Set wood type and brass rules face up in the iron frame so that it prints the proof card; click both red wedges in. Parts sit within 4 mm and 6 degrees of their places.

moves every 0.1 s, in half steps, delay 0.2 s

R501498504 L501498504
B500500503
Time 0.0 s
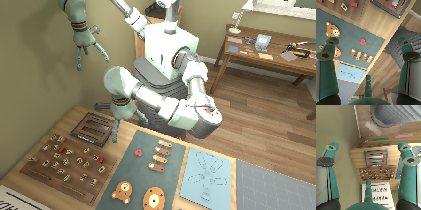C550 R423603411500600500557500418142t500418647i571541647m429541647e430530480 L476627332500600500443500582142t500582647i571459647m429459647e541586313

B500499512
B500498524
L501496502 B501498537
B501497548
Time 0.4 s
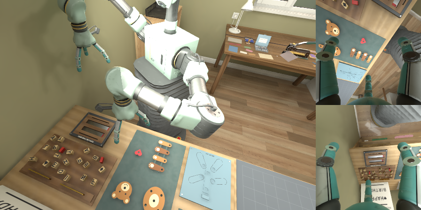C550 R424603408500600500559500420142t500418647i571541647m429541647e429530477 L480627331500600500441500580142t500582647i571459647m429459647e546586314

B501496557
B501496566
B502495573
B502495577
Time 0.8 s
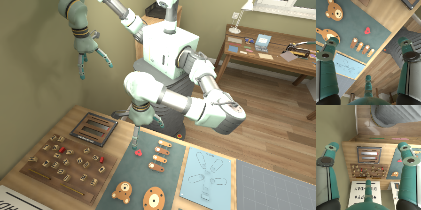C550 R432603393500600500571500430142t500418647i571541647m429541647e425530462 L499627326500600500429500570142t500582647i571459647m429459647e567586320

B502495580
B501495581
B501495580
B501495576
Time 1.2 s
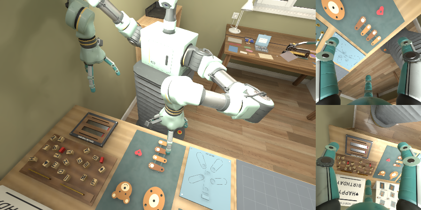C550 R447603373500600500586500448142t500418647i571541647m429541647e424530440 L527627324500600500414500552142t500582647i571459647m429459647e595586333

B502495570
B502496563
B501497555
B500497545
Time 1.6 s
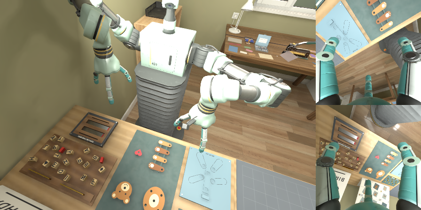C550 R464602360500600500594500467142t500418647i571541647m429541647e428530420 L553627328500600500406500533142t500582647i571459647m429459647e616586351

B500497534
B501498521
B500499510
B499499507
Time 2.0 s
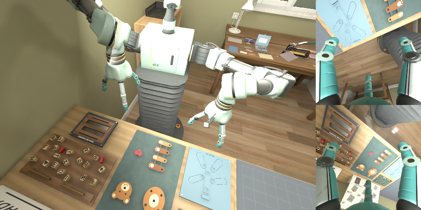C550 R473602354500600500597500477142t500418647i571541647m429541647e431530410 L565627332500600500403500523142t500582647i571459647m429459647e626586361

B498497514
B497494525
B495492535
B493489545
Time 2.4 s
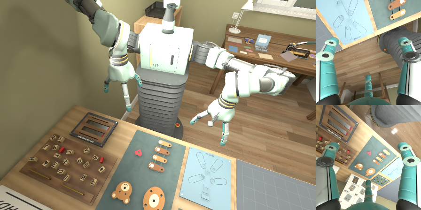C550 R476603353500600500598500481142t500418647i571541647m429541647e432530407 L569627334500600500402500519142t500582647i571459647m429459647e629586367

B492487554
B491485563
B491484569
B490482575
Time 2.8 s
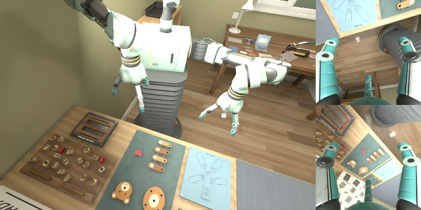C550 R488602352500600500600500496142t500418647i571541647m429541647e436530399 L582627348500600500400500504142t500582647i571459647m429459647e637586388

B489481579
B489480582
B489480583
B489480583
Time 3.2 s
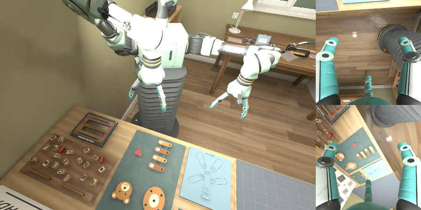C550 R505603353500600500598500519142t500418647i571541647m429541647e444530386 L599627370500600500402500481142t500582647i571459647m429459647e642586422

B489481581
B489481578
B490482574
B491484568
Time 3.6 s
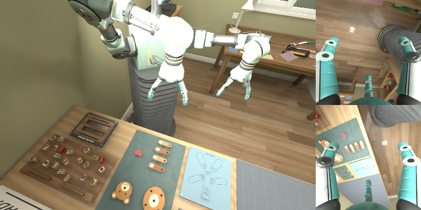C550 R523602358500600500591500541142t500418647i571541647m429541647e456530376 L610627396500600500409500459142t500582647i571459647m429459647e640586457

B492486561
B492487553
B493489544
B495492534
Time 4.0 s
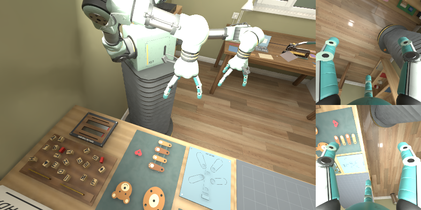C550 R535603365500600500582500557142t500418647i571541647m429541647e466530370 L614627418500600500418500443142t500582647i571459647m429459647e632586483

B497495524
B498497513
hold
hold
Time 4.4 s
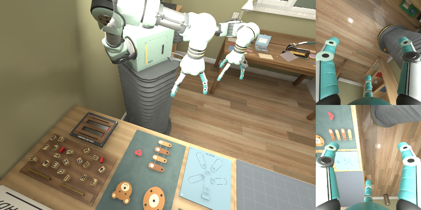C550 R540602368500600500577500563142t500418647i571541647m429541647e471530369 L614627427500600500423500437142t500582647i571459647m429459647e628586494

hold
hold
hold
R497498503
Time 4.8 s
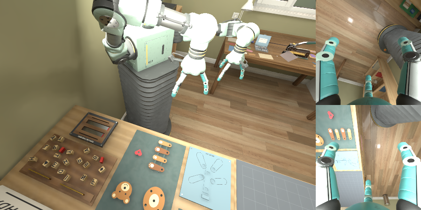C550 R540603368500600500577500563142t500418647i571541647m429541647e470530369 L614627427500600500423500437142t500582647i571459647m429459647e627586494

R496498508502500499500
R496496514504498501500
R497494522507498502500e507508491
R498492530507496502500e509512488
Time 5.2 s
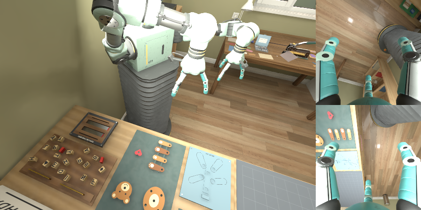C550 R540602369500600501577500563142t500418647i571541647m429541647e470530369 L614627427500600500423500437142t500582647i571459647m429459647e627586494

R496490537510496503500e508514487
R493488547511494502500e508514487
R491484554514494504500e508516487
R489480559516494503500e509518484
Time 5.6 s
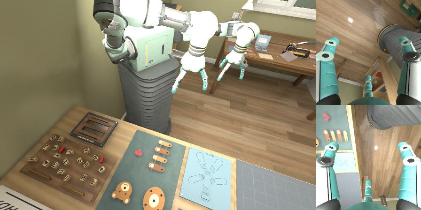C550 R540601375498600506576497565142t500418647i571541647m429541647e471532367 L614627427500600500423500437142t500582647i571459647m429459647e627586494

R487476564517492505500e509520482
R482470568519492506500e510522480
R477466572519490506500e510522480
R469460575522488507500e507524478
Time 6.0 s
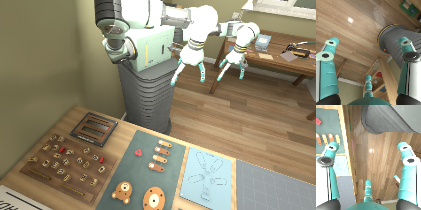C550 R538597387495599516573493568142t500418647i571541647m429541647e472534364 L614627427500600500423500437142t500582647i571459647m429459647e627586494

R463454575522486507500e507526476
R456448573524486507500e506530475
R447444567522486507500e506530475
R440440564522484509500e505532473
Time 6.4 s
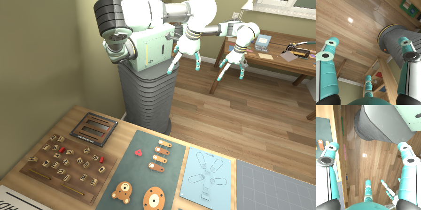C550 R533590400489596527568487572142t500418647i571541647m429541647e472538361 L614627427500600500423500437142t500582647i571459647m429459647e627586494

R431436556522484509500e505534473
R424432550522482507500e503536471
R415430541520482508500e501538472
R407430531518480509500e501538472
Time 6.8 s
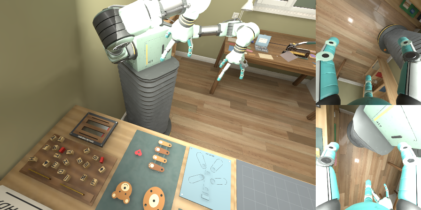C550 R522579411482591538561480576142t500418647i571541647m429541647e472544356 L614627427500600500423500437142t500582647i571459647m429459647e627586494

R399432521517480507500e499540473
R393434510515480505500e496540472
R390436501513480502500e497540473
R390440494512478498500e498536477
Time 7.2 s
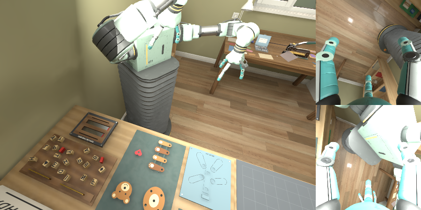C550 R505567415474586544553474581142t500418647i571541647m429541647e472550352 L614627427500600500423500437142t500582647i571459647m429459647e627586494

R395446490509476490500e500534481
R400454488509474484500e503530484
R407458490508472476500e509524488
R414464490508470468500e512518492
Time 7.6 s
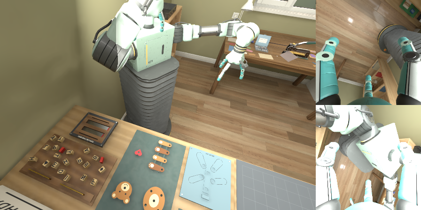C550 R486557414472584546540467586142t500418647i571541647m429541647e471555348 L614627427500600500423500437142t500582647i571459647m429459647e627586494

R423468491509468461500e514512497
R427472492510468456500e516510498
R431476490512466456500e517508500
R435480489511466454500e520508502
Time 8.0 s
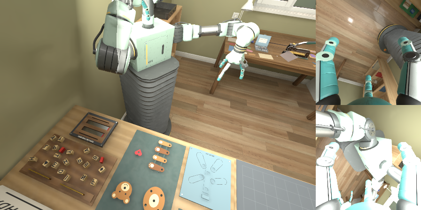C550 R473551412483587546514456588142t500418647i571541647m429541647e472557347 L614627427500600500423500437142t500582647i571459647m429459647e627586494

R435486485511468454500e517508500
R436490482513468453500e520508502
R440494479514470455500e519510500
R441500476514470457500e519512500
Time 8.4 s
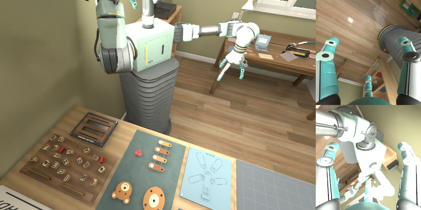C550 R462548409499586551483450585142t500418647i571541647m429541647e474558348 L614627427500600500423500437142t500582647i571459647m429459647e627586494

R444504473513472457500e519512500
R448508472513472459500e519512500
R451512470514474461500e519512500
R456516471513474464500e518514498
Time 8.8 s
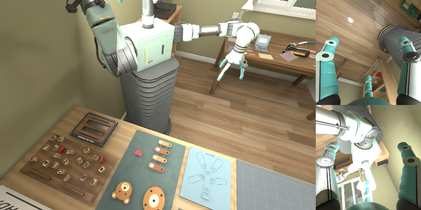C550 R453548404512580559455451575142t500418647i571541647m429541647e477559348 L614627427500600500423500437142t500582647i571459647m429459647e627586494

R460518470513476464500e516514498
R464518470511478466500e515512499
R467520471512480468500e515514499
R470522475511480471500e515512499
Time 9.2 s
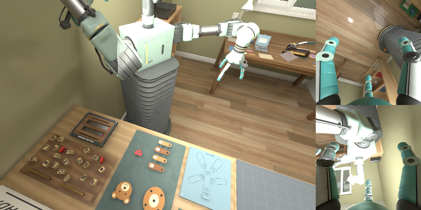C550 R446551398520571568435458563142t500418647i571541647m429541647e479561348 L614627427500600500423500437142t500582647i571459647m429459647e627586494

R474522475512482473500e515512499
R477522478510484475500e515512499
R480520479509486478500e513512500
R483518483508486480500e513510500
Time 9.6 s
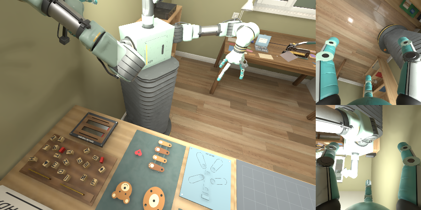C550 R442555393523562575422466552142t500418647i571541647m429541647e481562348 L614627427500600500423500437142t500582647i571459647m429459647e627586494

R486516484508488480500e511510500
R489514487507490485500e511508500
R490514491506492487500e508510499
R492512494503494490500e508508499
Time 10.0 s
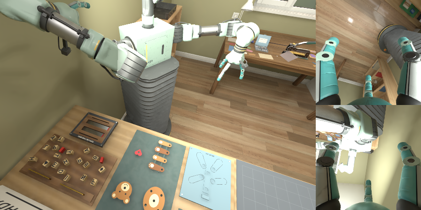C550 R440558390525554580414474544142t500418647i571541647m429541647e483563348 L614627427500600500423500437142t500582647i571459647m429459647e627586494

R493510498502496493500e506508498
R494506500502498495500e504506499
R496502501501498497500
hold
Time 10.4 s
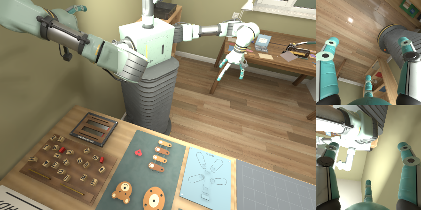C550 R439560388525552582412477541142t500418647i571541647m429541647e483564348 L614627427500600500423500437142t500582647i571459647m429459647e627586494

hold
hold
hold
hold
R494500508
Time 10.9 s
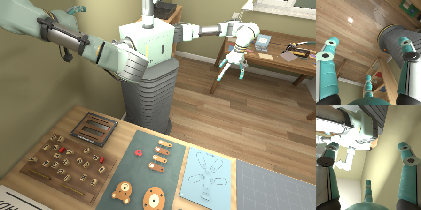C550 R439560388525551582411477540142t500418647i571541647m429541647e484564348 L614627427500600500423500437142t500582647i571459647m429459647e627586494

hold
R494498508
hold
hold
hold
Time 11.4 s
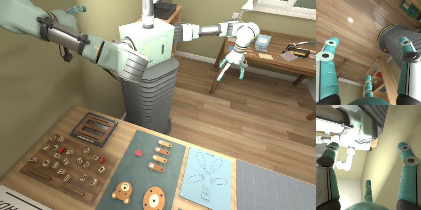C550 R439560389525551582411477541142t500418647i571541647m429541647e484563348 L614627427500600500423500437142t500582647i571459647m429459647e627586494

hold
R496502506499498496500
R494504506495494491500
R490510508489488481500e505498502
R486514509485478469500e506494504
R482522510478468457500e507490508
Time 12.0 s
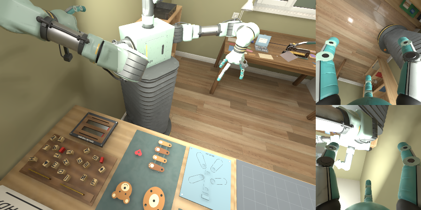C550 R438560389524552582410481539142t500418647i571541647m429541647e484563348 L614627427500600500423500437142t500582647i571459647m429459647e627586494

R479528512473458448500e511482513
R474536511466450440500e512478517
R472542510462440433500e511472519
R468552507458432428500e512470521
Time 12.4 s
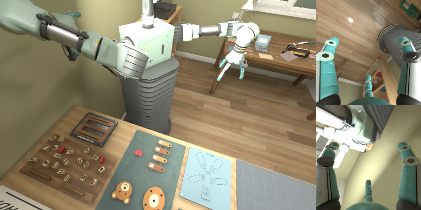C550 R436564390523556579403510521142t500418647i571541647m429541647e484560350 L614627427500600500423500437142t500582647i571459647m429459647e627586494

R466558501455422427500e515468524
R466566493451416428500e514464529
R467572484448410431500e515462531
R468574475446408436500e513462531
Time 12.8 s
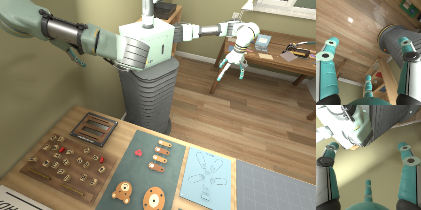C550 R430574390518567572418551473142t500418647i571541647m429541647e485554354 L614627427500600500423500437142t500582647i571459647m429459647e627586494

R472574468445406445500
R475574458443406452500
R480570450444408460500
R483564445445414471500
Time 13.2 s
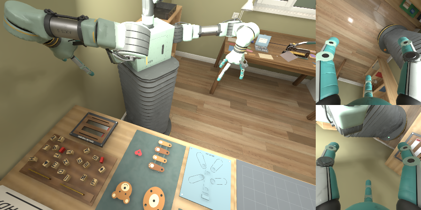C550 R425588385511583555471555422142t500418647i571541647m429541647e487547360 L614627427500600500423500437142t500582647i571459647m429459647e627586494

R488556441448420478500
R490546442452428485500
R493538443457436492500
R495528449461446497500
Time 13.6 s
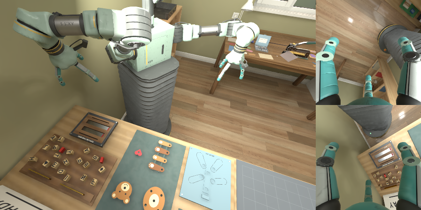C550 R422600374505595529526527407142t500418647i571541647m429541647e487540365 L614627427500600500423500437142t500582647i571459647m429459647e627586494

R495522455466454499500
R496514463473464501500
R497510473480474503500
R498506484486484503500
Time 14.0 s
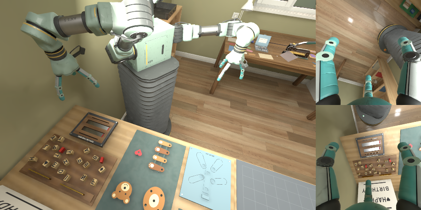C550 R421606365502600508556506417142t500418647i571541647m429541647e488537369 L614627427500600500423500437142t500582647i571459647m429459647e627586494

R499502492
hold
hold
R496498501
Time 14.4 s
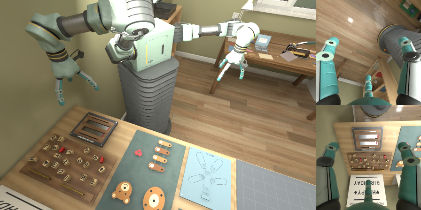C550 R421607361500600500564500423142t500418647i571541647m429541647e489536370 L614627427500600500423500437142t500582647i571459647m429459647e627586494

hold
hold
R497498499
hold
R497498499
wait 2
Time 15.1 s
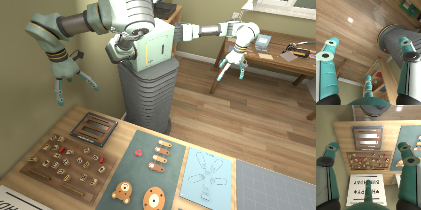C550 R421607361500600500564500423142t500418647i571541647m429541647e488536370 L614627427500600500423500437142t500582647i571459647m429459647e627586494

hold
R498502501 L498500501
R498510501e503512501 L498508501e501512496
R498522501e503524503 L498522501e501524496
R499534503e503540503 L498536501e501540496
R499546503e504552499 L498546501e501548496
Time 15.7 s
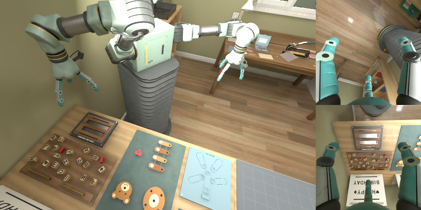C550 R421609361500600500564500423142t500418647i571541647m429541647e488537370 L614628427500600500423500437142t500582647i571459647m429459647e628588494

R499556503e504558494 L498556501e501556497
R498558501e504558492 L497556503e501556497
R496554501e502556495 L497552503e501554497
R496548501e504554499 L497546503e499550498
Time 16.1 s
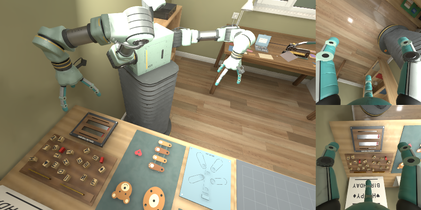C550 R421618361500600500564500423142t500418647i571541647m429541647e488546370 L614638427500600500423500437142t500582647i571459647m429459647e628597494

R497548503e504554501 L498546501e501550496
R498548501e504554501 L498548501e501550496
R498550501e504554499 L498548501e501552496
R498548501e504554499 L498546501e501550496
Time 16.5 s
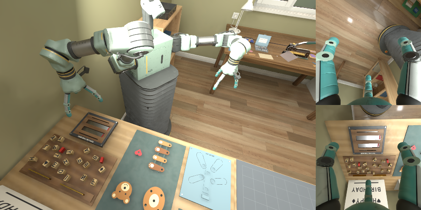C550 R421627361500600500564500423142t500418647i571541647m429541647e488555370 L614647427500600500423500437142t500582647i571459647m429459647e628606494

R498548501e504554499 L498546501e501550496
R499548503e504554499 L498548501e501550496
R498546501e504552501 L498546501e499550496
R499548503e504554499 L499548503e501552497
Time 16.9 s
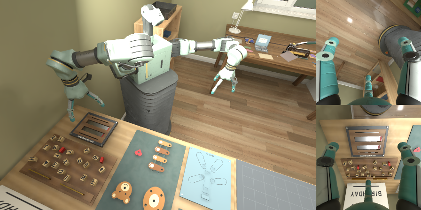C550 R421636361500600500564500423142t500418647i571541647m429541647e488564370 L614656427500600500423500437142t500582647i571459647m429459647e628615494

R498548501e504554499 L499546503e499550498
R498548501e504554499 L498548501e499550498
R498548501e504554499 L498548501e501550496
R498548501e504552499 L498546501e501550496
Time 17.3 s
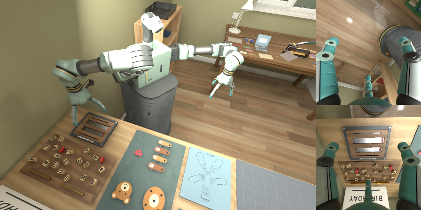C550 R421645361500600500564500423142t500418647i571541647m429541647e488573370 L614665427500600500423500437142t500582647i571459647m429459647e628624494

R499546503e504550501 L498544501e501548496
R499540503e503548503 L496538501e499544496
R499530503e505544507 L496530501e499538496
R496518501e504530505 L499518503e499526496
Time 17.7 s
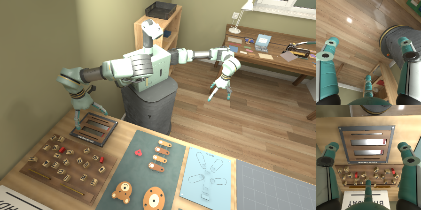C550 R421653361500600500564500423142t500418647i571541647m429541647e488582370 L614673427500600500423500437142t500582647i571459647m429459647e628632494

hold
hold
L498498501
hold
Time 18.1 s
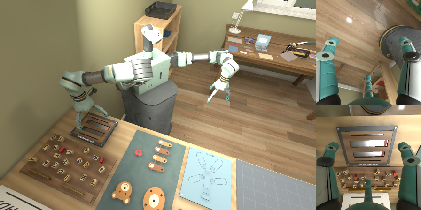C550 R421656361500600500564500423142t500418647i571541647m429541647e488585371 L614676427500600500423500437142t500582647i571459647m429459647e627635494

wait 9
R500500500
hold
hold
R494500496500504500500t500508500i493496500m507496500
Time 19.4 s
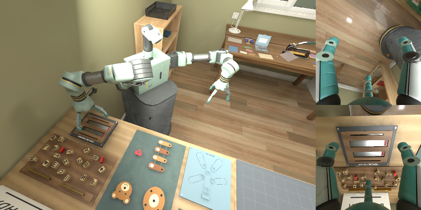C550 R421656361500600500564500423142t500418647i571541647m429541647e489585370 L614676427500600500423500437142t500582647i571459647m429459647e627635494

R487504488500512500500t500512500i490494500m510494500
R469510466500534500500t500511500i490494500m510494500
R448518444500556500500t500509499i491495499m509495499
R424528417500580500500t500506500i491495500m509495500
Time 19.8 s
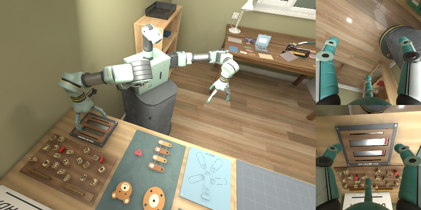C550 R419657359500600500558500418126t500429647i561535647m439535647e487587367 L614676427500600500423500437142t500582647i571459647m429459647e627635494

R409536398500598500500t500505500i490495500m510495500e418600393
R399538389499608498500t500505500i490494500m510494500
R398538385498612501500t500507500i490494500m510494500
R396538386498614501500t500508500i490494500m510494500
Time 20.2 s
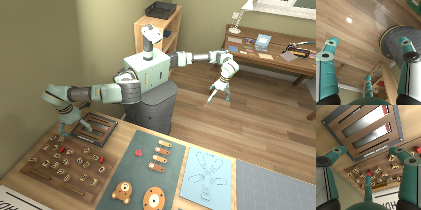C550 R405662342500600501507501400104t500436647i550529647m450529647e474603350 L614676427500600500423500437142t500582647i571459647m429459647e627635494

R399538387498612501500t500508500i490494500m510494500
R405536393496606501500t500508500i490494500m510494500
R414532405496596501500t500508500i490494500m510494500
R433524424496578501500t500509500i489494500m511494500
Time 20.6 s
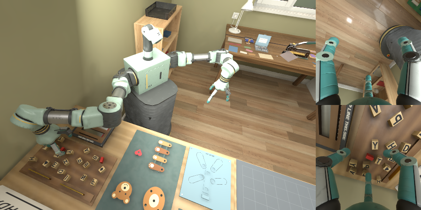C550 R387669322500600502442502418080t500446647i539522647m461522647e453624338 L614676427500600500423500437142t500582647i571459647m429459647e627635494

R450516443498558501500t500511500i489494500m511494500
R470508464498536501500t500512500i495497500m505497500
R483504481498520501500t500512500i495497500m505497500
Rt500512500i497498500
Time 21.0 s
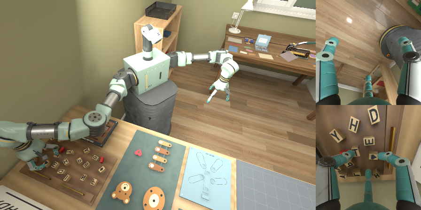C550 R377674310500600502415501447054t500459647i527516647m473516647e437635337 L614676427500600500423500437142t500582647i571459647m429459647e627635494

Rt500503499i495497498m505497498
R501496502498500501500t500509497i485492494m515491494
Rt500502499i498499499m502499499
Rt500509498i492495497m508495497
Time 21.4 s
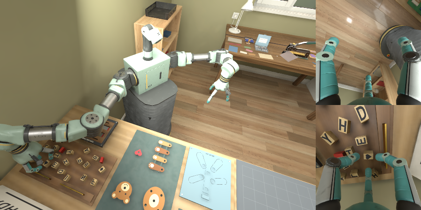C550 R376674309500600501413501451038t500468646i521512645m479512645e436636337 L614676427500600500423500437142t500582647i571459647m429459647e627635494

Rt500499502i507504503m493504503
Rt500501501i500500501m500500501
Rt500498502i507504503m493504503
hold
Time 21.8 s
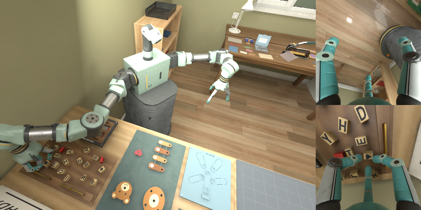C550 R376674309500600500413500451033t500472646i520512645m480511645e436636337 L614676427500600500423500437142t500582647i571459647m429459647e627635494

hold
hold
R501494504
hold
R501494504
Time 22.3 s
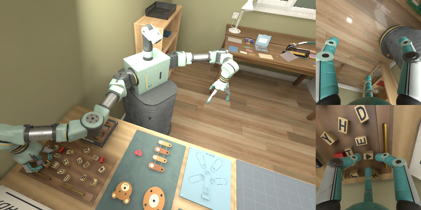C550 R376674309500600500413500451039t500472647i524514647m476514647e436636337 L614676427500600500423500437142t500582647i571459647m429459647e627635494

hold
hold
R499502504
R498510505498500501500e506506498
R498518505
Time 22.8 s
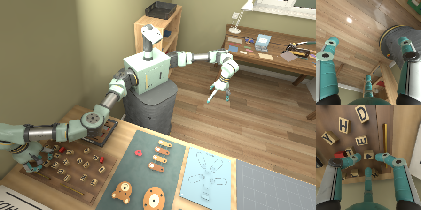C550 R376674309500600500413500451039t500472647i524514647m476514647e436636337 L614676427500600500423500437142t500582647i571459647m429459647e627635494

R499520503
R499518503
R499512503
R499506503
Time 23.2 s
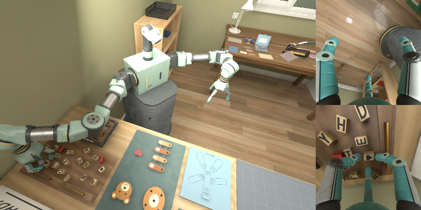C550 R376677309500600500413500451039t500472647i524514647m476514647e437638337 L614676427500600500423500437142t500582647i571459647m429459647e627636494

hold
hold
hold
Rt500506500i495497500m505497500
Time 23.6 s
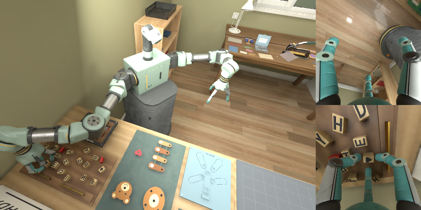C550 R376679309500600500413500451039t500472647i524514647m476514647e437639337 L614676427500600500423500437142t500582647i571459647m429459647e627635494

hold
Rt500506500m505497500
Rt500502499i498499499m502499499
Rt500504498i495497498m505497498
Rt500504498i494496497
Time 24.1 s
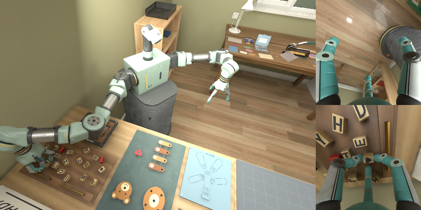C550 R376679309500600500413500451029t500478647i520512647m481511647e437639337 L614676427500600500423500437142t500582647i571459647m429459647e627636494

R501492504t500505498m504497498
R501482504
R501468504i497495498
R501456502t500504499m501500500
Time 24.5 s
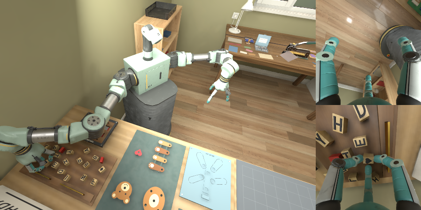C550 R376678309500600500413500451024t500479646i518512646m485508644e437638337 L614676427500600500423500437142t500582647i571459647m429459647e627636494

R501454504500498500500
R503462508498492501500
R508472516496476501500
R516480526494454502500
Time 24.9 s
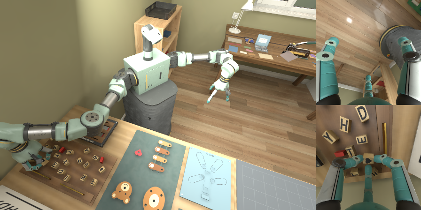C550 R376671310500600500414500449024t500479646i518512646m486508644e436633338 L614676427500600500423500437142t500582647i571459647m429459647e627635494

R525486540491428505500
R533490552489404506500
R538494561488388508500
R539496563491382510500e567422521
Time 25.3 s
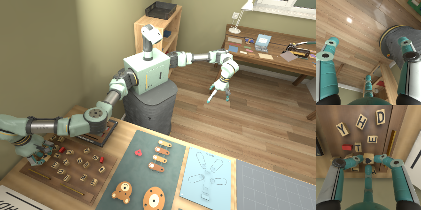C550 R380669315499600494439494421024t500479646i518512646m486508644e445626338 L614676427500600500423500437142t500582647i571459647m429459647e627636494

R540498564491380510500i497494498 L499498503
R540498564494380508500
R539498563497378510500
R539498563499378509500
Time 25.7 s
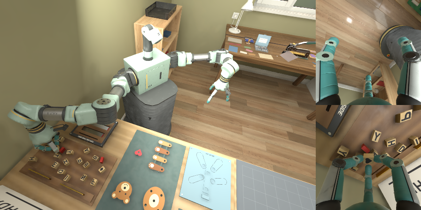C550 R387669326500599487507487401024t500478646i518512646m486508644e455611343 L614676427500600500423500437142t500582647i571459647m429459647e627635494

R538496561501378508500e517410553
R539498563505380507500e508412559
R538498561506380504500
R538502561508380504500
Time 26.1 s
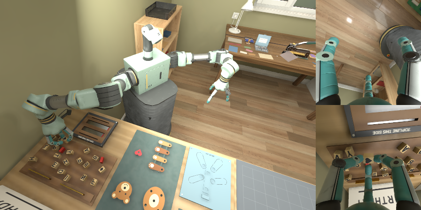C550 R394669336505599488573489432024t500478647i518512646m486508644e458595352 L614676427500600500423500437142t500582647i571459647m429459647e627635494

R538504559510380503500
R538508559511380502500
R537508557513384500500e502450552
R534508554515392499500e501456551
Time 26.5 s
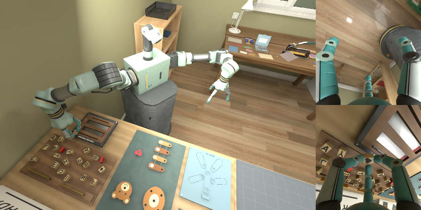C550 R401670347507600498600493498024t500478647i518512646m486508644e458583362 L614676427500600500423500437142t500582647i571459647m429459647e627635494

R529504545512408498500e503464544
R523502536510428499500
R515500524508450497500i498494499
R510500516504470499500
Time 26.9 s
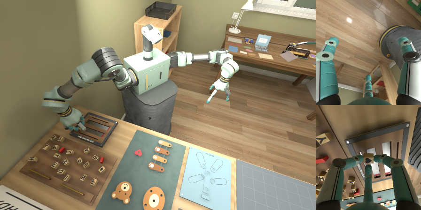C550 R406671356506599510584490554024t500478647i518512646m486508644e458576371 L614676427500600500423500437142t500582647i571459647m429459647e627636494

R503498508502486499500
R501498504
hold
Ri495495497
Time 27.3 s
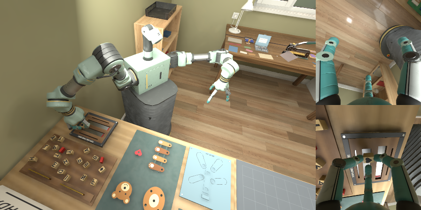C550 R407671358505599513576488564024t500478646i520511647m486508644e459575372 L614676427500600500423500437142t500582647i571459647m429459647e627636494

hold
hold
hold
hold
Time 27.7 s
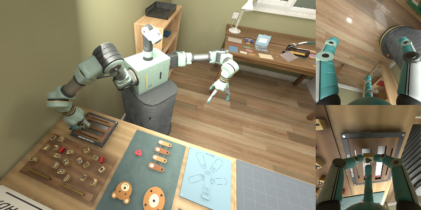C550 R408672358505599513576488564024t500478647i519511646m486508644e459575372 L614676427500600500423500437142t500582647i571459647m429459647e627636494

R496498501
hold
hold
hold
R496508499499504498500
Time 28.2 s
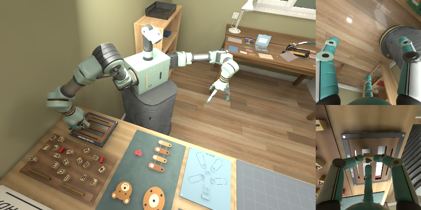C550 R407672358505599513576488564024t500478647i519511646m486508644e458575372 L614676427500600500423500437142t500582647i571459647m429459647e627636494

R496516499499506496500
R495520498
R496516499
R497510499
R498506501
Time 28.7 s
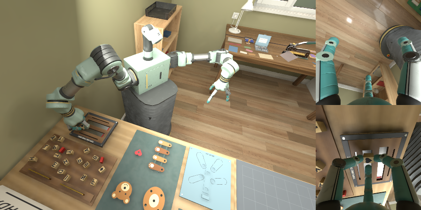C550 R407674357507599512577487562024t500478647i519511646m486508644e456576371 L614676427500600500423500437142t500582647i571459647m429459647e627636494

R497504499
hold
R497500499498500501500
R498500501496500501500
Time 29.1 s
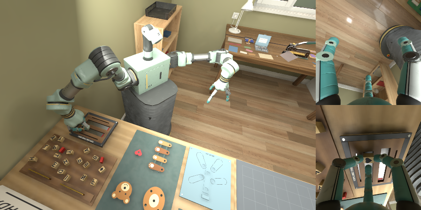C550 R407676357507599512577487562024t500478647i519511646m486508644e455577370 L614676427500600500423500437142t500582647i571459647m429459647e627636494

R499502503492500503500
R499502504488500502500
R500504506484500503500
R500504506485500505500i497495499m499500501
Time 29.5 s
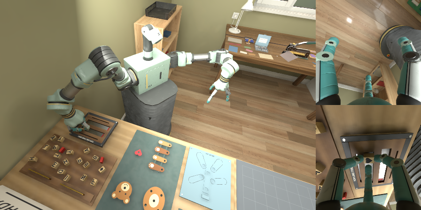C550 R407676357506599509577490562024t500479646i519512646m486508644e455576371 L614676427500600500423500437142t500582647i571459647m429459647e627636494

R500506506487500505500i496495498m499500500
R498506505489500504500i497495499
R496504506
R493502505
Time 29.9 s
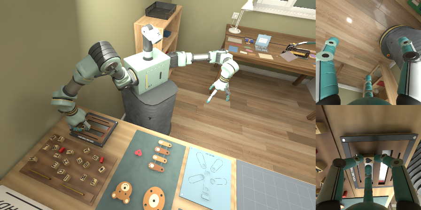C550 R407677357503600501578497563024t500479646i520512646m486508645e455573375 L614676427500600500423500437142t500582647i571459647m429459647e627636494

hold
hold
Ri496494498m501500500
Rt500504498
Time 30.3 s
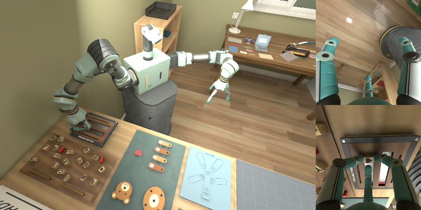C550 R406678358502600499578499563024t500479646i519512647m485508644e454573375 L614676427500600500423500437142t500582647i571459647m429459647e627636494

hold
Rt500503499i497496499
Rt500501500i499499500
Rt500499500i501500500m499500500
Rt500498500i502501500m497501500
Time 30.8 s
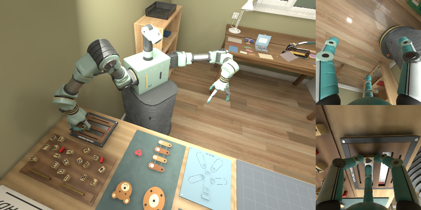C550 R406678358502600499578499563024t500479646i519512646m486508644e454573375 L614676427500600500423500437142t500582647i571459647m429459647e627636494

Rt500497500i504502500m496502500
Rt500497500m496502500
Rt500497500
Rt500497500i503501500
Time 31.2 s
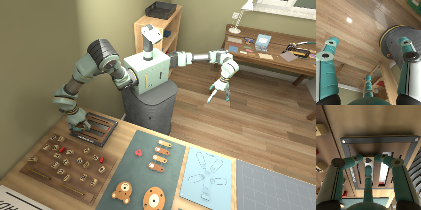C550 R406678358502600499578499563029t500476646i521513646m483509644e454573375 L614676427500600500423500437142t500582647i571459647m429459647e627636494

R499498503
R499490503i503501501
R499482503
R498472501i500500501m498501501
R498470501500502500500i499499500m497502501
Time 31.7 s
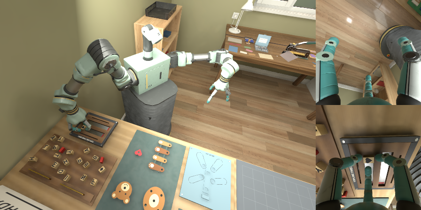C550 R406677358502600499578499563034t500474646i524514646m482510644e454572376 L614676427500600500423500437142t500582647i571459647m429459647e627636494

R496472499500506500500m497502502
R492480496500514500500m497502501
R485486488499536503500
R474490481497562503500
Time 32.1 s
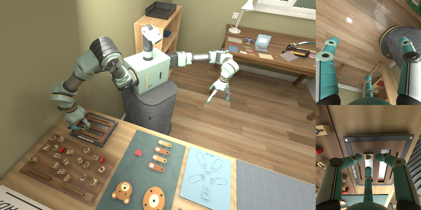C550 R406673358502600499579499562036t500473646i523514647m479512646e457572377 L614676427500600500423500437142t500582647i571459647m429459647e627636494

R464494470496590506500e527546439
R458498464495608504500
R454498459493620505500
R452500460491624503500
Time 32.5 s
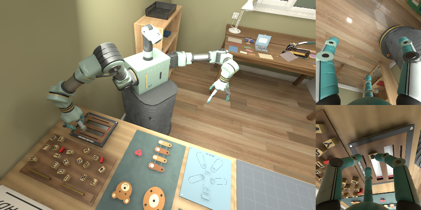C550 R401671354499600497597502526037t500473646i523514647m478513646e460578368 L614676427500600500423500437142t500582647i571459647m429459647e627635494

R449498458491626503500
R449498458490626501500e500590428
R449498458489626500500
R452498460489624498500
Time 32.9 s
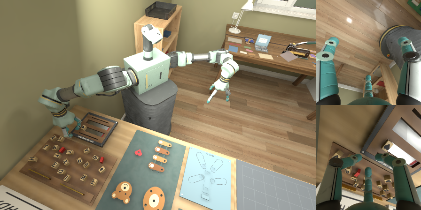C550 R393671346493600495588503452037t500473646i523514647m477513646e462594353 L614676427500600500423500437142t500582647i571459647m429459647e627635494

R452498460488624496500
R451498458488624496500
R449498458488626496500e456586460
R449498458489626493500e449578469
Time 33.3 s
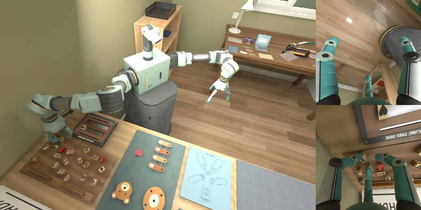C550 R384671339491599495530498405037t500473646i523514647m477513646e458610343 L614676427500600500423500437142t500582647i571459647m429459647e627635494

R450498460490626491500e441572476
R450500460490626491500e434572481
R450502460492626490500
R451504458492626490500
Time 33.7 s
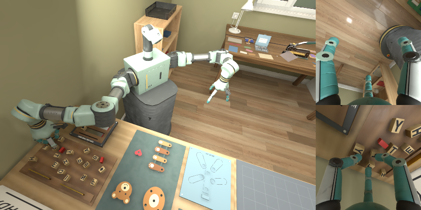C550 R375671331491600497455493411037t500473646i523514647m477513646e447623339 L614676427500600500423500437142t500582647i571459647m429459647e627636494

R451504458494626489500
R452504460495624491500
R453502463497616491500
R459502468497604492500
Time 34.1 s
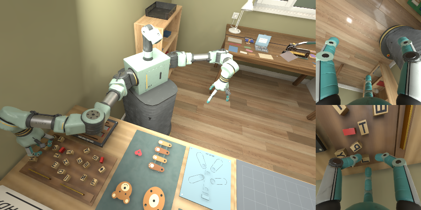C550 R367673323495600499405495468037t500473646i523514647m478513646e432635338 L614676427500600500423500437142t500582647i571459647m429459647e627636494

R466500476498584494500
R476498481499564496500
R485496488499542498500
R492496494499524498500
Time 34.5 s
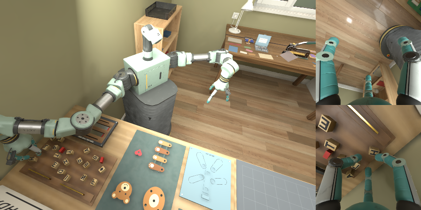C550 R360674317499600500404499528037t500473646i523514647m477513646e419640342 L614676427500600500423500437142t500582647i571459647m429459647e627636494

hold
hold
hold
hold
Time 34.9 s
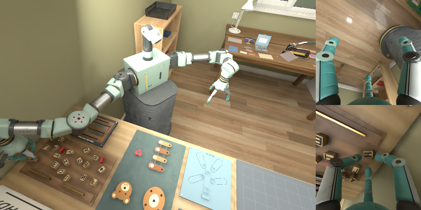C550 R358673316500600500409500542037t500473646i523514647m477513646e416641343 L614676427500600500423500437142t500582647i571459647m429459647e627636494

hold
hold
hold
R503496503
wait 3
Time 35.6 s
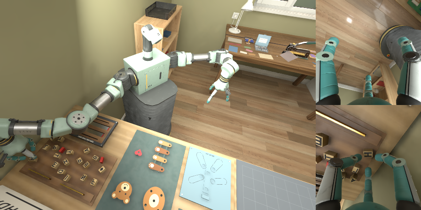C550 R358673316500600500409500542037t500473646i523514647m477513646e417641343 L614676427500600500423500437142t500582647i571459647m429459647e627636494

R501502504
R503510503
R503520503
R503522501
R501518502
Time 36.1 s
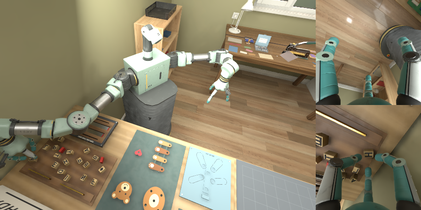C550 R359675316500600500409500542037t500473646i523514647m477513646e418643342 L614676427500600500423500437142t500582647i571459647m429459647e627636494

R501512502
hold
R501500502
hold
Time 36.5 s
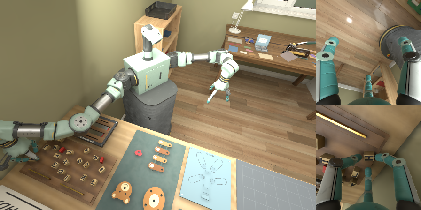C550 R359678316500600500409500542037t500473646i523514647m477513646e418645342 L614676427500600500423500437142t500582647i571459647m429459647e627636494

hold
Rt500504501i495497500m503498501
hold
Rt500505500m504498500
Ri498498499
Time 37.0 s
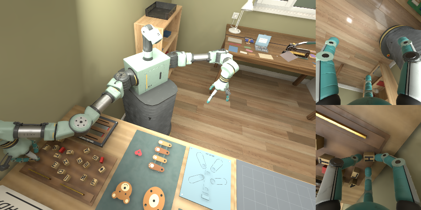C550 R359679316500600500409500542032t500476647i520512647m479512647e418645342 L614676427500600500423500437142t500582647i571459647m429459647e627636494

Rt500505498i494496497m506497497
hold
R501492502t500505498i494496498m505497498
R501482504t500505498i495495498
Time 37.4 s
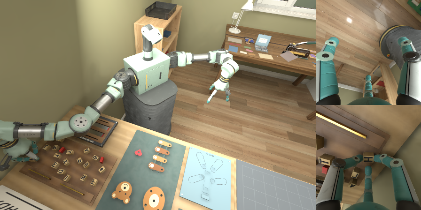C550 R359679316500600500409500542025t500478647i518512646m484509645e418645342 L614676427500600500423500437142t500582647i571459647m429459647e627636494

R501470504
R499458504i496494498
R501454504498496501500
R502460506498492501500
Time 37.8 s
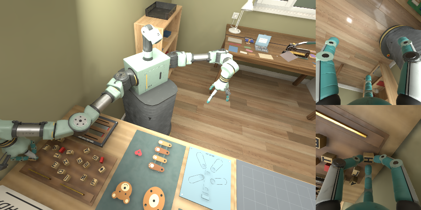C550 R359675316500600500409500542023t500478646i517512646m487507644e418642342 L614676427500600500423500437142t500582647i571459647m429459647e627636494

R512470511498474501500e528468494
R521480518497452503500e550470487
R535486528494424506500
R547492537493400509500
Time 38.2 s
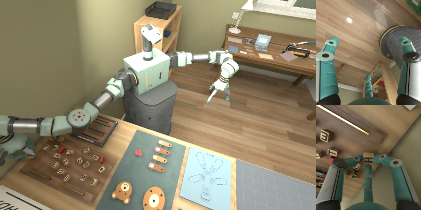C550 R360669317500600499404500529023t500478646i517512646m487507644e421636342 L614676427500600500423500437142t500582647i571459647m429459647e627635494

R553494541493384511500
R556496544493376511500
R555498547494374513500i497493498
R555498547494372513500e581422512
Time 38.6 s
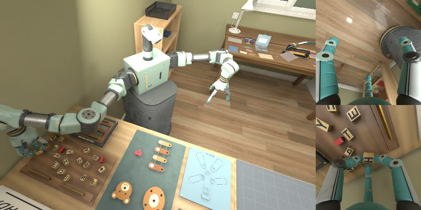C550 R369669323496600492407494465023t500478646i517512646m487507644e437629339 L614676427500600500423500437142t500582647i571459647m429459647e627636494

R554498545496372512500
R556496544498374511500
R556496544498374511500
R556496544500374511500
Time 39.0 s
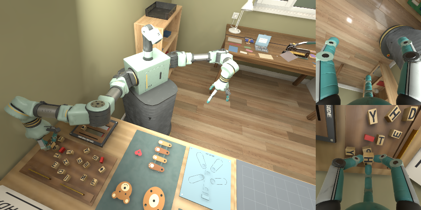C550 R378669331498599486459486410023t500478646i518511647m487507644e449614342 L614676427500600500423500437142t500582647i571459647m429459647e627635494

R553496543501372510500e532408550
R553498543503372509500
R553498543503372508500
R555500542505374507500
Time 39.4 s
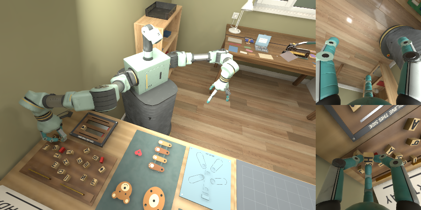C550 R388669338503599486535486407023t500478646i518511647m487507644e455598350 L614676427500600500423500437142t500582647i571459647m429459647e627635494

R554502540506374504500e514430559
R554504540510374503500e512436559
R553506541511374502500e510440558
R553506541511374502500
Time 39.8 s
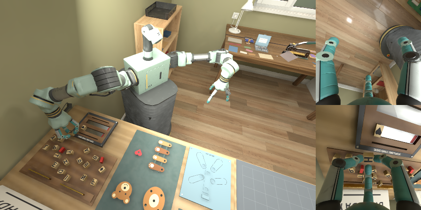C550 R398670345508599493590490458023t500478646i518511647m487507644e457585361 L614676427500600500423500437142t500582647i571459647m429459647e627636494

R552506539511378500500
R549506536510386499500
R540504530510404499500
R532500525508424497500
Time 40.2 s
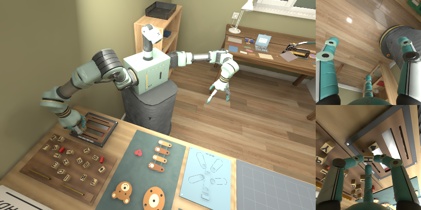C550 R408671352507600506595491530023t500478646i518511647m487507644e459576370 L614676427500600500423500437142t500582647i571459647m429459647e627635494

R523498517506448498500
R512498511504470499500e502490516
R505498507502486499500e501496508
hold
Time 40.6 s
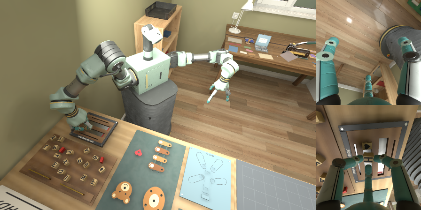C550 R412671356505599512577488563023t500478646i518511647m487507644e460573375 L614676427500600500423500437142t500582647i571459647m429459647e627635494

hold
hold
R500498500
hold
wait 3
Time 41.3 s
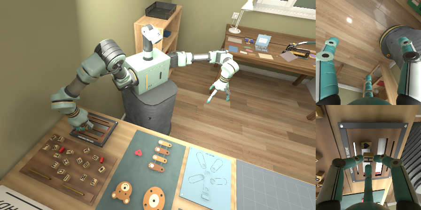C550 R413671356505599513576488564023t500478646i518511647m487507644e460573375 L614676427500600500423500437142t500582647i571459647m429459647e627636494

R496500501
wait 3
R496506501499498498500
R494514500499494496500
R494520500
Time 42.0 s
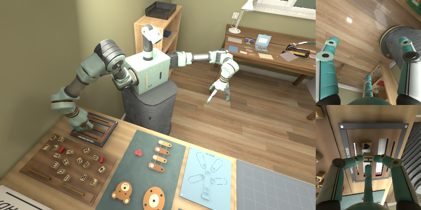C550 R412672356505599513576488564023t500478646i518511647m487507644e460573375 L614676427500600500423500437142t500582647i571459647m429459647e627636494

R496518499
R497512499
R499506498
R499502498
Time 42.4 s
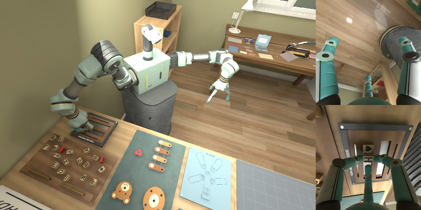C550 R412675355506599513574487566023t500478646i518511647m487507644e457574374 L614676427500600500423500437142t500582647i571459647m429459647e627636494

R497502499
hold
R497502499496500501500
R498502501492500503500
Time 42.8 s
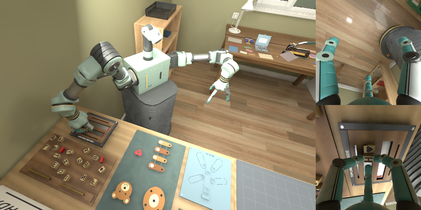C550 R412676355506599513574487566023t500478646i518512647m487507644e457574373 L614676427500600500423500437142t500582647i571459647m429459647e627636494

R499502504489500504500
R500504506485500505500
R500504506485500505500
R500506506487500505500t500503499m499501500
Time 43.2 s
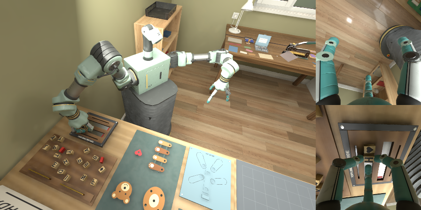C550 R412677355504600508574491567023t500479646i519512647m487507644e457573375 L614676427500600500423500437142t500582647i571459647m429459647e627636494

R496508508491500503500i496494498m498501501
R494506506t500502500
R491504505496500499500
R491502505
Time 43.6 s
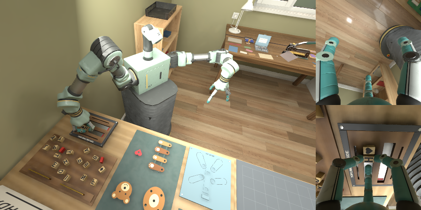C550 R412678356501600501574498567024t500479646i519512647m486508644e456571378 L614676427500600500423500437142t500582647i571459647m429459647e627636494

Rt500503499m501500500
R494502502i496493497
Rm501499499
hold
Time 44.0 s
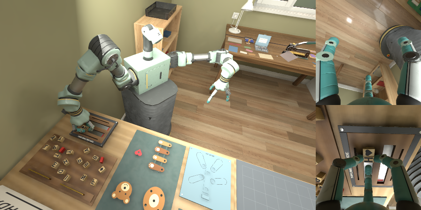C550 R411678356502600499574499567024t500479647i518512647m486508645e455570379 L614676427500600500423500437142t500582647i571459647m429459647e627636494

R498498501500500500500
hold
hold
hold
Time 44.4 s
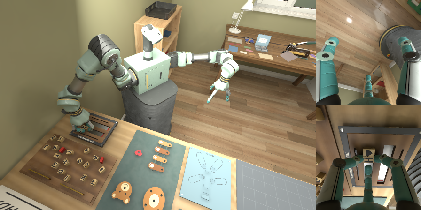C550 R411678356502600499574499567023t500479647i518512646m487507644e455570379 L614676427500600500423500437142t500582647i571459647m429459647e627636494

Ri496494498
Rt500501499i498498499
Rt500499500i501500500
Rt500498500i502501500m498501500
Rt500497500i503501500m497502500
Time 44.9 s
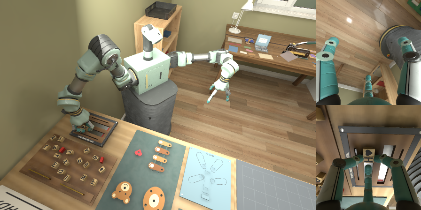C550 R411678356502600499574499567024t500478647i518512646m487507644e455570379 L614676427500600500423500437142t500582647i571459647m429459647e627636494

Rt500496500i503501500m496502500
hold
hold
hold
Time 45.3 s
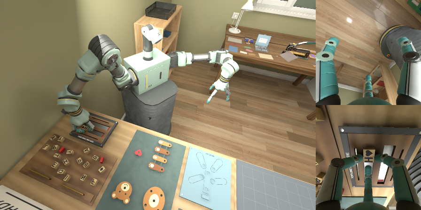C550 R411678356502600499574499567030t500475647i521513646m484509644e455570379 L614676427500600500423500437142t500582647i571459647m429459647e627636494

R499494503
R499486503
R499478503m498501501
R499470503m497502502
R498472501502504499500m496503502
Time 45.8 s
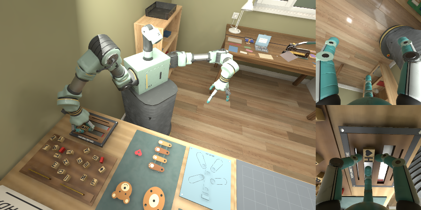C550 R411677356502600499574499567032t500474647i522514646m482510644e456570380 L614676427500600500423500437142t500582647i571459647m429459647e627636494

R494476500502510499500
R484484497502532499500i501499500m497502501
R475488494500556500500
R463494490500584500500
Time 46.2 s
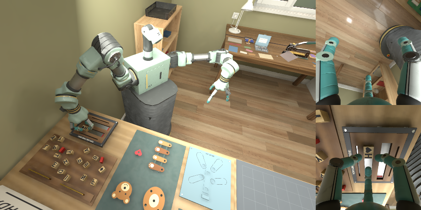C550 R410672356502600500577499564035t500474647i522514646m479512646e458570380 L614676427500600500423500437142t500582647i571459647m429459647e627636494

R455496486500606500500e514550431
R448498484500620500500e509560425
R446498485500624500500e504566422
R446498485500624500500e500574422
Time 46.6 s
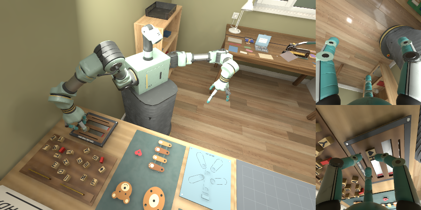C550 R404671354501600499598499517037t500474647i523513646m477513646e460577369 L614676427500600500423500437142t500582647i571459647m429459647e627636494

R446498485500626500500e494578424
R446498485500626500500e487580428
R446498485500626500500e481582433
R446498485500626500500e474582439
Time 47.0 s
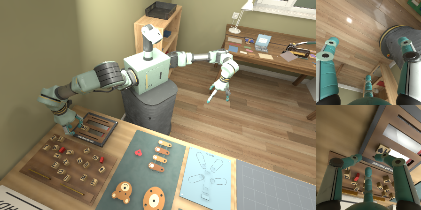C550 R394671351501600499583499444037t500474647i523513646m477513646e459590356 L614676427500600500423500437142t500582647i571459647m429459647e627636494

R444500486500626500500e468584446
R444500486500626500500e462584452
R446502485500626500500e458586458
R448504484499626498500e453584463
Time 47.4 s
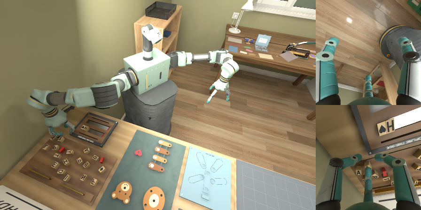C550 R385671348500600499520499402037t500474647i523513646m477513646e453605346 L614676427500600500423500437142t500582647i571459647m429459647e627636494

R449506486499624498500e449584469
R449506488499618498500e447576476
R454504489500608500500
R461502491500590500500
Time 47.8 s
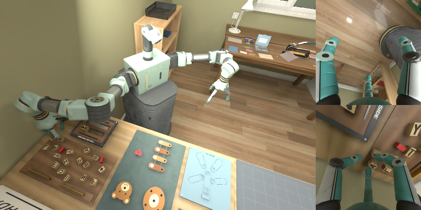C550 R376673345500600500446500416037t500474647i523513646m477513646e443619340 L614676427500600500423500437142t500582647i571459647m429459647e627636494

R470500494500570500500
R482498496498544501500
R491496499498524501500
R496496501498510501500
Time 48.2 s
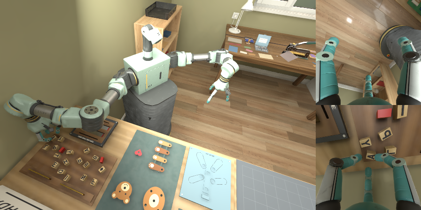C550 R369673343500600501411500455037t500474647i523513646m477513646e436628339 L614676427500600500423500437142t500582647i571459647m429459647e627636494

hold
hold
hold
hold
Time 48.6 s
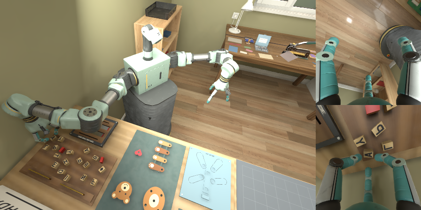C550 R368673343500600500408500461037t500474647i523513646m477513646e436628339 L614676427500600500423500437142t500582647i571459647m429459647e627636494

hold
hold
R501496504
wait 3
R501506502500502500500
R501514502
R499522504
R499522504
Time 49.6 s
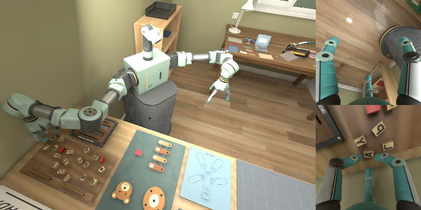C550 R368674343500600500408500462037t500474647i523513646m477513646e436629339 L614676427500600500423500437142t500582647i571459647m429459647e627636494

R499518504
R501512502
hold
R501500502
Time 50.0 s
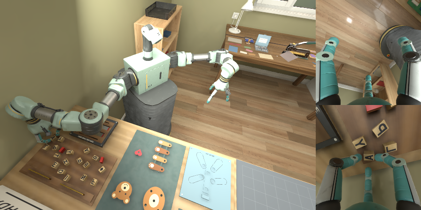C550 R368678343500600500408500462037t500474647i523513646m477513646e436632338 L614676427500600500423500437142t500582647i571459647m429459647e627636494

hold
hold
Rt500505500i496498500m504498500
hold
Rt500505500i496498500m504498500
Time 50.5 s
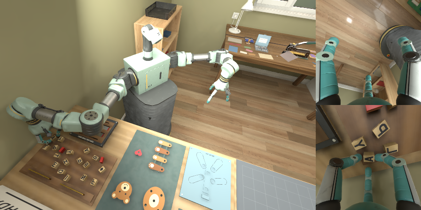C550 R368679343500600500408500462036t500474647i523513646m477513646e436633338 L614676427500600500423500437142t500582647i571459647m429459647e627636494

Rt500501500i499499500m501500500
Rt500504498i495497498m504498498
R499498503
R499492503t500505498i494496497m505497498
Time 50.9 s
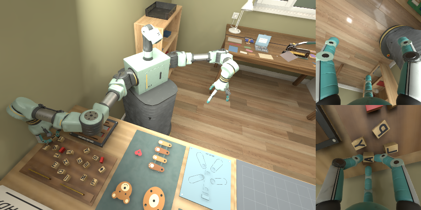C550 R368679343500600500408500462029t500477647i520512647m481511646e436633338 L614676427500600500423500437142t500582647i571459647m429459647e627636494

R499484503i495495498
R501470502
R501458502
R501454504500498500500i496494498
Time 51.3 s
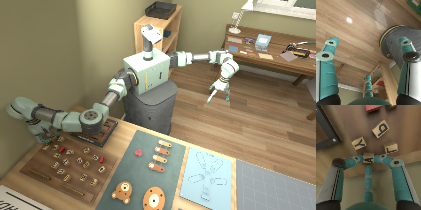C550 R368677343500600500408500462024t500479646i518512646m486508644e436631338 L614676427500600500423500437142t500582647i571459647m429459647e627636494

R504460505500492500500
R513472506498476501500
R524480507498452501500
R537486510496424501500e548442511
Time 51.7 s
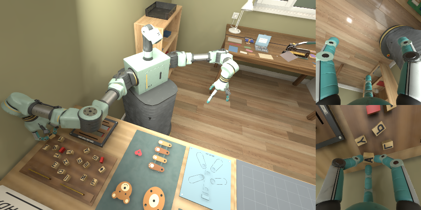C550 R369671344500600500409500459024t500479646i518512646m486508644e437625339 L614676427500600500423500437142t500582647i571459647m429459647e627636494

R549492512496400501500
R557494516496386499500
R559496517496378499500
R561496517496376499500
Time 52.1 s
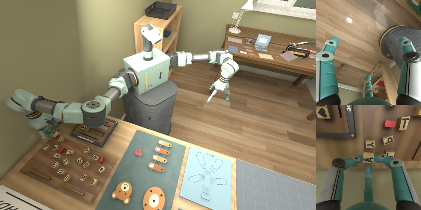C550 R375669345500600497437498422024t500479646i518512646m486508644e446614342 L614676427500600500423500437142t500582647i571459647m429459647e627636494

R560498515496374499500e548414545
R560498515497374497500e541412551
R560496515497374497500e531414557
R558496515499374496500e527422558
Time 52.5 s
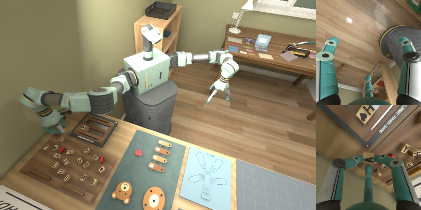C550 R386669347503600495508495400024t500479646i518512646m486508644e454599349 L614676427500600500423500437142t500582647i571459647m429459647e627635494

R558498515499376496500i497493498e522426562
R560500515498376494500e517432562
R560502515500376494500e515440560
R560504515501374496500e514448557
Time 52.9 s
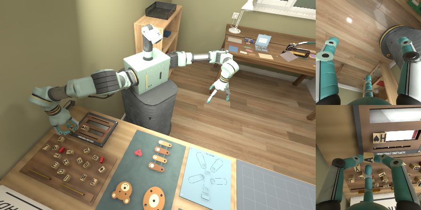C550 R397669350508600498575493434024t500478646i519511646m486508644e457585360 L614676427500600500423500437142t500582647i571459647m429459647e627636494

R560508513502374495500e513454555
R558508514502380495500e513460550
R553506513503390497500e512466547
R544504512501406497500
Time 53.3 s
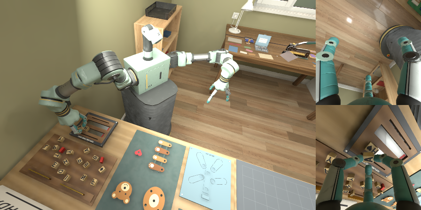C550 R408670352509599506599490505024t500478646i519511647m486508644e459576370 L614676427500600500423500437142t500582647i571459647m429459647e627636494

R535502509501426497500
R524500507502448499500
R514498504502470499500
R507498502502486499500
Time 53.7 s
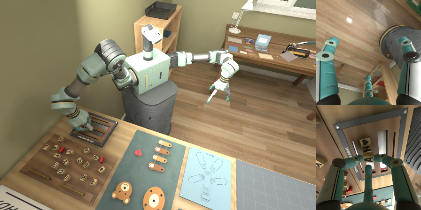C550 R416671354506599512582488557024t500478646i519511647m486508644e461572377 L614676427500600500423500437142t500582647i571459647m429459647e627635494

hold
hold
hold
hold
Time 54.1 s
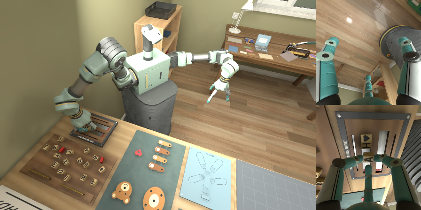C550 R417671354505599513576488564024t500478646i519511647m486508644e461572377 L614676427500600500423500437142t500582647i571459647m429459647e627636494

hold
hold
hold
R496500501
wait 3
R496506501499500498500
R494514500499500496500
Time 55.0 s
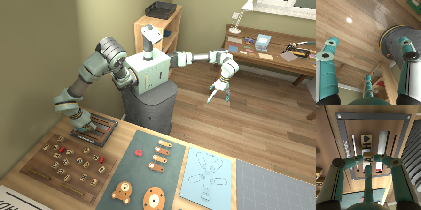C550 R417672354505599513576488564024t500478646i519511647m486508644e461572377 L614676427500600500423500437142t500582647i571459647m429459647e627636494

R494518500
R496516499499498496500
R497510499
R499506498
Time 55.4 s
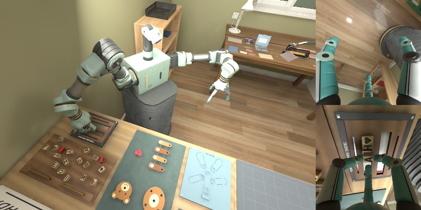C550 R416675354507599513575487564024t500478646i519511647m486508644e458572376 L614676427500600500423500437142t500582647i571459647m429459647e627636494

R499504496500500500500
hold
R497502499
R497500499496500501500
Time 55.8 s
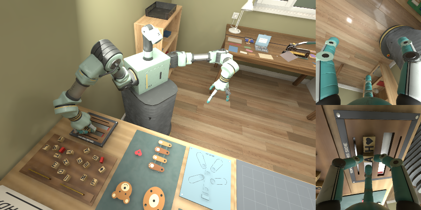C550 R416676353507599513575486565024t500479646i519511647m486508644e457573375 L614676427500600500423500437142t500582647i571459647m429459647e627636494

R498502501492500503500
R499502504487500505500i495494497
R500504506485500505500
R500506506485500505500
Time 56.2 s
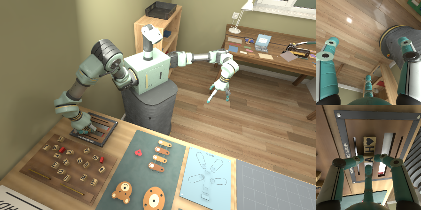C550 R416676354506599510575489565024t500479646i520512647m486508644e458572376 L614676427500600500423500437142t500582647i571459647m429459647e627636494

R498508507487500505500t500503499m499500500
R496508508489500504500t500502500i496495498m498501501
R494504506
R491500505
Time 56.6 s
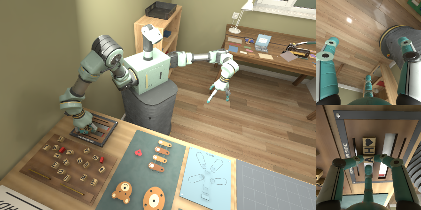C550 R416678354503600501576497565024t500479646i519512646m486508644e457570379 L614676427500600500423500437142t500582647i571459647m429459647e627636494

Rt500503499m501500500
Ri495494498
Ri495494497m502499499
hold
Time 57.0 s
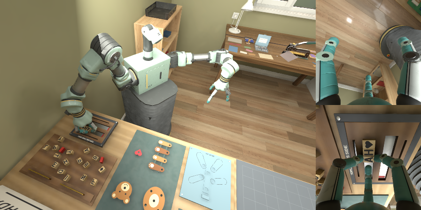C550 R415678355502600500576498566025t500479647i519512646m485509645e456570380 L614676427500600500423500437142t500582647i571459647m429459647e627636494

Rt500503499
Ri496496498
Rt500501500i499499500
Rt500499500i501500500m499501500
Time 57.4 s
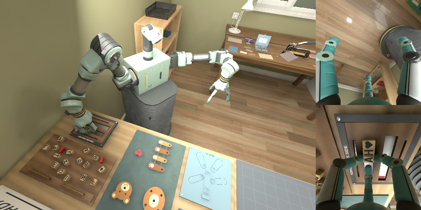C550 R415678355502600500576498566024t500479647i519512646m487508644e456570380 L614676427500600500423500437142t500582647i571459647m429459647e627636494

Rt500498500i502501500m497502500
Rt500496500i503501500m496502501
Rt500496500i503501500m496502501
R496500501t500496500i503501500
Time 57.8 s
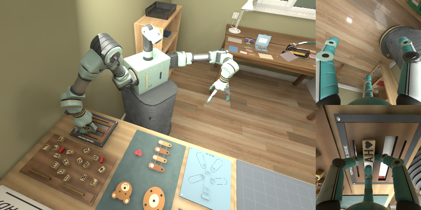C550 R415678355502600500576498565028t500478646i521513646m484510644e456570380 L614676427500600500423500437142t500582647i571459647m429459647e627636494

Rt500497500
Rt500497501i502501500
R498492501i502501500
R499484503
R498474501i500499500m499501500
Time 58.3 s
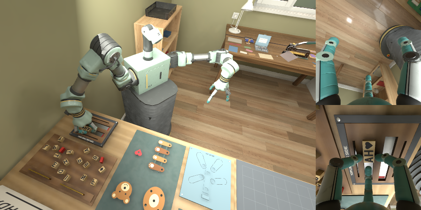C550 R415678355502600500576498565034t500474646i523514646m482511645e456570380 L614676427500600500423500437142t500582647i571459647m429459647e627636494

R500468500i499499500m497502501
R502472495500496500500t500501499m496502501
R507478485500488500500
R518486460500470500500t500501500
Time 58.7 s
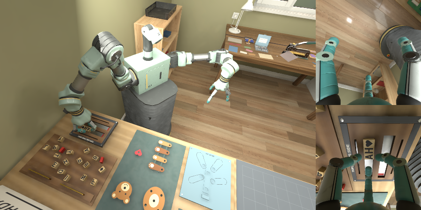C550 R415673355502600500575498566036t500473647i523514646m480512646e458568382 L614676427500600500423500437142t500582647i571459647m429459647e627636494

R529490431500448500500
R543494400499426503500e496512478
R551496380499412503500m499500501
R554502375498410501500
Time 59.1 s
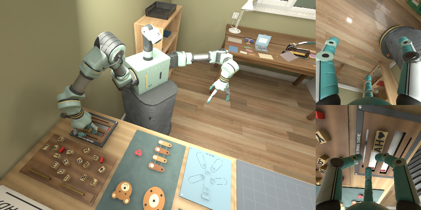C550 R419672344502600501555498584036t500474647i523514646m478513646e459569381 L614676427500600500423500437142t500582647i571459647m429459647e627636494

R551508385498416501500
R541508407497432499500
R530506430496448499500
R519502457497466499500
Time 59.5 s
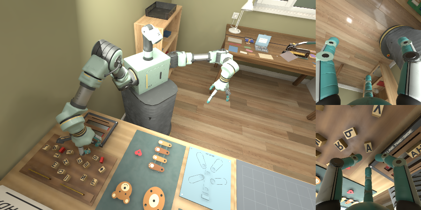C550 R429673323500600501506499600037t500474647i523514646m477513647e457574373 L614676427500600500423500437142t500582647i571459647m429459647e627635494

R509500478498482501500
R504498492498492501500
hold
hold
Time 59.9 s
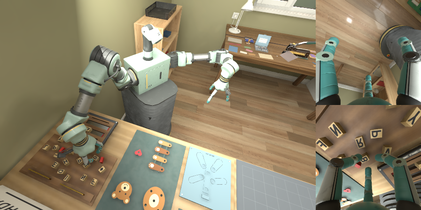C550 R431673317500600500491500600037t500474647i523514646m477513647e456576371 L614676427500600500423500437142t500582647i571459647m429459647e627635494

hold
hold
R500506500t500502499m502499499
R502514499t500505499i495497499m506497498
R500522500t500503500i498499501m502499500
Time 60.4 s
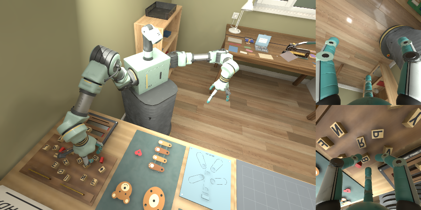C550 R431673317500600499490500600036t500474647i523514646m478513647e456576371 L614676427500600500423500437142t500582647i571459647m429459647e627635494

R500524500t500501500i498499500m502499500
R499520503t500503499i496497499m505497499
R499514503t500499500i499499500m500500501
R499506503m499501501
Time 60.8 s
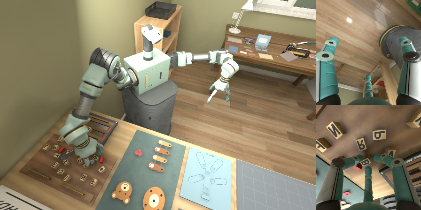C550 R432678317500600500490500600029t500478646i520512646m481511646e456577369 L614676427500600500423500437142t500582647i571459647m429459647e627635494

Rt500498501m497502501
hold
hold
Rt500505500i496498500m505497500
Rm505497500
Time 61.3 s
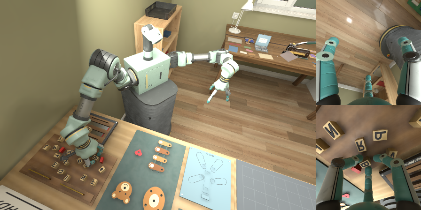C550 R432679317500600500490500600030t500477647i519511646m480512647e456578368 L614676427500600500423500437142t500582647i571459647m429459647e627635494

Rt500505500i496498500
Rt500501500i499500500
Rt500504498i496497498m505497497
Rt500504498i495497498m506496497
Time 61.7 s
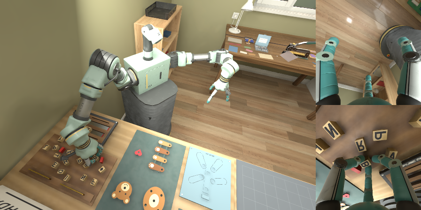C550 R432679317500600500490500600021t500481647i516509646m484509647e456578368 L614676427500600500423500437142t500582647i571459647m429459647e627635494

R499492503t500505498i495497498m506496497
R499484503m504496498
R499470503
R500458500m503495498
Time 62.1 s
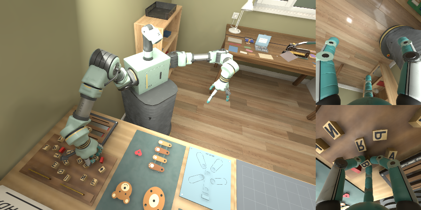C550 R432678317500600500490500600015t500483646i511507645m487510646e456577369 L614676427500600500423500437142t500582647i571459647m429459647e627635494

R498454505500502500500
R495460510500508500500
R486472532503524501500
R475482562503546503500
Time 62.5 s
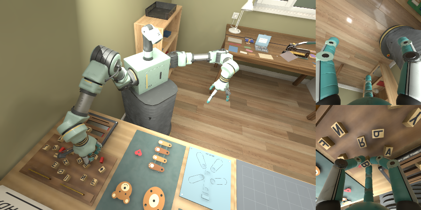C550 R431671317500600499492501600015t500483646i511506645m486509646e457575372 L614676427500600500423500437142t500582647i571459647m429459647e627635494

R460488597506572504500e535482532
R447492627506596506500e542482534
R439496647509612507500m502494498e541488526
R435500652511618507500e534496513
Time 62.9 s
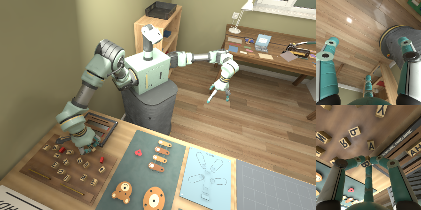C550 R425669332498600503530498595015t500483646i511506645m486509646e461572377 L614676427500600500423500437142t500582647i571459647m429459647e627636494

R436504650512614504500e521504499
R440510638511608502500e502510487
R449512620511592500500e488512479
R459510595508572499500
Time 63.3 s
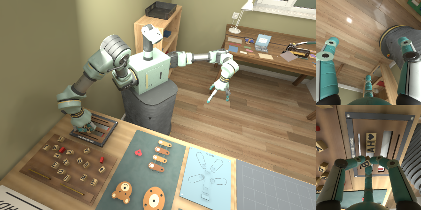C550 R415670358500600509584495554015t500483646i511506644m486509646e465571379 L614676427500600500423500437142t500582647i571459647m429459647e627636494

R470506566506550500500
R482502538504530501500
R492500520
R496498508502504499500
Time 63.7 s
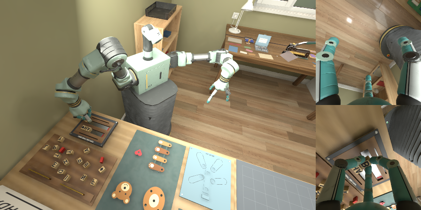C550 R409671371504599512598493520015t500483646i511506644m486509646e461572377 L614676427500600500423500437142t500582647i571459647m429459647e627635494

hold
hold
hold
hold
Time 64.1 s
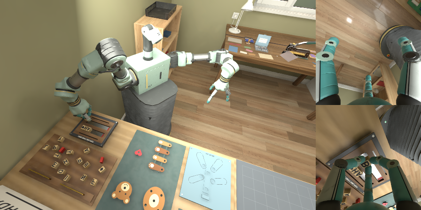C550 R409671372505599513598493518015t500483646i511506644m486509646e461572377 L614676427500600500423500437142t500582647i571459647m429459647e627636494

R498508501500502500500
R496514499501502497500
R496518499
R496516499
R497512499
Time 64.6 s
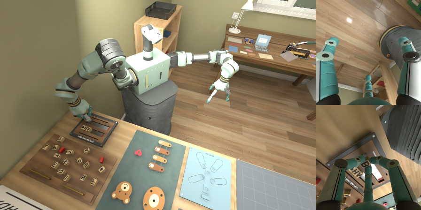C550 R408673372506599514598492517015t500483646i511506644m486508646e459573375 L614676427500600500423500437142t500582647i571459647m429459647e627636494

hold
R499504498
R497502499
R497502499498500501500
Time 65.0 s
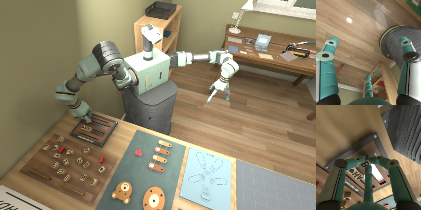C550 R408675372506599514598492517015t500483646i511506644m486508646e458574374 L614676427500600500423500437142t500582647i571459647m429459647e627636494

R498500501496500501500
R499502504492500503500
R500502506489500504500
R501504508485500505500
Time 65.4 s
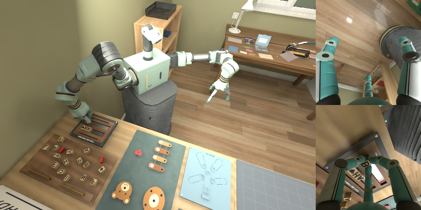C550 R408676371505599513598492517015t500483646i511506644m485508646e458573374 L614676427500600500423500437142t500582647i571459647m429459647e627636494

R501506508485500505500
R501508508487500505500
R498508507491502503500
R495506504
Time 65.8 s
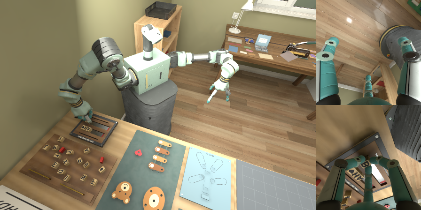C550 R408677372502600504598497518015t500483646i511506644m485508646e457571378 L614676427500600500423500437142t500582647i571459647m429459647e627635494

R493502505496500501500
hold
hold
hold
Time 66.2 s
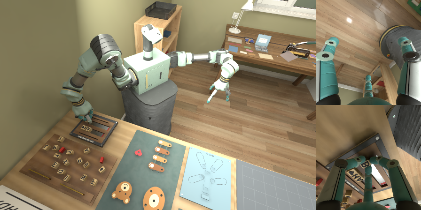C550 R408678373501600501598499517015t500483646i511506644m485509646e455570380 L614676427500600500423500437142t500582647i571459647m429459647e627635494

Rt500503499m503496499
Rt500501500m501499500
Rt500499500i501500500m499500500
Rt500497500i502501500m498501499
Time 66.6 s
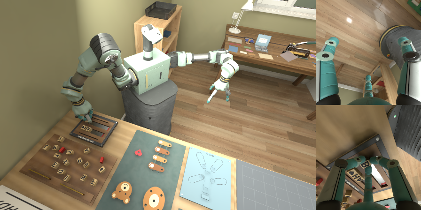C550 R408678373501600500598499518016t500483646i511506644m485509647e455570380 L614676427500600500423500437142t500582647i571459647m429459647e627636494

R498500501t500497500i503502500m498501499
hold
R498498501t500498500
R498492501
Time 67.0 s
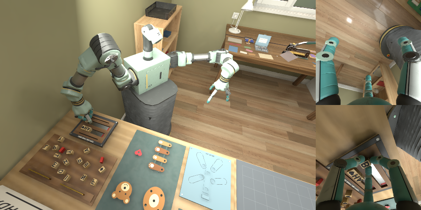C550 R408678373501600500598499518020t500481646i513507644m483510646e455570380 L614676427500600500423500437142t500582647i571459647m429459647e627636494

R498484501t500498500
R498474501i503501501
R498468501t500499501i504502502m499500501
R500472494
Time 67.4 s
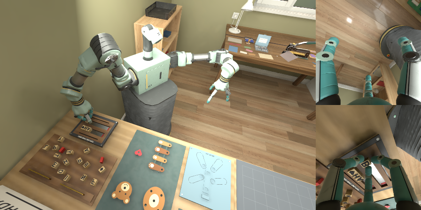C550 R407677373501600500598499518022t500479646i514508644m482511646e457569381 L614676427500600500423500437142t500582647i571459647m429459647e627636494

R500478483i503502501
R500486451500502500500
R500490415
R500494375500502500500e520542442
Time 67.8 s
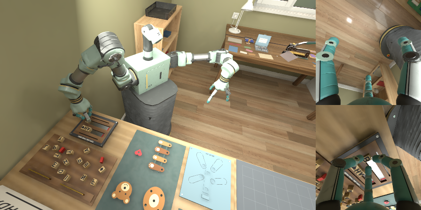C550 R408672371501600500598499518027t500478647i518510646m481511647e460570380 L614676427500600500423500437142t500582647i571459647m429459647e627635494

R504496348500502500500e516552431
R505498333498504501500e509560425
R503500329
R503502327
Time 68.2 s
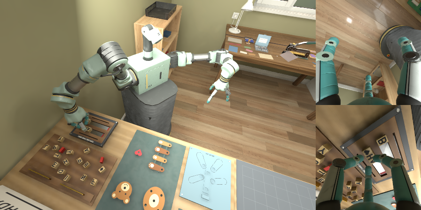C550 R408671349500600501599499516027t500478647i518511646m481511647e463578369 L614676427500600500423500437142t500582647i571459647m429459647e627636494

R503504329497502499500
R503506340497504499500
R503508357
R502506385
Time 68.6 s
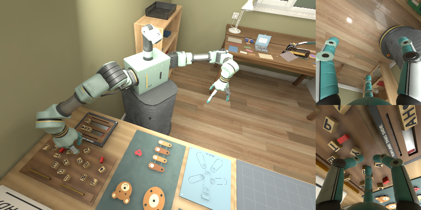C550 R409672318500600501599500515027t500478647i518511646m481511647e461591355 L614676427500600500423500437142t500582647i571459647m429459647e627635494

R501502413498502501500
R500498447
R500496470
hold
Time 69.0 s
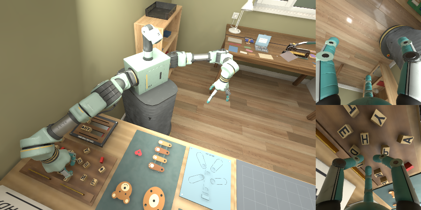C550 R409673298500600501599500513027t500478647i518511646m481511647e455602348 L614676427500600500423500437142t500582647i571459647m429459647e627635494

hold
hold
hold
hold
hold
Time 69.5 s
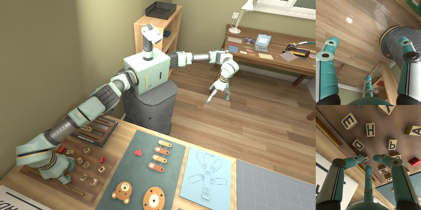C550 R409673295500600500599500513027t500478647i518511646m481511647e455603347 L614676427500600500423500437142t500582647i571459647m429459647e627635494

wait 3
R499504503t500502500i499499500m502499499
R499512503498502501500t500505498i495497498m506496497e501504497
R499520504t500501499i499500500m502499499
R499522503t500503498i496498498m505497498
R501518502t500500501i500500501m499501501
R501514502t500501500i498499500m501499500
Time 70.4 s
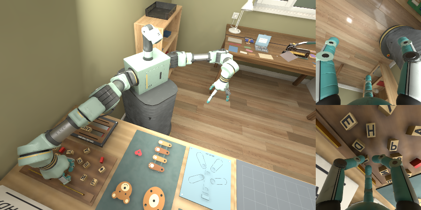C550 R409676295500600500599500512021t500481645i516509645m485509645e455603347 L614676427500600500423500437142t500582647i571459647m429459647e627635494

Rt500502500i497498499m502499499
Rt500499501i502501501m498501501
Rt500502499i498499499m502499499
Rt500502499i497498499m503498499
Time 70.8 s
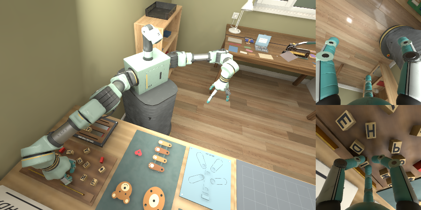C550 R409679295500600500599500512017t500483645i514508645m486508645e455604346 L614676427500600500423500437142t500582647i571459647m429459647e627635494

Rt500499501i501501501m498501501
Rt500501502i500500502m500500502
Rt500502501i499499502m501499502
Rt500505500i497498501
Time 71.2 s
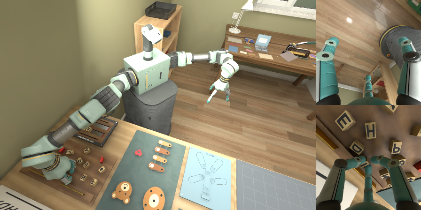C550 R409679295500600500599500512018t500483646i514508646m486508646e455604346 L614676427500600500423500437142t500582647i571459647m429459647e627635494

Rt500503499i497498499m502499499
Rt500505498i495497497m506497497
hold
R499496503t500505498i496498498m505496497
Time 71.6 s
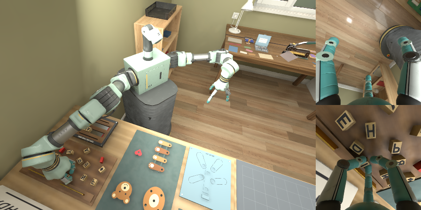C550 R409679295500600500599500512011t500486646i511506646m488508646e455604346 L614676427500600500423500437142t500582647i571459647m429459647e627635494

R499488503m504495498
R499476503
R499462503
R501454504
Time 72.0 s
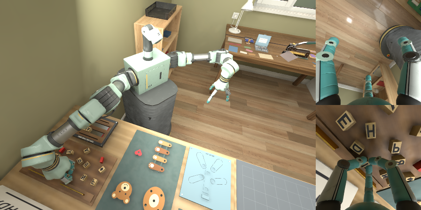C550 R409677295500600500599500512008t500487646i508505644m489508646e455604347 L614676427500600500423500437142t500582647i571459647m429459647e627635494

R501458510
R504466522502500499500
R503476552504498499500m504494497
R508482584
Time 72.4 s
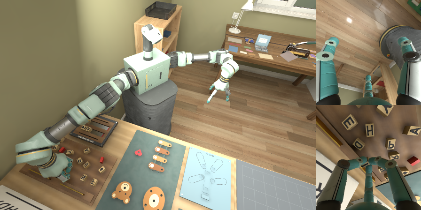C550 R409671297500600500599500512008t500487646i508505644m489508646e455600349 L614676427500600500423500437142t500582647i571459647m429459647e627635494

R513490622506496498500e543436551
R516492649508496497500
R517496664509496497500m503494497
R517498668509496497500
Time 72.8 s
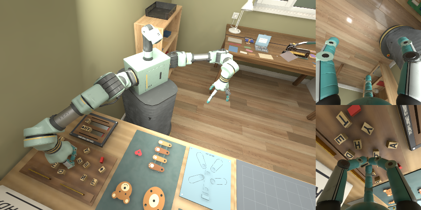C550 R411669315501600502599499514008t500487646i508505644m489508646e462590357 L614676427500600500423500437142t500582647i571459647m429459647e627636494

R517502670511496496500
R517504668511494496500
R515508658509494497500e519456559
R514510641509496497500e510462552
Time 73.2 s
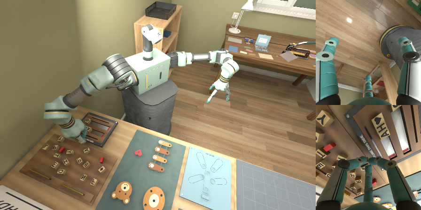C550 R415669344503600508599496516008t500487646i507505644m488507646e468579369 L614676427500600500423500437142t500582647i571459647m429459647e627635494

R511508615
R507506587506498500500
R504502554
R501500532504498501500
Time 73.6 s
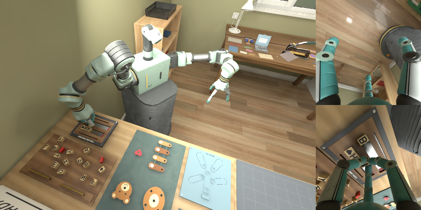C550 R417671366505599511598494517008t500487646i507505644m488507646e469573377 L614676427500600500423500437142t500582647i571459647m429459647e627636494

hold
hold
hold
hold
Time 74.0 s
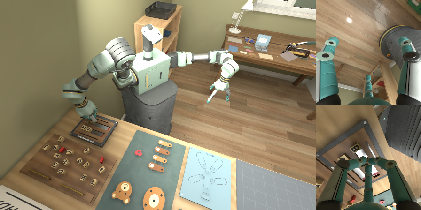C550 R417671370504599513598493518008t500487646i507505644m488507646e469572378 L614676427500600500423500437142t500582647i571459647m429459647e627636494

hold
Ri498500499m503495498
hold
R498500501
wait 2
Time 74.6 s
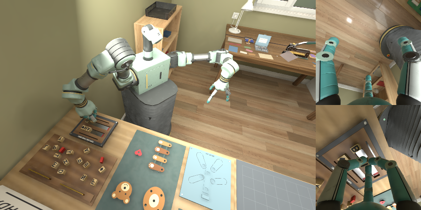C550 R417671370504599513598493518008t500487646i507505644m488507646e469572378 L614676427500600500423500437142t500582647i571459647m429459647e627636494

hold
R497508499495498498500
R497518497492496496500
R495522498
R496518499497496499500i500499500
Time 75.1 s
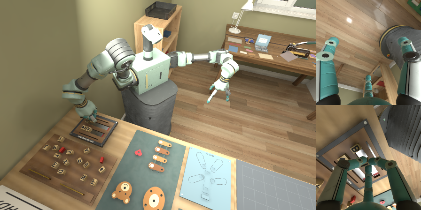C550 R417672370505599512598493519008t500487646i507505644m488507646e468572378 L614676427500600500423500437142t500582647i571459647m429459647e627636494

R497510499
R499506498
R499504498
R497502499
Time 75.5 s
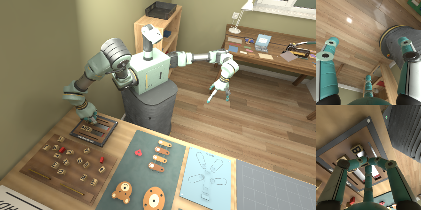C550 R417675369505599510597493521008t500487646i507505644m488507646e466572377 L614676427500600500423500437142t500582647i571459647m429459647e627636494

R497502499497500499500
R497502499496500499500
R499502503491500503500
R499504504487500505500
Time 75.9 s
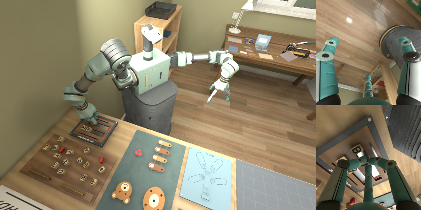C550 R417676369506599510597493521008t500487646i507505644m488507646e465572377 L614676427500600500423500437142t500582647i571459647m429459647e627636494

R500506506485500505500
R500506506485500505500
R501508508489500504500
R501508508491500503500
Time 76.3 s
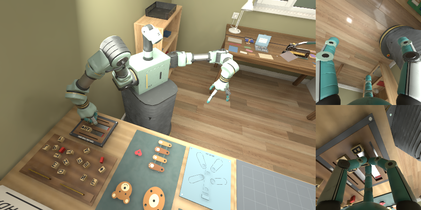C550 R417677369503600502598497521008t500487646i507505644m488507646e464570381 L614676427500600500423500437142t500582647i571459647m429459647e627636494

hold
hold
Rm505496498
hold
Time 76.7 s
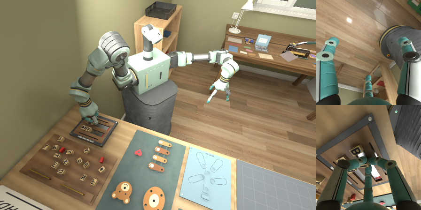C550 R417678370501600496598500522008t500487646i507504644m487507646e463568383 L614676427500600500423500437142t500582647i571459647m429459647e627636494

hold
R499496503
R498490501
R497486499
R496484495
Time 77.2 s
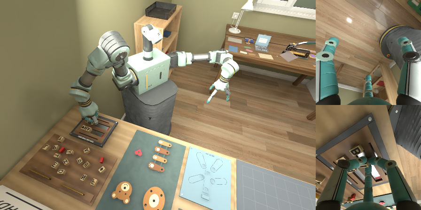C550 R417677370501600497598500522008t500487646i507504644m487507647e464568383 L614676427500600500423500437142t500582647i571459647m429459647e627636494

R495488491
R494494489
R495500491
R496504495
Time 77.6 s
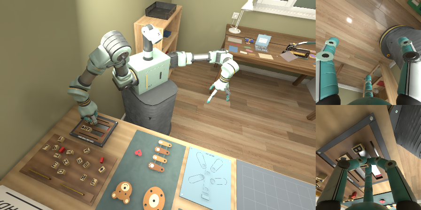C550 R417675368501600497598500522008t500487646i507504644m488508647e465569383 L614676427500600500423500437142t500582647i571459647m429459647e627636494

R501504502
R500504506
R501504508
R500504506
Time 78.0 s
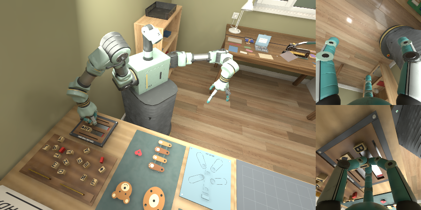C550 R417676368501600497598500522008t500487646i507504644m488508647e465569382 L614676427500600500423500437142t500582647i571459647m429459647e627636494

R500502506
hold
R500498506
R500496506
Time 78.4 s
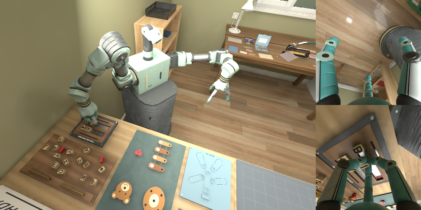C550 R417677369501600497598500522008t500487646i507504644m488508647e464569383 L614676427500600500423500437142t500582647i571459647m429459647e627636494

R500496506
R500496506
hold
hold
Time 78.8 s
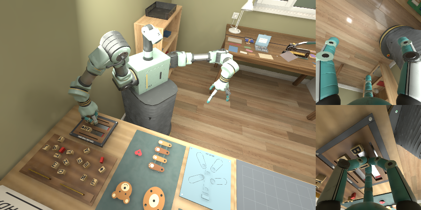C550 R417677370501600497598500522008t500487646i507504644m488508647e464568383 L614676427500600500423500437142t500582647i571459647m429459647e627636494

R499498503
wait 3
R499500503
R499502503
hold
R497502499
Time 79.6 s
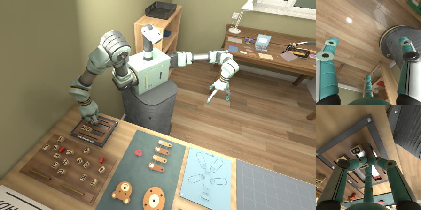C550 R417677370501600497598500522008t500487646i507504644m488508647e464568384 L614676427500600500423500437142t500582647i571459647m429459647e627636494

Rm505495497
R497502499
hold
R499502503
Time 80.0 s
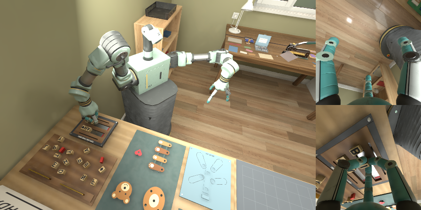C550 R417677370501600497598500522008t500487646i507504644m488508647e464569383 L614676427500600500423500437142t500582647i571459647m429459647e627636494

R499504503
R499504503
R499504503
hold
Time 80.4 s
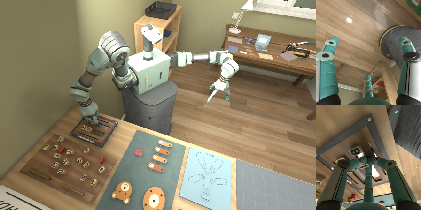C550 R417678370501600497598500522008t500487646i507504644m488508647e463569383 L614676427500600500423500437142t500582647i571459647m429459647e627636494

hold
hold
Rt500503499m504497498
Rt500501500m501499499
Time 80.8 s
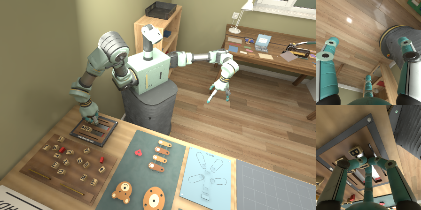C550 R417679370501600497598500522008t500487646i507504644m488508647e463569382 L614676427500600500423500437142t500582647i571459647m429459647e627636494

Rt500499500i501500500m499500500
Rt500498500i502501500m498501500
Rt500497500i504502500m497501500
Rt500497500
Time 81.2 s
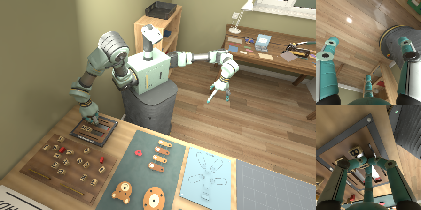C550 R417679370501600497598500522009t500486647i507504644m487509647e463569383 L614676427500600500423500437142t500582647i571459647m429459647e627636494

Ri503502501
Ri504502502
Rt500499500i504502502
R498492501i504503502e505498507
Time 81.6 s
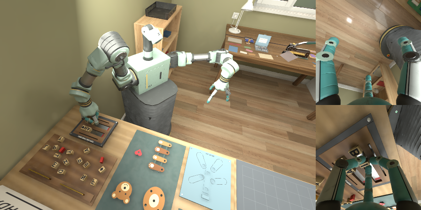C550 R417678370501600497598500522016t500483646i511506644m484509647e463569383 L614676427500600500423500437142t500582647i571459647m429459647e627636494

R498484501i505503502e510496511
R498474501
R500468500i501501501
R500470494500502500500
R500476483500506500500
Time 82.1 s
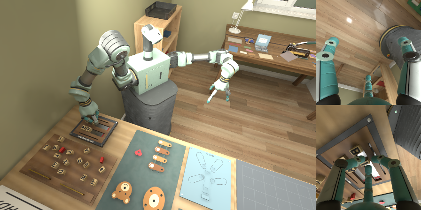C550 R417676370501600497598500522020t500482647i515509646m484509647e465568385 L614676427500600500423500437142t500582647i571459647m429459647e627636494

R499484454500514500500
R498490422502522499500i501500500
R498494386502532499500
R498496361502538499500
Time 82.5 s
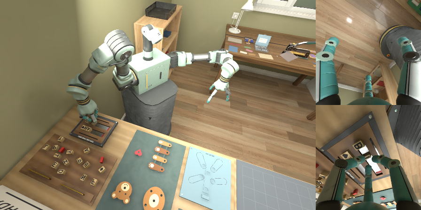C550 R417672365500600497599500517020t500482647i515509647m484509647e470571382 L614676427500600500423500437142t500582647i571459647m429459647e627636494

R499498348502542499500e525576408
R499502346502544499500e512580413
R499506354500542500500e501578419
R498510369500538500500
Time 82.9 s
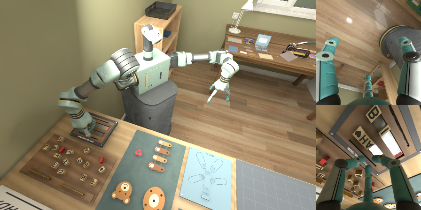C550 R417671341500600499600500494021t500482647i516509647m484509647e474583366 L614676427500600500423500437142t500582647i571459647m429459647e627636494

R499508394499530498500
R499504420499524498500
R499500449497516499500
R499498473
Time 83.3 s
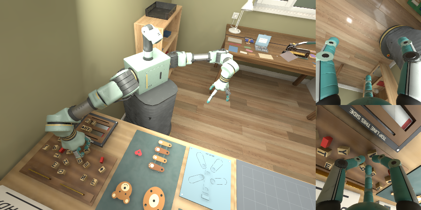C550 R417673319500600501596500472021t500482647i516509647m484509647e473595355 L614676427500600500423500437142t500582647i571459647m429459647e627635494

hold
hold
hold
hold
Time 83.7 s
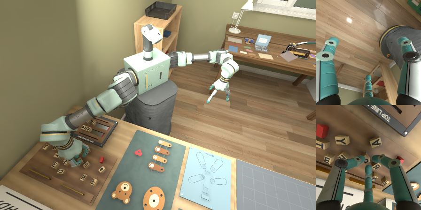C550 R417673313500600500594500467021t500482647i516509647m484509647e472597353 L614676427500600500423500437142t500582647i571459647m429459647e627635494

R499496503500500500500
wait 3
R498506501t500496500i503502500m497502500
R498514501t500490500i508505500m492504500
R499522503m492504500
R499524503
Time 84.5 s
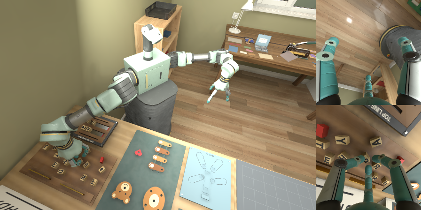C550 R417674313500600500594500467027t500478647i519511647m482511647e472598353 L614676427500600500423500437142t500582647i571459647m429459647e627635494

R499520503
R499514503
R499506503
hold
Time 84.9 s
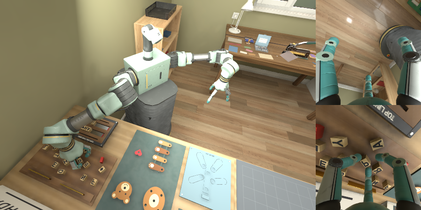C550 R417678313500600500594500467039t500472647i524514647m476514647e472600351 L614676427500600500423500437142t500582647i571459647m429459647e627635494

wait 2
Rt500505500i495497500m505497500
hold
Rt500505500i495497500m505497500
Ri498499499m502499499
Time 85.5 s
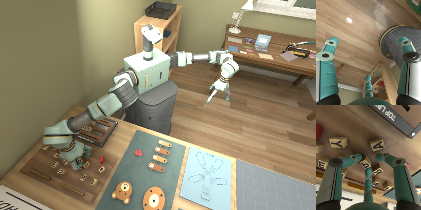C550 R417679313500600500594500467035t500475647i522513647m478513647e472600351 L614676427500600500423500437142t500582647i571459647m429459647e627635494

Rt500503499i495497498m505497498
Rt500504498i495497497m506496497
R501492502t500505498i495497498
R499482503
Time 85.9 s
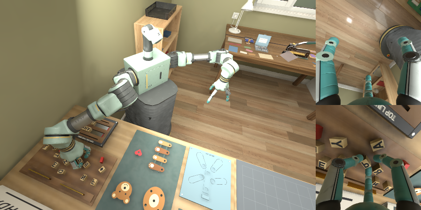C550 R417679313500600500594500467027t500477647i517510646m481512647e472600351 L614676427500600500423500437142t500582647i571459647m429459647e627635494

R498470501m504495498
R499458503
R499456504500504500500
R500462513500508500500
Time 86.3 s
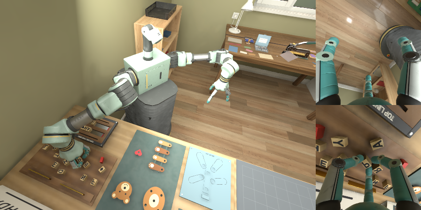C550 R417676313500600500594500467023t500478646i514508644m482512646e472598352 L614676427500600500423500437142t500582647i571459647m429459647e627635494

R502472531503522501500
R504480558505544502500e534498513
R507488591510568505500m503494498e551506514
R508492618512590504500
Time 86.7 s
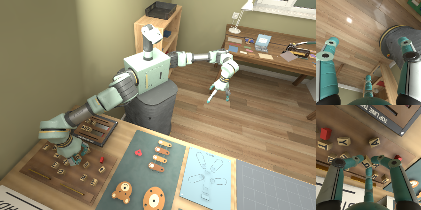C550 R417670316500600500591501459023t500478646i513508644m482512646e475596355 L614676427500600500423500437142t500582647i571459647m429459647e627635494

R510500632514598504500
R508508631513598502500
R506514612513586500500
R504514590510568499500
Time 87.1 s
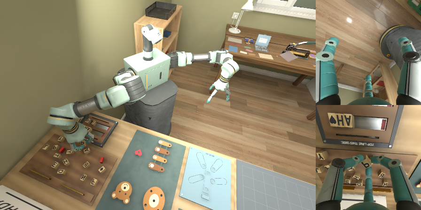C550 R419669337499600507558506419023t500478646i513508644m482511646e484599356 L614676427500600500423500437142t500582647i571459647m429459647e627635494

R502510561508548497500
R501504538506528498500
R500500519504514499500
hold
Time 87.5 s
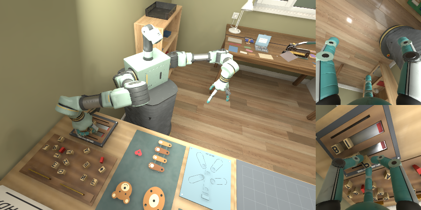C550 R420671352504599512522511403023t500478646i513508644m482511646e486603354 L614676427500600500423500437142t500582647i571459647m429459647e627635494

hold
hold
hold
hold
R496508501499504503500e503508497
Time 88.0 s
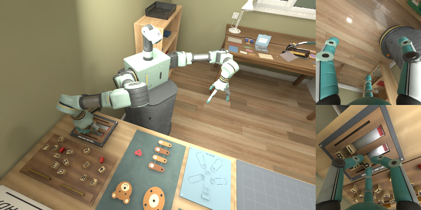C550 R420672353505599513519512403023t500478646i513508644m482511646e486603354 L614676427500600500423500437142t500582647i571459647m429459647e627636494

R494516500499506504500
R494520500
R496516501
R498512501
R497506499
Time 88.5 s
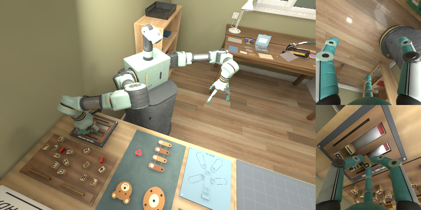C550 R420674353503599513516512402023t500478646i513508644m482511646e486605353 L614676427500600500423500437142t500582647i571459647m429459647e627635494

R497504499
R497502497
R497502499498500501500
R498500501496500501500
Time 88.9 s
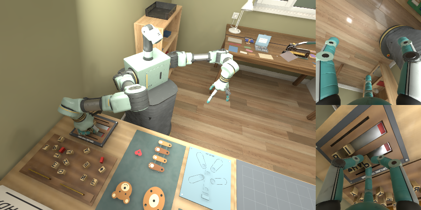C550 R420676352503599513516512402023t500478646i513508644m482511646e486607352 L614676427500600500423500437142t500582647i571459647m429459647e627635494

R499502503492500503500m503494498
R499502504489500504500
R500504506485500505500m502495499
R500504506485500505500t500504499i501501501m502496499
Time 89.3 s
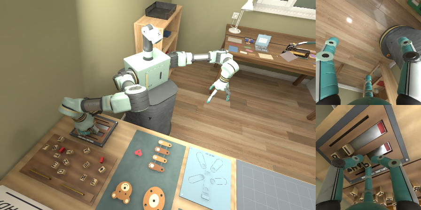C550 R419676353502599510516510402024t500478646i513508644m482511646e487607352 L614676427500600500423500437142t500582647i571459647m429459647e627635494

R498506507487500505500
R496506506491500503500
R493504505
R491502505496500501500
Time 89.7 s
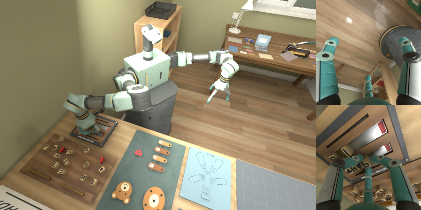C550 R420678353499600502516502401025t500478647i514509645m481511647e488607353 L614676427500600500423500437142t500582647i571459647m429459647e627635494

hold
hold
hold
Rt500502499m502497499
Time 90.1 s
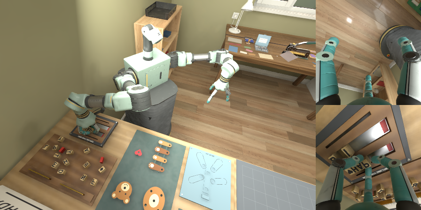C550 R419678354498600500516500401024t500478646i514509645m481511647e488607353 L614676427500600500423500437142t500582647i571459647m429459647e627635494

Rt500501500m501499500
Rt500499500m499500500
Rt500498500i502501500m498501500
Rt500496500i504502500m496501500
Rt500496500i504502500m496501500
hold
Rt500497500m497501500
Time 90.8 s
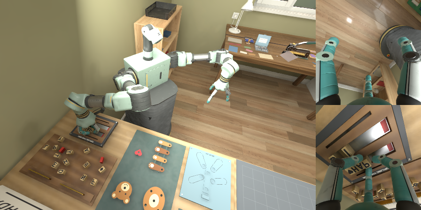C550 R419678354498600500516500401030t500475646i517510645m479513646e488607353 L614676427500600500423500437142t500582647i571459647m429459647e627635494

R498498501
R498492501m498501500
R498482501
R499472503t500501500i502501500m501500500
R499468503i503502501
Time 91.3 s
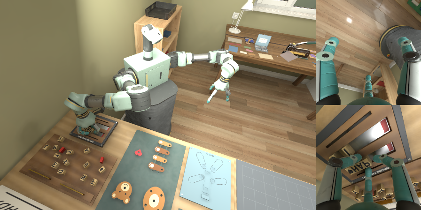C550 R418677354498600500515500401035t500473646i518511645m476514646e488606353 L614676427500600500423500437142t500582647i571459647m429459647e627635494

R499472498500494500500i504502501m501499500
R499478492500486500500
R501486478500462500500i502501501e500472519
R501490466500436500500
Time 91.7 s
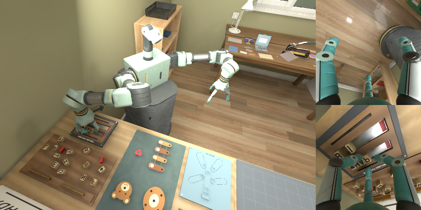C550 R419672353498600499519500402036t500474646i522513646m477513646e488603355 L614676427500600500423500437142t500582647i571459647m429459647e627635494

R504494450499406498500
R504496439500386500500
R506498432500374500500e471452527
R505498430500370500500e462450526
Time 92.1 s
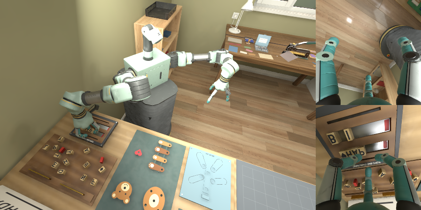C550 R419671345499600499563500423037t500474646i523513647m477513646e486596359 L614676427500600500423500437142t500582647i571459647m429459647e627635494

R505498430500370500500e453452523
R505498430500370500500e447458517
R506498428500370500500
R506500428500368500500
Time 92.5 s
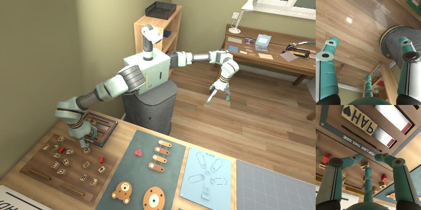C550 R420672333500600499600500491037t500474646i523513647m477513646e478587363 L614676427500600500423500437142t500582647i571459647m429459647e627636494

R506502428500368500500
R505504430500370500500
R505506437498380501500e431492497
R505506441497392499500
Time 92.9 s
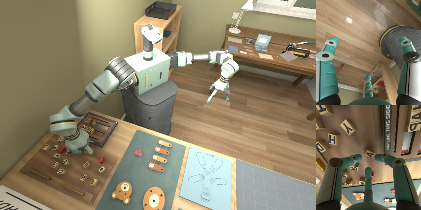C550 R422672320500600501575500566037t500474646i523513647m477513646e466583364 L614676427500600500423500437142t500582647i571459647m429459647e627636494

R505502454497412499500
R503500465498434501500
R502498480498458501500
R500498489500476500500
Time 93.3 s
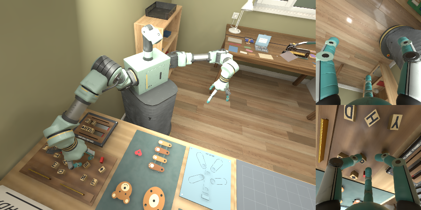C550 R422673310500600500526500596037t500474646i523513647m477513646e456582363 L614676427500600500423500437142t500582647i571459647m429459647e627636494

hold
hold
hold
hold
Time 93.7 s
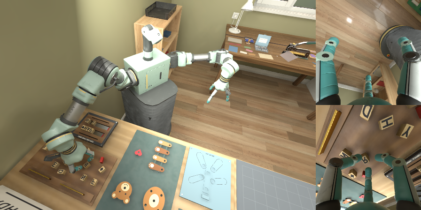C550 R423673309500600500516500599037t500474646i523513647m477513646e454583363 L614676427500600500423500437142t500582647i571459647m429459647e627636494

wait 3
R501496502
hold
hold
R499504504
R499514504
R499522503
R499524503
R501520502
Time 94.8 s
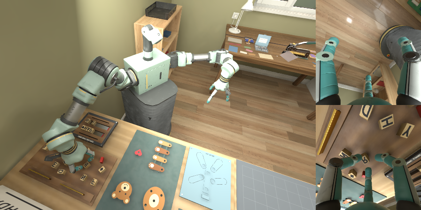C550 R423675309500600500516500599037t500474646i523513647m477513646e455583362 L614676427500600500423500437142t500582647i571459647m429459647e627636494

R501514502
hold
hold
hold
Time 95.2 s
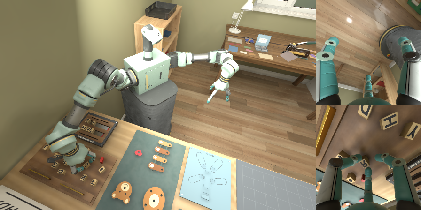C550 R423679309500600500516500599037t500474646i523513647m477513646e455585361 L614676427500600500423500437142t500582647i571459647m429459647e627636494

Rt500503501i496498500m503498500
Rt500504501i496497500m504498500
Rt500504500i495497500m504498500
Rt500505500m504498500
Rt500504498i496498498m504498498
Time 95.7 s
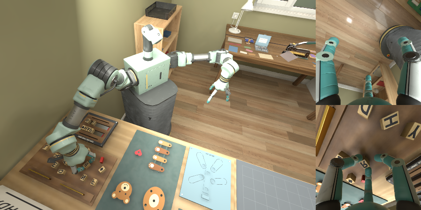C550 R423679309500600500516500599031t500477647i520511647m480512647e454585361 L614676427500600500423500437142t500582647i571459647m429459647e627636494

Rt500504498i496497497m505496497
R499496503t500505498i495497498m506495497
R499488503
R499476503
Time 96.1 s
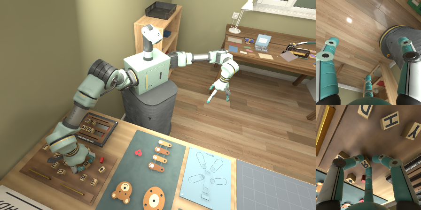C550 R423679309500600500516500599025t500478646i515509645m482512646e454585361 L614676427500600500423500437142t500582647i571459647m429459647e627636494

R499464503
R499456503498502501500m504494498
R500458506498506501500
R500466513498516501500
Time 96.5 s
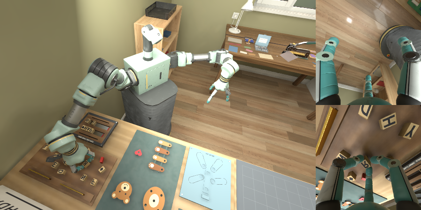C550 R423675309500600500516500599022t500479646i513507644m482512646e455583363 L614676427500600500423500437142t500582647i571459647m429459647e627636494

R499476528501538502500
R499484545499564503500e548490515
R502490565499592503500
R503494580498612505500t500505498m503493498
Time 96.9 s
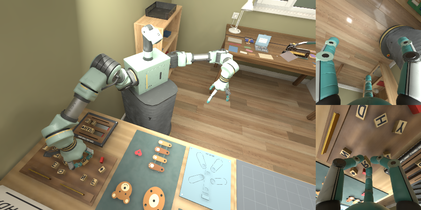C550 R423669312499600499530501595022t500479647i513507644m482512646e460580366 L614676427500600500423500437142t500582647i571459647m429459647e627636494

R501496589500624506500
R502498590500628506500e600528501
R501498589502628506500e590536496
R500498589502628506500e581544489
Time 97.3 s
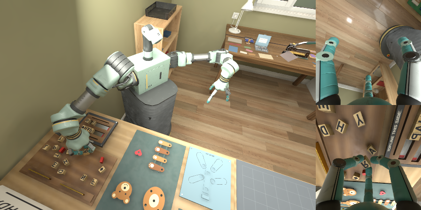C550 R423669326496600500583504555022t500479647i513507644m482512646e476582368 L614676427500600500423500437142t500582647i571459647m429459647e627636494

R500500589504630505500e570554482
R500502589506630504500e557556476
R500506589508630504500e543560470
R499508587507626502500e528558465
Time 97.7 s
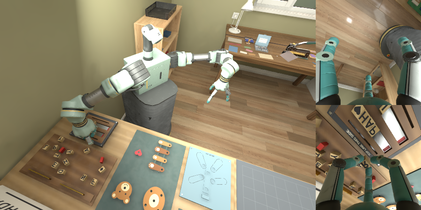C550 R423669341494600505598507479022t500479647i512507644m482512646e488590366 L614676427500600500423500437142t500582647i571459647m429459647e627636494

R499512581507620502500e515554463
R499510575506608500500
R498508560506588500500
R498504547504566499500
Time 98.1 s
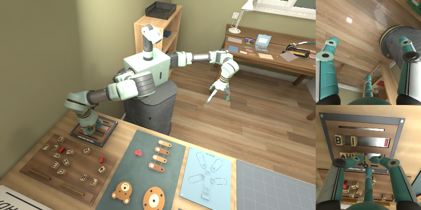C550 R424671356499599511556510418022t500479647i512507644m482512646e491598360 L614676427500600500423500437142t500582647i571459647m429459647e627635494

R498500530504540499500
R498498518502522499500
R498498507
hold
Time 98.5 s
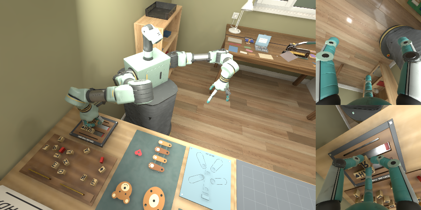C550 R424671364504599513521512403022t500479647i512507644m482512646e490602357 L614676427500600500423500437142t500582647i571459647m429459647e627635494

hold
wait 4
R498500501
hold
hold
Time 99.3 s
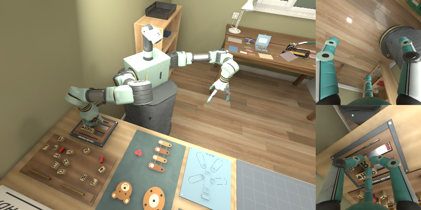C550 R424672365504599513519512403022t500479647i512507644m482512646e490602357 L614676427500600500423500437142t500582647i571459647m429459647e627635494

hold
R494506502
R492514503499502503500
R494518502
R496516499498500501500
R497512499
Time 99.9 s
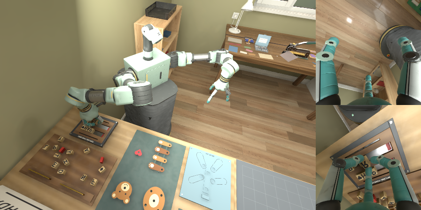C550 R423673365504599513519512402022t500479647i512507644m482512646e489604355 L614676427500600500423500437142t500582647i571459647m429459647e627635494

R497508499
R497504499
R497502499
R497500499498500501500
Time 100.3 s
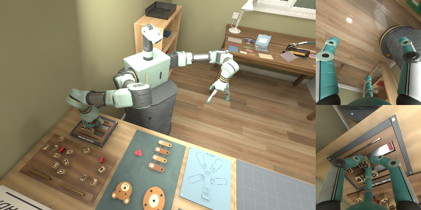C550 R423676364504599512519511402022t500479647i512507644m482512646e489605354 L614676427500600500423500437142t500582647i571459647m429459647e627635494

R497500499496500501500
R498502501492500503500
R499504504489500504500
R500504506485500505500
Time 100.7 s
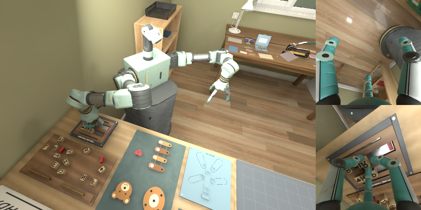C550 R423676364503599511519510402023t500478647i512507644m481511646e489605354 L614676427500600500423500437142t500582647i571459647m429459647e627635494

R500504506485500505500m503495498
R498506507487500505500t500504499i501501501e509498507
R496508506491500503500m503495499
R492506507
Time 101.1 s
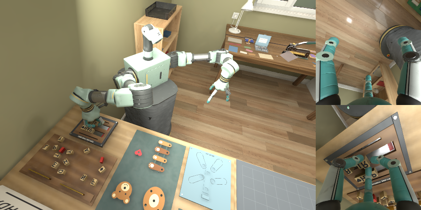C550 R423677365500600503519503402023t500478647i513507644m481511646e490605355 L614676427500600500423500437142t500582647i571459647m429459647e627635494

R487502507496500501500
R477500508
R472500510t500504498i499500499m505494497
R468502511t500505498i499499499
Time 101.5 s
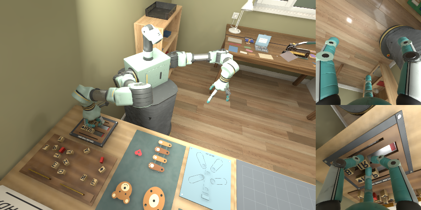C550 R422678365499600499519499402023t500479647i513508645m481511647e489604355 L614676427500600500423500437142t500582647i571459647m429459647e627636494

R470502511
R477500508
R487500505
R492500503
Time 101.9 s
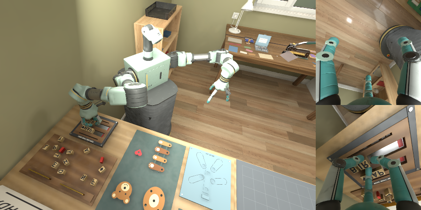C550 R417678367499600499519499402022t500479646i513507644m481512647e483603353 L614676427500600500423500437142t500582647i571459647m429459647e627636494

hold
hold
Rt500502500m502496499
Rt500499500m500499500
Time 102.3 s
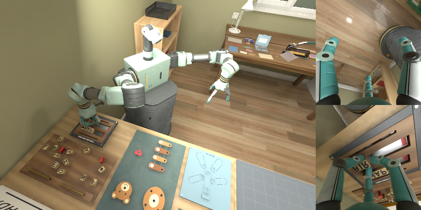C550 R416678368499600499519499402023t500479646i513507644m481513647e482603353 L614676427500600500423500437142t500582647i571459647m429459647e627636494

Rt500498500i501501500m499501500
Rt500497500i503502500m497501500
Rt500496500i504502500m496501500
Ri504502500m496501500
Rt500496500m496501500
hold
R498496501m498501500
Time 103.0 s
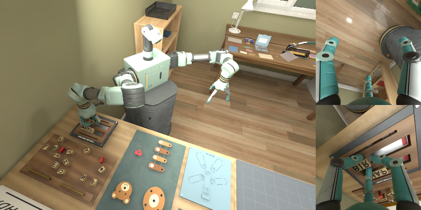C550 R416678368499600499519499402031t500475646i517509644m478514646e482603353 L614676427500600500423500437142t500582647i571459647m429459647e627636494

R498488501t500498500
R498478501
R499470503t500501501i503502501m501499501
R497470499499498498500t500501501i504503502
R494474494501492497500i504503502m501499500
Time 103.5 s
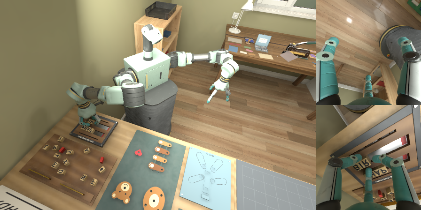C550 R416676367499600499519499402034t500473646i517510644m476515646e482601354 L614676427500600500423500437142t500582647i571459647m429459647e627636494

R481482475500474494500i503502501e475466513
R465488449499448485500e441452514
R445492417498420477500i502501500m500499500
R428496392502394470500
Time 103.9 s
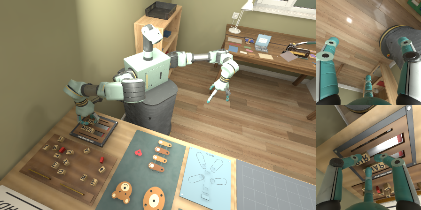C550 R414672365501600499527499404036t500474647i521513646m478514647e478595356 L614676427500600500423500437142t500582647i571459647m429459647e627635494

R421498379506382468500
R423500379511384471500
R430500385512392474500
R438502395514400480500
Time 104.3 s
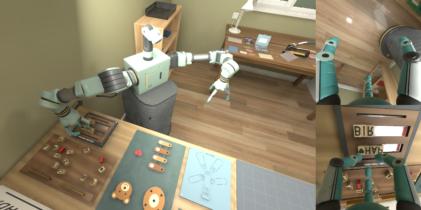C550 R403671347518598508578491438036t500474647i523513646m477513647e452589357 L614676427500600500423500437142t500582647i571459647m429459647e627636494

R443502404516406484500
R449502416515418488500
R458500428514432491500
R469498449509452495500
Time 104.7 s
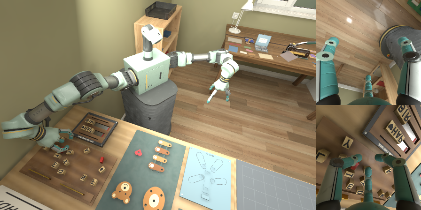C550 R392672328519593530598482493036t500474647i523513646m477513647e431599353 L614676427500600500423500437142t500582647i571459647m429459647e627636494

R481496471506472498500
R492496490502486499500
R497496499
hold
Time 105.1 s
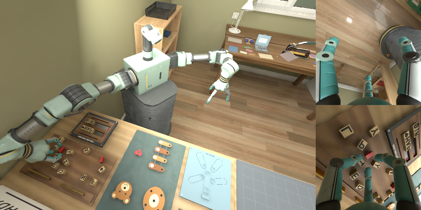C550 R386672320512591540596479519036t500474647i523513646m477513647e424608350 L614676427500600500423500437142t500582647i571459647m429459647e627636494

hold
hold
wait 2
R501496504
hold
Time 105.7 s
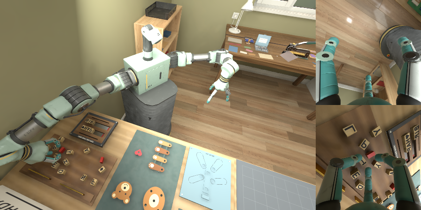C550 R386672320512591541596479520036t500474647i523513646m477513647e423609350 L614676427500600500423500437142t500582647i571459647m429459647e627636494

R501496504
R501496504
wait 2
R501504504t500498500i501500500m499501500
R501512504
R501520504
R501522502
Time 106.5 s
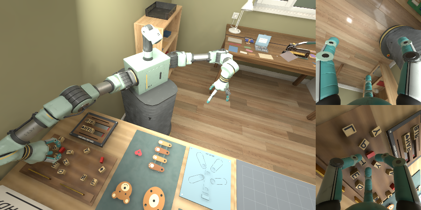C550 R387673320512591541596479520038t500473647i523513646m477513647e424608349 L614676427500600500423500437142t500582647i571459647m429459647e627636494

R501518502e497508497
R499512503
hold
R499500504
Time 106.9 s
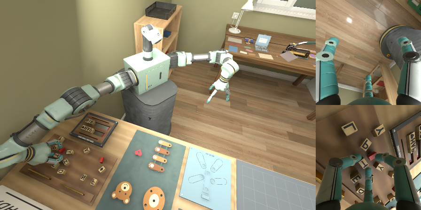C550 R387677320512591541596479520039t500472647i524513646m476514647e424610349 L614676427500600500423500437142t500582647i571459647m429459647e627636494

hold
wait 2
Rt500505500i496498500m504497500
hold
Rt500505500m504497500
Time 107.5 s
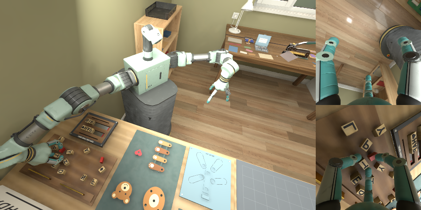C550 R386678320512591540596479520038t500473647i523513646m477513647e424610349 L614676427500600500423500437142t500582647i571459647m429459647e627636494

Rt500505500i496498500m504498500
Rt500502499i499499499m502499499
Rt500504498i495497498m506496497
R501492502
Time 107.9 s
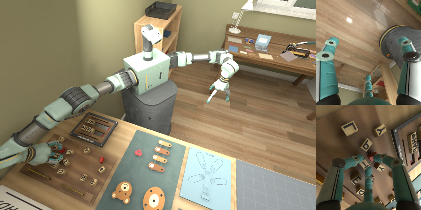C550 R386678320512591540596479520029t500478647i519511646m480512647e424610349 L614676427500600500423500437142t500582647i571459647m429459647e627636494

R501482502t500505499i496498499m506495498
R501470502m505495498
R501458504m504495498
R502456506500504500500t500505498
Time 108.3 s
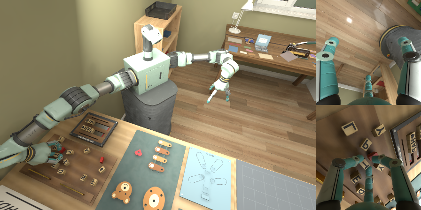C550 R386675320512591541596479520024t500478647i515508645m482512646e424609349 L614676427500600500423500437142t500582647i571459647m429459647e627636494

R507464513501510502500
R519478529501526502500
R538486553501550504500
R556490580504578505500m504493498e564434520
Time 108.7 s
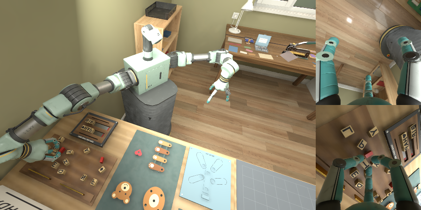C550 R388670321513591540597479515024t500479647i514508644m482512646e425605351 L614676427500600500423500437142t500582647i571459647m429459647e627636494

R572492602506600506500e584434521
R582494618508614506500e597444517
R587498626511624507500e608462511
R588500628510626505500
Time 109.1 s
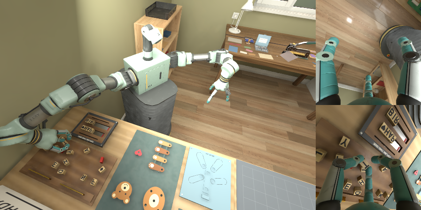C550 R400669337530590530591483461024t500479647i514508644m482512647e438594355 L614676427500600500423500437142t500582647i571459647m429459647e627636494

R586504623511620502500
R576506607511604500500
R562506584508584499500
R543504561506560498500
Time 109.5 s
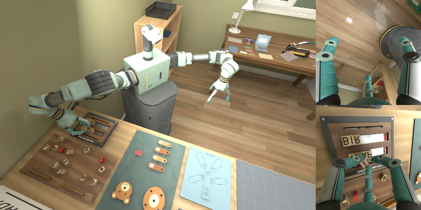C550 R415670357542590508541488410024t500479647i514508644m482512647e455591355 L614676427500600500423500437142t500582647i571459647m429459647e627636494

R526502538504536499500
R512500521503518497500
hold
hold
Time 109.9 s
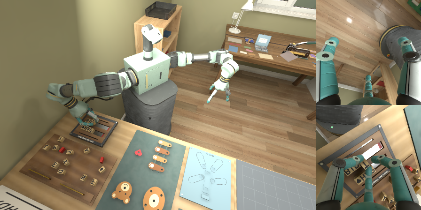C550 R421670365544590497514490401024t500479647i514508644m482512647e459592355 L614676427500600500423500437142t500582647i571459647m429459647e627636494

hold
hold
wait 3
R498500501
hold
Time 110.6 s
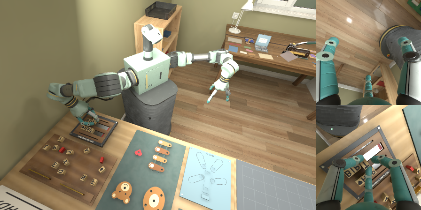C550 R421670365544590498513491401024t500479647i514508644m482512647e458592355 L614676427500600500423500437142t500582647i571459647m429459647e627636494

hold
hold
R496506501500502500500
R496514501500506500500
R496518501
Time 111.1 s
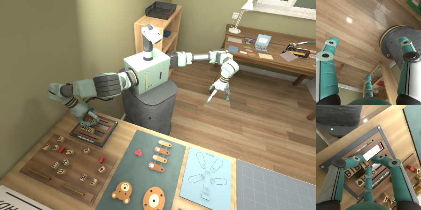C550 R421671365544590498513491401024t500479647i514508644m482512647e458592354 L614676427500600500423500437142t500582647i571459647m429459647e627636494

R498516501
R497510499
R497506499
R497504499
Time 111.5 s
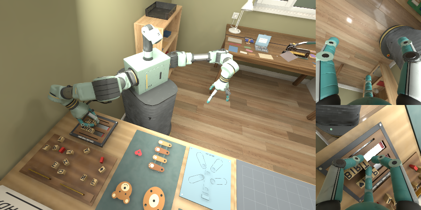C550 R421674365544590497511491401024t500479647i514508644m482512647e457595352 L614676427500600500423500437142t500582647i571459647m429459647e627636494

R497502499
R497502499498500501500
R498500501496500501500
R501502502492500503500m503494498
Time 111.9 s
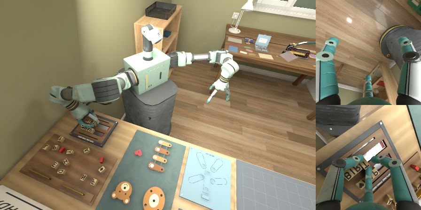C550 R421675365544590497511491401024t500478647i514508644m482511647e457596352 L614676427500600500423500437142t500582647i571459647m429459647e627636494

R501502504489500504500
R500504506485500505500
R501504508485500505500
R499506509487500505500
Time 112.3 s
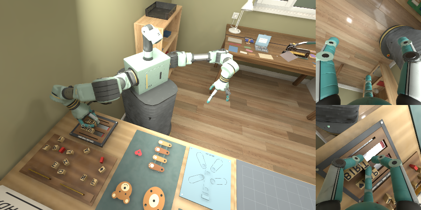C550 R421676365542590491511485402024t500478647i514508644m482511647e457595352 L614676427500600500423500437142t500582647i571459647m429459647e627636494

R496506508489500504500
R494504506
R491502505
hold
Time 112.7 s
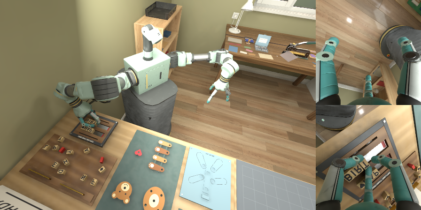C550 R421677366540590485511478403024t500479646i514508644m482511647e456594353 L614676427500600500423500437142t500582647i571459647m429459647e627636494

R494500502
hold
hold
R498498501
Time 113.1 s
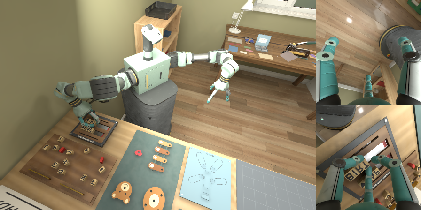C550 R420677366540590484511478403024t500479646i514508644m482512647e455594353 L614676427500600500423500437142t500582647i571459647m429459647e627636494

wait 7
Rt500503499m502495498
Rt500501500m501499500
Rt500499500i501500500m499500500
Rt500497500i502501500m498501500
Rt500496500i504502500m497501500
Rm497501500
Rt500497500m496501500
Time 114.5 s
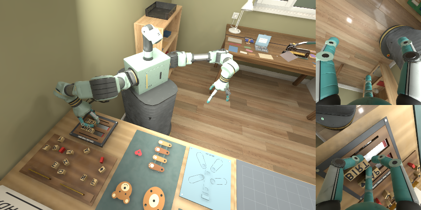C550 R420677366540590485511478403027t500477646i516509644m481513647e455594353 L614676427500600500423500437142t500582647i571459647m429459647e627636494

Rt500497500m496501500
R499498503m496501500
R499492503
R499484503t500498501m496502501
R498474501t500500501m497501501
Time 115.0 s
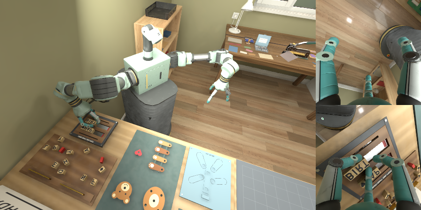C550 R420676366540590485512478403033t500473646i518510645m478514646e455594353 L614676427500600500423500437142t500582647i571459647m429459647e627636494

R498470501t500501500i502502501m500500501
R496476495501496502500i503502502m501499500
R493484481501488504500i504502502
R483492453503472509500
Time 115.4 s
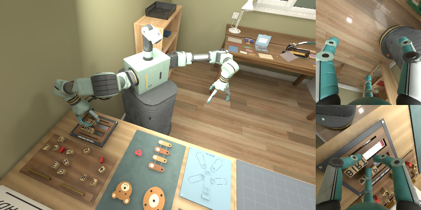C550 R420672366540591485512479403035t500474647i520511645m476514647e457591355 L614676427500600500423500437142t500582647i571459647m429459647e627636494

R474494420504454518500
R465496387503434527500i501501500
R459496364501422532500
R456498352497414535500
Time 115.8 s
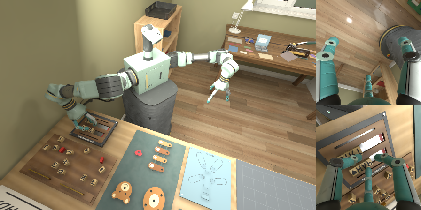C550 R415671354533594496537483409037t500474646i522512647m477514647e462595353 L614676427500600500423500437142t500582647i571459647m429459647e627636494

R456500352491414535500e513540476
R458504362488418532500
R461506378484426527500
R467508401486440520500
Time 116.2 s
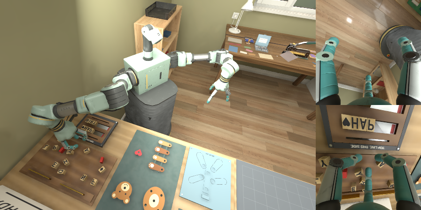C550 R407672328512599506580494440037t500474646i523513646m477514647e464602348 L614676427500600500423500437142t500582647i571459647m429459647e627636494

R475506428486456515500
R483502457491472510500
R490498478
R495496493497494503500
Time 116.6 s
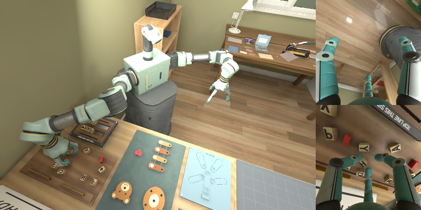C550 R402673313501600501595499468037t500474646i523513646m477514647e463606346 L614676427500600500423500437142t500582647i571459647m429459647e627636494

hold
hold
hold
hold
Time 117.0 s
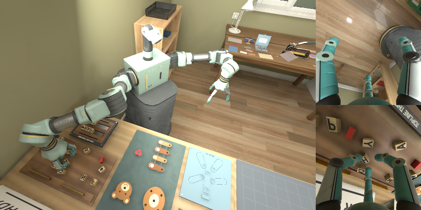C550 R402673312500600500595500470037t500474646i523513646m477514647e463606346 L614676427500600500423500437142t500582647i571459647m429459647e627636494

R499504503499502498500
R499512503499504498500
R499522503
R499524503
R500520500
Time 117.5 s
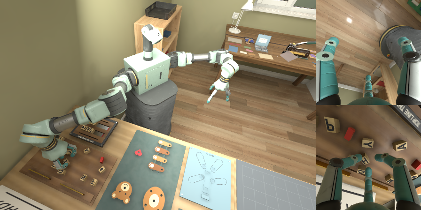C550 R402675312500600500595500469037t500474646i523513646m477514647e462607345 L614676427500600500423500437142t500582647i571459647m429459647e627636494

R500514500
hold
hold
hold
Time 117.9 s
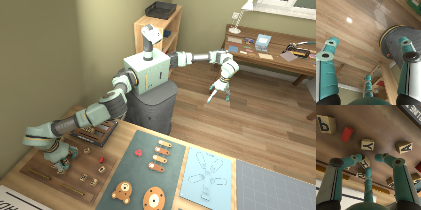C550 R402679312500600500595500469037t500474646i523513646m477514647e463610344 L614676427500600500423500437142t500582647i571459647m429459647e627636494

Rt500504500i497498500m504497499
Ri496498500m505497499
Rt500504500i496498500m505497500
Rt500504500i496498500m504498500
Rt500503499i497498499m503498499
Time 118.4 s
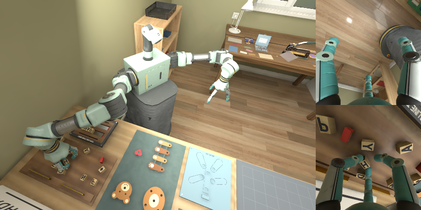C550 R402679312500600500595500469030t500477647i519511646m480512647e463610344 L614676427500600500423500437142t500582647i571459647m429459647e627636494

Rt500504498i496498498m504496497
R499496503t500505498i495497498m506495497
R499488503
R499478503
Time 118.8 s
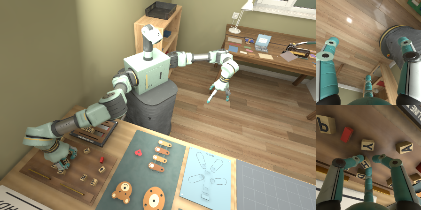C550 R402679312500600500595500469025t500478646i515509645m482512646e463610344 L614676427500600500423500437142t500582647i571459647m429459647e627636494

R501464502m504494498
R501454504
R503456509501504502500
R507466521501510502500
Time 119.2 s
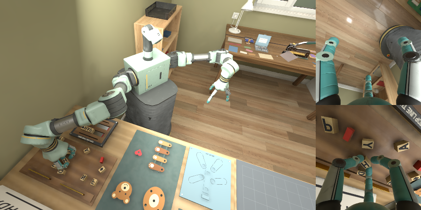C550 R402674312500600500595500469023t500479646i513508644m482512646e462607346 L614676427500600500423500437142t500582647i571459647m429459647e627636494

R520476544503526501500
R534484573505542502500e562494514
R549490604508562504500e587502518
R560494627510574505500
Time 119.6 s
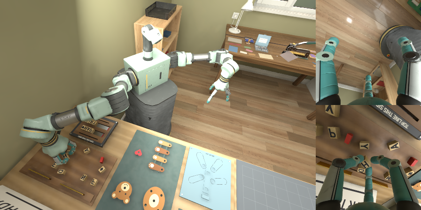C550 R405669318499600501590501456023t500479646i513507644m482512646e468604348 L614676427500600500423500437142t500582647i571459647m429459647e627636494

R566498640511582502500
R566502644511584502500
R562508635511580500500
R556514622512574498500
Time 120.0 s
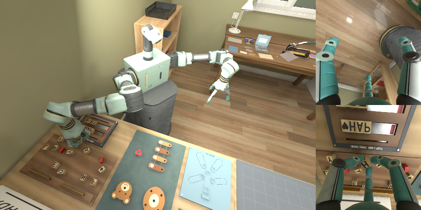C550 R416669342499600507560506420023t500479646i513507644m482512646e484607351 L614676427500600500423500437142t500582647i571459647m429459647e627635494

R543512599509560497500
R533510575508546497500m504493498
R519504548506528498500
R509502526504516499500e510502505
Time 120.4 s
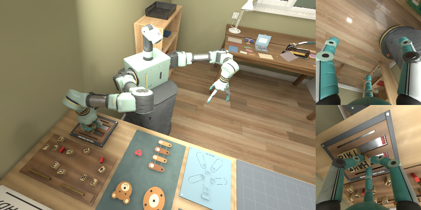C550 R425671360503599511525510404023t500479646i513507644m482512646e492611353 L614676427500600500423500437142t500582647i571459647m429459647e627635494

R502498512
hold
hold
hold
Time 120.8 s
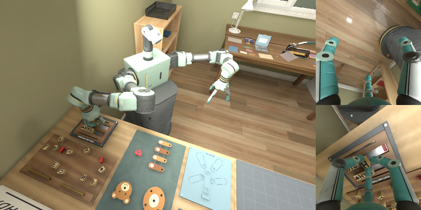C550 R426671364504599513518512402023t500479646i513507644m481511647e493611353 L614676427500600500423500437142t500582647i571459647m429459647e627636494

hold
R496508501501502502500
R494516502501504502500
R494520502501504502500
R496516499
R497510499
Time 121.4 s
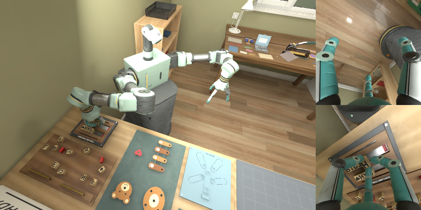C550 R426673364504599513517512402023t500479646i513507644m481511647e492613352 L614676427500600500423500437142t500582647i571459647m429459647e627636494

R497506499
R497504499
R497502499
R497502499498502501500
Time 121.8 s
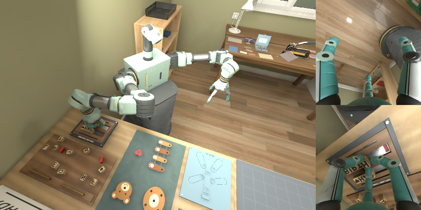C550 R426675363504599513517512402023t500479646i513507644m481511647e492615351 L614676427500600500423500437142t500582647i571459647m429459647e627636494

R497500499496502501500
R499502503492500503500
R499502504489500504500
R500504506485500505500
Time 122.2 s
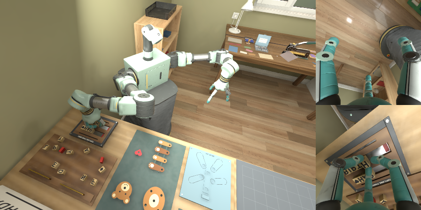C550 R426676363503599512516511402023t500478647i513507644m482511647e492616351 L614676427500600500423500437142t500582647i571459647m429459647e627636494

R500504506485500505500
R498506507487500505500
R496508508491500503500
R492506507494500502500
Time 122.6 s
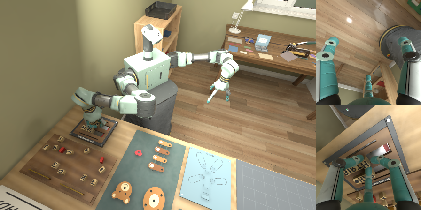C550 R426677364500600503516503401023t500478647i513507644m482511647e494616351 L614676427500600500423500437142t500582647i571459647m429459647e627636494

R491502505
R493500505
hold
hold
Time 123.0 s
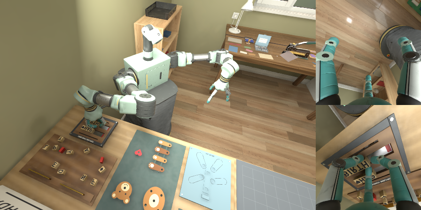C550 R425678364499600500516500401023t500478646i513507644m482511647e493616351 L614676427500600500423500437142t500582647i571459647m429459647e627636494

Rt500504499m502495498
Rt500501500m501498500
Rt500499500i501500500m499500500
Rt500497500i502501500m498501500
Rt500496500i504502500m497501500
Rt500496500m496501500
Rt500496500i503502500
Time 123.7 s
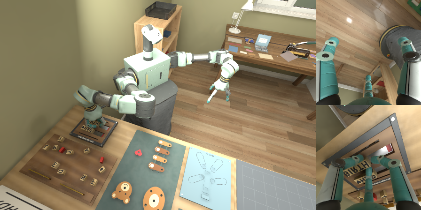C550 R425678365499600500516500401026t500477646i514508644m481513646e493616351 L614676427500600500423500437142t500582647i571459647m429459647e627636494

Rm497501500
R498498501m497501500
R498492501t500498500
R496482501
R498474501t500501500i503502501m501500500
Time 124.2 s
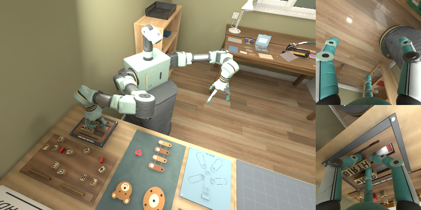C550 R425678365499600500516500401033t500473646i517510644m477514646e493616351 L614676427500600500423500437142t500582647i571459647m429459647e627636494

R498468501i504502501m501499500
R495472493500498500500i504502502
R492478484500494500500i503502501
R480486454500484500500i502501501
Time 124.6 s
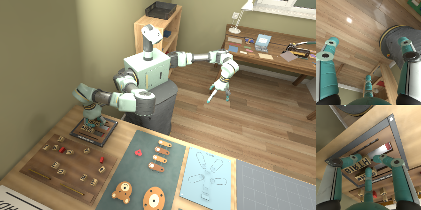C550 R425674365499600500516500401035t500473646i520511645m477514646e493612353 L614676427500600500423500437142t500582647i571459647m429459647e627636494

R469490424499474498500
R456494388499462498500
R448496365499456498500e451502475
R443498350500450500500e439506471
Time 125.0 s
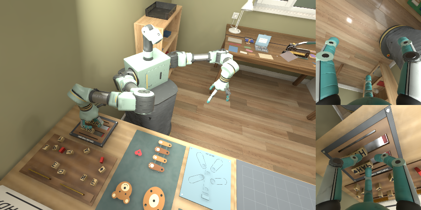C550 R421671355499600500526500403036t500474646i522513646m477513646e489612351 L614676427500600500423500437142t500582647i571459647m429459647e627636494

R441498345498448501500i501501500e425506469
R441502345497448499500e417512468
R442504347497450499500e406518467
R445506356497452499500e400522469
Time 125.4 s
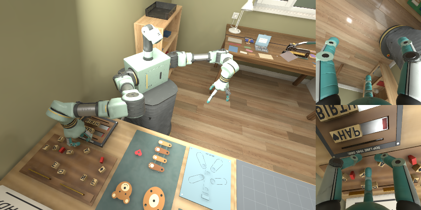C550 R411671329500600501554501416037t500474646i522513646m477513646e476612346 L614676427500600500423500437142t500582647i571459647m429459647e627636494

R450508369498456501500e402526475
R459506396496464501500
R470504421496474501500
R482500454496484499500
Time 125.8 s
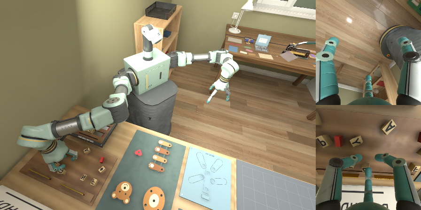C550 R402673304500600502575501434037t500474646i523513646m477513646e458616341 L614676427500600500423500437142t500582647i571459647m429459647e627636494

R489498476
R495496491498496501500
hold
hold
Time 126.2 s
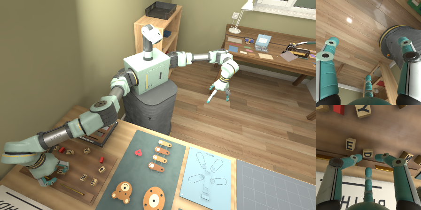C550 R399674295500600500581500442037t500474646i523513646m477513646e452618340 L614676427500600500423500437142t500582647i571459647m429459647e627636494

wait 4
R501496504
hold
hold
hold
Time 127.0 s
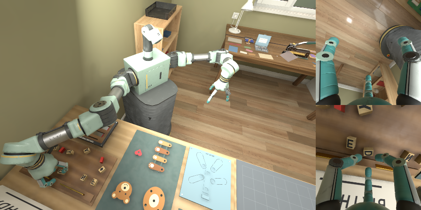C550 R399673295500600500582500442037t500474646i523513646m477513646e452618340 L614676427500600500423500437142t500582647i571459647m429459647e627635494

R499504503
R499512504
R499520504
R501522502
R501518502
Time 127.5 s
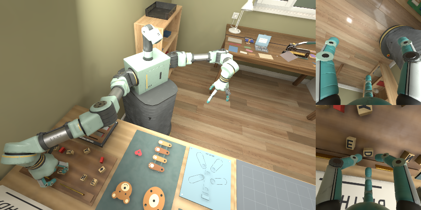C550 R399675295500600500582500442037t500474646i523513646m477513646e453619340 L614676427500600500423500437142t500582647i571459647m429459647e627635494

R501512502499500498500
hold
hold
hold
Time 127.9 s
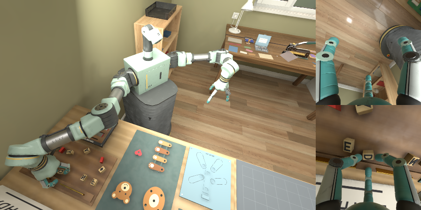C550 R399678295500600500582500442037t500474646i523513646m477513646e453621339 L614676427500600500423500437142t500582647i571459647m429459647e627636494

R501498502t500503500i497498500m503498500
Rt500504500m504498500
Rt500504500i496498500m504498500
Rt500504500i496498500m504498500
Rt500501500i499499500m501499500
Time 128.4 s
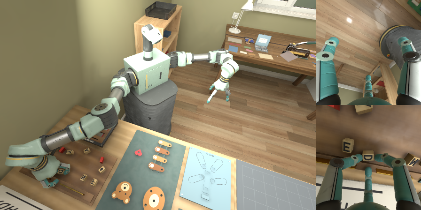C550 R399679295500600500582500442031t500477646i521512646m480512646e453621339 L614676427500600500423500437142t500582647i571459647m429459647e627636494

Rt500503499i495496498m504497498
R499496503t500503498
R499488503t500505498i494496497m505497498
R499476504i496496498
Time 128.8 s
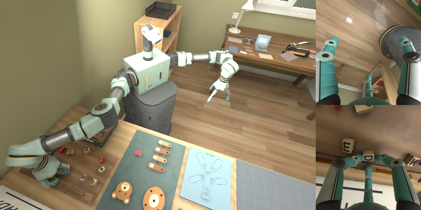C550 R399679295500600500582500442027t500478646i519512646m483510646e453621339 L614676427500600500423500437142t500582647i571459647m429459647e627636494

R499462504
R501454504i497495498
R503456509500496500500
R509466520500490500500
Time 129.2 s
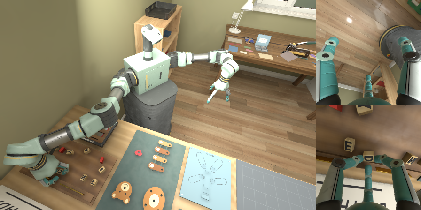C550 R399675295500600500582500442023t500479646i518512646m487507644e452618340 L614676427500600500423500437142t500582647i571459647m429459647e627635494

R522476545499474498500
R535484577501458496500i497494498
R551488609502440493500e577422545
R564492632502426493500e581408561
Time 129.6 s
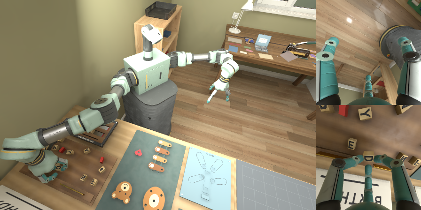C550 R401670300501600500587499450023t500479646i518512646m487507644e458611343 L614676427500600500423500437142t500582647i571459647m429459647e627635494

R571494647504416492500
R573498652506414492500
R573500652507414491500
R572506651508414493500
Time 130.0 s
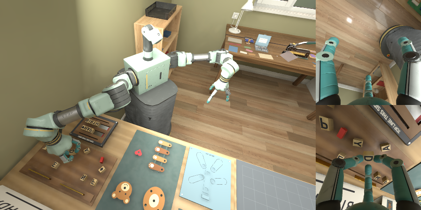C550 R412669322505600502600495492023t500478646i518512646m487507644e471594355 L614676427500600500423500437142t500582647i571459647m429459647e627636494

R569508641509418495500e550430586
R562512629507426495500i498494499
R549510604507440495500
R536506578506454498500
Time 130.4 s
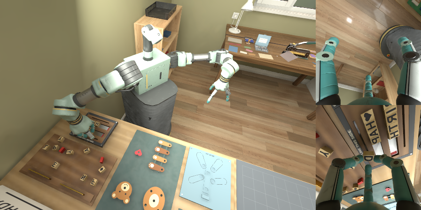C550 R425670348506599508591491542023t500478646i518512646m487507644e480581370 L614676427500600500423500437142t500582647i571459647m429459647e627635494

R521502548504472499500
R511500526502484499500
R504500511502494499500i495495497
hold
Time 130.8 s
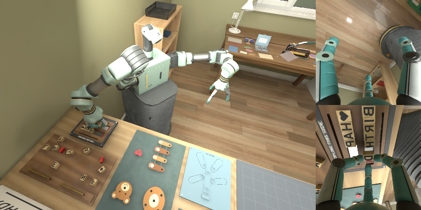C550 R431671361505599512577488563023t500478646i520511647m487507644e483577378 L614676427500600500423500437142t500582647i571459647m429459647e627635494

hold
hold
hold
hold
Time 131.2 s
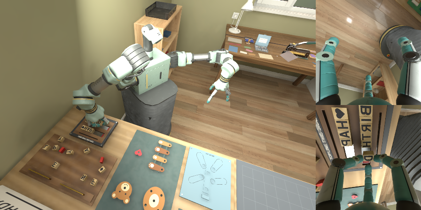C550 R432671362505599513575488565023t500478646i519511646m487507644e484577378 L614676427500600500423500437142t500582647i571459647m429459647e627635494

R496498501
R496500499
hold
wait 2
R496506499499504496500
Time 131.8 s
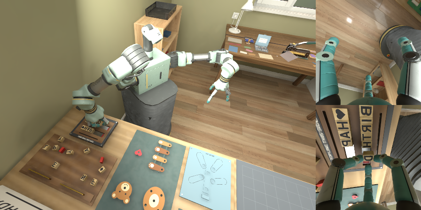C550 R431672362505599513575488565023t500478646i519511646m487507644e483577378 L614676427500600500423500437142t500582647i571459647m429459647e627635494

R493514498500506494500
R492518496500506494500
R495518498
R497512497
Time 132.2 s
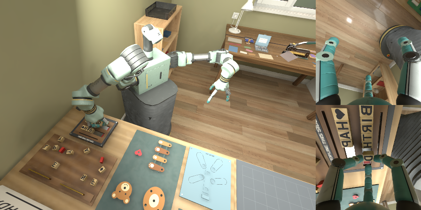C550 R431673362507599513577486563023t500478646i519511646m487507644e480577375 L614676427500600500423500437142t500582647i571459647m429459647e628635494

R499508498
Ri497494498
R497502499
R497502499497500499500
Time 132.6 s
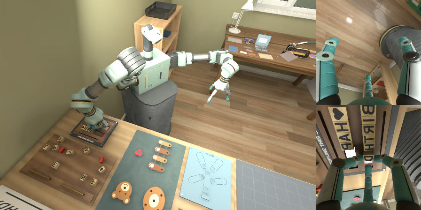C550 R431675361508599513577486562023t500479646i519512646m487507644e480578374 L614676427500600500423500437142t500582647i571459647m429459647e627635494

R497504499496500499500
R498504501491500503500
R499506503487500505500
R499506504485500505500
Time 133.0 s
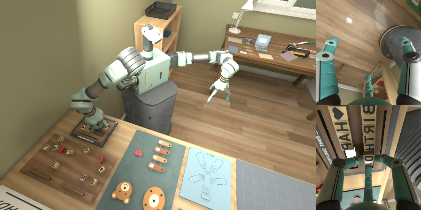C550 R431676361508599511577486562023t500480646i520512646m487507644e480578374 L614676427500600500423500437142t500582647i571459647m429459647e627635494

R499506504485500505500
R498508505487500505500
R495510504489500504500
R491508503
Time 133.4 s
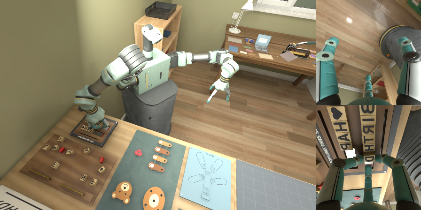C550 R431677362505600503577494563023t500480645i520513646m487507644e481577377 L614676427500600500423500437142t500582647i571459647m429459647e627635494

R489504504t500502500i495494498m499501501
Rm498501501
Rm499501500
Ri495494498
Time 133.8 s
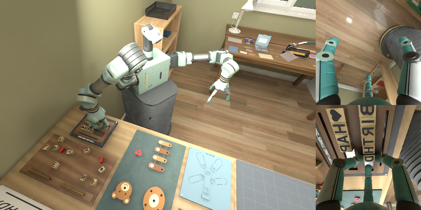C550 R430678362503600499578498563023t500480646i520512646m487508644e480576377 L614676427500600500423500437142t500582647i571459647m429459647e627635494

Rt500503499m501500500
hold
Rt500502499i496495498
Rt500501500i499498500
Rt500499500i501500500m499500500
Rt500498500i502501500m497501500
Rt500496500i503502500m496502500
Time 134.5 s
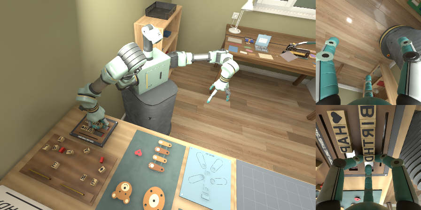C550 R430678362503600499578498563024t500479646i520513646m487508645e480576377 L614676427500600500423500437142t500582647i571459647m429459647e627635494

Ri503501500m496502500
Rt500496500i503501500
Ri503501501
Ri503501501
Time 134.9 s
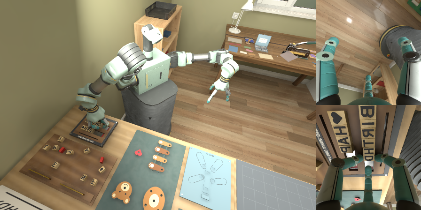C550 R430678362503600499578498563031t500476646i522514646m482510645e480576377 L614676427500600500423500437142t500582647i571459647m429459647e627635494

R496492501t500498501
R496484501i503501501
R498474501m499501500
R498470501i499499500m497502501
R498472494500502500500
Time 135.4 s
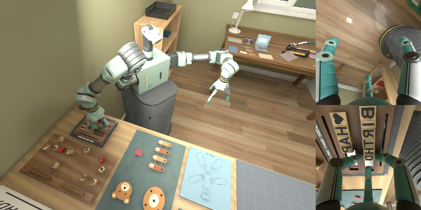C550 R429676362503600499578498563035t500474647i525515647m482510645e481575379 L614676427500600500423500437142t500582647i571459647m429459647e627635494

R494478483500508500500m497502502
R489484457500520500500
R483490428501534502500m498501501e509536454
R477494393501548502500
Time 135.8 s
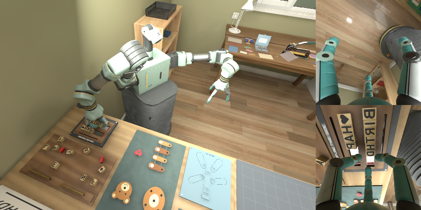C550 R429672359503600499580498559036t500473647i523514647m478512646e482576379 L614676427500600500423500437142t500582647i571459647m429459647e627635494

R474498373501558502500
R473504370501560502500
R474508378501558502500
R478510402501548502500
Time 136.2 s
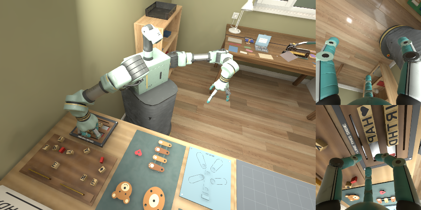C550 R425671339501600500595499531037t500473647i523514647m478513647e483587366 L614676427500600500423500437142t500582647i571459647m429459647e627636494

R482508426501536502500
R488504455498522501500
R494500477498512501500
R497498492
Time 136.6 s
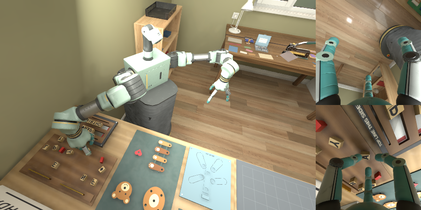C550 R422673324500600501600500507037t500473647i523514647m477513647e481597356 L614676427500600500423500437142t500582647i571459647m429459647e627635494

R497496499
hold
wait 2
R500506500t500499500i501500500m499501500
R498514501
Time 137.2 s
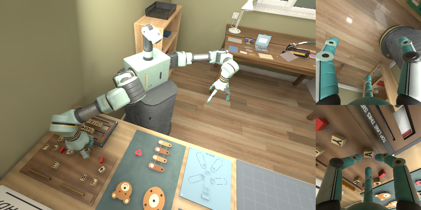C550 R421673322500600500600500505037t500473647i523514647m477513647e481598355 L614676427500600500423500437142t500582647i571459647m429459647e627635494

R498522501
R498524501
R498520501
R498514501
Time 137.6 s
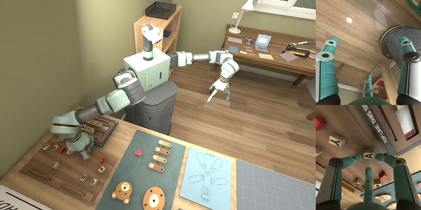C550 R421677322500600500600500505039t500473647i524514647m477514647e481600354 L614676427500600500423500437142t500582647i571459647m429459647e627635494

R499506503
hold
hold
hold
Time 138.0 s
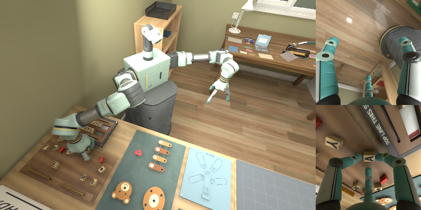C550 R421679322500600500600500505039t500473647i524514647m477514647e481601353 L614676427500600500423500437142t500582647i571459647m429459647e627635494

hold
Rt500505500i496498500m504497500
Ri495497500m505497500
Rt500505500
hold
Rt500504499i495497498m504497498
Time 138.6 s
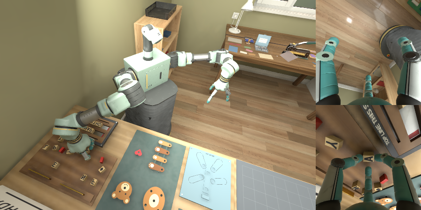C550 R421679322500600500600500505030t500477647i520512647m480511647e481601353 L614676427500600500423500437142t500582647i571459647m429459647e627635494

Rt500505498i494497497m505497497
Rt500506498i493496497m506497498
R498488501i495495498
R498478501
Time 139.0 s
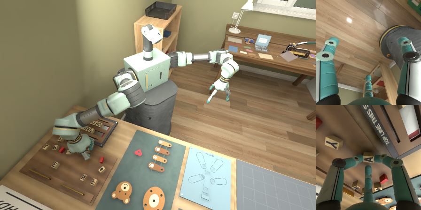C550 R421679322500600500600500505024t500479646i518512646m485508645e481601353 L614676427500600500423500437142t500582647i571459647m429459647e627635494

R499462503
R501456504i496493498
R503458508499498498500e497472520
R504468518501492497500
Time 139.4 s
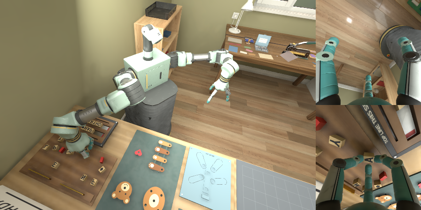C550 R421674322500600500600500505022t500479646i518513647m487507645e481598355 L614676427500600500423500437142t500582647i571459647m429459647e627635494

R513476544503478497500
R523484572506464494500
R535490604508450493500
R541496623509440490500
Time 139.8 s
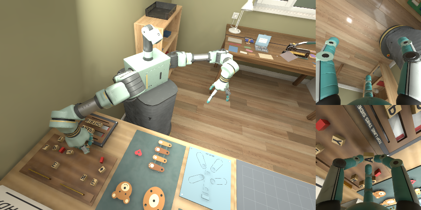C550 R424669328502600501599498516022t500479647i518512647m488507645e481592361 L614676427500600500423500437142t500582647i571459647m429459647e627636494

R543504629510436492500
R540510620512440492500e515448567
R532512597511450494500
R523510572509464497500
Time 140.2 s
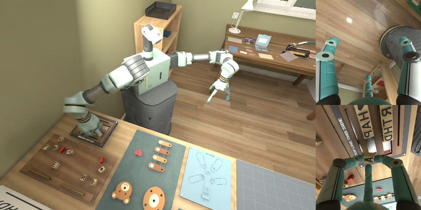C550 R431670350505600508586492550022t500479647i518512647m488507645e484581373 L614676427500600500423500437142t500582647i571459647m429459647e627636494

R514506546506476498500
R507502525
R502500512
hold
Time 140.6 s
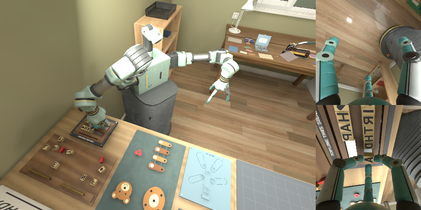C550 R435671360505599513576488564022t500479647i518512647m488507645e485577379 L614676427500600500423500437142t500582647i571459647m429459647e627636494

hold
R498498501500500500500i497493497
hold
hold
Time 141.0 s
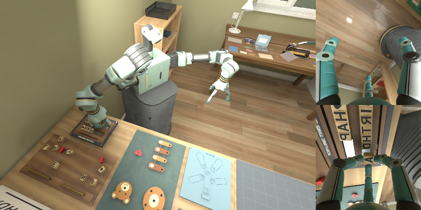C550 R435672361505599513576488564022t500479647i519512647m488507645e486577379 L614676427500600500423500437142t500582647i571459647m429459647e627636494

R496506499499494498500
R495514498499490496500
R495518498
R496516499499496496500
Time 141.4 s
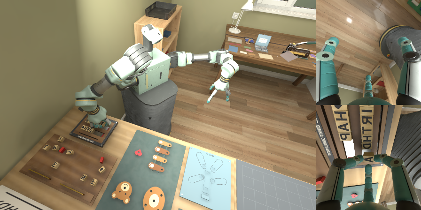C550 R435673360505599513574487566023t500479647i519511646m488507645e484577379 L614676427500600500423500437142t500582647i571459647m429459647e627636494

R496512499
R497506499
R497504499
R497502497
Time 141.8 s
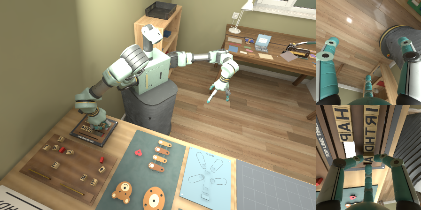C550 R434675360507599513572487568023t500479647i520511646m488507645e482577377 L614676427500600500423500437142t500582647i571459647m429459647e627636494

hold
R497500499496500501500
R499502503492500503500
R499504504487500505500
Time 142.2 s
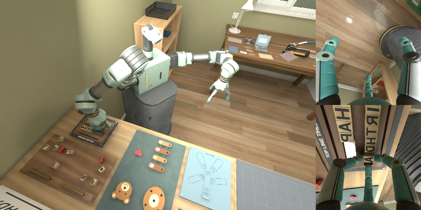C550 R434676360506599512572487568023t500479647i519512646m488507645e482578376 L614676427500600500423500437142t500582647i571459647m429459647e627636494

R499504504485500505500
R500506506485500505500i497494498m499500500
R498506507487500505500t500504498i497495499m498501500
R494508506491500503500
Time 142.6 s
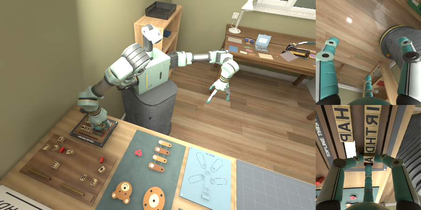C550 R434677360504600504573495568023t500479647i519512646m488507645e484576379 L614676427500600500423500437142t500582647i571459647m429459647e627636494

R491506505494500502500t500503499
R489502506
hold
R494500502
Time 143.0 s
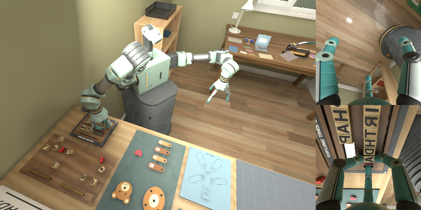C550 R433678361502600500573499569024t500479646i519512647m486508645e484576380 L614676427500600500423500437142t500582647i571459647m429459647e627636494

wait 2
Rt500502499i498497499
Rt500499500i500499500
Rt500498500i501501500m499501500
Rt500497500i503501500m497502500
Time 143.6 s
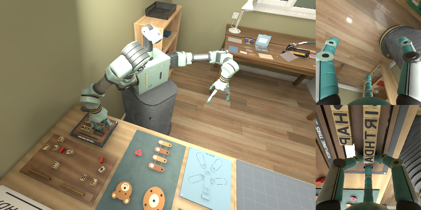C550 R433678361502600500573499568024t500479647i519512647m486508645e483576380 L614676427500600500423500437142t500582647i571459647m429459647e627636494

Rt500496500i504502500m496502500
hold
Rt500497500i504501500
Ri503501500
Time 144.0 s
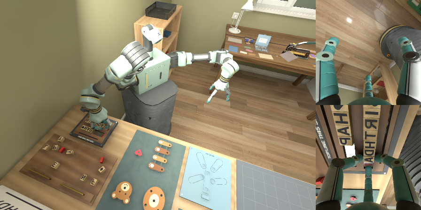C550 R433678361502600500573499569030t500476646i521513646m483510645e483576380 L614676427500600500423500437142t500582647i571459647m429459647e627636494

R498496501
R498488501
R498478501m499501500
R498470501i499499500m497502501
R496470499
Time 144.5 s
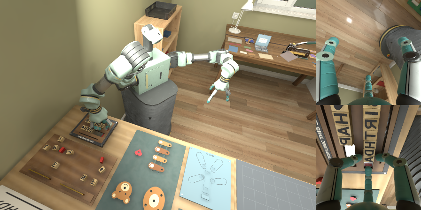C550 R433677361502600500573499569035t500474646i524515646m482511645e484575381 L614676427500600500423500437142t500582647i571459647m429459647e627636494

R489474498m497502501
R471482489500498500500m498501501
R443488478e450494477
R411494464500498500500e420498460
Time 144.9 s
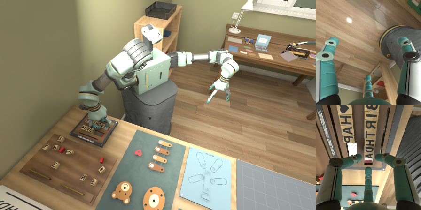C550 R432672361502600500573499569036t500474646i523514646m479512646e483574383 L614676427500600500423500437142t500582647i571459647m429459647e627636494

R383498450500496500500e397504447
R366500443501496502500e384514441
R358500440499496503500e380522443
R363502442499496503500e386530447
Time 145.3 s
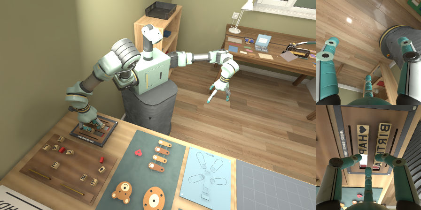C550 R416671354502600500572499570037t500473646i523514646m478513646e466574375 L614676427500600500423500437142t500582647i571459647m429459647e627636494

R373508447499496503500e395536454
R391510456
R416508466499498503500
R443502478
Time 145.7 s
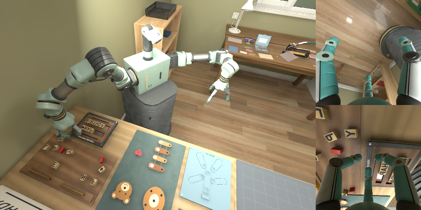C550 R393672344501600500570499572037t500473646i523514646m478513646e446579367 L614676427500600500423500437142t500582647i571459647m429459647e627636494

R466498489
R483498495
hold
hold
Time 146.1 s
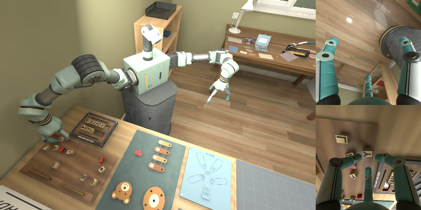C550 R383673340500600500569500572037t500473646i523514646m478513646e439582365 L614676427500600500423500437142t500582647i571459647m429459647e627636494

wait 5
R501496504
hold
hold
hold
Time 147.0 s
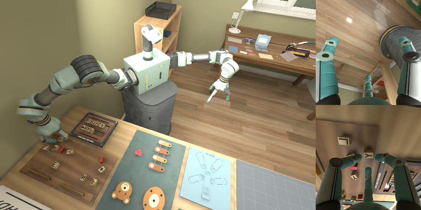C550 R383673339500600500569500572037t500473646i523514646m478513646e439582365 L614676427500600500423500437142t500582647i571459647m429459647e627636494

R501504502
R501512504
R501522504
R499524503
R499520503500498500500
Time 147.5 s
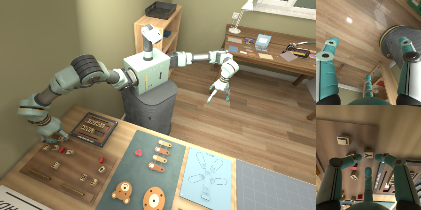C550 R383675340500600500569500572037t500473646i523514646m478513646e439583364 L614676427500600500423500437142t500582647i571459647m429459647e627636494

R501512502
R501506502
hold
hold
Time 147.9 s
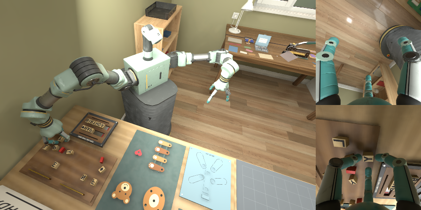C550 R383679340500600500569500573037t500473646i523514646m478513646e438584363 L614676427500600500423500437142t500582647i571459647m429459647e627636494

hold
Rt500504500i497498500m503498500
hold
Rt500504500i496498500m503498500
Rt500504500i496498500m504498500
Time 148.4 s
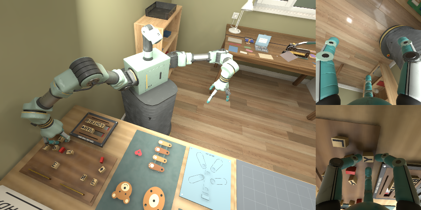C550 R383679340500600500569500573032t500476646i521512646m480512646e438584363 L614676427500600500423500437142t500582647i571459647m429459647e627636494

Rt500501500i499499500
Rt500503499i497497499m503498499
R501496502t500504498i496496497m503498498
R501488502t500505498i494496497m504498498
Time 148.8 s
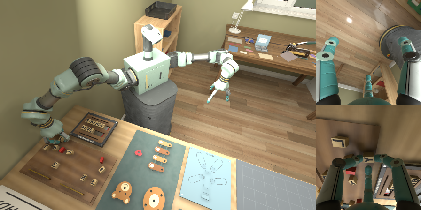C550 R383679340500600500569500573027t500478647i520512647m483510646e438584363 L614676427500600500423500437142t500582647i571459647m429459647e627636494

R499476503
R499462503i496496499
R501456502i496495499
R506458504
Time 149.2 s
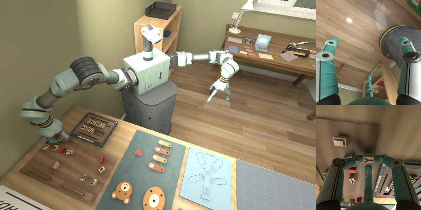C550 R383676340500600500569500573023t500479646i518512646m487508644e439583364 L614676427500600500423500437142t500582647i571459647m429459647e627636494

R518466509502502499500
R545476518504504499500
R576484528506504498500i497494498
R612490541508506497500
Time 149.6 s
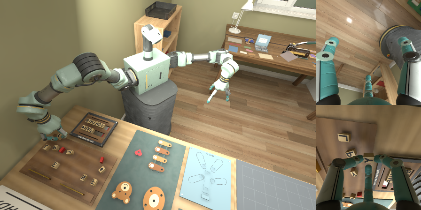C550 R386670341500600501569499572023t500479646i518512647m487508644e443580366 L614676427500600500423500437142t500582647i571459647m429459647e627636494

R636494550509506497500e624480526
R651496555511508496500e637486533
R651500557511508496500e637494539
R643508556511508496500e632506536
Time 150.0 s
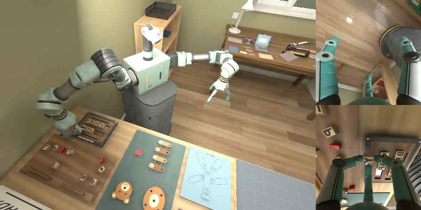C550 R408669348502600506572495569023t500479646i518512647m487508644e463577370 L614676427500600500423500437142t500582647i571459647m429459647e627636494

R630514550511506496500e617512537
R605514539509504497500e593514531
R578508530507504495500e571514526
R546502518e544510516
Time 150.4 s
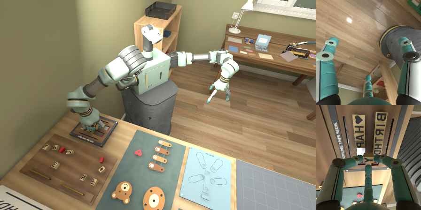C550 R432671357503599512575490566023t500479646i518512647m487508644e484578377 L614676427500600500423500437142t500582647i571459647m429459647e627636494

R525500510e524506508
Re510502503
hold
Ri497493498
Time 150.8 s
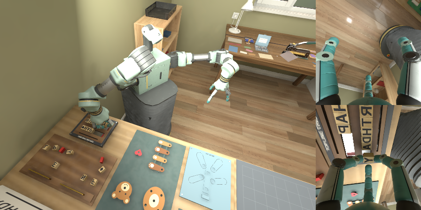C550 R439671360505599513575488565023t500479646i518512647m487508644e490579380 L614676427500600500423500437142t500582647i571459647m429459647e627635494

hold
hold
hold
hold
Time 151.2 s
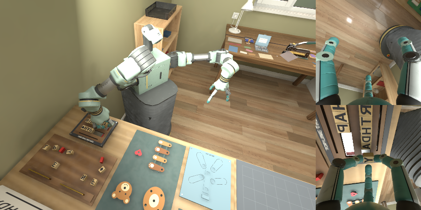C550 R439671360505599513575488565023t500478646i519511647m487508644e490579380 L614676427500600500423500437142t500582647i571459647m429459647e627636494

R496500499
hold
hold
hold
hold
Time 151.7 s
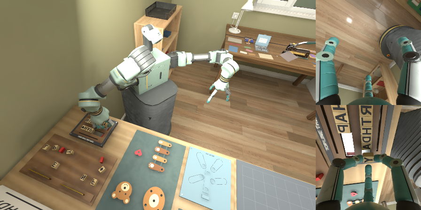C550 R438672359505599513575488565023t500478646i519511647m487508644e489579379 L614676427500600500423500437142t500582647i571459647m429459647e627636494

R497506499499504498500
R497514497499508496500
R497520497
R497518497
R497512499
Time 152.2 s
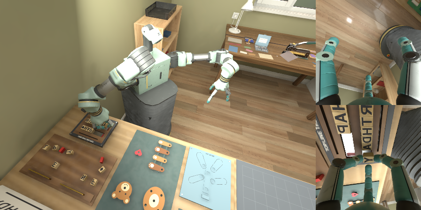C550 R438673359506599513577487563023t500478646i519511647m487508644e488580377 L614676427500600500423500437142t500582647i571459647m429459647e627636494

R497506499499500498500
R497502499
R497502497
R497502497498500501500
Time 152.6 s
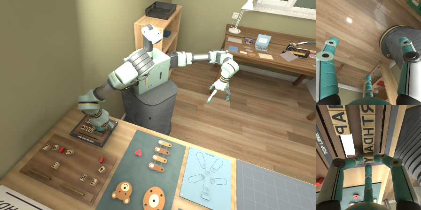C550 R438676359507599512577486562023t500479646i519511647m487508644e487580376 L614676427500600500423500437142t500582647i571459647m429459647e627636494

R497504499496500501500
R498504501492500503500
R499504503489500504500
R499502504485500505500
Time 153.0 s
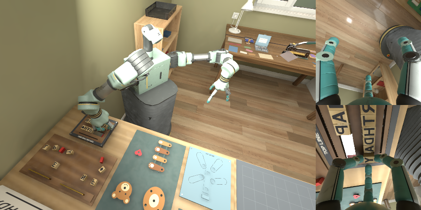C550 R438676358507599511577487562023t500479646i520512647m487508644e488581376 L614676427500600500423500437142t500582647i571459647m429459647e627636494

R500504506485500505500
R498506507487500505500t500503499i495493497
R494508506491500503500i495495497m499500500
R491506505492500503500t500502499
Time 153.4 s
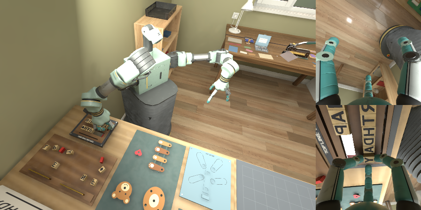C550 R438677359504600503578495563023t500479646i520512647m487508644e490580379 L614676427500600500423500437142t500582647i571459647m429459647e627636494

R489502506t500503499
Ri496494497
R494500502m501500500
hold
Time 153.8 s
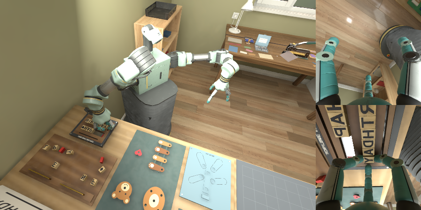C550 R437678360503600499578499563024t500479646i519512646m486508644e489579379 L614676427500600500423500437142t500582647i571459647m429459647e627636494

Ri496494498
hold
Ri497495498
Rt500501500i499498499
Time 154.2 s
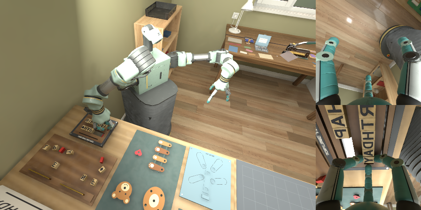C550 R437678360503600499578499563023t500479646i519512646m487508644e489579379 L614676427500600500423500437142t500582647i571459647m429459647e627636494

Rt500499500i501500500m499500500
Rt500497500i502501500m498501500
Rt500496500i503501500m496502500
Ri502501500
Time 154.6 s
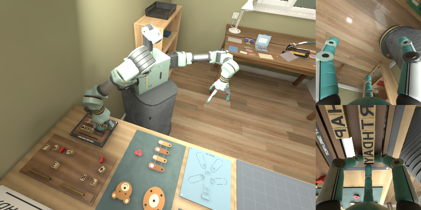C550 R437678360503600499578499563025t500478646i520512646m487508644e489579379 L614676427500600500423500437142t500582647i571459647m429459647e627636494

Ri502501500
Rt500498500
hold
R498492501i501501500
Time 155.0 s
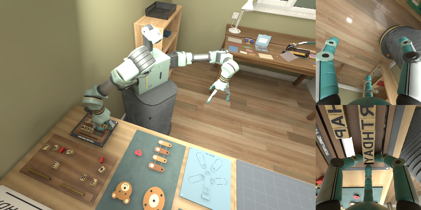C550 R437678360503600499578499563031t500475646i522513646m483510644e489579379 L614676427500600500423500437142t500582647i571459647m429459647e627636494

R498484501t500498501
R498474501t500499501m498501501
R496468499i500499501m496502502
R490472497502494499500m495503502
R478478491504486501500e479490501
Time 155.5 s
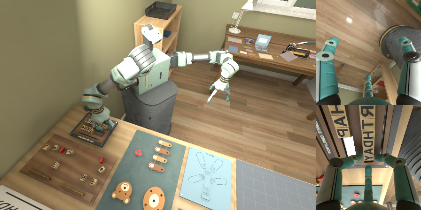C550 R437675360503600499578499563034t500474647i523514646m482511645e490578381 L614676427500600500423500437142t500582647i571459647m429459647e627636494

R448486474511464502500e450490477
R416490453517442507500e423496457
R379496432524414513500e402506437
R355498420524396519500
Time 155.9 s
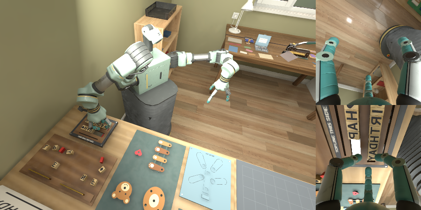C550 R430671356501600505565496576036t500474647i523513647m478513646e482576379 L614676427500600500423500437142t500582647i571459647m429459647e627636494

R340500412524386526500m499500500
R338500413519384529500
R346502418513390531500
R362504428509398531500
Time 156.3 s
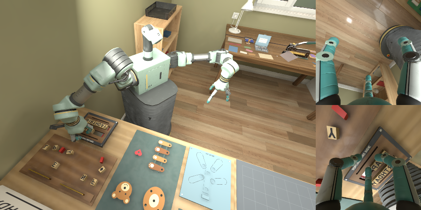C550 R403672341481597514506487599036t500474647i523513647m478513646e463579368 L614676427500600500423500437142t500582647i571459647m429459647e627636494

R389502444503418527500
R417500457501436521500
R448498474498460513500
R472498487498478507500
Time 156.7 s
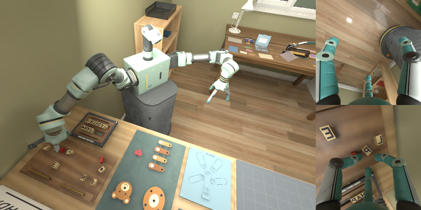C550 R381672330461592502458480588036t500474647i523513647m477513646e450581365 L614676427500600500423500437142t500582647i571459647m429459647e627636494

hold
R496496499499496503500
hold
hold
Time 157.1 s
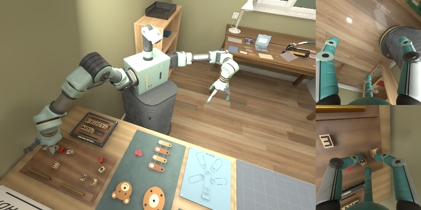C550 R377672328458591498450479584036t500474647i523513647m477513646e448581365 L614676427500600500423500437142t500582647i571459647m429459647e627636494

hold
hold
hold
R501498504
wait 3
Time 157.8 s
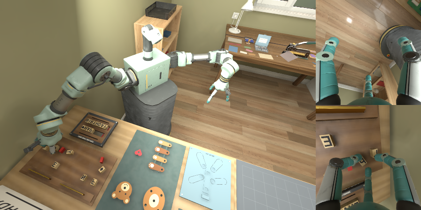C550 R377672328458590498449478584036t500474647i523513647m477513646e448580366 L614676427500600500423500437142t500582647i571459647m429459647e627636494

R499504504t500499500i501501500m499501500
R499512504499502498500
R499522503
R499524503
R499520503
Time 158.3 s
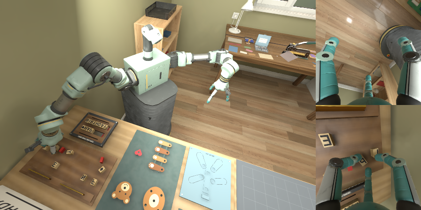C550 R377674328458591498450479584038t500473647i523514647m476513646e447581365 L614676427500600500423500437142t500582647i571459647m429459647e627636494

R501514502
hold
hold
hold
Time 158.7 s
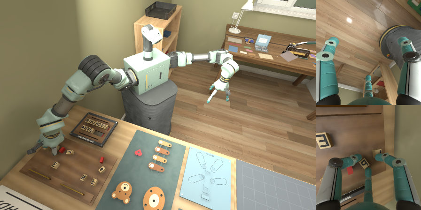C550 R377678328458591498450479584039t500473647i524514647m476514646e447582363 L614676427500600500423500437142t500582647i571459647m429459647e627636494

Rt500504500i496498500m503498500
Rt500505500i495497500m504498500
Rt500505500
Rt500505500i496497500m504498500
Rt500501500i499499500m502499500
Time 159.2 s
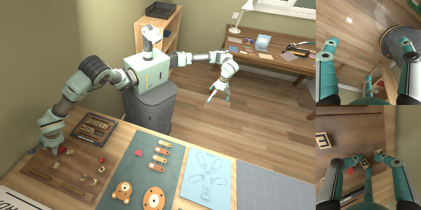C550 R377678328458591498450479584031t500477647i520511647m479512646e447582363 L614676427500600500423500437142t500582647i571459647m429459647e627636494

Rt500503498i496497498m504497498
R499496503t500504498i495497497m505496497
R499488503t500506498i494497497m506495497
R499478503i496498499
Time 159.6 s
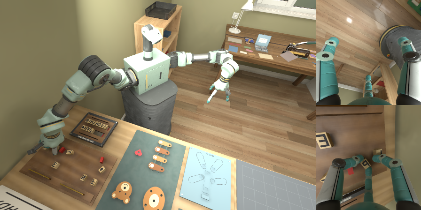C550 R377678328458591498450479584025t500478646i516509645m481512646e447582363 L614676427500600500423500437142t500582647i571459647m429459647e627636494

R499464503m504495499
R501456502
R506460506501502502500
R519470512503504501500
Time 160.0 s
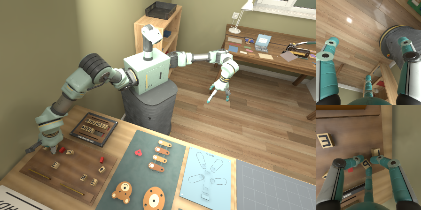C550 R377673328458591498450479584022t500480646i512507644m481513647e448580366 L614676427500600500423500437142t500582647i571459647m429459647e627636494

R549482530504512501500
R580488546508520499500
R616494565510530499500
R640496578513536500500
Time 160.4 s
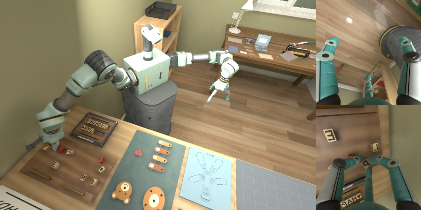C550 R384669332458591502455477586022t500480646i512507644m481513647e456579367 L614676427500600500423500437142t500582647i571459647m429459647e627636494

R644502583514538497500t500504499m504493497
R634506580514536497500
R608510566511530496500
R581508548508524497500
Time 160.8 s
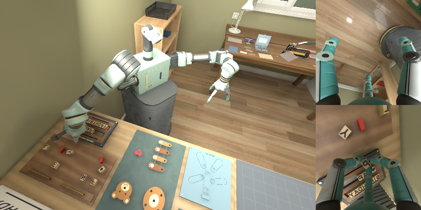C550 R409669346460590518474471592022t500479647i512507644m481512646e480580372 L614676427500600500423500437142t500582647i571459647m429459647e627636494

R551504531506516498500
R527500516
R509500507
R501500504501502497500
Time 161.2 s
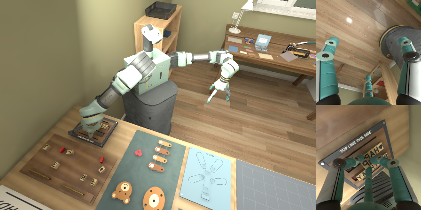C550 R421670353463590525485467593022t500479647i512507644m481512646e490583375 L614676427500600500423500437142t500582647i571459647m429459647e627636494

hold
R498498501
hold
hold
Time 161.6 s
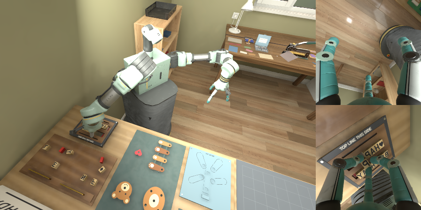C550 R421671353464590526485467593022t500479647i512507644m481512646e490583375 L614676427500600500423500437142t500582647i571459647m429459647e627636494

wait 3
Rt500505498m503494498
R496500499
hold
hold
R498498501
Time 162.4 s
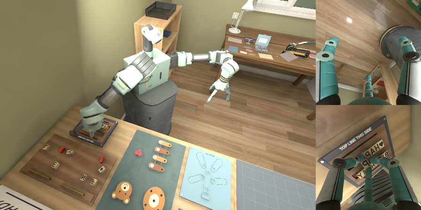C550 R421671353465590526485467593022t500479647i512507644m481512646e490583374 L614676427500600500423500437142t500582647i571459647m429459647e627636494

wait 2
R499506498500498500500
R499514496
R499518496
R499516496
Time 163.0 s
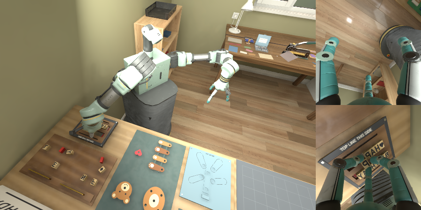C550 R421672352464590526484467593022t500479647i512507644m481512646e490583374 L614676427500600500423500437142t500582647i571459647m429459647e627636494

R497512499e497504492
R497508499498500501500
R497504499
R497502499
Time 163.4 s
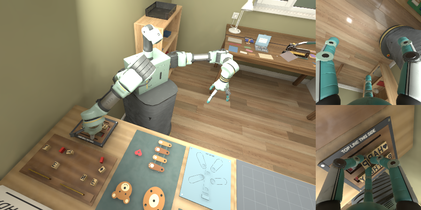C550 R421674352464590526484467593022t500479647i512507644m481512646e489584372 L614676427500600500423500437142t500582647i571459647m429459647e627636494

R497502499
R497502499496500501500
R498504501492500503500
R499504503489500504500
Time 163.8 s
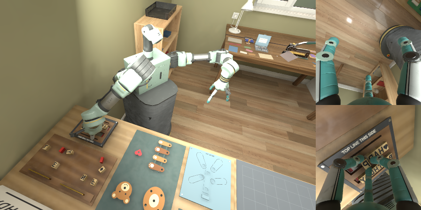C550 R421675351464590525484468593022t500480646i512507644m481513646e489584372 L614676427500600500423500437142t500582647i571459647m429459647e627636494

R499506504485500505500
R500506506485500505500
R498508505487500505500
R496508506489500504500
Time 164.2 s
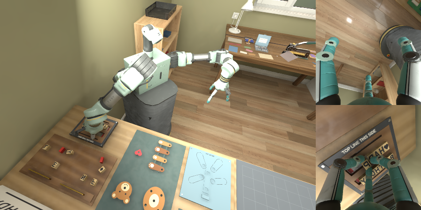C550 R421676352461590518485474596022t500481646i512507644m480513647e491583375 L614676427500600500423500437142t500582647i571459647m429459647e627636494

R491506505
R489502506
hold
hold
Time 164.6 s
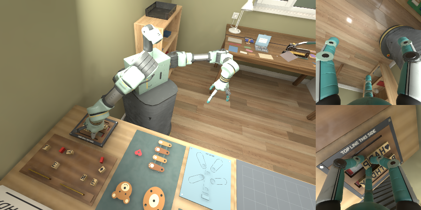C550 R420677353460590514486479597022t500480646i512507644m480512646e491583376 L614676427500600500423500437142t500582647i571459647m429459647e627636494

hold
hold
hold
Rt500502499m502497499
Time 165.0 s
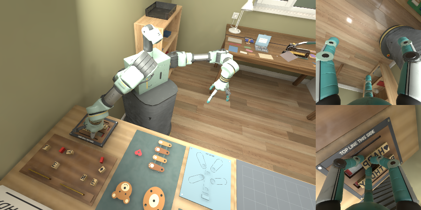C550 R420677353460590514486479597022t500480647i512507644m481512646e491582376 L614676427500600500423500437142t500582647i571459647m429459647e627636494

Rt500499500m499500500
Rt500498500i502501500m498501500
Rt500497500i503502500m497501500
Rt500496500i504502500m496502500
Rt500496500i504502500m496502500
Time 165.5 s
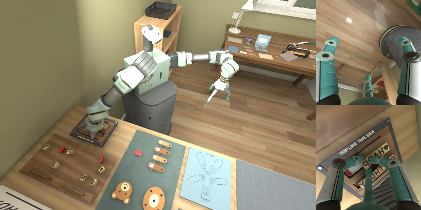C550 R420677353460590514486479597025t500478647i513507644m480513646e491582376 L614676427500600500423500437142t500582647i571459647m429459647e627636494

Rt500496500m495503500
Rm495503501
R498496501t500497500m494503501
R498488501t500497501
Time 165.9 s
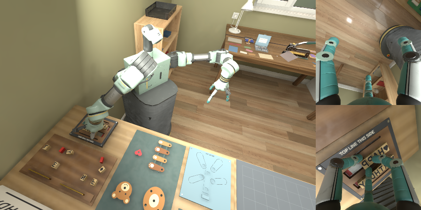C550 R420677353460590514486479597031t500475646i517509644m479514645e491582376 L614676427500600500423500437142t500582647i571459647m429459647e627636494

R498478501m494502501
R499470503t500501500
R496472499499502498500i504502501m502498500
R492480494499508496500i505503502m504497500
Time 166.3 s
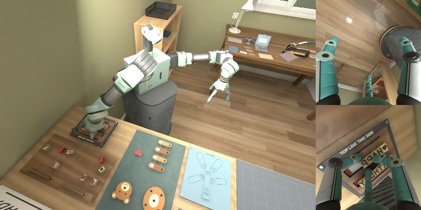C550 R420674353460590514486479597037t500472647i517509644m473516646e491581377 L614676427500600500423500437142t500582647i571459647m429459647e627636494

R479490478497526491500
R464494458491550482500i503502501
R444498433482576474500
R428498417475598471500
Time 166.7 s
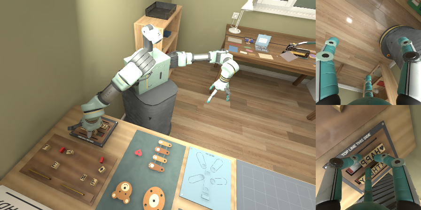C550 R417671350466593517498482598036t500474646i521512646m477513646e486581374 L614676427500600500423500437142t500582647i571459647m429459647e627636494

R424502410469606471500
R427506413466604476500e385532439
R439508428469590483500
R453506444473572490500
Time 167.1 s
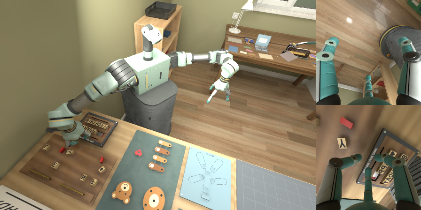C550 R406672334493599513554493584037t500474646i522513646m477513646e465586361 L614676427500600500423500437142t500582647i571459647m429459647e627636494

R468504464481548494500
R484500478487528498500
R493498492
hold
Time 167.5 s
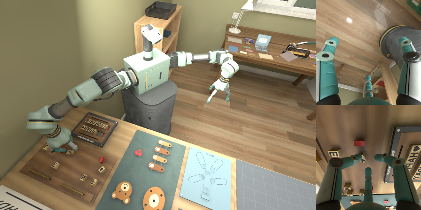C550 R399673326500600501579499561037t500474646i522513646m477513646e457590356 L614676427500600500423500437142t500582647i571459647m429459647e627636494

R499498503
hold
hold
hold
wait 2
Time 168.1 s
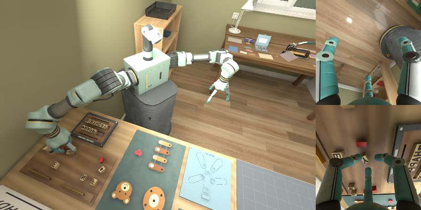C550 R399673325500600500580500560037t500474646i522513646m477513646e457590356 L614676427500600500423500437142t500582647i571459647m429459647e627636494

R501496504
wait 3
R501506502500502500500
R501514502
R501522502
R499522503
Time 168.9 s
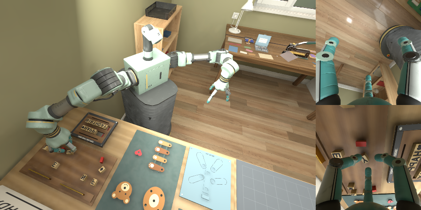C550 R399674326500600500581500559037t500474646i522513646m477513646e457590356 L614676427500600500423500437142t500582647i571459647m429459647e627636494

R499520503
R499514503
hold
hold
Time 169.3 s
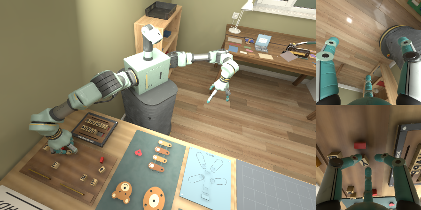C550 R399678326500600500581500559037t500474646i522513646m477513646e457592354 L614676427500600500423500437142t500582647i571459647m429459647e627636494

hold
Rt500504500i497499500m503498500
Ri496498500m504498500
Rt500504500m504498500
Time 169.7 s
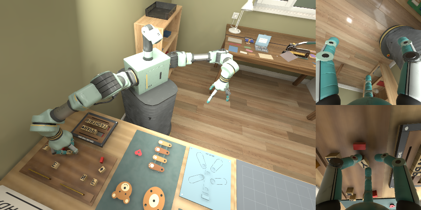C550 R399679326500600500581500559036t500474646i522513646m477513646e457592354 L614676427500600500423500437142t500582647i571459647m429459647e627636494

Rt500504500i497498500m504498500
Rt500502499i498499499m503498499
Rt500503498i496498498m505497497
hold
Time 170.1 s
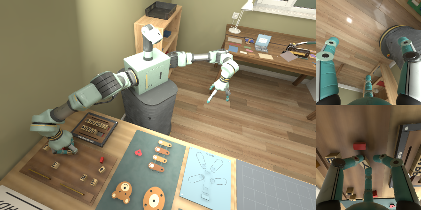C550 R399679326500600500581500559028t500478647i518511646m480512647e457592354 L614676427500600500423500437142t500582647i571459647m429459647e627636494

R500488500t500505499i496498499m505496498
R500478500m503495499
R499462503
R499456504499502498500
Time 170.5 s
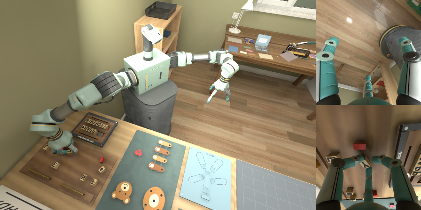C550 R399677325500600500581500559024t500478646i514508644m482512646e457592355 L614676427500600500423500437142t500582647i571459647m429459647e627636494

R502458506500506500500
R507466508500516500500
R521476516501538502500
R533484529501564504500
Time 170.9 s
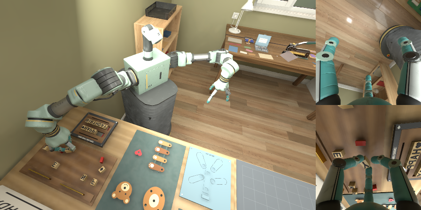C550 R400671326500600500583500556023t500479646i513508644m482512646e458589357 L614676427500600500423500437142t500582647i571459647m429459647e627636494

R549490542502592506500
R560494549503612508500e609554485
R565496553505626507500m503493498e609568485
R568498555506630506500e601576486
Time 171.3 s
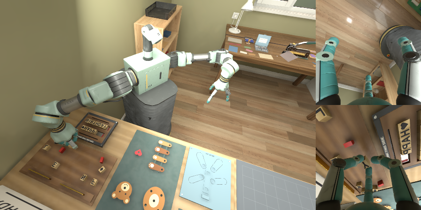C550 R407669332497600502599503510023t500479646i513508644m482512646e473595355 L614676427500600500423500437142t500582647i571459647m429459647e627636494

R566502555508630506500e586578487
R564506554510628503500
R560510551509622501500
R553512547508610499500
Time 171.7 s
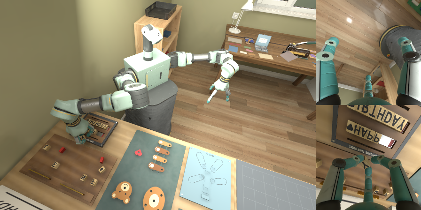C550 R419669341497600508577508437024t500478647i513508644m481511646e489607353 L614676427500600500423500437142t500582647i571459647m429459647e627635494

R543510538508588499500
R531506529506568498500
R519502519504542499500
R508500512501524497500
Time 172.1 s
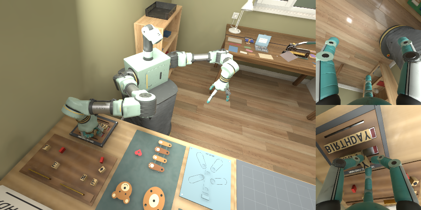C550 R428671348503599513529511405024t500478647i513508644m481511646e495617351 L614676427500600500423500437142t500582647i571459647m429459647e627636494

R502500506
hold
hold
hold
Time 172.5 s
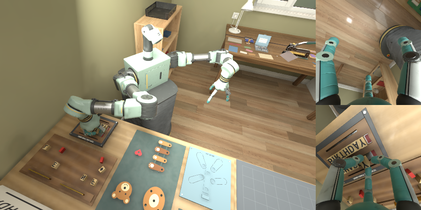C550 R430671350505599513519512402024t500478647i513508644m481511646e495618351 L614676427500600500423500437142t500582647i571459647m429459647e627636494

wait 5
R498506501501498502500
R497516499501496502500
R497520499
R497518499498496501500
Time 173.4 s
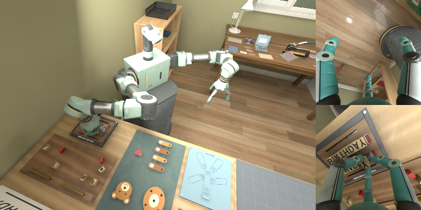C550 R430673350504599513520512403024t500478647i513508644m481511646e496619351 L614676427500600500423500437142t500582647i571459647m429459647e627636494

R497510499
R497506499
R497502499500500500500
R497502499
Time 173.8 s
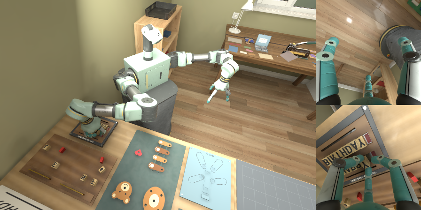C550 R429675349504599513521512403024t500478647i513508644m481511646e496622350 L614676427500600500423500437142t500582647i571459647m429459647e627636494

R497502499
R497504499496500501500
R498504501492500503500
R499504503487500505500
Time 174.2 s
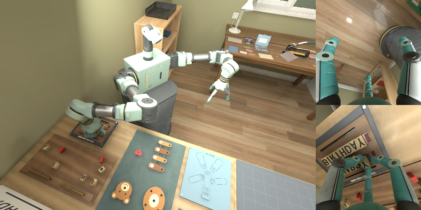C550 R429676349503599512521512403024t500478647i513508644m481510646e496622350 L614676427500600500423500437142t500582647i571459647m429459647e627636494

R500506506485500505500i501500500m502496499
R500504506485500505500i502501501m502497499
R498508507486500503500i501500500m503497498
R496508506490500501500t500504498m503497498
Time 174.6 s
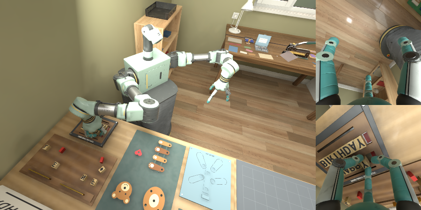C550 R430677350500600504521504402024t500478647i514508644m481511647e498624351 L614676427500600500423500437142t500582647i571459647m429459647e627636494

R492506507
R489502506i501500500
hold
Rt500504499i500500501m502495499
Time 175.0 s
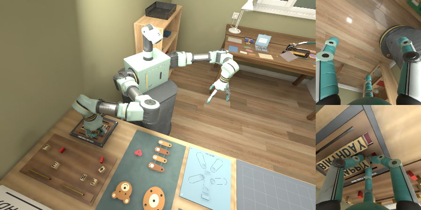C550 R429678350499600500521500402024t500479646i514508644m481512646e498625350 L614676427500600500423500437142t500582647i571459647m429459647e627636494

Ri499500500m503494499
hold
hold
Rt500503499m502495499
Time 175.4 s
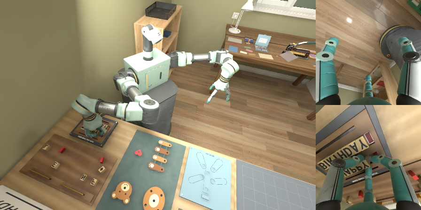C550 R428678351499600500521500402024t500479646i514508645m481512646e497625350 L614676427500600500423500437142t500582647i571459647m429459647e627636494

Rt500501499m501499499
R498500501500500500500t500499500i501500500m499500500
Rt500498500i503501500m498501500
R498500501t500497500i504502500m496502500
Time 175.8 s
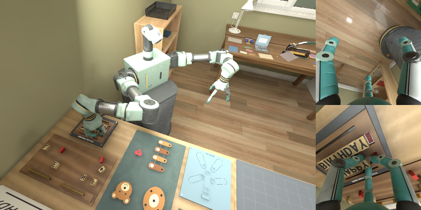C550 R428678351499600500521500402025t500478646i514508645m481512646e497625350 L614676427500600500423500437142t500582647i571459647m429459647e627636494

Rt500497500
Rt500497500
Rm497501500
Rt500497501m498501501
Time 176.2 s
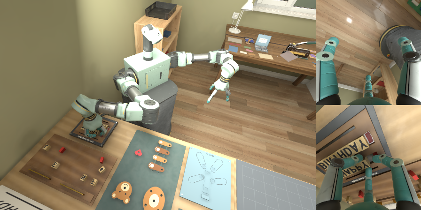C550 R428678350499600500521500402032t500475646i518510645m478514646e498625350 L614676427500600500423500437142t500582647i571459647m429459647e627636494

R498492501m498501501
R498484501e507484508
R498474501t500499500i502501500
R498468501t500501500i503502501m501499500
R501470496500494500500i504502502
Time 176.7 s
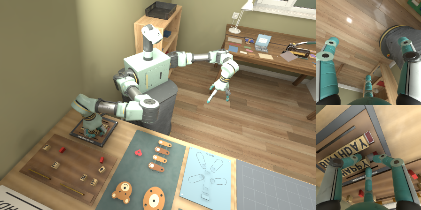C550 R428676350499600500521500402035t500473647i518510645m476514647e498622351 L614676427500600500423500437142t500582647i571459647m429459647e627636494

R504476486500484500500i503502502
R513484459500460500500
R525488432500434500500
R537494400500404500500
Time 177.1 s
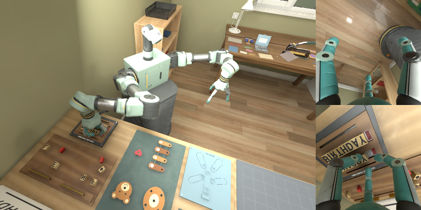C550 R429672348499600500530500405036t500474647i522512647m477513647e498618353 L614676427500600500423500437142t500582647i571459647m429459647e627636494

R546496378500382500500
R550500364499370498500
R551500363499368498500e484470503
R547504369499374498500e473476495
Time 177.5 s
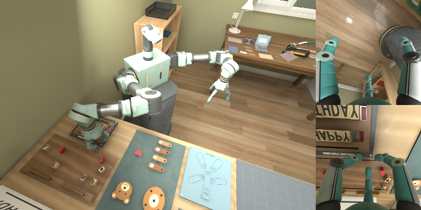C550 R437671328499600501582501443036t500474647i522513647m477513647e500614356 L614676427500600500423500437142t500582647i571459647m429459647e627636494

R543508381497386499500e468484488
R534510405497408499500
R526506429497430499500
R514502457497456499500
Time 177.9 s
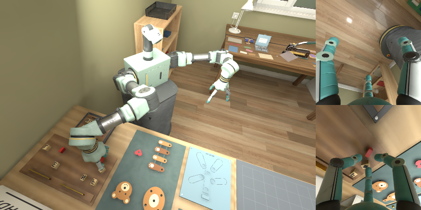C550 R445673306500600501599500510036t500474647i522513647m477513647e495610354 L614676427500600500423500437142t500582647i571459647m429459647e627635494

R507498476498476501500
hold
hold
hold
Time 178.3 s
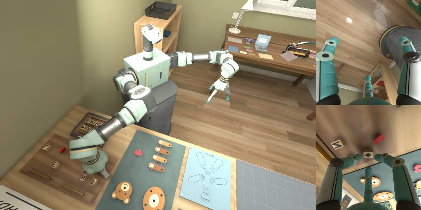C550 R447673300500600500595500531036t500474647i522513647m477513647e492610353 L614676427500600500423500437142t500582647i571459647m429459647e627635494

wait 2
R498506501t500498500i502501500m499500500
R499514503
R499522503
R499524503
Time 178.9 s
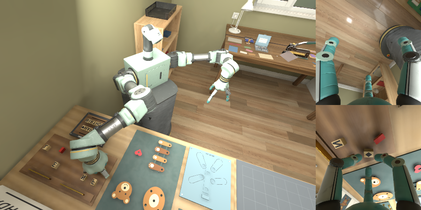C550 R447674300499600500595500530037t500473647i523513647m477513647e493611353 L614676427500600500423500437142t500582647i571459647m429459647e627635494

R498520501499500498500
R500514500
R499506503
R499502503
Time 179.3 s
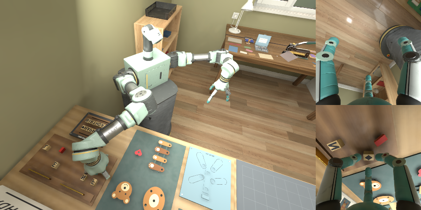C550 R447678300500600500595500530039t500472647i524514647m477513647e493613352 L614676427500600500423500437142t500582647i571459647m429459647e627635494

hold
hold
Rt500505500i495497500m505497500
hold
Rt500505500
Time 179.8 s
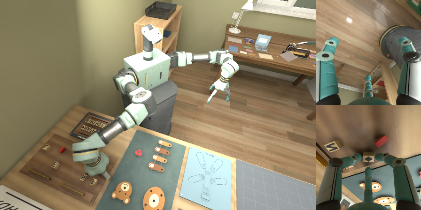C550 R447679300500600500595500530039t500472647i524514647m477513647e493614352 L614676427500600500423500437142t500582647i571459647m429459647e627635494

Rt500501499i498499499m501499499
Rt500504499i495497498m505497498
Rt500505498i494496497
R499492503
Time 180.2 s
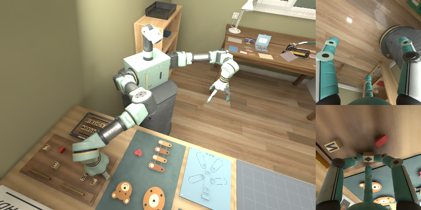C550 R447679300500600500595500530029t500477647i520512647m481511646e493614352 L614676427500600500423500437142t500582647i571459647m429459647e627635494

R499482503m503498499
R498470501
R498458501t500504499i497495499
R498456505
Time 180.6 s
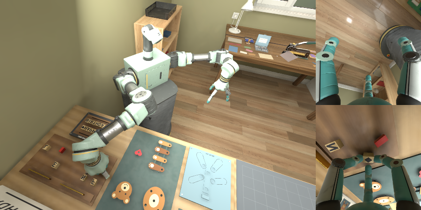C550 R447677300500600500595500530024t500478646i518512646m486508645e493612353 L614676427500600500423500437142t500582647i571459647m429459647e627635494

R496462514502498499500
R490472537504490499500
R478480571505482496500
R467486611506474494500e502438542
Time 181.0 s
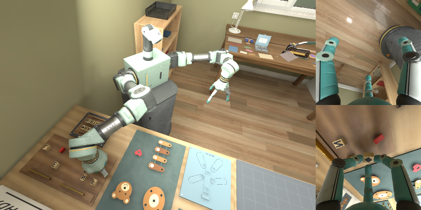C550 R447671301500600500595500531023t500478646i518512647m487507645e492608355 L614676427500600500423500437142t500582647i571459647m429459647e627635494

R456492645510466492500e497426552
R455500660513462493500i496494498e493426553
R455508660513462493500
R462514639511466496500
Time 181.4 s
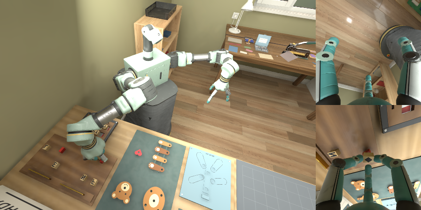C550 R441669321504600505589495546023t500478646i518512647m487507644e492595363 L614676427500600500423500437142t500582647i571459647m429459647e627636494

R468514609509474497500
R478510576508482499500
R486504545506488500500
R491500522
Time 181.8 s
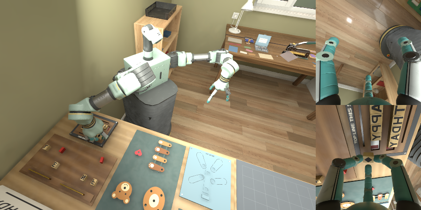C550 R435671344505599511578489562023t500478647i518511647m487507644e489587369 L614676427500600500423500437142t500582647i571459647m429459647e627635494

hold
hold
hold
hold
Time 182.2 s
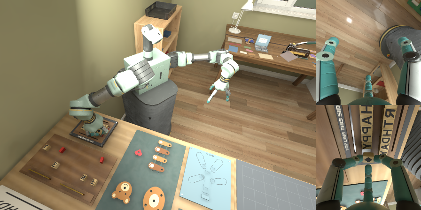C550 R434672348504599513575488565023t500478647i518511647m487507644e489587369 L614676427500600500423500437142t500582647i571459647m429459647e627635494

Ri497494498
hold
hold
R498506501499498496500
R496514501498496494500
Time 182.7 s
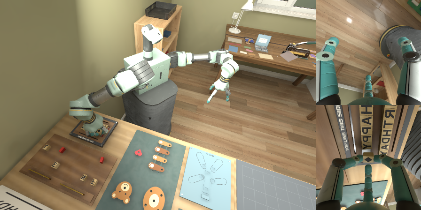C550 R434672348504599513576488564023t500478647i518511647m487507644e489587369 L614676427500600500423500437142t500582647i571459647m429459647e627635494

R496518501498496494500
R496516499
R497512499
R497508499
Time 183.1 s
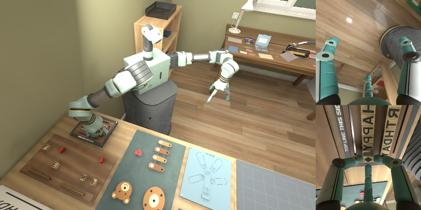C550 R433674348507599513574486566023t500478647i518511647m487507644e487587368 L614676427500600500423500437142t500582647i571459647m429459647e627635494

R497504499
R497502499
R497500499498500501500
R497500499496500501500
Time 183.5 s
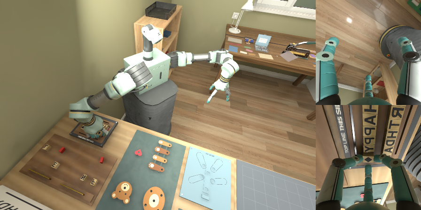C550 R433676348507599513574486566023t500478647i518511647m487507644e486588367 L614676427500600500423500437142t500582647i571459647m429459647e627635494

R499502503491500503500
R499502504487500505500i498495498m499501500
R500504506485498505500i497494498m500501500
R500504506485498505500m499501500
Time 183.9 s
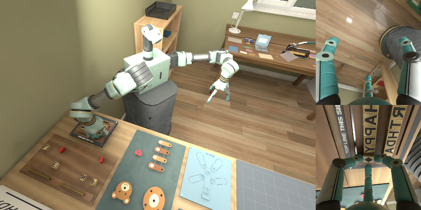C550 R433676348505600508574490566023t500478647i519512647m487507644e488588368 L614676427500600500423500437142t500582647i571459647m429459647e627635494

R498506507487500505500i498495499
R496508506491500503500
R491506505494500502500
R491502505t500503499
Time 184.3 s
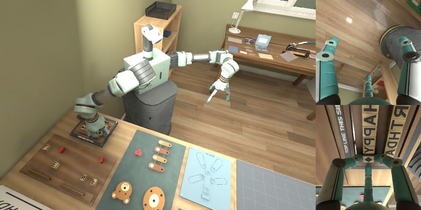C550 R433678349502600500574498567025t500478647i519511647m486508644e490587369 L614676427500600500423500437142t500582647i571459647m429459647e627635494

R492500503
R494500502i497495498
Rt500504498m501499500
Ri496494498
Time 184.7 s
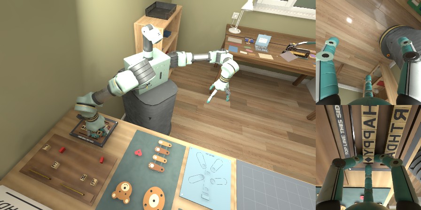C550 R432678349502600499574499567024t500478647i519511647m486508644e489587369 L614676427500600500423500437142t500582647i571459647m429459647e627635494

hold
Rt500503499i497496499
Rt500501500i499499500
Rt500499500i501500500m499501500
Rt500498500i502501500m497502500
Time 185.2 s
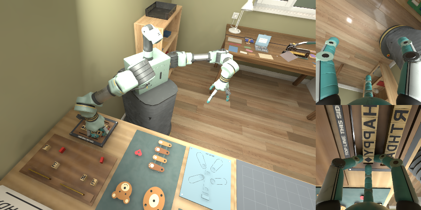C550 R432678349502600499574499567024t500478646i519511647m487508644e489587369 L614676427500600500423500437142t500582647i571459647m429459647e627635494

Rt500497500i504502500m496502500
Rt500497500m496502500
hold
Rt500498500i503501500
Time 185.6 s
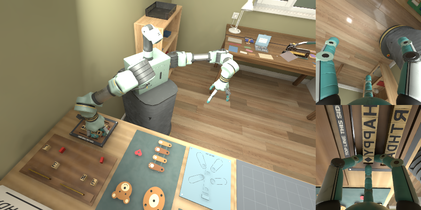C550 R432678349502600499574499567028t500476646i520513646m484509644e489587369 L614676427500600500423500437142t500582647i571459647m429459647e627635494

Rt500498500
R498492501
R498484501
R498472501m498501500
R498468501t500501500i500500501m497502501
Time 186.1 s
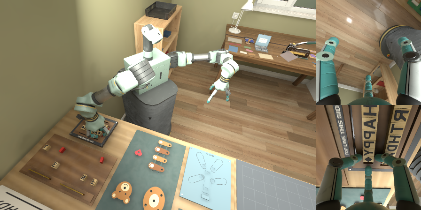C550 R432678349502600499574499567034t500473646i523514646m482510644e489586370 L614676427500600500423500437142t500582647i571459647m429459647e627635494

R493472498i499500500m496502501
R483478489500496500500m497502502
R461486467498490501500e463494485
R435490442497484503500e438498469
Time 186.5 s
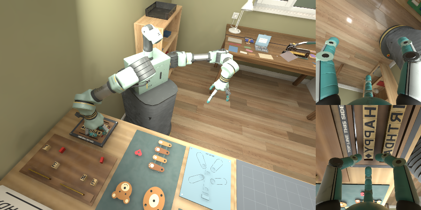C550 R432673349502600499574499567036t500474646i523514647m479512645e489584372 L614676427500600500423500437142t500582647i571459647m429459647e627635494

R407496416495478504500m499500500e413504452
R388498399496472506500e395514442
R376500389494470506500
R373500386492468507500
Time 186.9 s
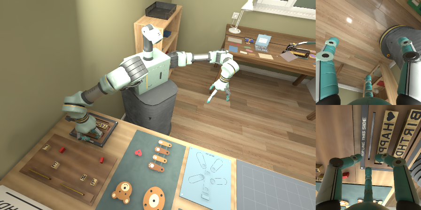C550 R420671338500600498567502575036t500474646i523514646m478513646e475584365 L614676427500600500423500437142t500582647i571459647m429459647e627636494

R373500386491468505500
R375502387491468505500
R382506395491470505500
R394508404491474505500
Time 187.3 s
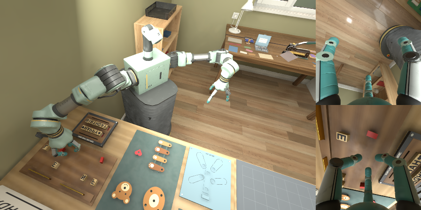C550 R398672317498600494551506586037t500474646i523514646m477513646e452591355 L614676427500600500423500437142t500582647i571459647m429459647e627636494

R414506424493478505500
R435502442493484505500
R460498465494490502500
R479496482496494501500
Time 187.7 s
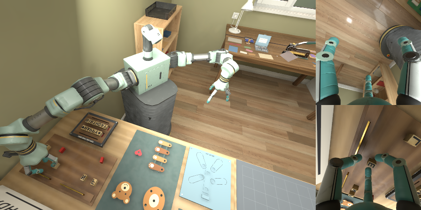C550 R380673301497600491536510593037t500474646i523514646m477513646e433601351 L614676427500600500423500437142t500582647i571459647m429459647e627636494

R492496494
hold
hold
hold
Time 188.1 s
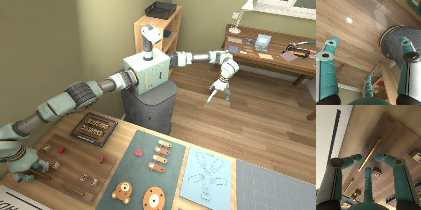C550 R376673297496599489533512594037t500474646i523514646m477513646e429604350 L614676427500600500423500437142t500582647i571459647m429459647e627636494

hold
hold
hold
R501494504
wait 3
R501504502t500503500i497498500m503499500
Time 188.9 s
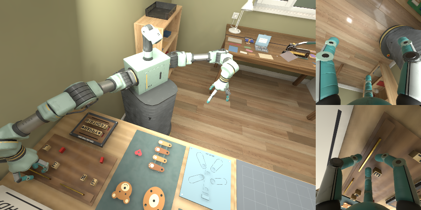C550 R376673297496599489533512594037t500474646i523514646m477513646e430603350 L614676427500600500423500437142t500582647i571459647m429459647e627636494

R501512502t500504500i497497500m504498500
R501520502t500504500i497497500
R501522502t500504500i496498500m504498500
R501518502t500501500i499500500m501500500
R499514504t500504499i495497498m505497498
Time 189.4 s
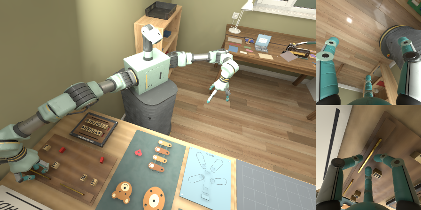C550 R376676297496599489533512594029t500478646i520511646m480511646e430605350 L614676427500600500423500437142t500582647i571459647m429459647e627636494

R499506504t500502500i498499500m502499500
Rt500502499i497498499m503498499
Rt500503499i496498499m504498499
Rt500501500i499500500m501500500
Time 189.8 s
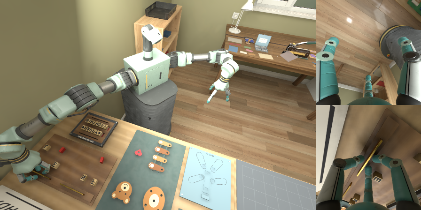C550 R376679297496599489533512594022t500481646i516509646m484509646e430605349 L614676427500600500423500437142t500582647i571459647m429459647e627636494

Rt500503500i497498499m503498499
Rt500501502i500500502m500500502
Rt500503501i499499501m501499501
Rt500503500i498499501m502499501
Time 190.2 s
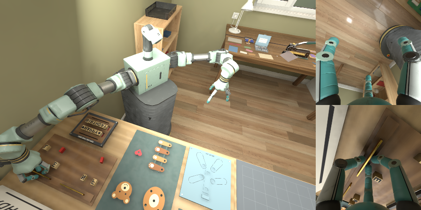C550 R376679297496599489533512594016t500484646i514508645m487508645e430605349 L614676427500600500423500437142t500582647i571459647m429459647e627636494

Rt500505500i496498500m504498500
Rt500505500i496498500m504498500
Rt500504500i496498500m504498500
Rt500499500i496497500m504497500
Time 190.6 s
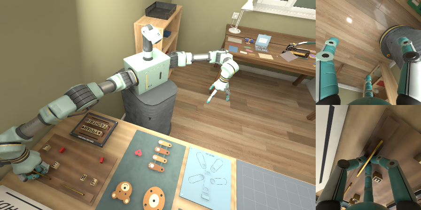C550 R376679297496599489533512594009t500488647i511507646m489507647e430605349 L614676427500600500423500437142t500582647i571459647m429459647e627636494

Rt500499500i496497500m504497500
Ri495497500m505497500
Ri495497500m505497500
Rt500505498i495497497m505497497
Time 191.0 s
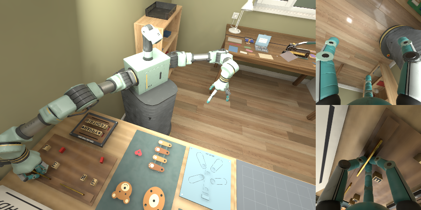C550 R376679297496599489533512594005t500487647i508505647m493505647e430605349 L614676427500600500423500437142t500582647i571459647m429459647e627636494

Rt500510496i491494493m509494493
R501496502t500513493i487492489m513492489
R501486502
R501474502t500512494i487492491m513492491
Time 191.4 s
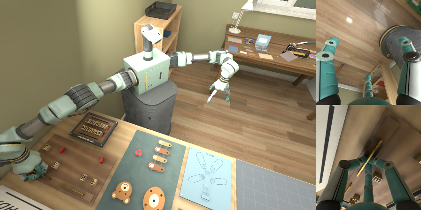C550 R376679297496599489533512594001t500489647i506504646m494504646e430605349 L614676427500600500423500437142t500582647i571459647m429459647e627636494

R501460502
R501454504
R505456509
R513464519502500499500
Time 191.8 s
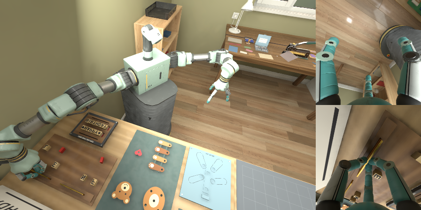C550 R376674297496599489533512594001t500489646i506504646m494504646e430604350 L614676427500600500423500437142t500582647i571459647m429459647e627636494

R532474544506500498500
R554482570511500496500e558448520
R578488602515500495500e581434531
R594492624519500493500e594434537
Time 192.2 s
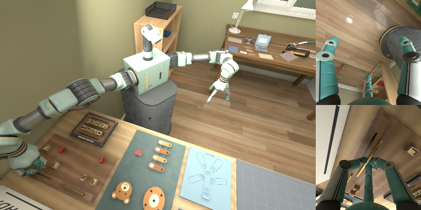C550 R381669303497600491533509594001t500489646i506504646m494504646e435597353 L614676427500600500423500437142t500582647i571459647m429459647e627636494

R605496635523500492500e601440541
R605498637523500492500
R601506630523500492500
R591510619521500493500
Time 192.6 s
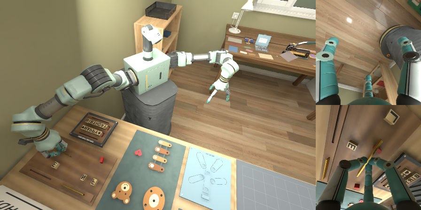C550 R398669325501600503533497594001t500489646i506504646m494504646e452586360 L614676427500600500423500437142t500582647i571459647m429459647e627636494

R574510595517500494500
R555506572513500495500
R533504546509500497500
R518500526
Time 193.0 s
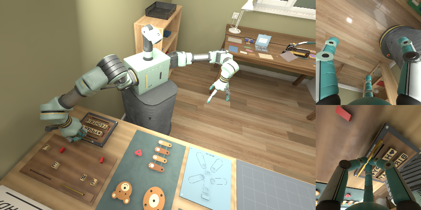C550 R412671343505599513533486593001t500489646i506504646m494504646e464581366 L614676427500600500423500437142t500582647i571459647m429459647e627636494

R507500513
hold
R499498503
hold
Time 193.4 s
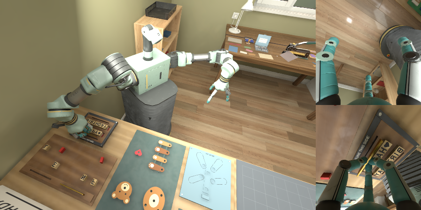C550 R415671347505599515533484593001t500489646i506504646m494504646e467581367 L614676427500600500423500437142t500582647i571459647m429459647e627636494

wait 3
R498498501
hold
hold
R498504501494498496500
R498510501491498493500
R499514503
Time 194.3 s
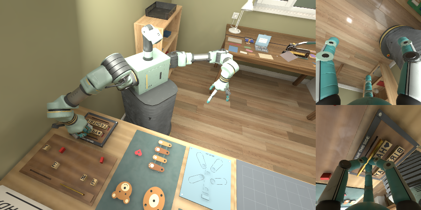C550 R415671346506599515533484593001t500489646i506504646m494504646e466581367 L614676427500600500423500437142t500582647i571459647m429459647e627636494

R499516503495500498500
R498512501
R500508500
R498504501
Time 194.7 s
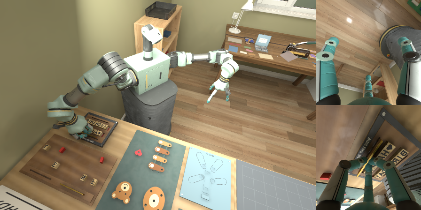C550 R415675346508599511532487594001t500489646i506504646m494504646e463580367 L614676427500600500423500437142t500582647i571459647m429459647e627636494

R499502503
R498502501
R497500499
R497498497
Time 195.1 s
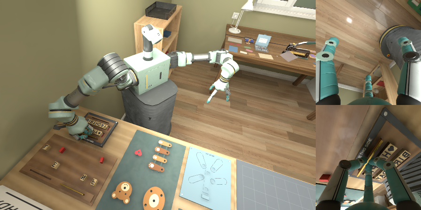C550 R415676346508599511532487594001t500489646i506504646m494504646e463581366 L614676427500600500423500437142t500582647i571459647m429459647e627636494

hold
R494498502494500502500
R494498506489500504500
R496500508485500505500
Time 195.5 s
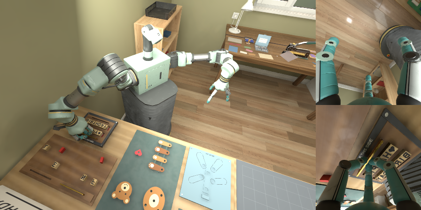C550 R414676346508599510532488594001t500489646i506505646m494505646e463581366 L614676427500600500423500437142t500582647i571459647m429459647e627636494

R498502507484500508500
R500504506482500510500
R500508506482502510500
R502508506485500512500
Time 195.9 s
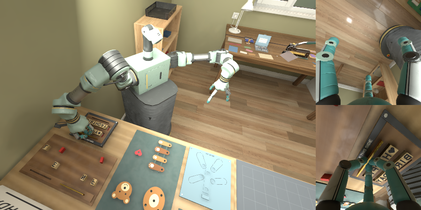C550 R414676347504600501532498595001t500489646i505505646m494505646e465578369 L614676427500600500423500437142t500582647i571459647m429459647e627636494

R502508506487500511500
hold
hold
hold
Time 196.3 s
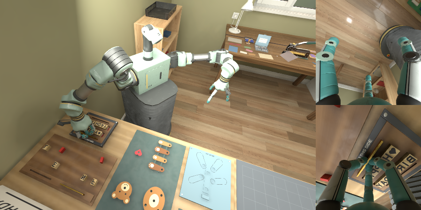C550 R415678347498600493532508594001t500489646i506505646m494505646e468577371 L614676427500600500423500437142t500582647i571459647m429459647e627636494

hold
R499500503t500506497i493495496m507495496
Rt500501500i499500500m501500500
Rt500498500i501501500m499501500
Rt500497500i502502500m497502500
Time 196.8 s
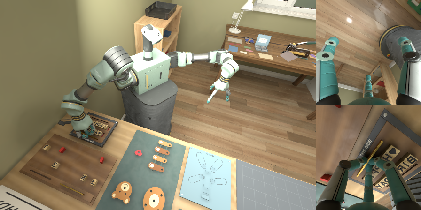C550 R415678347497600492532508594002t500489647i506505646m494505646e468577372 L614676427500600500423500437142t500582647i571459647m429459647e627636494

Rt500497499i503502499
R498500501m497501500
Rt500500499i503501500m497501500
Rt500501500i501501501m497502501
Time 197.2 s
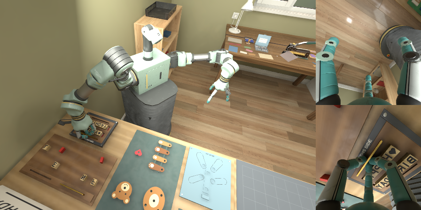C550 R415678347497600493532508594008t500485646i508507645m492506645e468577372 L614676427500600500423500437142t500582647i571459647m429459647e627636494

R498494501
R499488503
R499478503
R499470503i501500500m499500500
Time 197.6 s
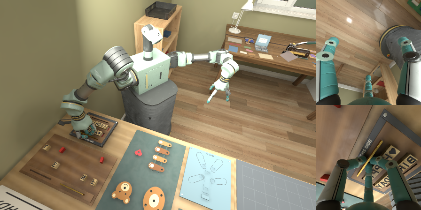C550 R415678347497600493532508594010t500486646i509507646m490507646e468577372 L614676427500600500423500437142t500582647i571459647m429459647e627636494

R499468498500504500500i502500500m499500500
R500474494500508500500m498500500
R500482481502526499500i502500500
R501488466503550497500t500499500e532538463
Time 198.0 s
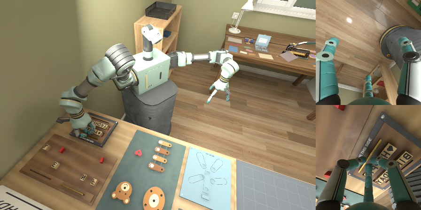C550 R415673347497600493534508594011t500486646i511507646m489507646e470576374 L614676427500600500423500437142t500582647i571459647m429459647e627636494

R501492442505578496500e540564439
R501496425505600496500e541586424
R501498413504616494500e536600415
R502500408504624492500e522604418
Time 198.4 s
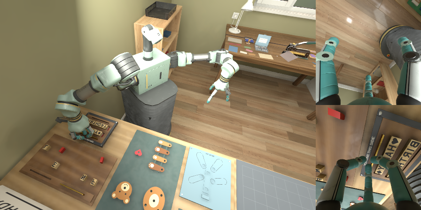C550 R415671338497600497569505573013t500485646i512507646m488508646e476585365 L614676427500600500423500437142t500582647i571459647m429459647e627636494

R502500408501628491500e508602425
R502500408501630491500e496598434
R502498410499630492500e486592441
R504498409497628492500
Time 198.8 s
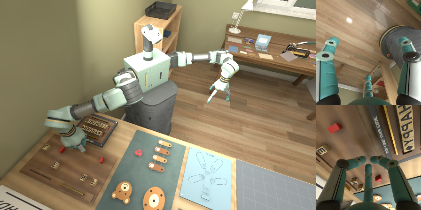C550 R416671322500600500600500504013t500485646i512507646m487508646e478603351 L614676427500600500423500437142t500582647i571459647m429459647e627636494

R504498409495628491500
R504500409493628492500
R502502410492628494500
R504504409492628494500
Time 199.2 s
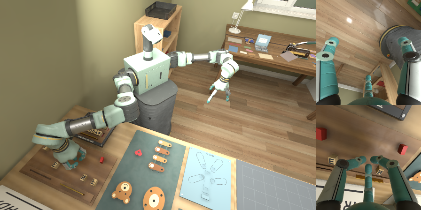C550 R417671305503600497574496432013t500485646i512507646m487508646e474618343 L614676427500600500423500437142t500582647i571459647m429459647e627636494

R506504413490624497500
R504504420490616497500
R504504433491598499500
R503502448493576498500e467550490
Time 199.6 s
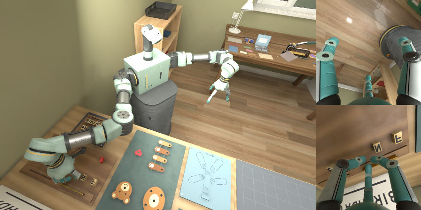C550 R417673289500600491507491401013t500485646i512507646m487508646e468635337 L614676427500600500423500437142t500582647i571459647m429459647e627636494

R503498465494552500500e479528495
R502496480496532499500
R499496492
R499496498498506501500
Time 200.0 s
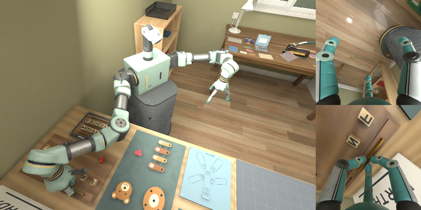C550 R418673281496599489470489405013t500485646i512507646m487508646e463641336 L614676427500600500423500437142t500582647i571459647m429459647e627636494

hold
hold
hold
hold
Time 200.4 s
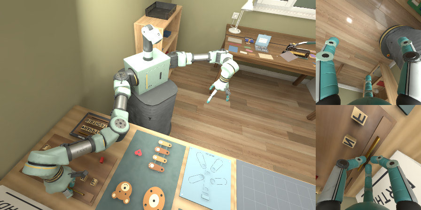C550 R418673281496599489467488406013t500485646i512507646m487508646e463641336 L614676427500600500423500437142t500582647i571459647m429459647e627636494

hold
hold
hold
R501494504
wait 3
R499506503t500496500i504502500m496502500
R498514501
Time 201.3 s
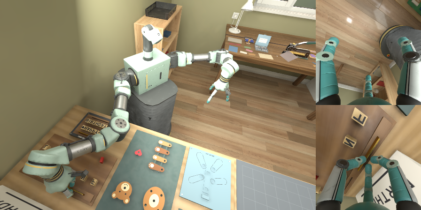C550 R418673281496599489467488406013t500485646i512507646m487508646e463641336 L614676427500600500423500437142t500582647i571459647m429459647e627636494

R500520500
R501522502
R499518503
R499514503
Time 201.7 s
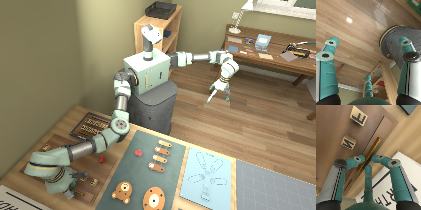C550 R418676281496599489467488406021t500481646i516509646m484509646e463644336 L614676427500600500423500437142t500582647i571459647m429459647e627636494

R499506503i501500500
hold
hold
hold
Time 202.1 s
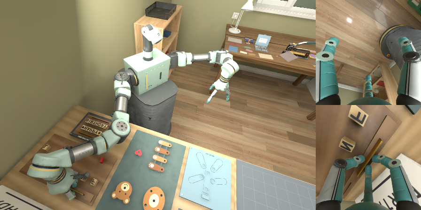C550 R418679281496599489467488406022t500481646i517509646m484510646e464646336 L614676427500600500423500437142t500582647i571459647m429459647e627636494

Rt500505500i496498500m504498500
hold
Rm504498500
Rt500505500i496498500m504497500
Ri496498500m504497500
Rt500505500i496498500m504497500
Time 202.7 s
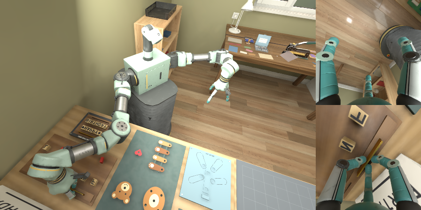C550 R418679281496599489467488406013t500486646i513508646m487508647e464646336 L614676427500600500423500437142t500582647i571459647m429459647e627636494

Rt500499500i496497500m505497500
Ri496497500m505497500
Rt500499499i495497499m506496499
Ri495497499m501499499
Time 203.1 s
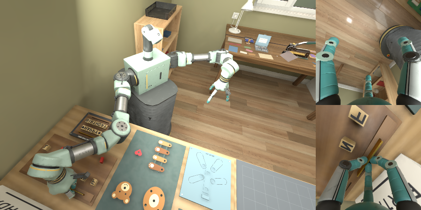C550 R418679281496599489467488406007t500488647i509506647m491506647e464646336 L614676427500600500423500437142t500582647i571459647m429459647e627636494

Rt500506498i495497497m505497497
Rt500510496i491494494m510494493
Rt500513494i487492490m515491490
Rt500511494
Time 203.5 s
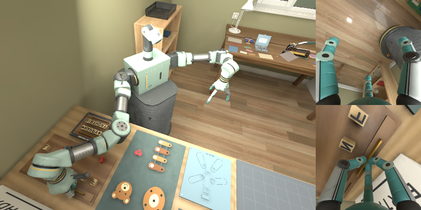C550 R418679281496599489467488406003t500487647i506504647m493504647e464646336 L614676427500600500423500437142t500582647i571459647m429459647e627636494

R499490503
R501482504t500511495
R501468504i488492492
R501456504
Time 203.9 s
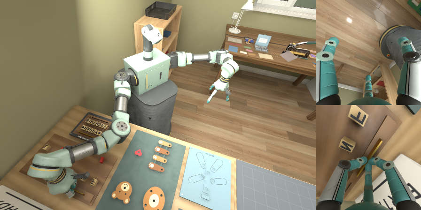C550 R418678281496599489467488406001t500489646i506504646m494504646e464645336 L614676427500600500423500437142t500582647i571459647m429459647e627636494

R500454506
R499460515
R502472535503500497500
R504480566508500497500
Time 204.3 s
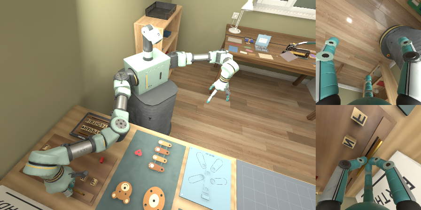C550 R418672281496599489467488406001t500489647i506504646m494504646e463640336 L614676427500600500423500437142t500582647i571459647m429459647e627636494

R505486604511500496500
R509490639513500495500
R510494662517500494500
R510498673519500493500
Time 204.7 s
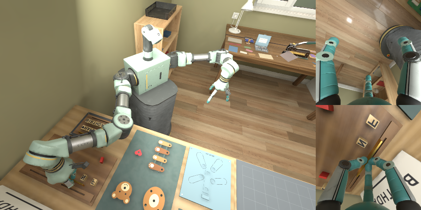C550 R418669293498600492467492406001t500489647i506504646m494504646e473634338 L614676427500600500423500437142t500582647i571459647m429459647e627636494

R511498674521500495500
R509498675521500495500
R511500674521500495500t500511494e540454528
R509506675521500493500
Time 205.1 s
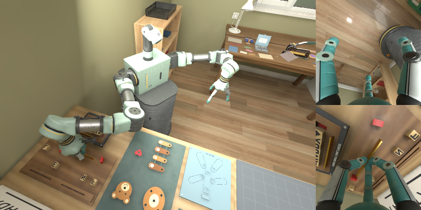C550 R420669323501600502467502406001t500489647i506504646m494504646e484626344 L614676427500600500423500437142t500582647i571459647m429459647e627636494

R510508668519500493500
R508510656519500493500
R506510631516500497500
R505506604513500495500
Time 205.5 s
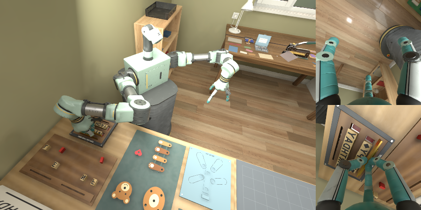C550 R422670353505599513467514407001t500489646i506504646m494504646e488619347 L614676427500600500423500437142t500582647i571459647m429459647e627635494

R502502571509500497500
R501500544
R497498522
R497498510503500501500
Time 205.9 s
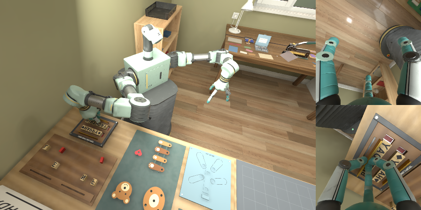C550 R424671371508598519468521408001t500489646i506504646m494504646e487618347 L614676427500600500423500437142t500582647i571459647m429459647e627635494

hold
hold
hold
hold
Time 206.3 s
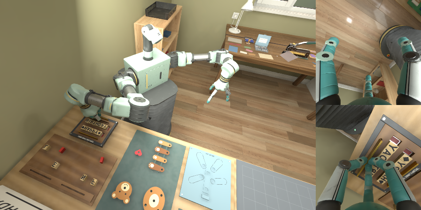C550 R424671372507598520468522408001t500489646i506504646m494504646e487618347 L614676427500600500423500437142t500582647i571459647m429459647e627635494

hold
hold
R498498501
R498500501
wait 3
R500502500496500495500
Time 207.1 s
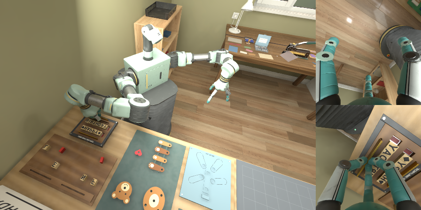C550 R424672372507598521468522408001t500489646i506504646m494504646e487618347 L614676427500600500423500437142t500582647i571459647m429459647e627635494

R501508497491498493500
R499514498
R498516501
R499514503499500498500
R501510502
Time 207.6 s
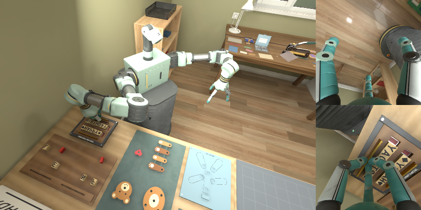C550 R424674372510598517469519407001t500489646i506504646m494504646e485618346 L614676427500600500423500437142t500582647i571459647m429459647e627635494

hold
R498502501
R497500499
R497500497
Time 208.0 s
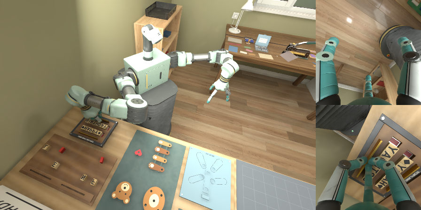C550 R424676372511598517469520407001t500489646i506504646m494504646e485619346 L614676427500600500423500437142t500582647i571459647m429459647e627635494

R497500497
R496500499
R494498502494500502500
R493498505491500503500
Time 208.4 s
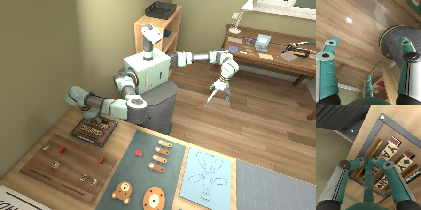C550 R424676371511598517469520407001t500489646i506504646m494504646e484620345 L614676427500600500423500437142t500582647i571459647m429459647e627635494

R496498506487502505500
R498500507487502507500
R500504506486500509500e517502507
R503506508487500511500
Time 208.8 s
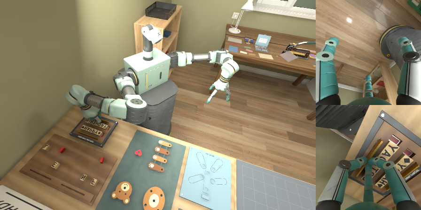C550 R423676372509599512468514406001t500489646i506504646m494504646e484619346 L614676427500600500423500437142t500582647i571459647m429459647e627635494

R502506506489500510500
R502506506491500510500
R501504504
R501502502497500503500
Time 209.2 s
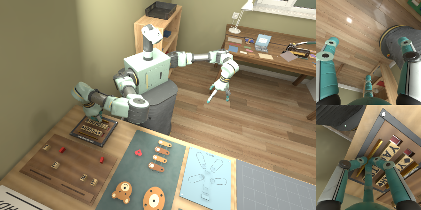C550 R424678372503600504467505406001t500489646i506504646m494504646e487620346 L614676427500600500423500437142t500582647i571459647m429459647e627636494

hold
hold
Rt500508496i491494494m510494494
Rt500503499i497498498m504498498
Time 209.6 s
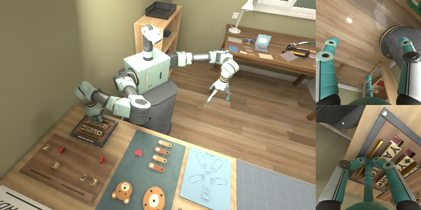C550 R424678372500600502467502405001t500488647i506504646m494504646e488621347 L614676427500600500423500437142t500582647i571459647m429459647e627636494

Rt500499500i501500500m499500500
Rt500498500i502501500m498501500
R499500503t500497500i503501500m497501500
Rt500497500i502501500m497501500
Rt500497500i502501500m497501500
Rm497501500
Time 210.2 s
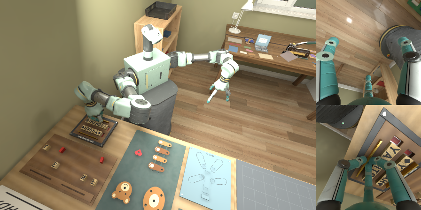C550 R424678372500600502468502405006t500486647i508505646m493505646e488621347 L614676427500600500423500437142t500582647i571459647m429459647e627636494

R498498501t500498500
R498492501
R498484501i501501500
R499474503t500502500i501500500
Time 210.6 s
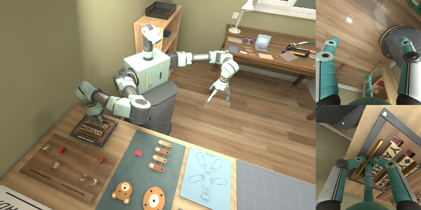C550 R424678372500600502467502405011t500483646i510506646m490506646e488620347 L614676427500600500423500437142t500582647i571459647m429459647e627636494

R498468501i502501500m498501500
R500470494499498498500
R504478482499492498500
R515486452500480500500
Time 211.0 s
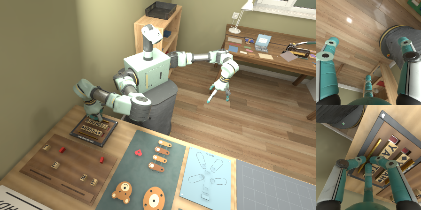C550 R424673372501600502468502405012t500485646i511507646m489507646e488617348 L614676427500600500423500437142t500582647i571459647m429459647e627636494

R529490420498468501500i501500500
R544494383498454501500
R551496357498444501500e561522529
R557498342497436499500
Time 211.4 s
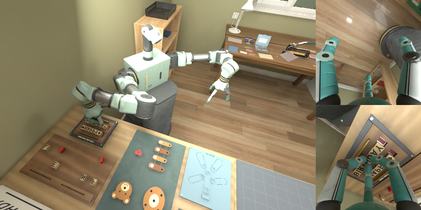C550 R428671360500600502484502401013t500485646i512507646m488507646e496618352 L614676427500600500423500437142t500582647i571459647m429459647e627636494

R558500340497434499500
R554506347496438499500
R549510362496444499500
R539510389497456499500
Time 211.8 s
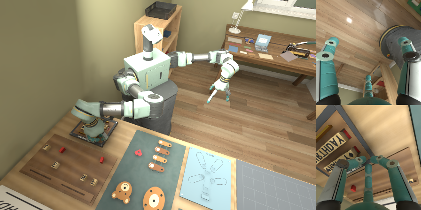C550 R438672332500600502522502403013t500485646i512507646m488507646e503622355 L614676427500600500423500437142t500582647i571459647m429459647e627636494

R530506415497466497500
R516502448497478499500
R507498472
R500498489
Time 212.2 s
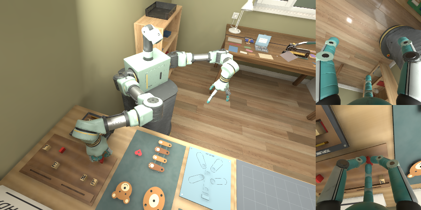C550 R445673315500600501544501410013t500485646i512507646m488507646e502624353 L614676427500600500423500437142t500582647i571459647m429459647e627636494

hold
R498498501
hold
hold
R498504501t500491500i508505500m492505500
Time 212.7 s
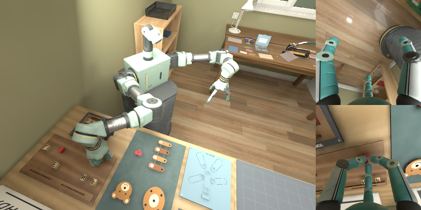C550 R445673314500600500546500411013t500485646i512507646m488507646e501625353 L614676427500600500423500437142t500582647i571459647m429459647e627636494

R498514501500502500500t500487500i512507500m488507500
R498522501
R498524501
R498520501
R497514503e502508499
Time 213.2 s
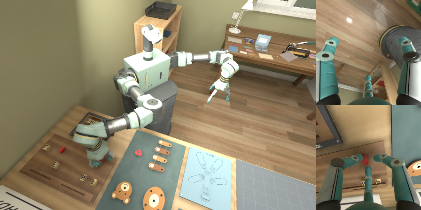C550 R445676313500600500545500411037t500473647i523513646m478513646e502628352 L614676427500600500423500437142t500582647i571459647m429459647e627636494

hold
hold
hold
R500498500t500504500i497498500m503498500
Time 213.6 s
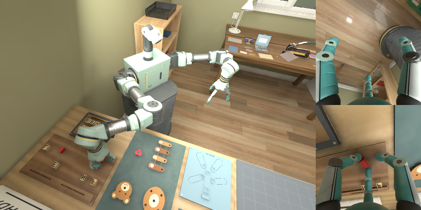C550 R445679314500600500545500411040t500472646i524514646m476514646e502628352 L614676427500600500423500437142t500582647i571459647m429459647e627636494

Rt500505500
Ri497498500m503498500
Rt500505500i496498500m504498500
Rm503498500
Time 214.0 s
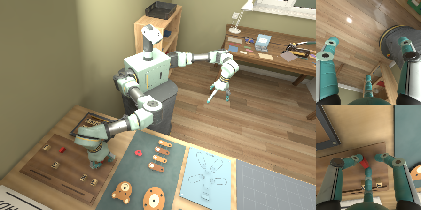C550 R445679313500600500545500411033t500477646i522512646m478513646e502628352 L614676427500600500423500437142t500582647i571459647m429459647e627636494

Ri496498500m504498500
Rt500502499i499499499m502498499
Rt500504498i496498498m505496497
hold
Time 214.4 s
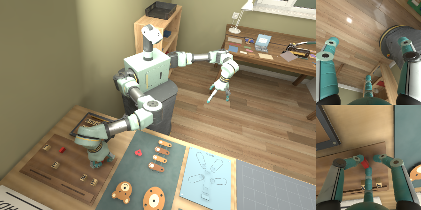C550 R445679313500600500545500411028t500479647i518511646m480512647e502628352 L614676427500600500423500437142t500582647i571459647m429459647e627636494

R498490501t500505498i497498499m505496498
R497478503
R496462501m504495499
R497456503
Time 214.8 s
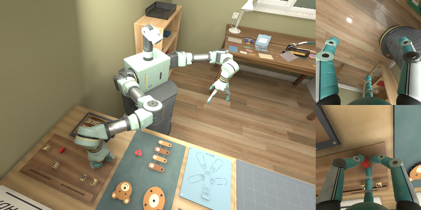C550 R445677313500600500545500411024t500480646i515509644m482513646e502627352 L614676427500600500423500437142t500582647i571459647m429459647e627636494

R499458509
R498466520502504499500
R496476550504508499500
R493484583508516497500m504494498
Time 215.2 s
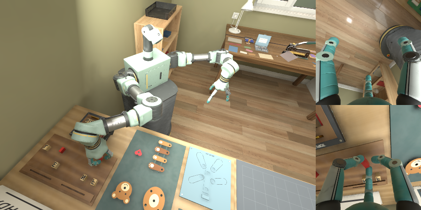C550 R445671315500600500544500410024t500480646i515508644m482513647e501622354 L614676427500600500423500437142t500582647i571459647m429459647e627636494

R491490620510522499500
R491496643514526497500
R491504649514526497500
R492512639514524497500
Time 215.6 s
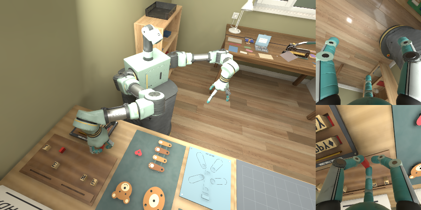C550 R444669333501600505534504406024t500480646i515508644m482512647e506617358 L614676427500600500423500437142t500582647i571459647m429459647e627636494

R493514613512520498500e514492514
R494512585510516499500
R496506554t500504499m503493497
R496502531504504499500
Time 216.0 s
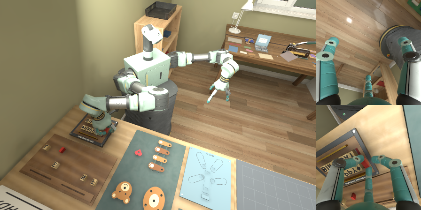C550 R443671354504599511521510403024t500480646i515508644m482512647e508615361 L614676427500600500423500437142t500582647i571459647m429459647e627635494

R496500514502502499500
hold
hold
R498498501502500499500
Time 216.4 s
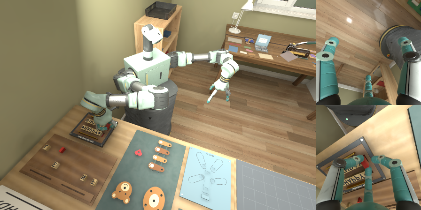C550 R443672358505599512519511403024t500479647i515508644m481511646e508615362 L614676427500600500423500437142t500582647i571459647m429459647e627635494

hold
hold
hold
R500508500501496504500
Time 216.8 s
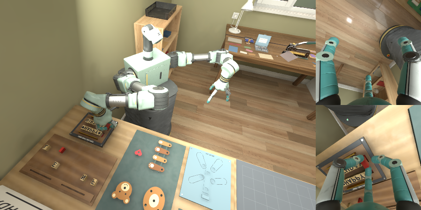C550 R443672358505599513519512403024t500479647i515508644m481511646e508615362 L614676427500600500423500437142t500582647i571459647m429459647e627635494

R500518500503494508500
R498520501
R494514502
R491506503
R489504504
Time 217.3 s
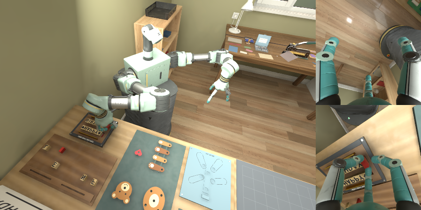C550 R443674358501599515521514403024t500479647i515508644m481511646e510619361 L614676427500600500423500437142t500582647i571459647m429459647e627635494

R492504503
R496504499
R497504497
hold
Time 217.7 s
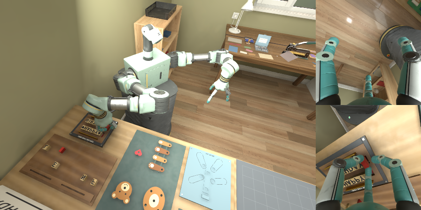C550 R441675358501599515521514403024t500479647i515508644m481511646e509620360 L614676427500600500423500437142t500582647i571459647m429459647e627635494

R497502499498500501500
R497500499496500499500
R497502503490500501500
R498502505487500500500
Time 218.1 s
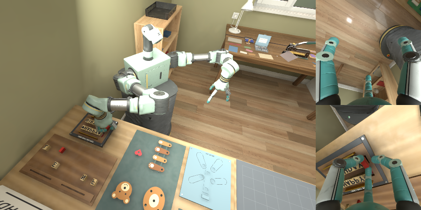C550 R441676358501599514521514403024t500479647i515508644m481511646e509620360 L614676427500600500423500437142t500582647i571459647m429459647e627635494

R498504507483500500500
R498504507483500500500
R500504506485500499500
R499504504489500500500
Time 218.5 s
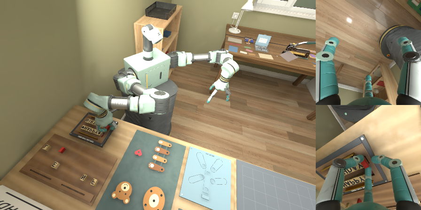C550 R441677358501600506521506402024t500479647i515508644m481511646e510620360 L614676427500600500423500437142t500582647i571459647m429459647e627635494

hold
hold
Rt500505498m504495498
hold
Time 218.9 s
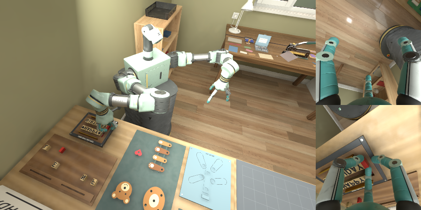C550 R442678359501600500521500402024t500479647i515508644m481511646e510620361 L614676427500600500423500437142t500582647i571459647m429459647e627635494

hold
Rt500503499m502498499
Rt500499500m500499500
Rt500498500i501501500m499500500
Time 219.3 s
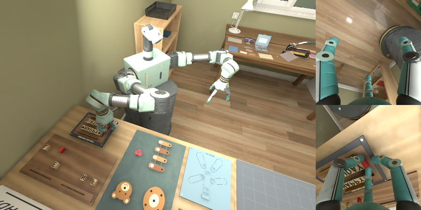C550 R442678359501600500521500402024t500479647i515508644m481511646e510620361 L614676427500600500423500437142t500582647i571459647m429459647e627635494

Rt500497500i503502500m497501500
Rt500497500i504502500m496501500
Rm497501500
Rt500497500i503502501m499500500
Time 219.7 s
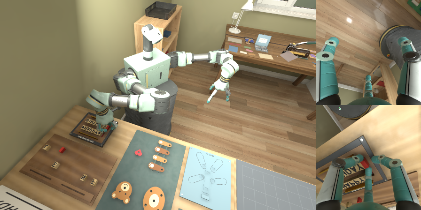C550 R442678359501600500521500402028t500477647i516509644m479512646e510620361 L614676427500600500423500437142t500582647i571459647m429459647e627635494

Ri504502502
R499494503t500499500i504502502
R499486503i503502501
R496480501
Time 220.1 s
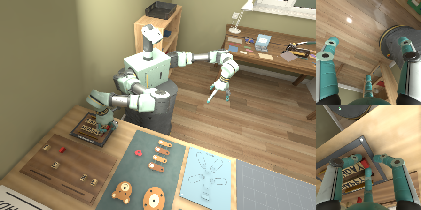C550 R442678359501600500521500402035t500473647i521512646m477513646e510620361 L614676427500600500423500437142t500582647i571459647m429459647e627635494

R494478502
R494482502
hold
hold
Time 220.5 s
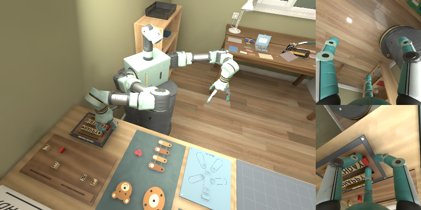C550 R441674359501600500521500402036t500474647i522513646m477513646e509617362 L614676427500600500423500437142t500582647i571459647m429459647e627635494

hold
Rt500505499i497498500m503499500
Rm504498500
Rt500505500i497498500
Rt500504500i496498500m504498500
Rt500504500m504498500
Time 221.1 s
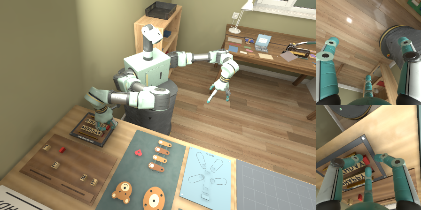C550 R441674359501600500521500402030t500478646i520512646m480512646e509617362 L614676427500600500423500437142t500582647i571459647m429459647e627635494

Rt500505500i496498500m504498500
Rt500504500i496498500m504498500
Rt500504500m504498500
Rt500504500i496498500m504498500
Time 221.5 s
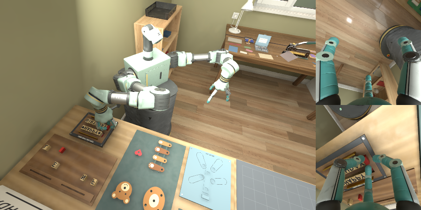C550 R441674359501600500521500402021t500483646i516510646m484509646e509617362 L614676427500600500423500437142t500582647i571459647m429459647e627635494

Rt500504500i496498500m504498500
Rt500504500i496498500m504498500
Rt500504500i496498500m504497500
Rt500504500i496497500m504497500
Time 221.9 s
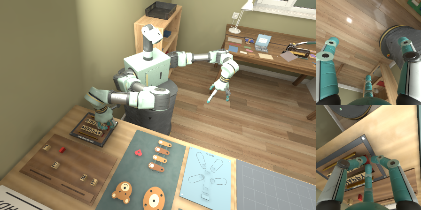C550 R441674359501600500521500402011t500488646i512507646m488507647e509617362 L614676427500600500423500437142t500582647i571459647m429459647e627635494

Rt500504500i496497500m504497500
Rt500504500i496497500m505497500
Rt500504500i496498500m505498500
Rt500502499i497498498m503498498
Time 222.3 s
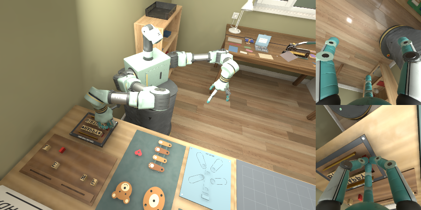C550 R441674359501600500521500402002t500492647i508505647m492504647e509617362 L614676427500600500423500437142t500582647i571459647m429459647e627635494

R494502500t500505498i494497497m506496496
R490504501499500503500m506496496
R490508501t500505498i494497497
R492510503
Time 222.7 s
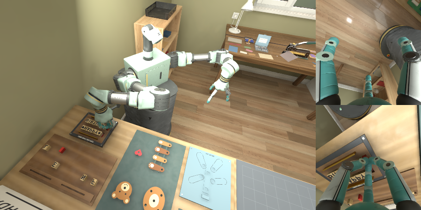C550 R441675359501600500521500402000t500493647i507504647m493504647e509617361 L614676427500600500423500437142t500582647i571459647m429459647e627635494

R497512503t500507496i491495495m509494495
R496516501t500515492i482489488m519489488
R496522501t500521486i474484479m526484479
R498518501t500521486i473484478m527484478
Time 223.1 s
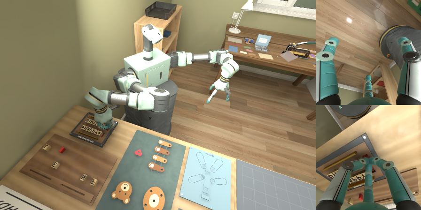C550 R440675359500600499521499402000t500494646i506504647m495504647e509618361 L614676428500600500423500437142t500582647i571459647m429459647e627635494

R498500501
Rm526483479
hold
hold
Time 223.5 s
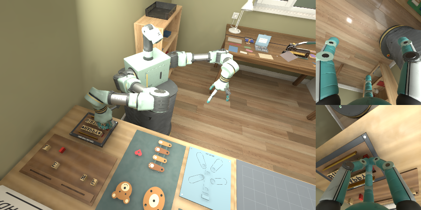C550 R440675359500600499521500402000t500495646i506504646m495504646e509618360 L614676427500600500423500437142t500582647i571459647m429459647e627636494

hold
hold
R499490503t500517489i478486482m522486482
R498482501t500500496i493496493m506496493
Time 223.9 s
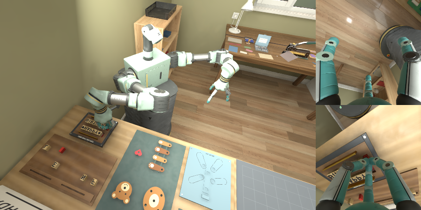C550 R440675359500600499521499402000t500495646i506504646m495504646e509618361 L614676427500600500423500437142t500582647i571459647m429459647e627635494

R492478496t500487499i512507499m487507499
R481482490t500482500i519512501m480512501
R458488472500502500500t500482501
R430492452502504499500t500487502i512507502
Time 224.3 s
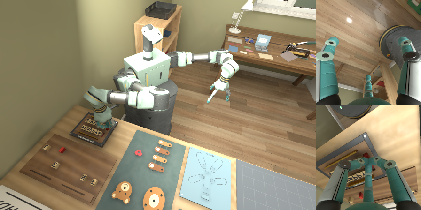C550 R439673359500600500521500402015t500485645i513508645m487508645e508616361 L614676427500600500423500437142t500582647i571459647m429459647e627635494

R399496430502506499500m496502500
R378498413499508498500i501500500
R365500405499508498500e370510431
R364502404498508501500e365514442
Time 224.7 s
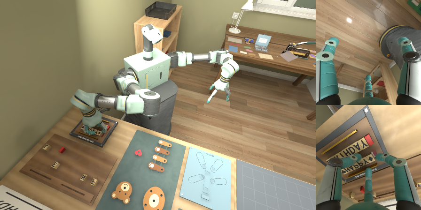C550 R424672348500600501518501402041t500472647i525515647m476515647e493616350 L614676427500600500423500437142t500582647i571459647m429459647e628635494

R371506410498506501500t500501500m500499500
R385510420498506501500
R407510435
R430506451498504501500
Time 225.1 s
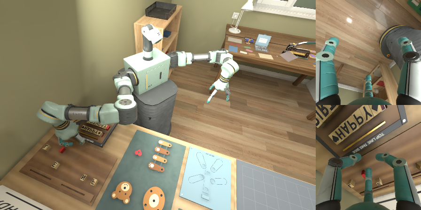C550 R401673331501600501514501401040t500472647i525514647m476514646e469619341 L614676427500600500423500437142t500582647i571459647m429459647e627635494

R455502469
R476498485
hold
R497496499
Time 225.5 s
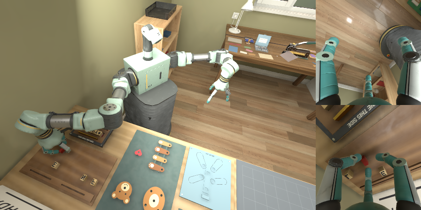C550 R391674324501600501512501401040t500473647i525514647m476514646e458621339 L614676427500600500423500437142t500582647i571459647m429459647e627635494

hold
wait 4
R501496504
hold
hold
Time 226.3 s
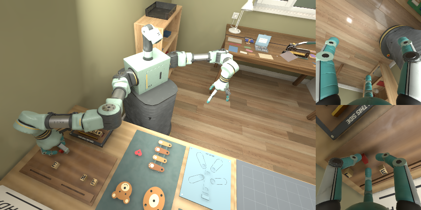C550 R391674324501600500512500401040t500473647i525514647m476514646e458622339 L614676427500600500423500437142t500582647i571459647m429459647e627635494

hold
R499502504499502503500
R499508504
R499516504
R499522503
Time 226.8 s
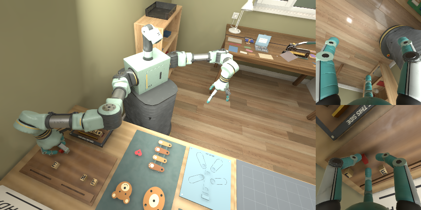C550 R391674324500600500512500401040t500473647i525514647m476514646e459622339 L614676427500600500423500437142t500582647i571459647m429459647e627635494

R499520503
R499514503
hold
hold
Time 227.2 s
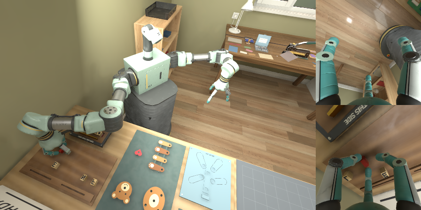C550 R391678324500600500511500401040t500473647i525514647m476514646e459625338 L614676427500600500423500437142t500582647i571459647m429459647e627635494

R501498502
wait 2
Rt500505500i495497499m504498500
hold
Rt500505500i495497500m504498500
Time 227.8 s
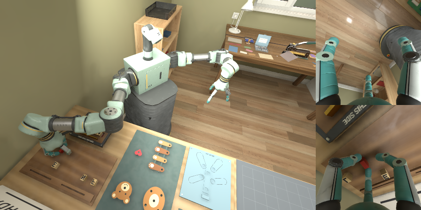C550 R391679324500600500511500401038t500474647i524514647m476514646e459626338 L614676427500600500423500437142t500582647i571459647m429459647e627635494

Rt500504500i496497500m504498500
Ri497498500m504498500
Rt500503498i497498498m504498498
Rt500504498i496498498m505496498
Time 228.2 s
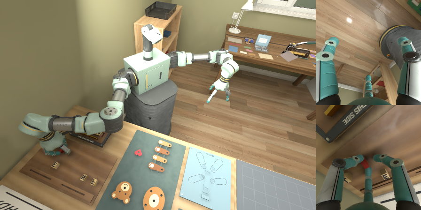C550 R391679324500600500511500401028t500478647i518510647m480512647e459626338 L614676427500600500423500437142t500582647i571459647m429459647e627635494

Rt500506498i495497498m506495497
R499492503m505495498
R499482503
R499470503m504494498
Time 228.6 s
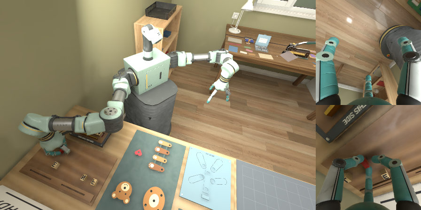C550 R391679324500600500511500401023t500480646i514508644m482513646e459626338 L614676427500600500423500437142t500582647i571459647m429459647e627635494

R499458503
R504456505
R511462507
R536472519502498499500
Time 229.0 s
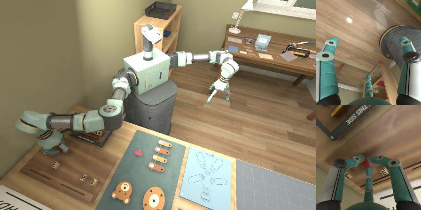C550 R391673325500600500511500401022t500480646i513507644m481513646e459621339 L614676427500600500423500437142t500582647i571459647m429459647e627635494

R567480534506498498500
R606486554509496497500
R638492568513494495500e632480538
R654500577513492493500
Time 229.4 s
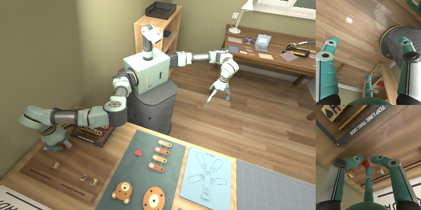C550 R401669329500600502512502401022t500480647i513507644m481513646e469618342 L614676427500600500423500437142t500582647i571459647m429459647e627635494

R652508576513492493500
R630512569513494495500
R601514553511496496500
R568510537
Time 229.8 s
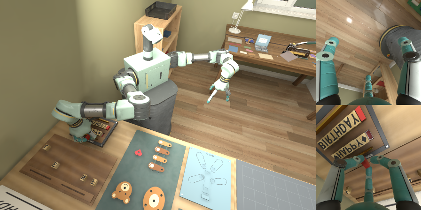C550 R428670342503600509517509402022t500480647i513507644m481513646e493616351 L614676427500600500423500437142t500582647i571459647m429459647e628635494

R540506522505498496500m504493497
R519500510
hold
hold
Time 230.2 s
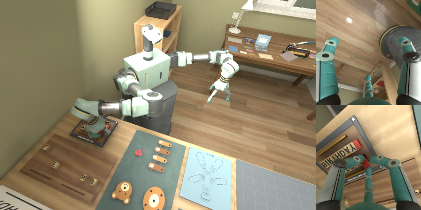C550 R437672347504599513518512402022t500480647i513507644m481512646e502618355 L614676427500600500423500437142t500582647i571459647m429459647e627635494

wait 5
R496500501
hold
hold
hold
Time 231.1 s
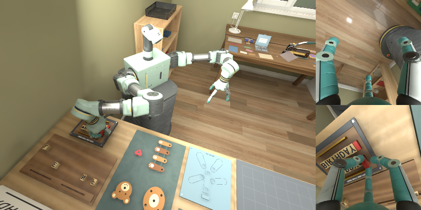C550 R437672347505599513519512402022t500480647i513507644m481512646e502618355 L614676427500600500423500437142t500582647i571459647m429459647e628635494

R498508501502504506500
R498518501503506509500
R496520501
R494514502
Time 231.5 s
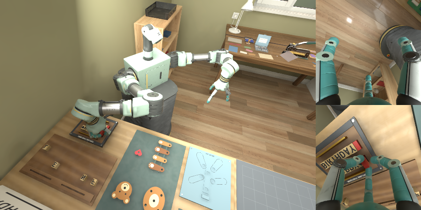C550 R437673347502599514517514402022t500480647i513507644m481512646e503620355 L614676427500600500423500437142t500582647i571459647m429459647e628635494

R491506505
R491502505
R492502503
R496504499
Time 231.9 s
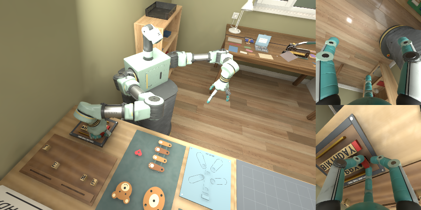C550 R436675348501599515515514402022t500480647i513507644m481512646e503623354 L614676427500600500423500437142t500582647i571459647m429459647e627635494

R497504497
R497502497
R497500499498500501500
R496500501496500499500
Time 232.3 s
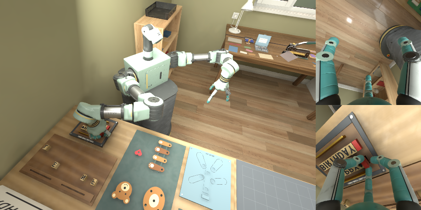C550 R436676347501599515516514402022t500480647i513507644m481512646e503624353 L614676427500600500423500437142t500582647i571459647m429459647e628635494

R497502503492500501500m503493498
R498502505487500500500
R500504506484500502500
R500504506483500500500
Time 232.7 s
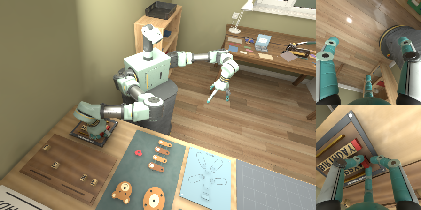C550 R436677347500599510515510402022t500480647i513507644m481511646e503624354 L614676427500600500423500437142t500582647i571459647m429459647e628635494

R500504506485500499500
R498504505489500500500
R499502504494500500500
hold
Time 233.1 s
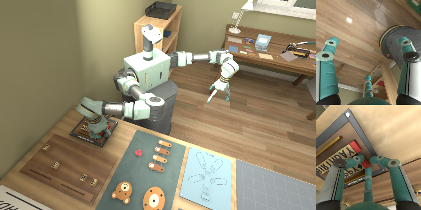C550 R436678348501600501515501401022t500480647i513507644m480511646e504624354 L614676427500600500423500437142t500582647i571459647m429459647e628635494

hold
R496498501
hold
Rt500504498m503495498
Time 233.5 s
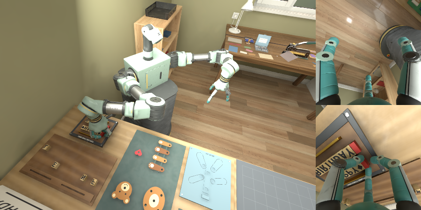C550 R436678348500600500515500401022t500480647i513507644m480511646e504625354 L614676427500600500423500437142t500582647i571459647m429459647e627635494

Rt500501500m501498500
Rt500499500i501500500m499500500
Rt500498500i502501500m498501500
Rt500497500i504502500m497501500
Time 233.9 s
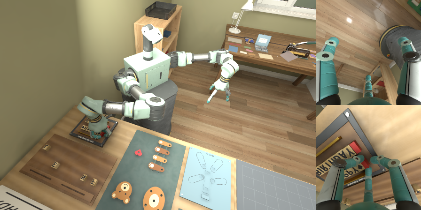C550 R436678348500600500515500401023t500479647i513507644m480512647e504625354 L614676427500600500423500437142t500582647i571459647m429459647e628635494

Rt500496500i504503500m496502500
Rm496502500
Rm495502500
R498498501
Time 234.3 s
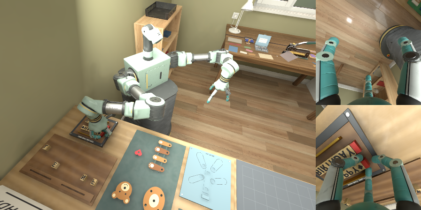C550 R436678348500600500515500401030t500475647i516510644m478513646e504625354 L614676427500600500423500437142t500582647i571459647m429459647e628635494

R498490501m495502501e502490506
R498484501e501482508
R496480501
R494482502t500499500i502501501m500500501
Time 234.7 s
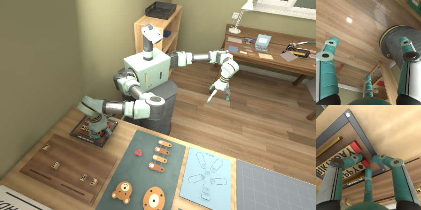C550 R436677348500600500515500401034t500474647i517510644m474514646e504623355 L614676427500600500423500437142t500582647i571459647m429459647e628635494

R496486501i503501501m503499500
Ri504502502m504498500
hold
Ri503502501
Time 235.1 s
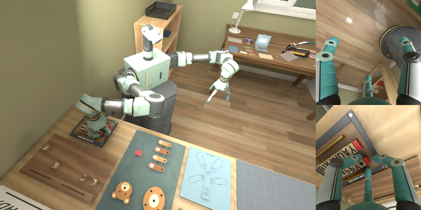C550 R435674348500600500515500401036t500474647i519511645m476514647e504620356 L614676427500600500423500437142t500582647i571459647m429459647e627635494

hold
Rt500505500i497499501m504498500
Rt500506500m505497500
Rt500506500i496498500m505497500
Rt500506500i495497500m505497500
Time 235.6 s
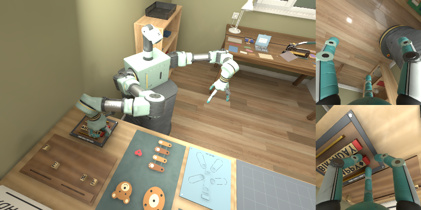C550 R436674348500600500515500401031t500477647i520512647m480512647e504620356 L614676427500600500423500437142t500582647i571459647m429459647e627635494

Rt500506500i495497500m505497500
Rt500506500i495497500m505497500
Rt500506500i495497500m505497500
Rt500506500i495497500m505497500
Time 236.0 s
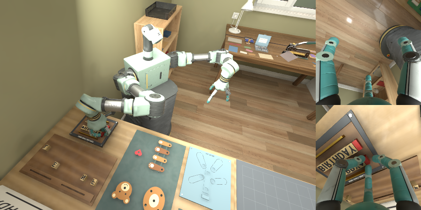C550 R436674348500600500515500401017t500484647i515509647m485508647e504620356 L614676427500600500423500437142t500582647i571459647m429459647e627635494

Rt500506500i495497500m505497500
Rt500506499i495497499m505497499
Rt500506499i495497499m505497499
Ri495497500m505497500
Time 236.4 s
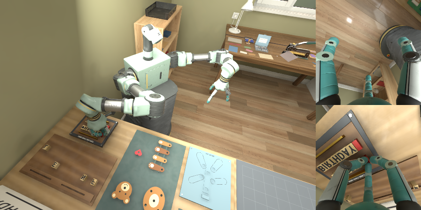C550 R436674348500600500515500401004t500492647i509506647m491505647e504620356 L614676427500600500423500437142t500582647i571459647m429459647e627635494

R496498501t500503500i496497500m505497500
R494500502t500503499i496497498m504498498
R491504503t500506497i494496496m506496496
R491508503m506496496
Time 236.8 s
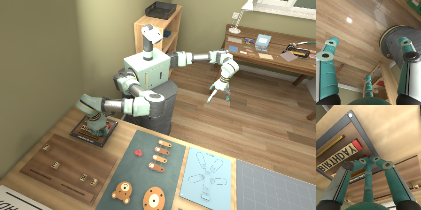C550 R435674348500600500515500401000t500493648i507504648m493504648e504620356 L614676427500600500423500437142t500582647i571459647m429459647e627635494

R492510503
R496514501t500508496i491494495m509494495
R498518501t500516491i481489487m518489487
R498522501t500522486i473484478m526484479
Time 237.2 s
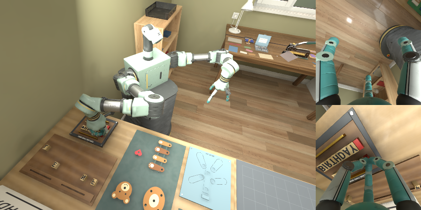C550 R434675348500600500515500401000t500494647i507504647m494504647e503621355 L614676427500600500423500437142t500582647i571459647m429459647e627635494

R497500499t500523486i473484478m526483479
Rt500522486
R497500499500500500500
R498500501m526484479
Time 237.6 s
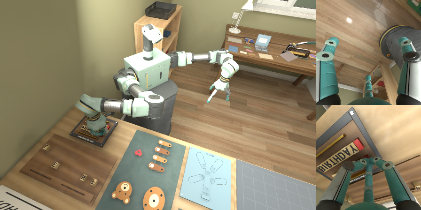C550 R434675348500600500515500401000t500496646i506504647m495504646e503621355 L614676427500600500423500437142t500582647i571459647m429459647e627636494

hold
hold
R498490501
R499480503t500511492i483489486m516489487
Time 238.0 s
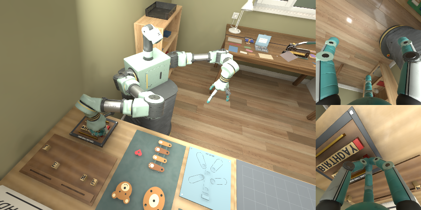C550 R434675348500600500515500401000t500496646i506504647m495504646e503621355 L614676427500600500423500437142t500582647i571459647m429459647e627635494

R496474506t500484500i509504498m491504498
R492472513t500465502i530516501m473514501
R483454529t500463501i534520501m468518501
R474430545i529517501m470517501
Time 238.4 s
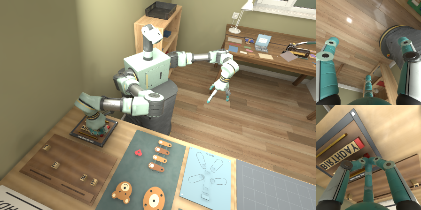C550 R434672349500600500515500401015t500482647i513507645m488507645e503618356 L614676427500600500423500437142t500582647i571459647m429459647e627635494

R466408561t500486498
R464400566t500493499
R466410561m497502500
R473428550
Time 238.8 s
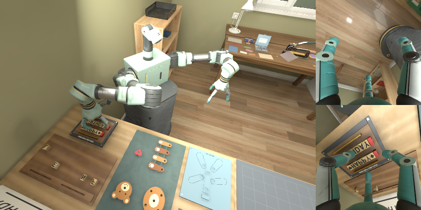C550 R429658358500600499515499401078t500454646i541523646m460523646e498604360 L614676427500600500423500437142t500582647i571459647m429459647e627635494

R482452532
R490472519
hold
hold
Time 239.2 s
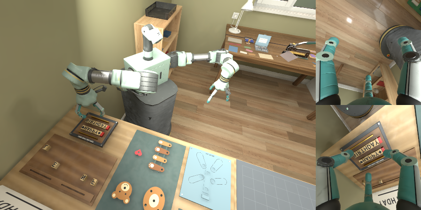C550 R426648365500600499515500401080t500452646i542524646m459524646e494594365 L614676427500600500423500437142t500582647i571459647m429459647e627635494

hold
hold
hold
hold
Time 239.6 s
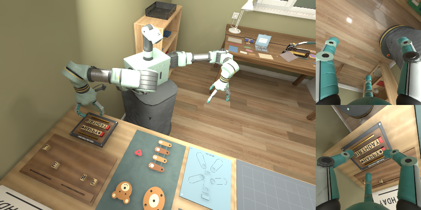C550 R425648365500600500515500401080t500452646i542524646m459524646e494594366 L614676427500600500423500437142t500582647i571459647m429459647e627635494

hold
hold
hold
hold
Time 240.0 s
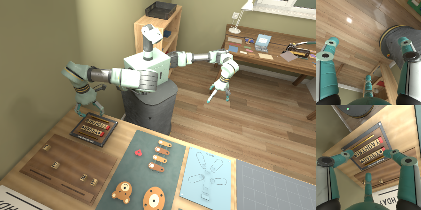C550 R425648365500600500515500401080t500452646i542524646m459524646e494594365 L614676427500600500423500437142t500582647i571459647m429459647e628635494

done
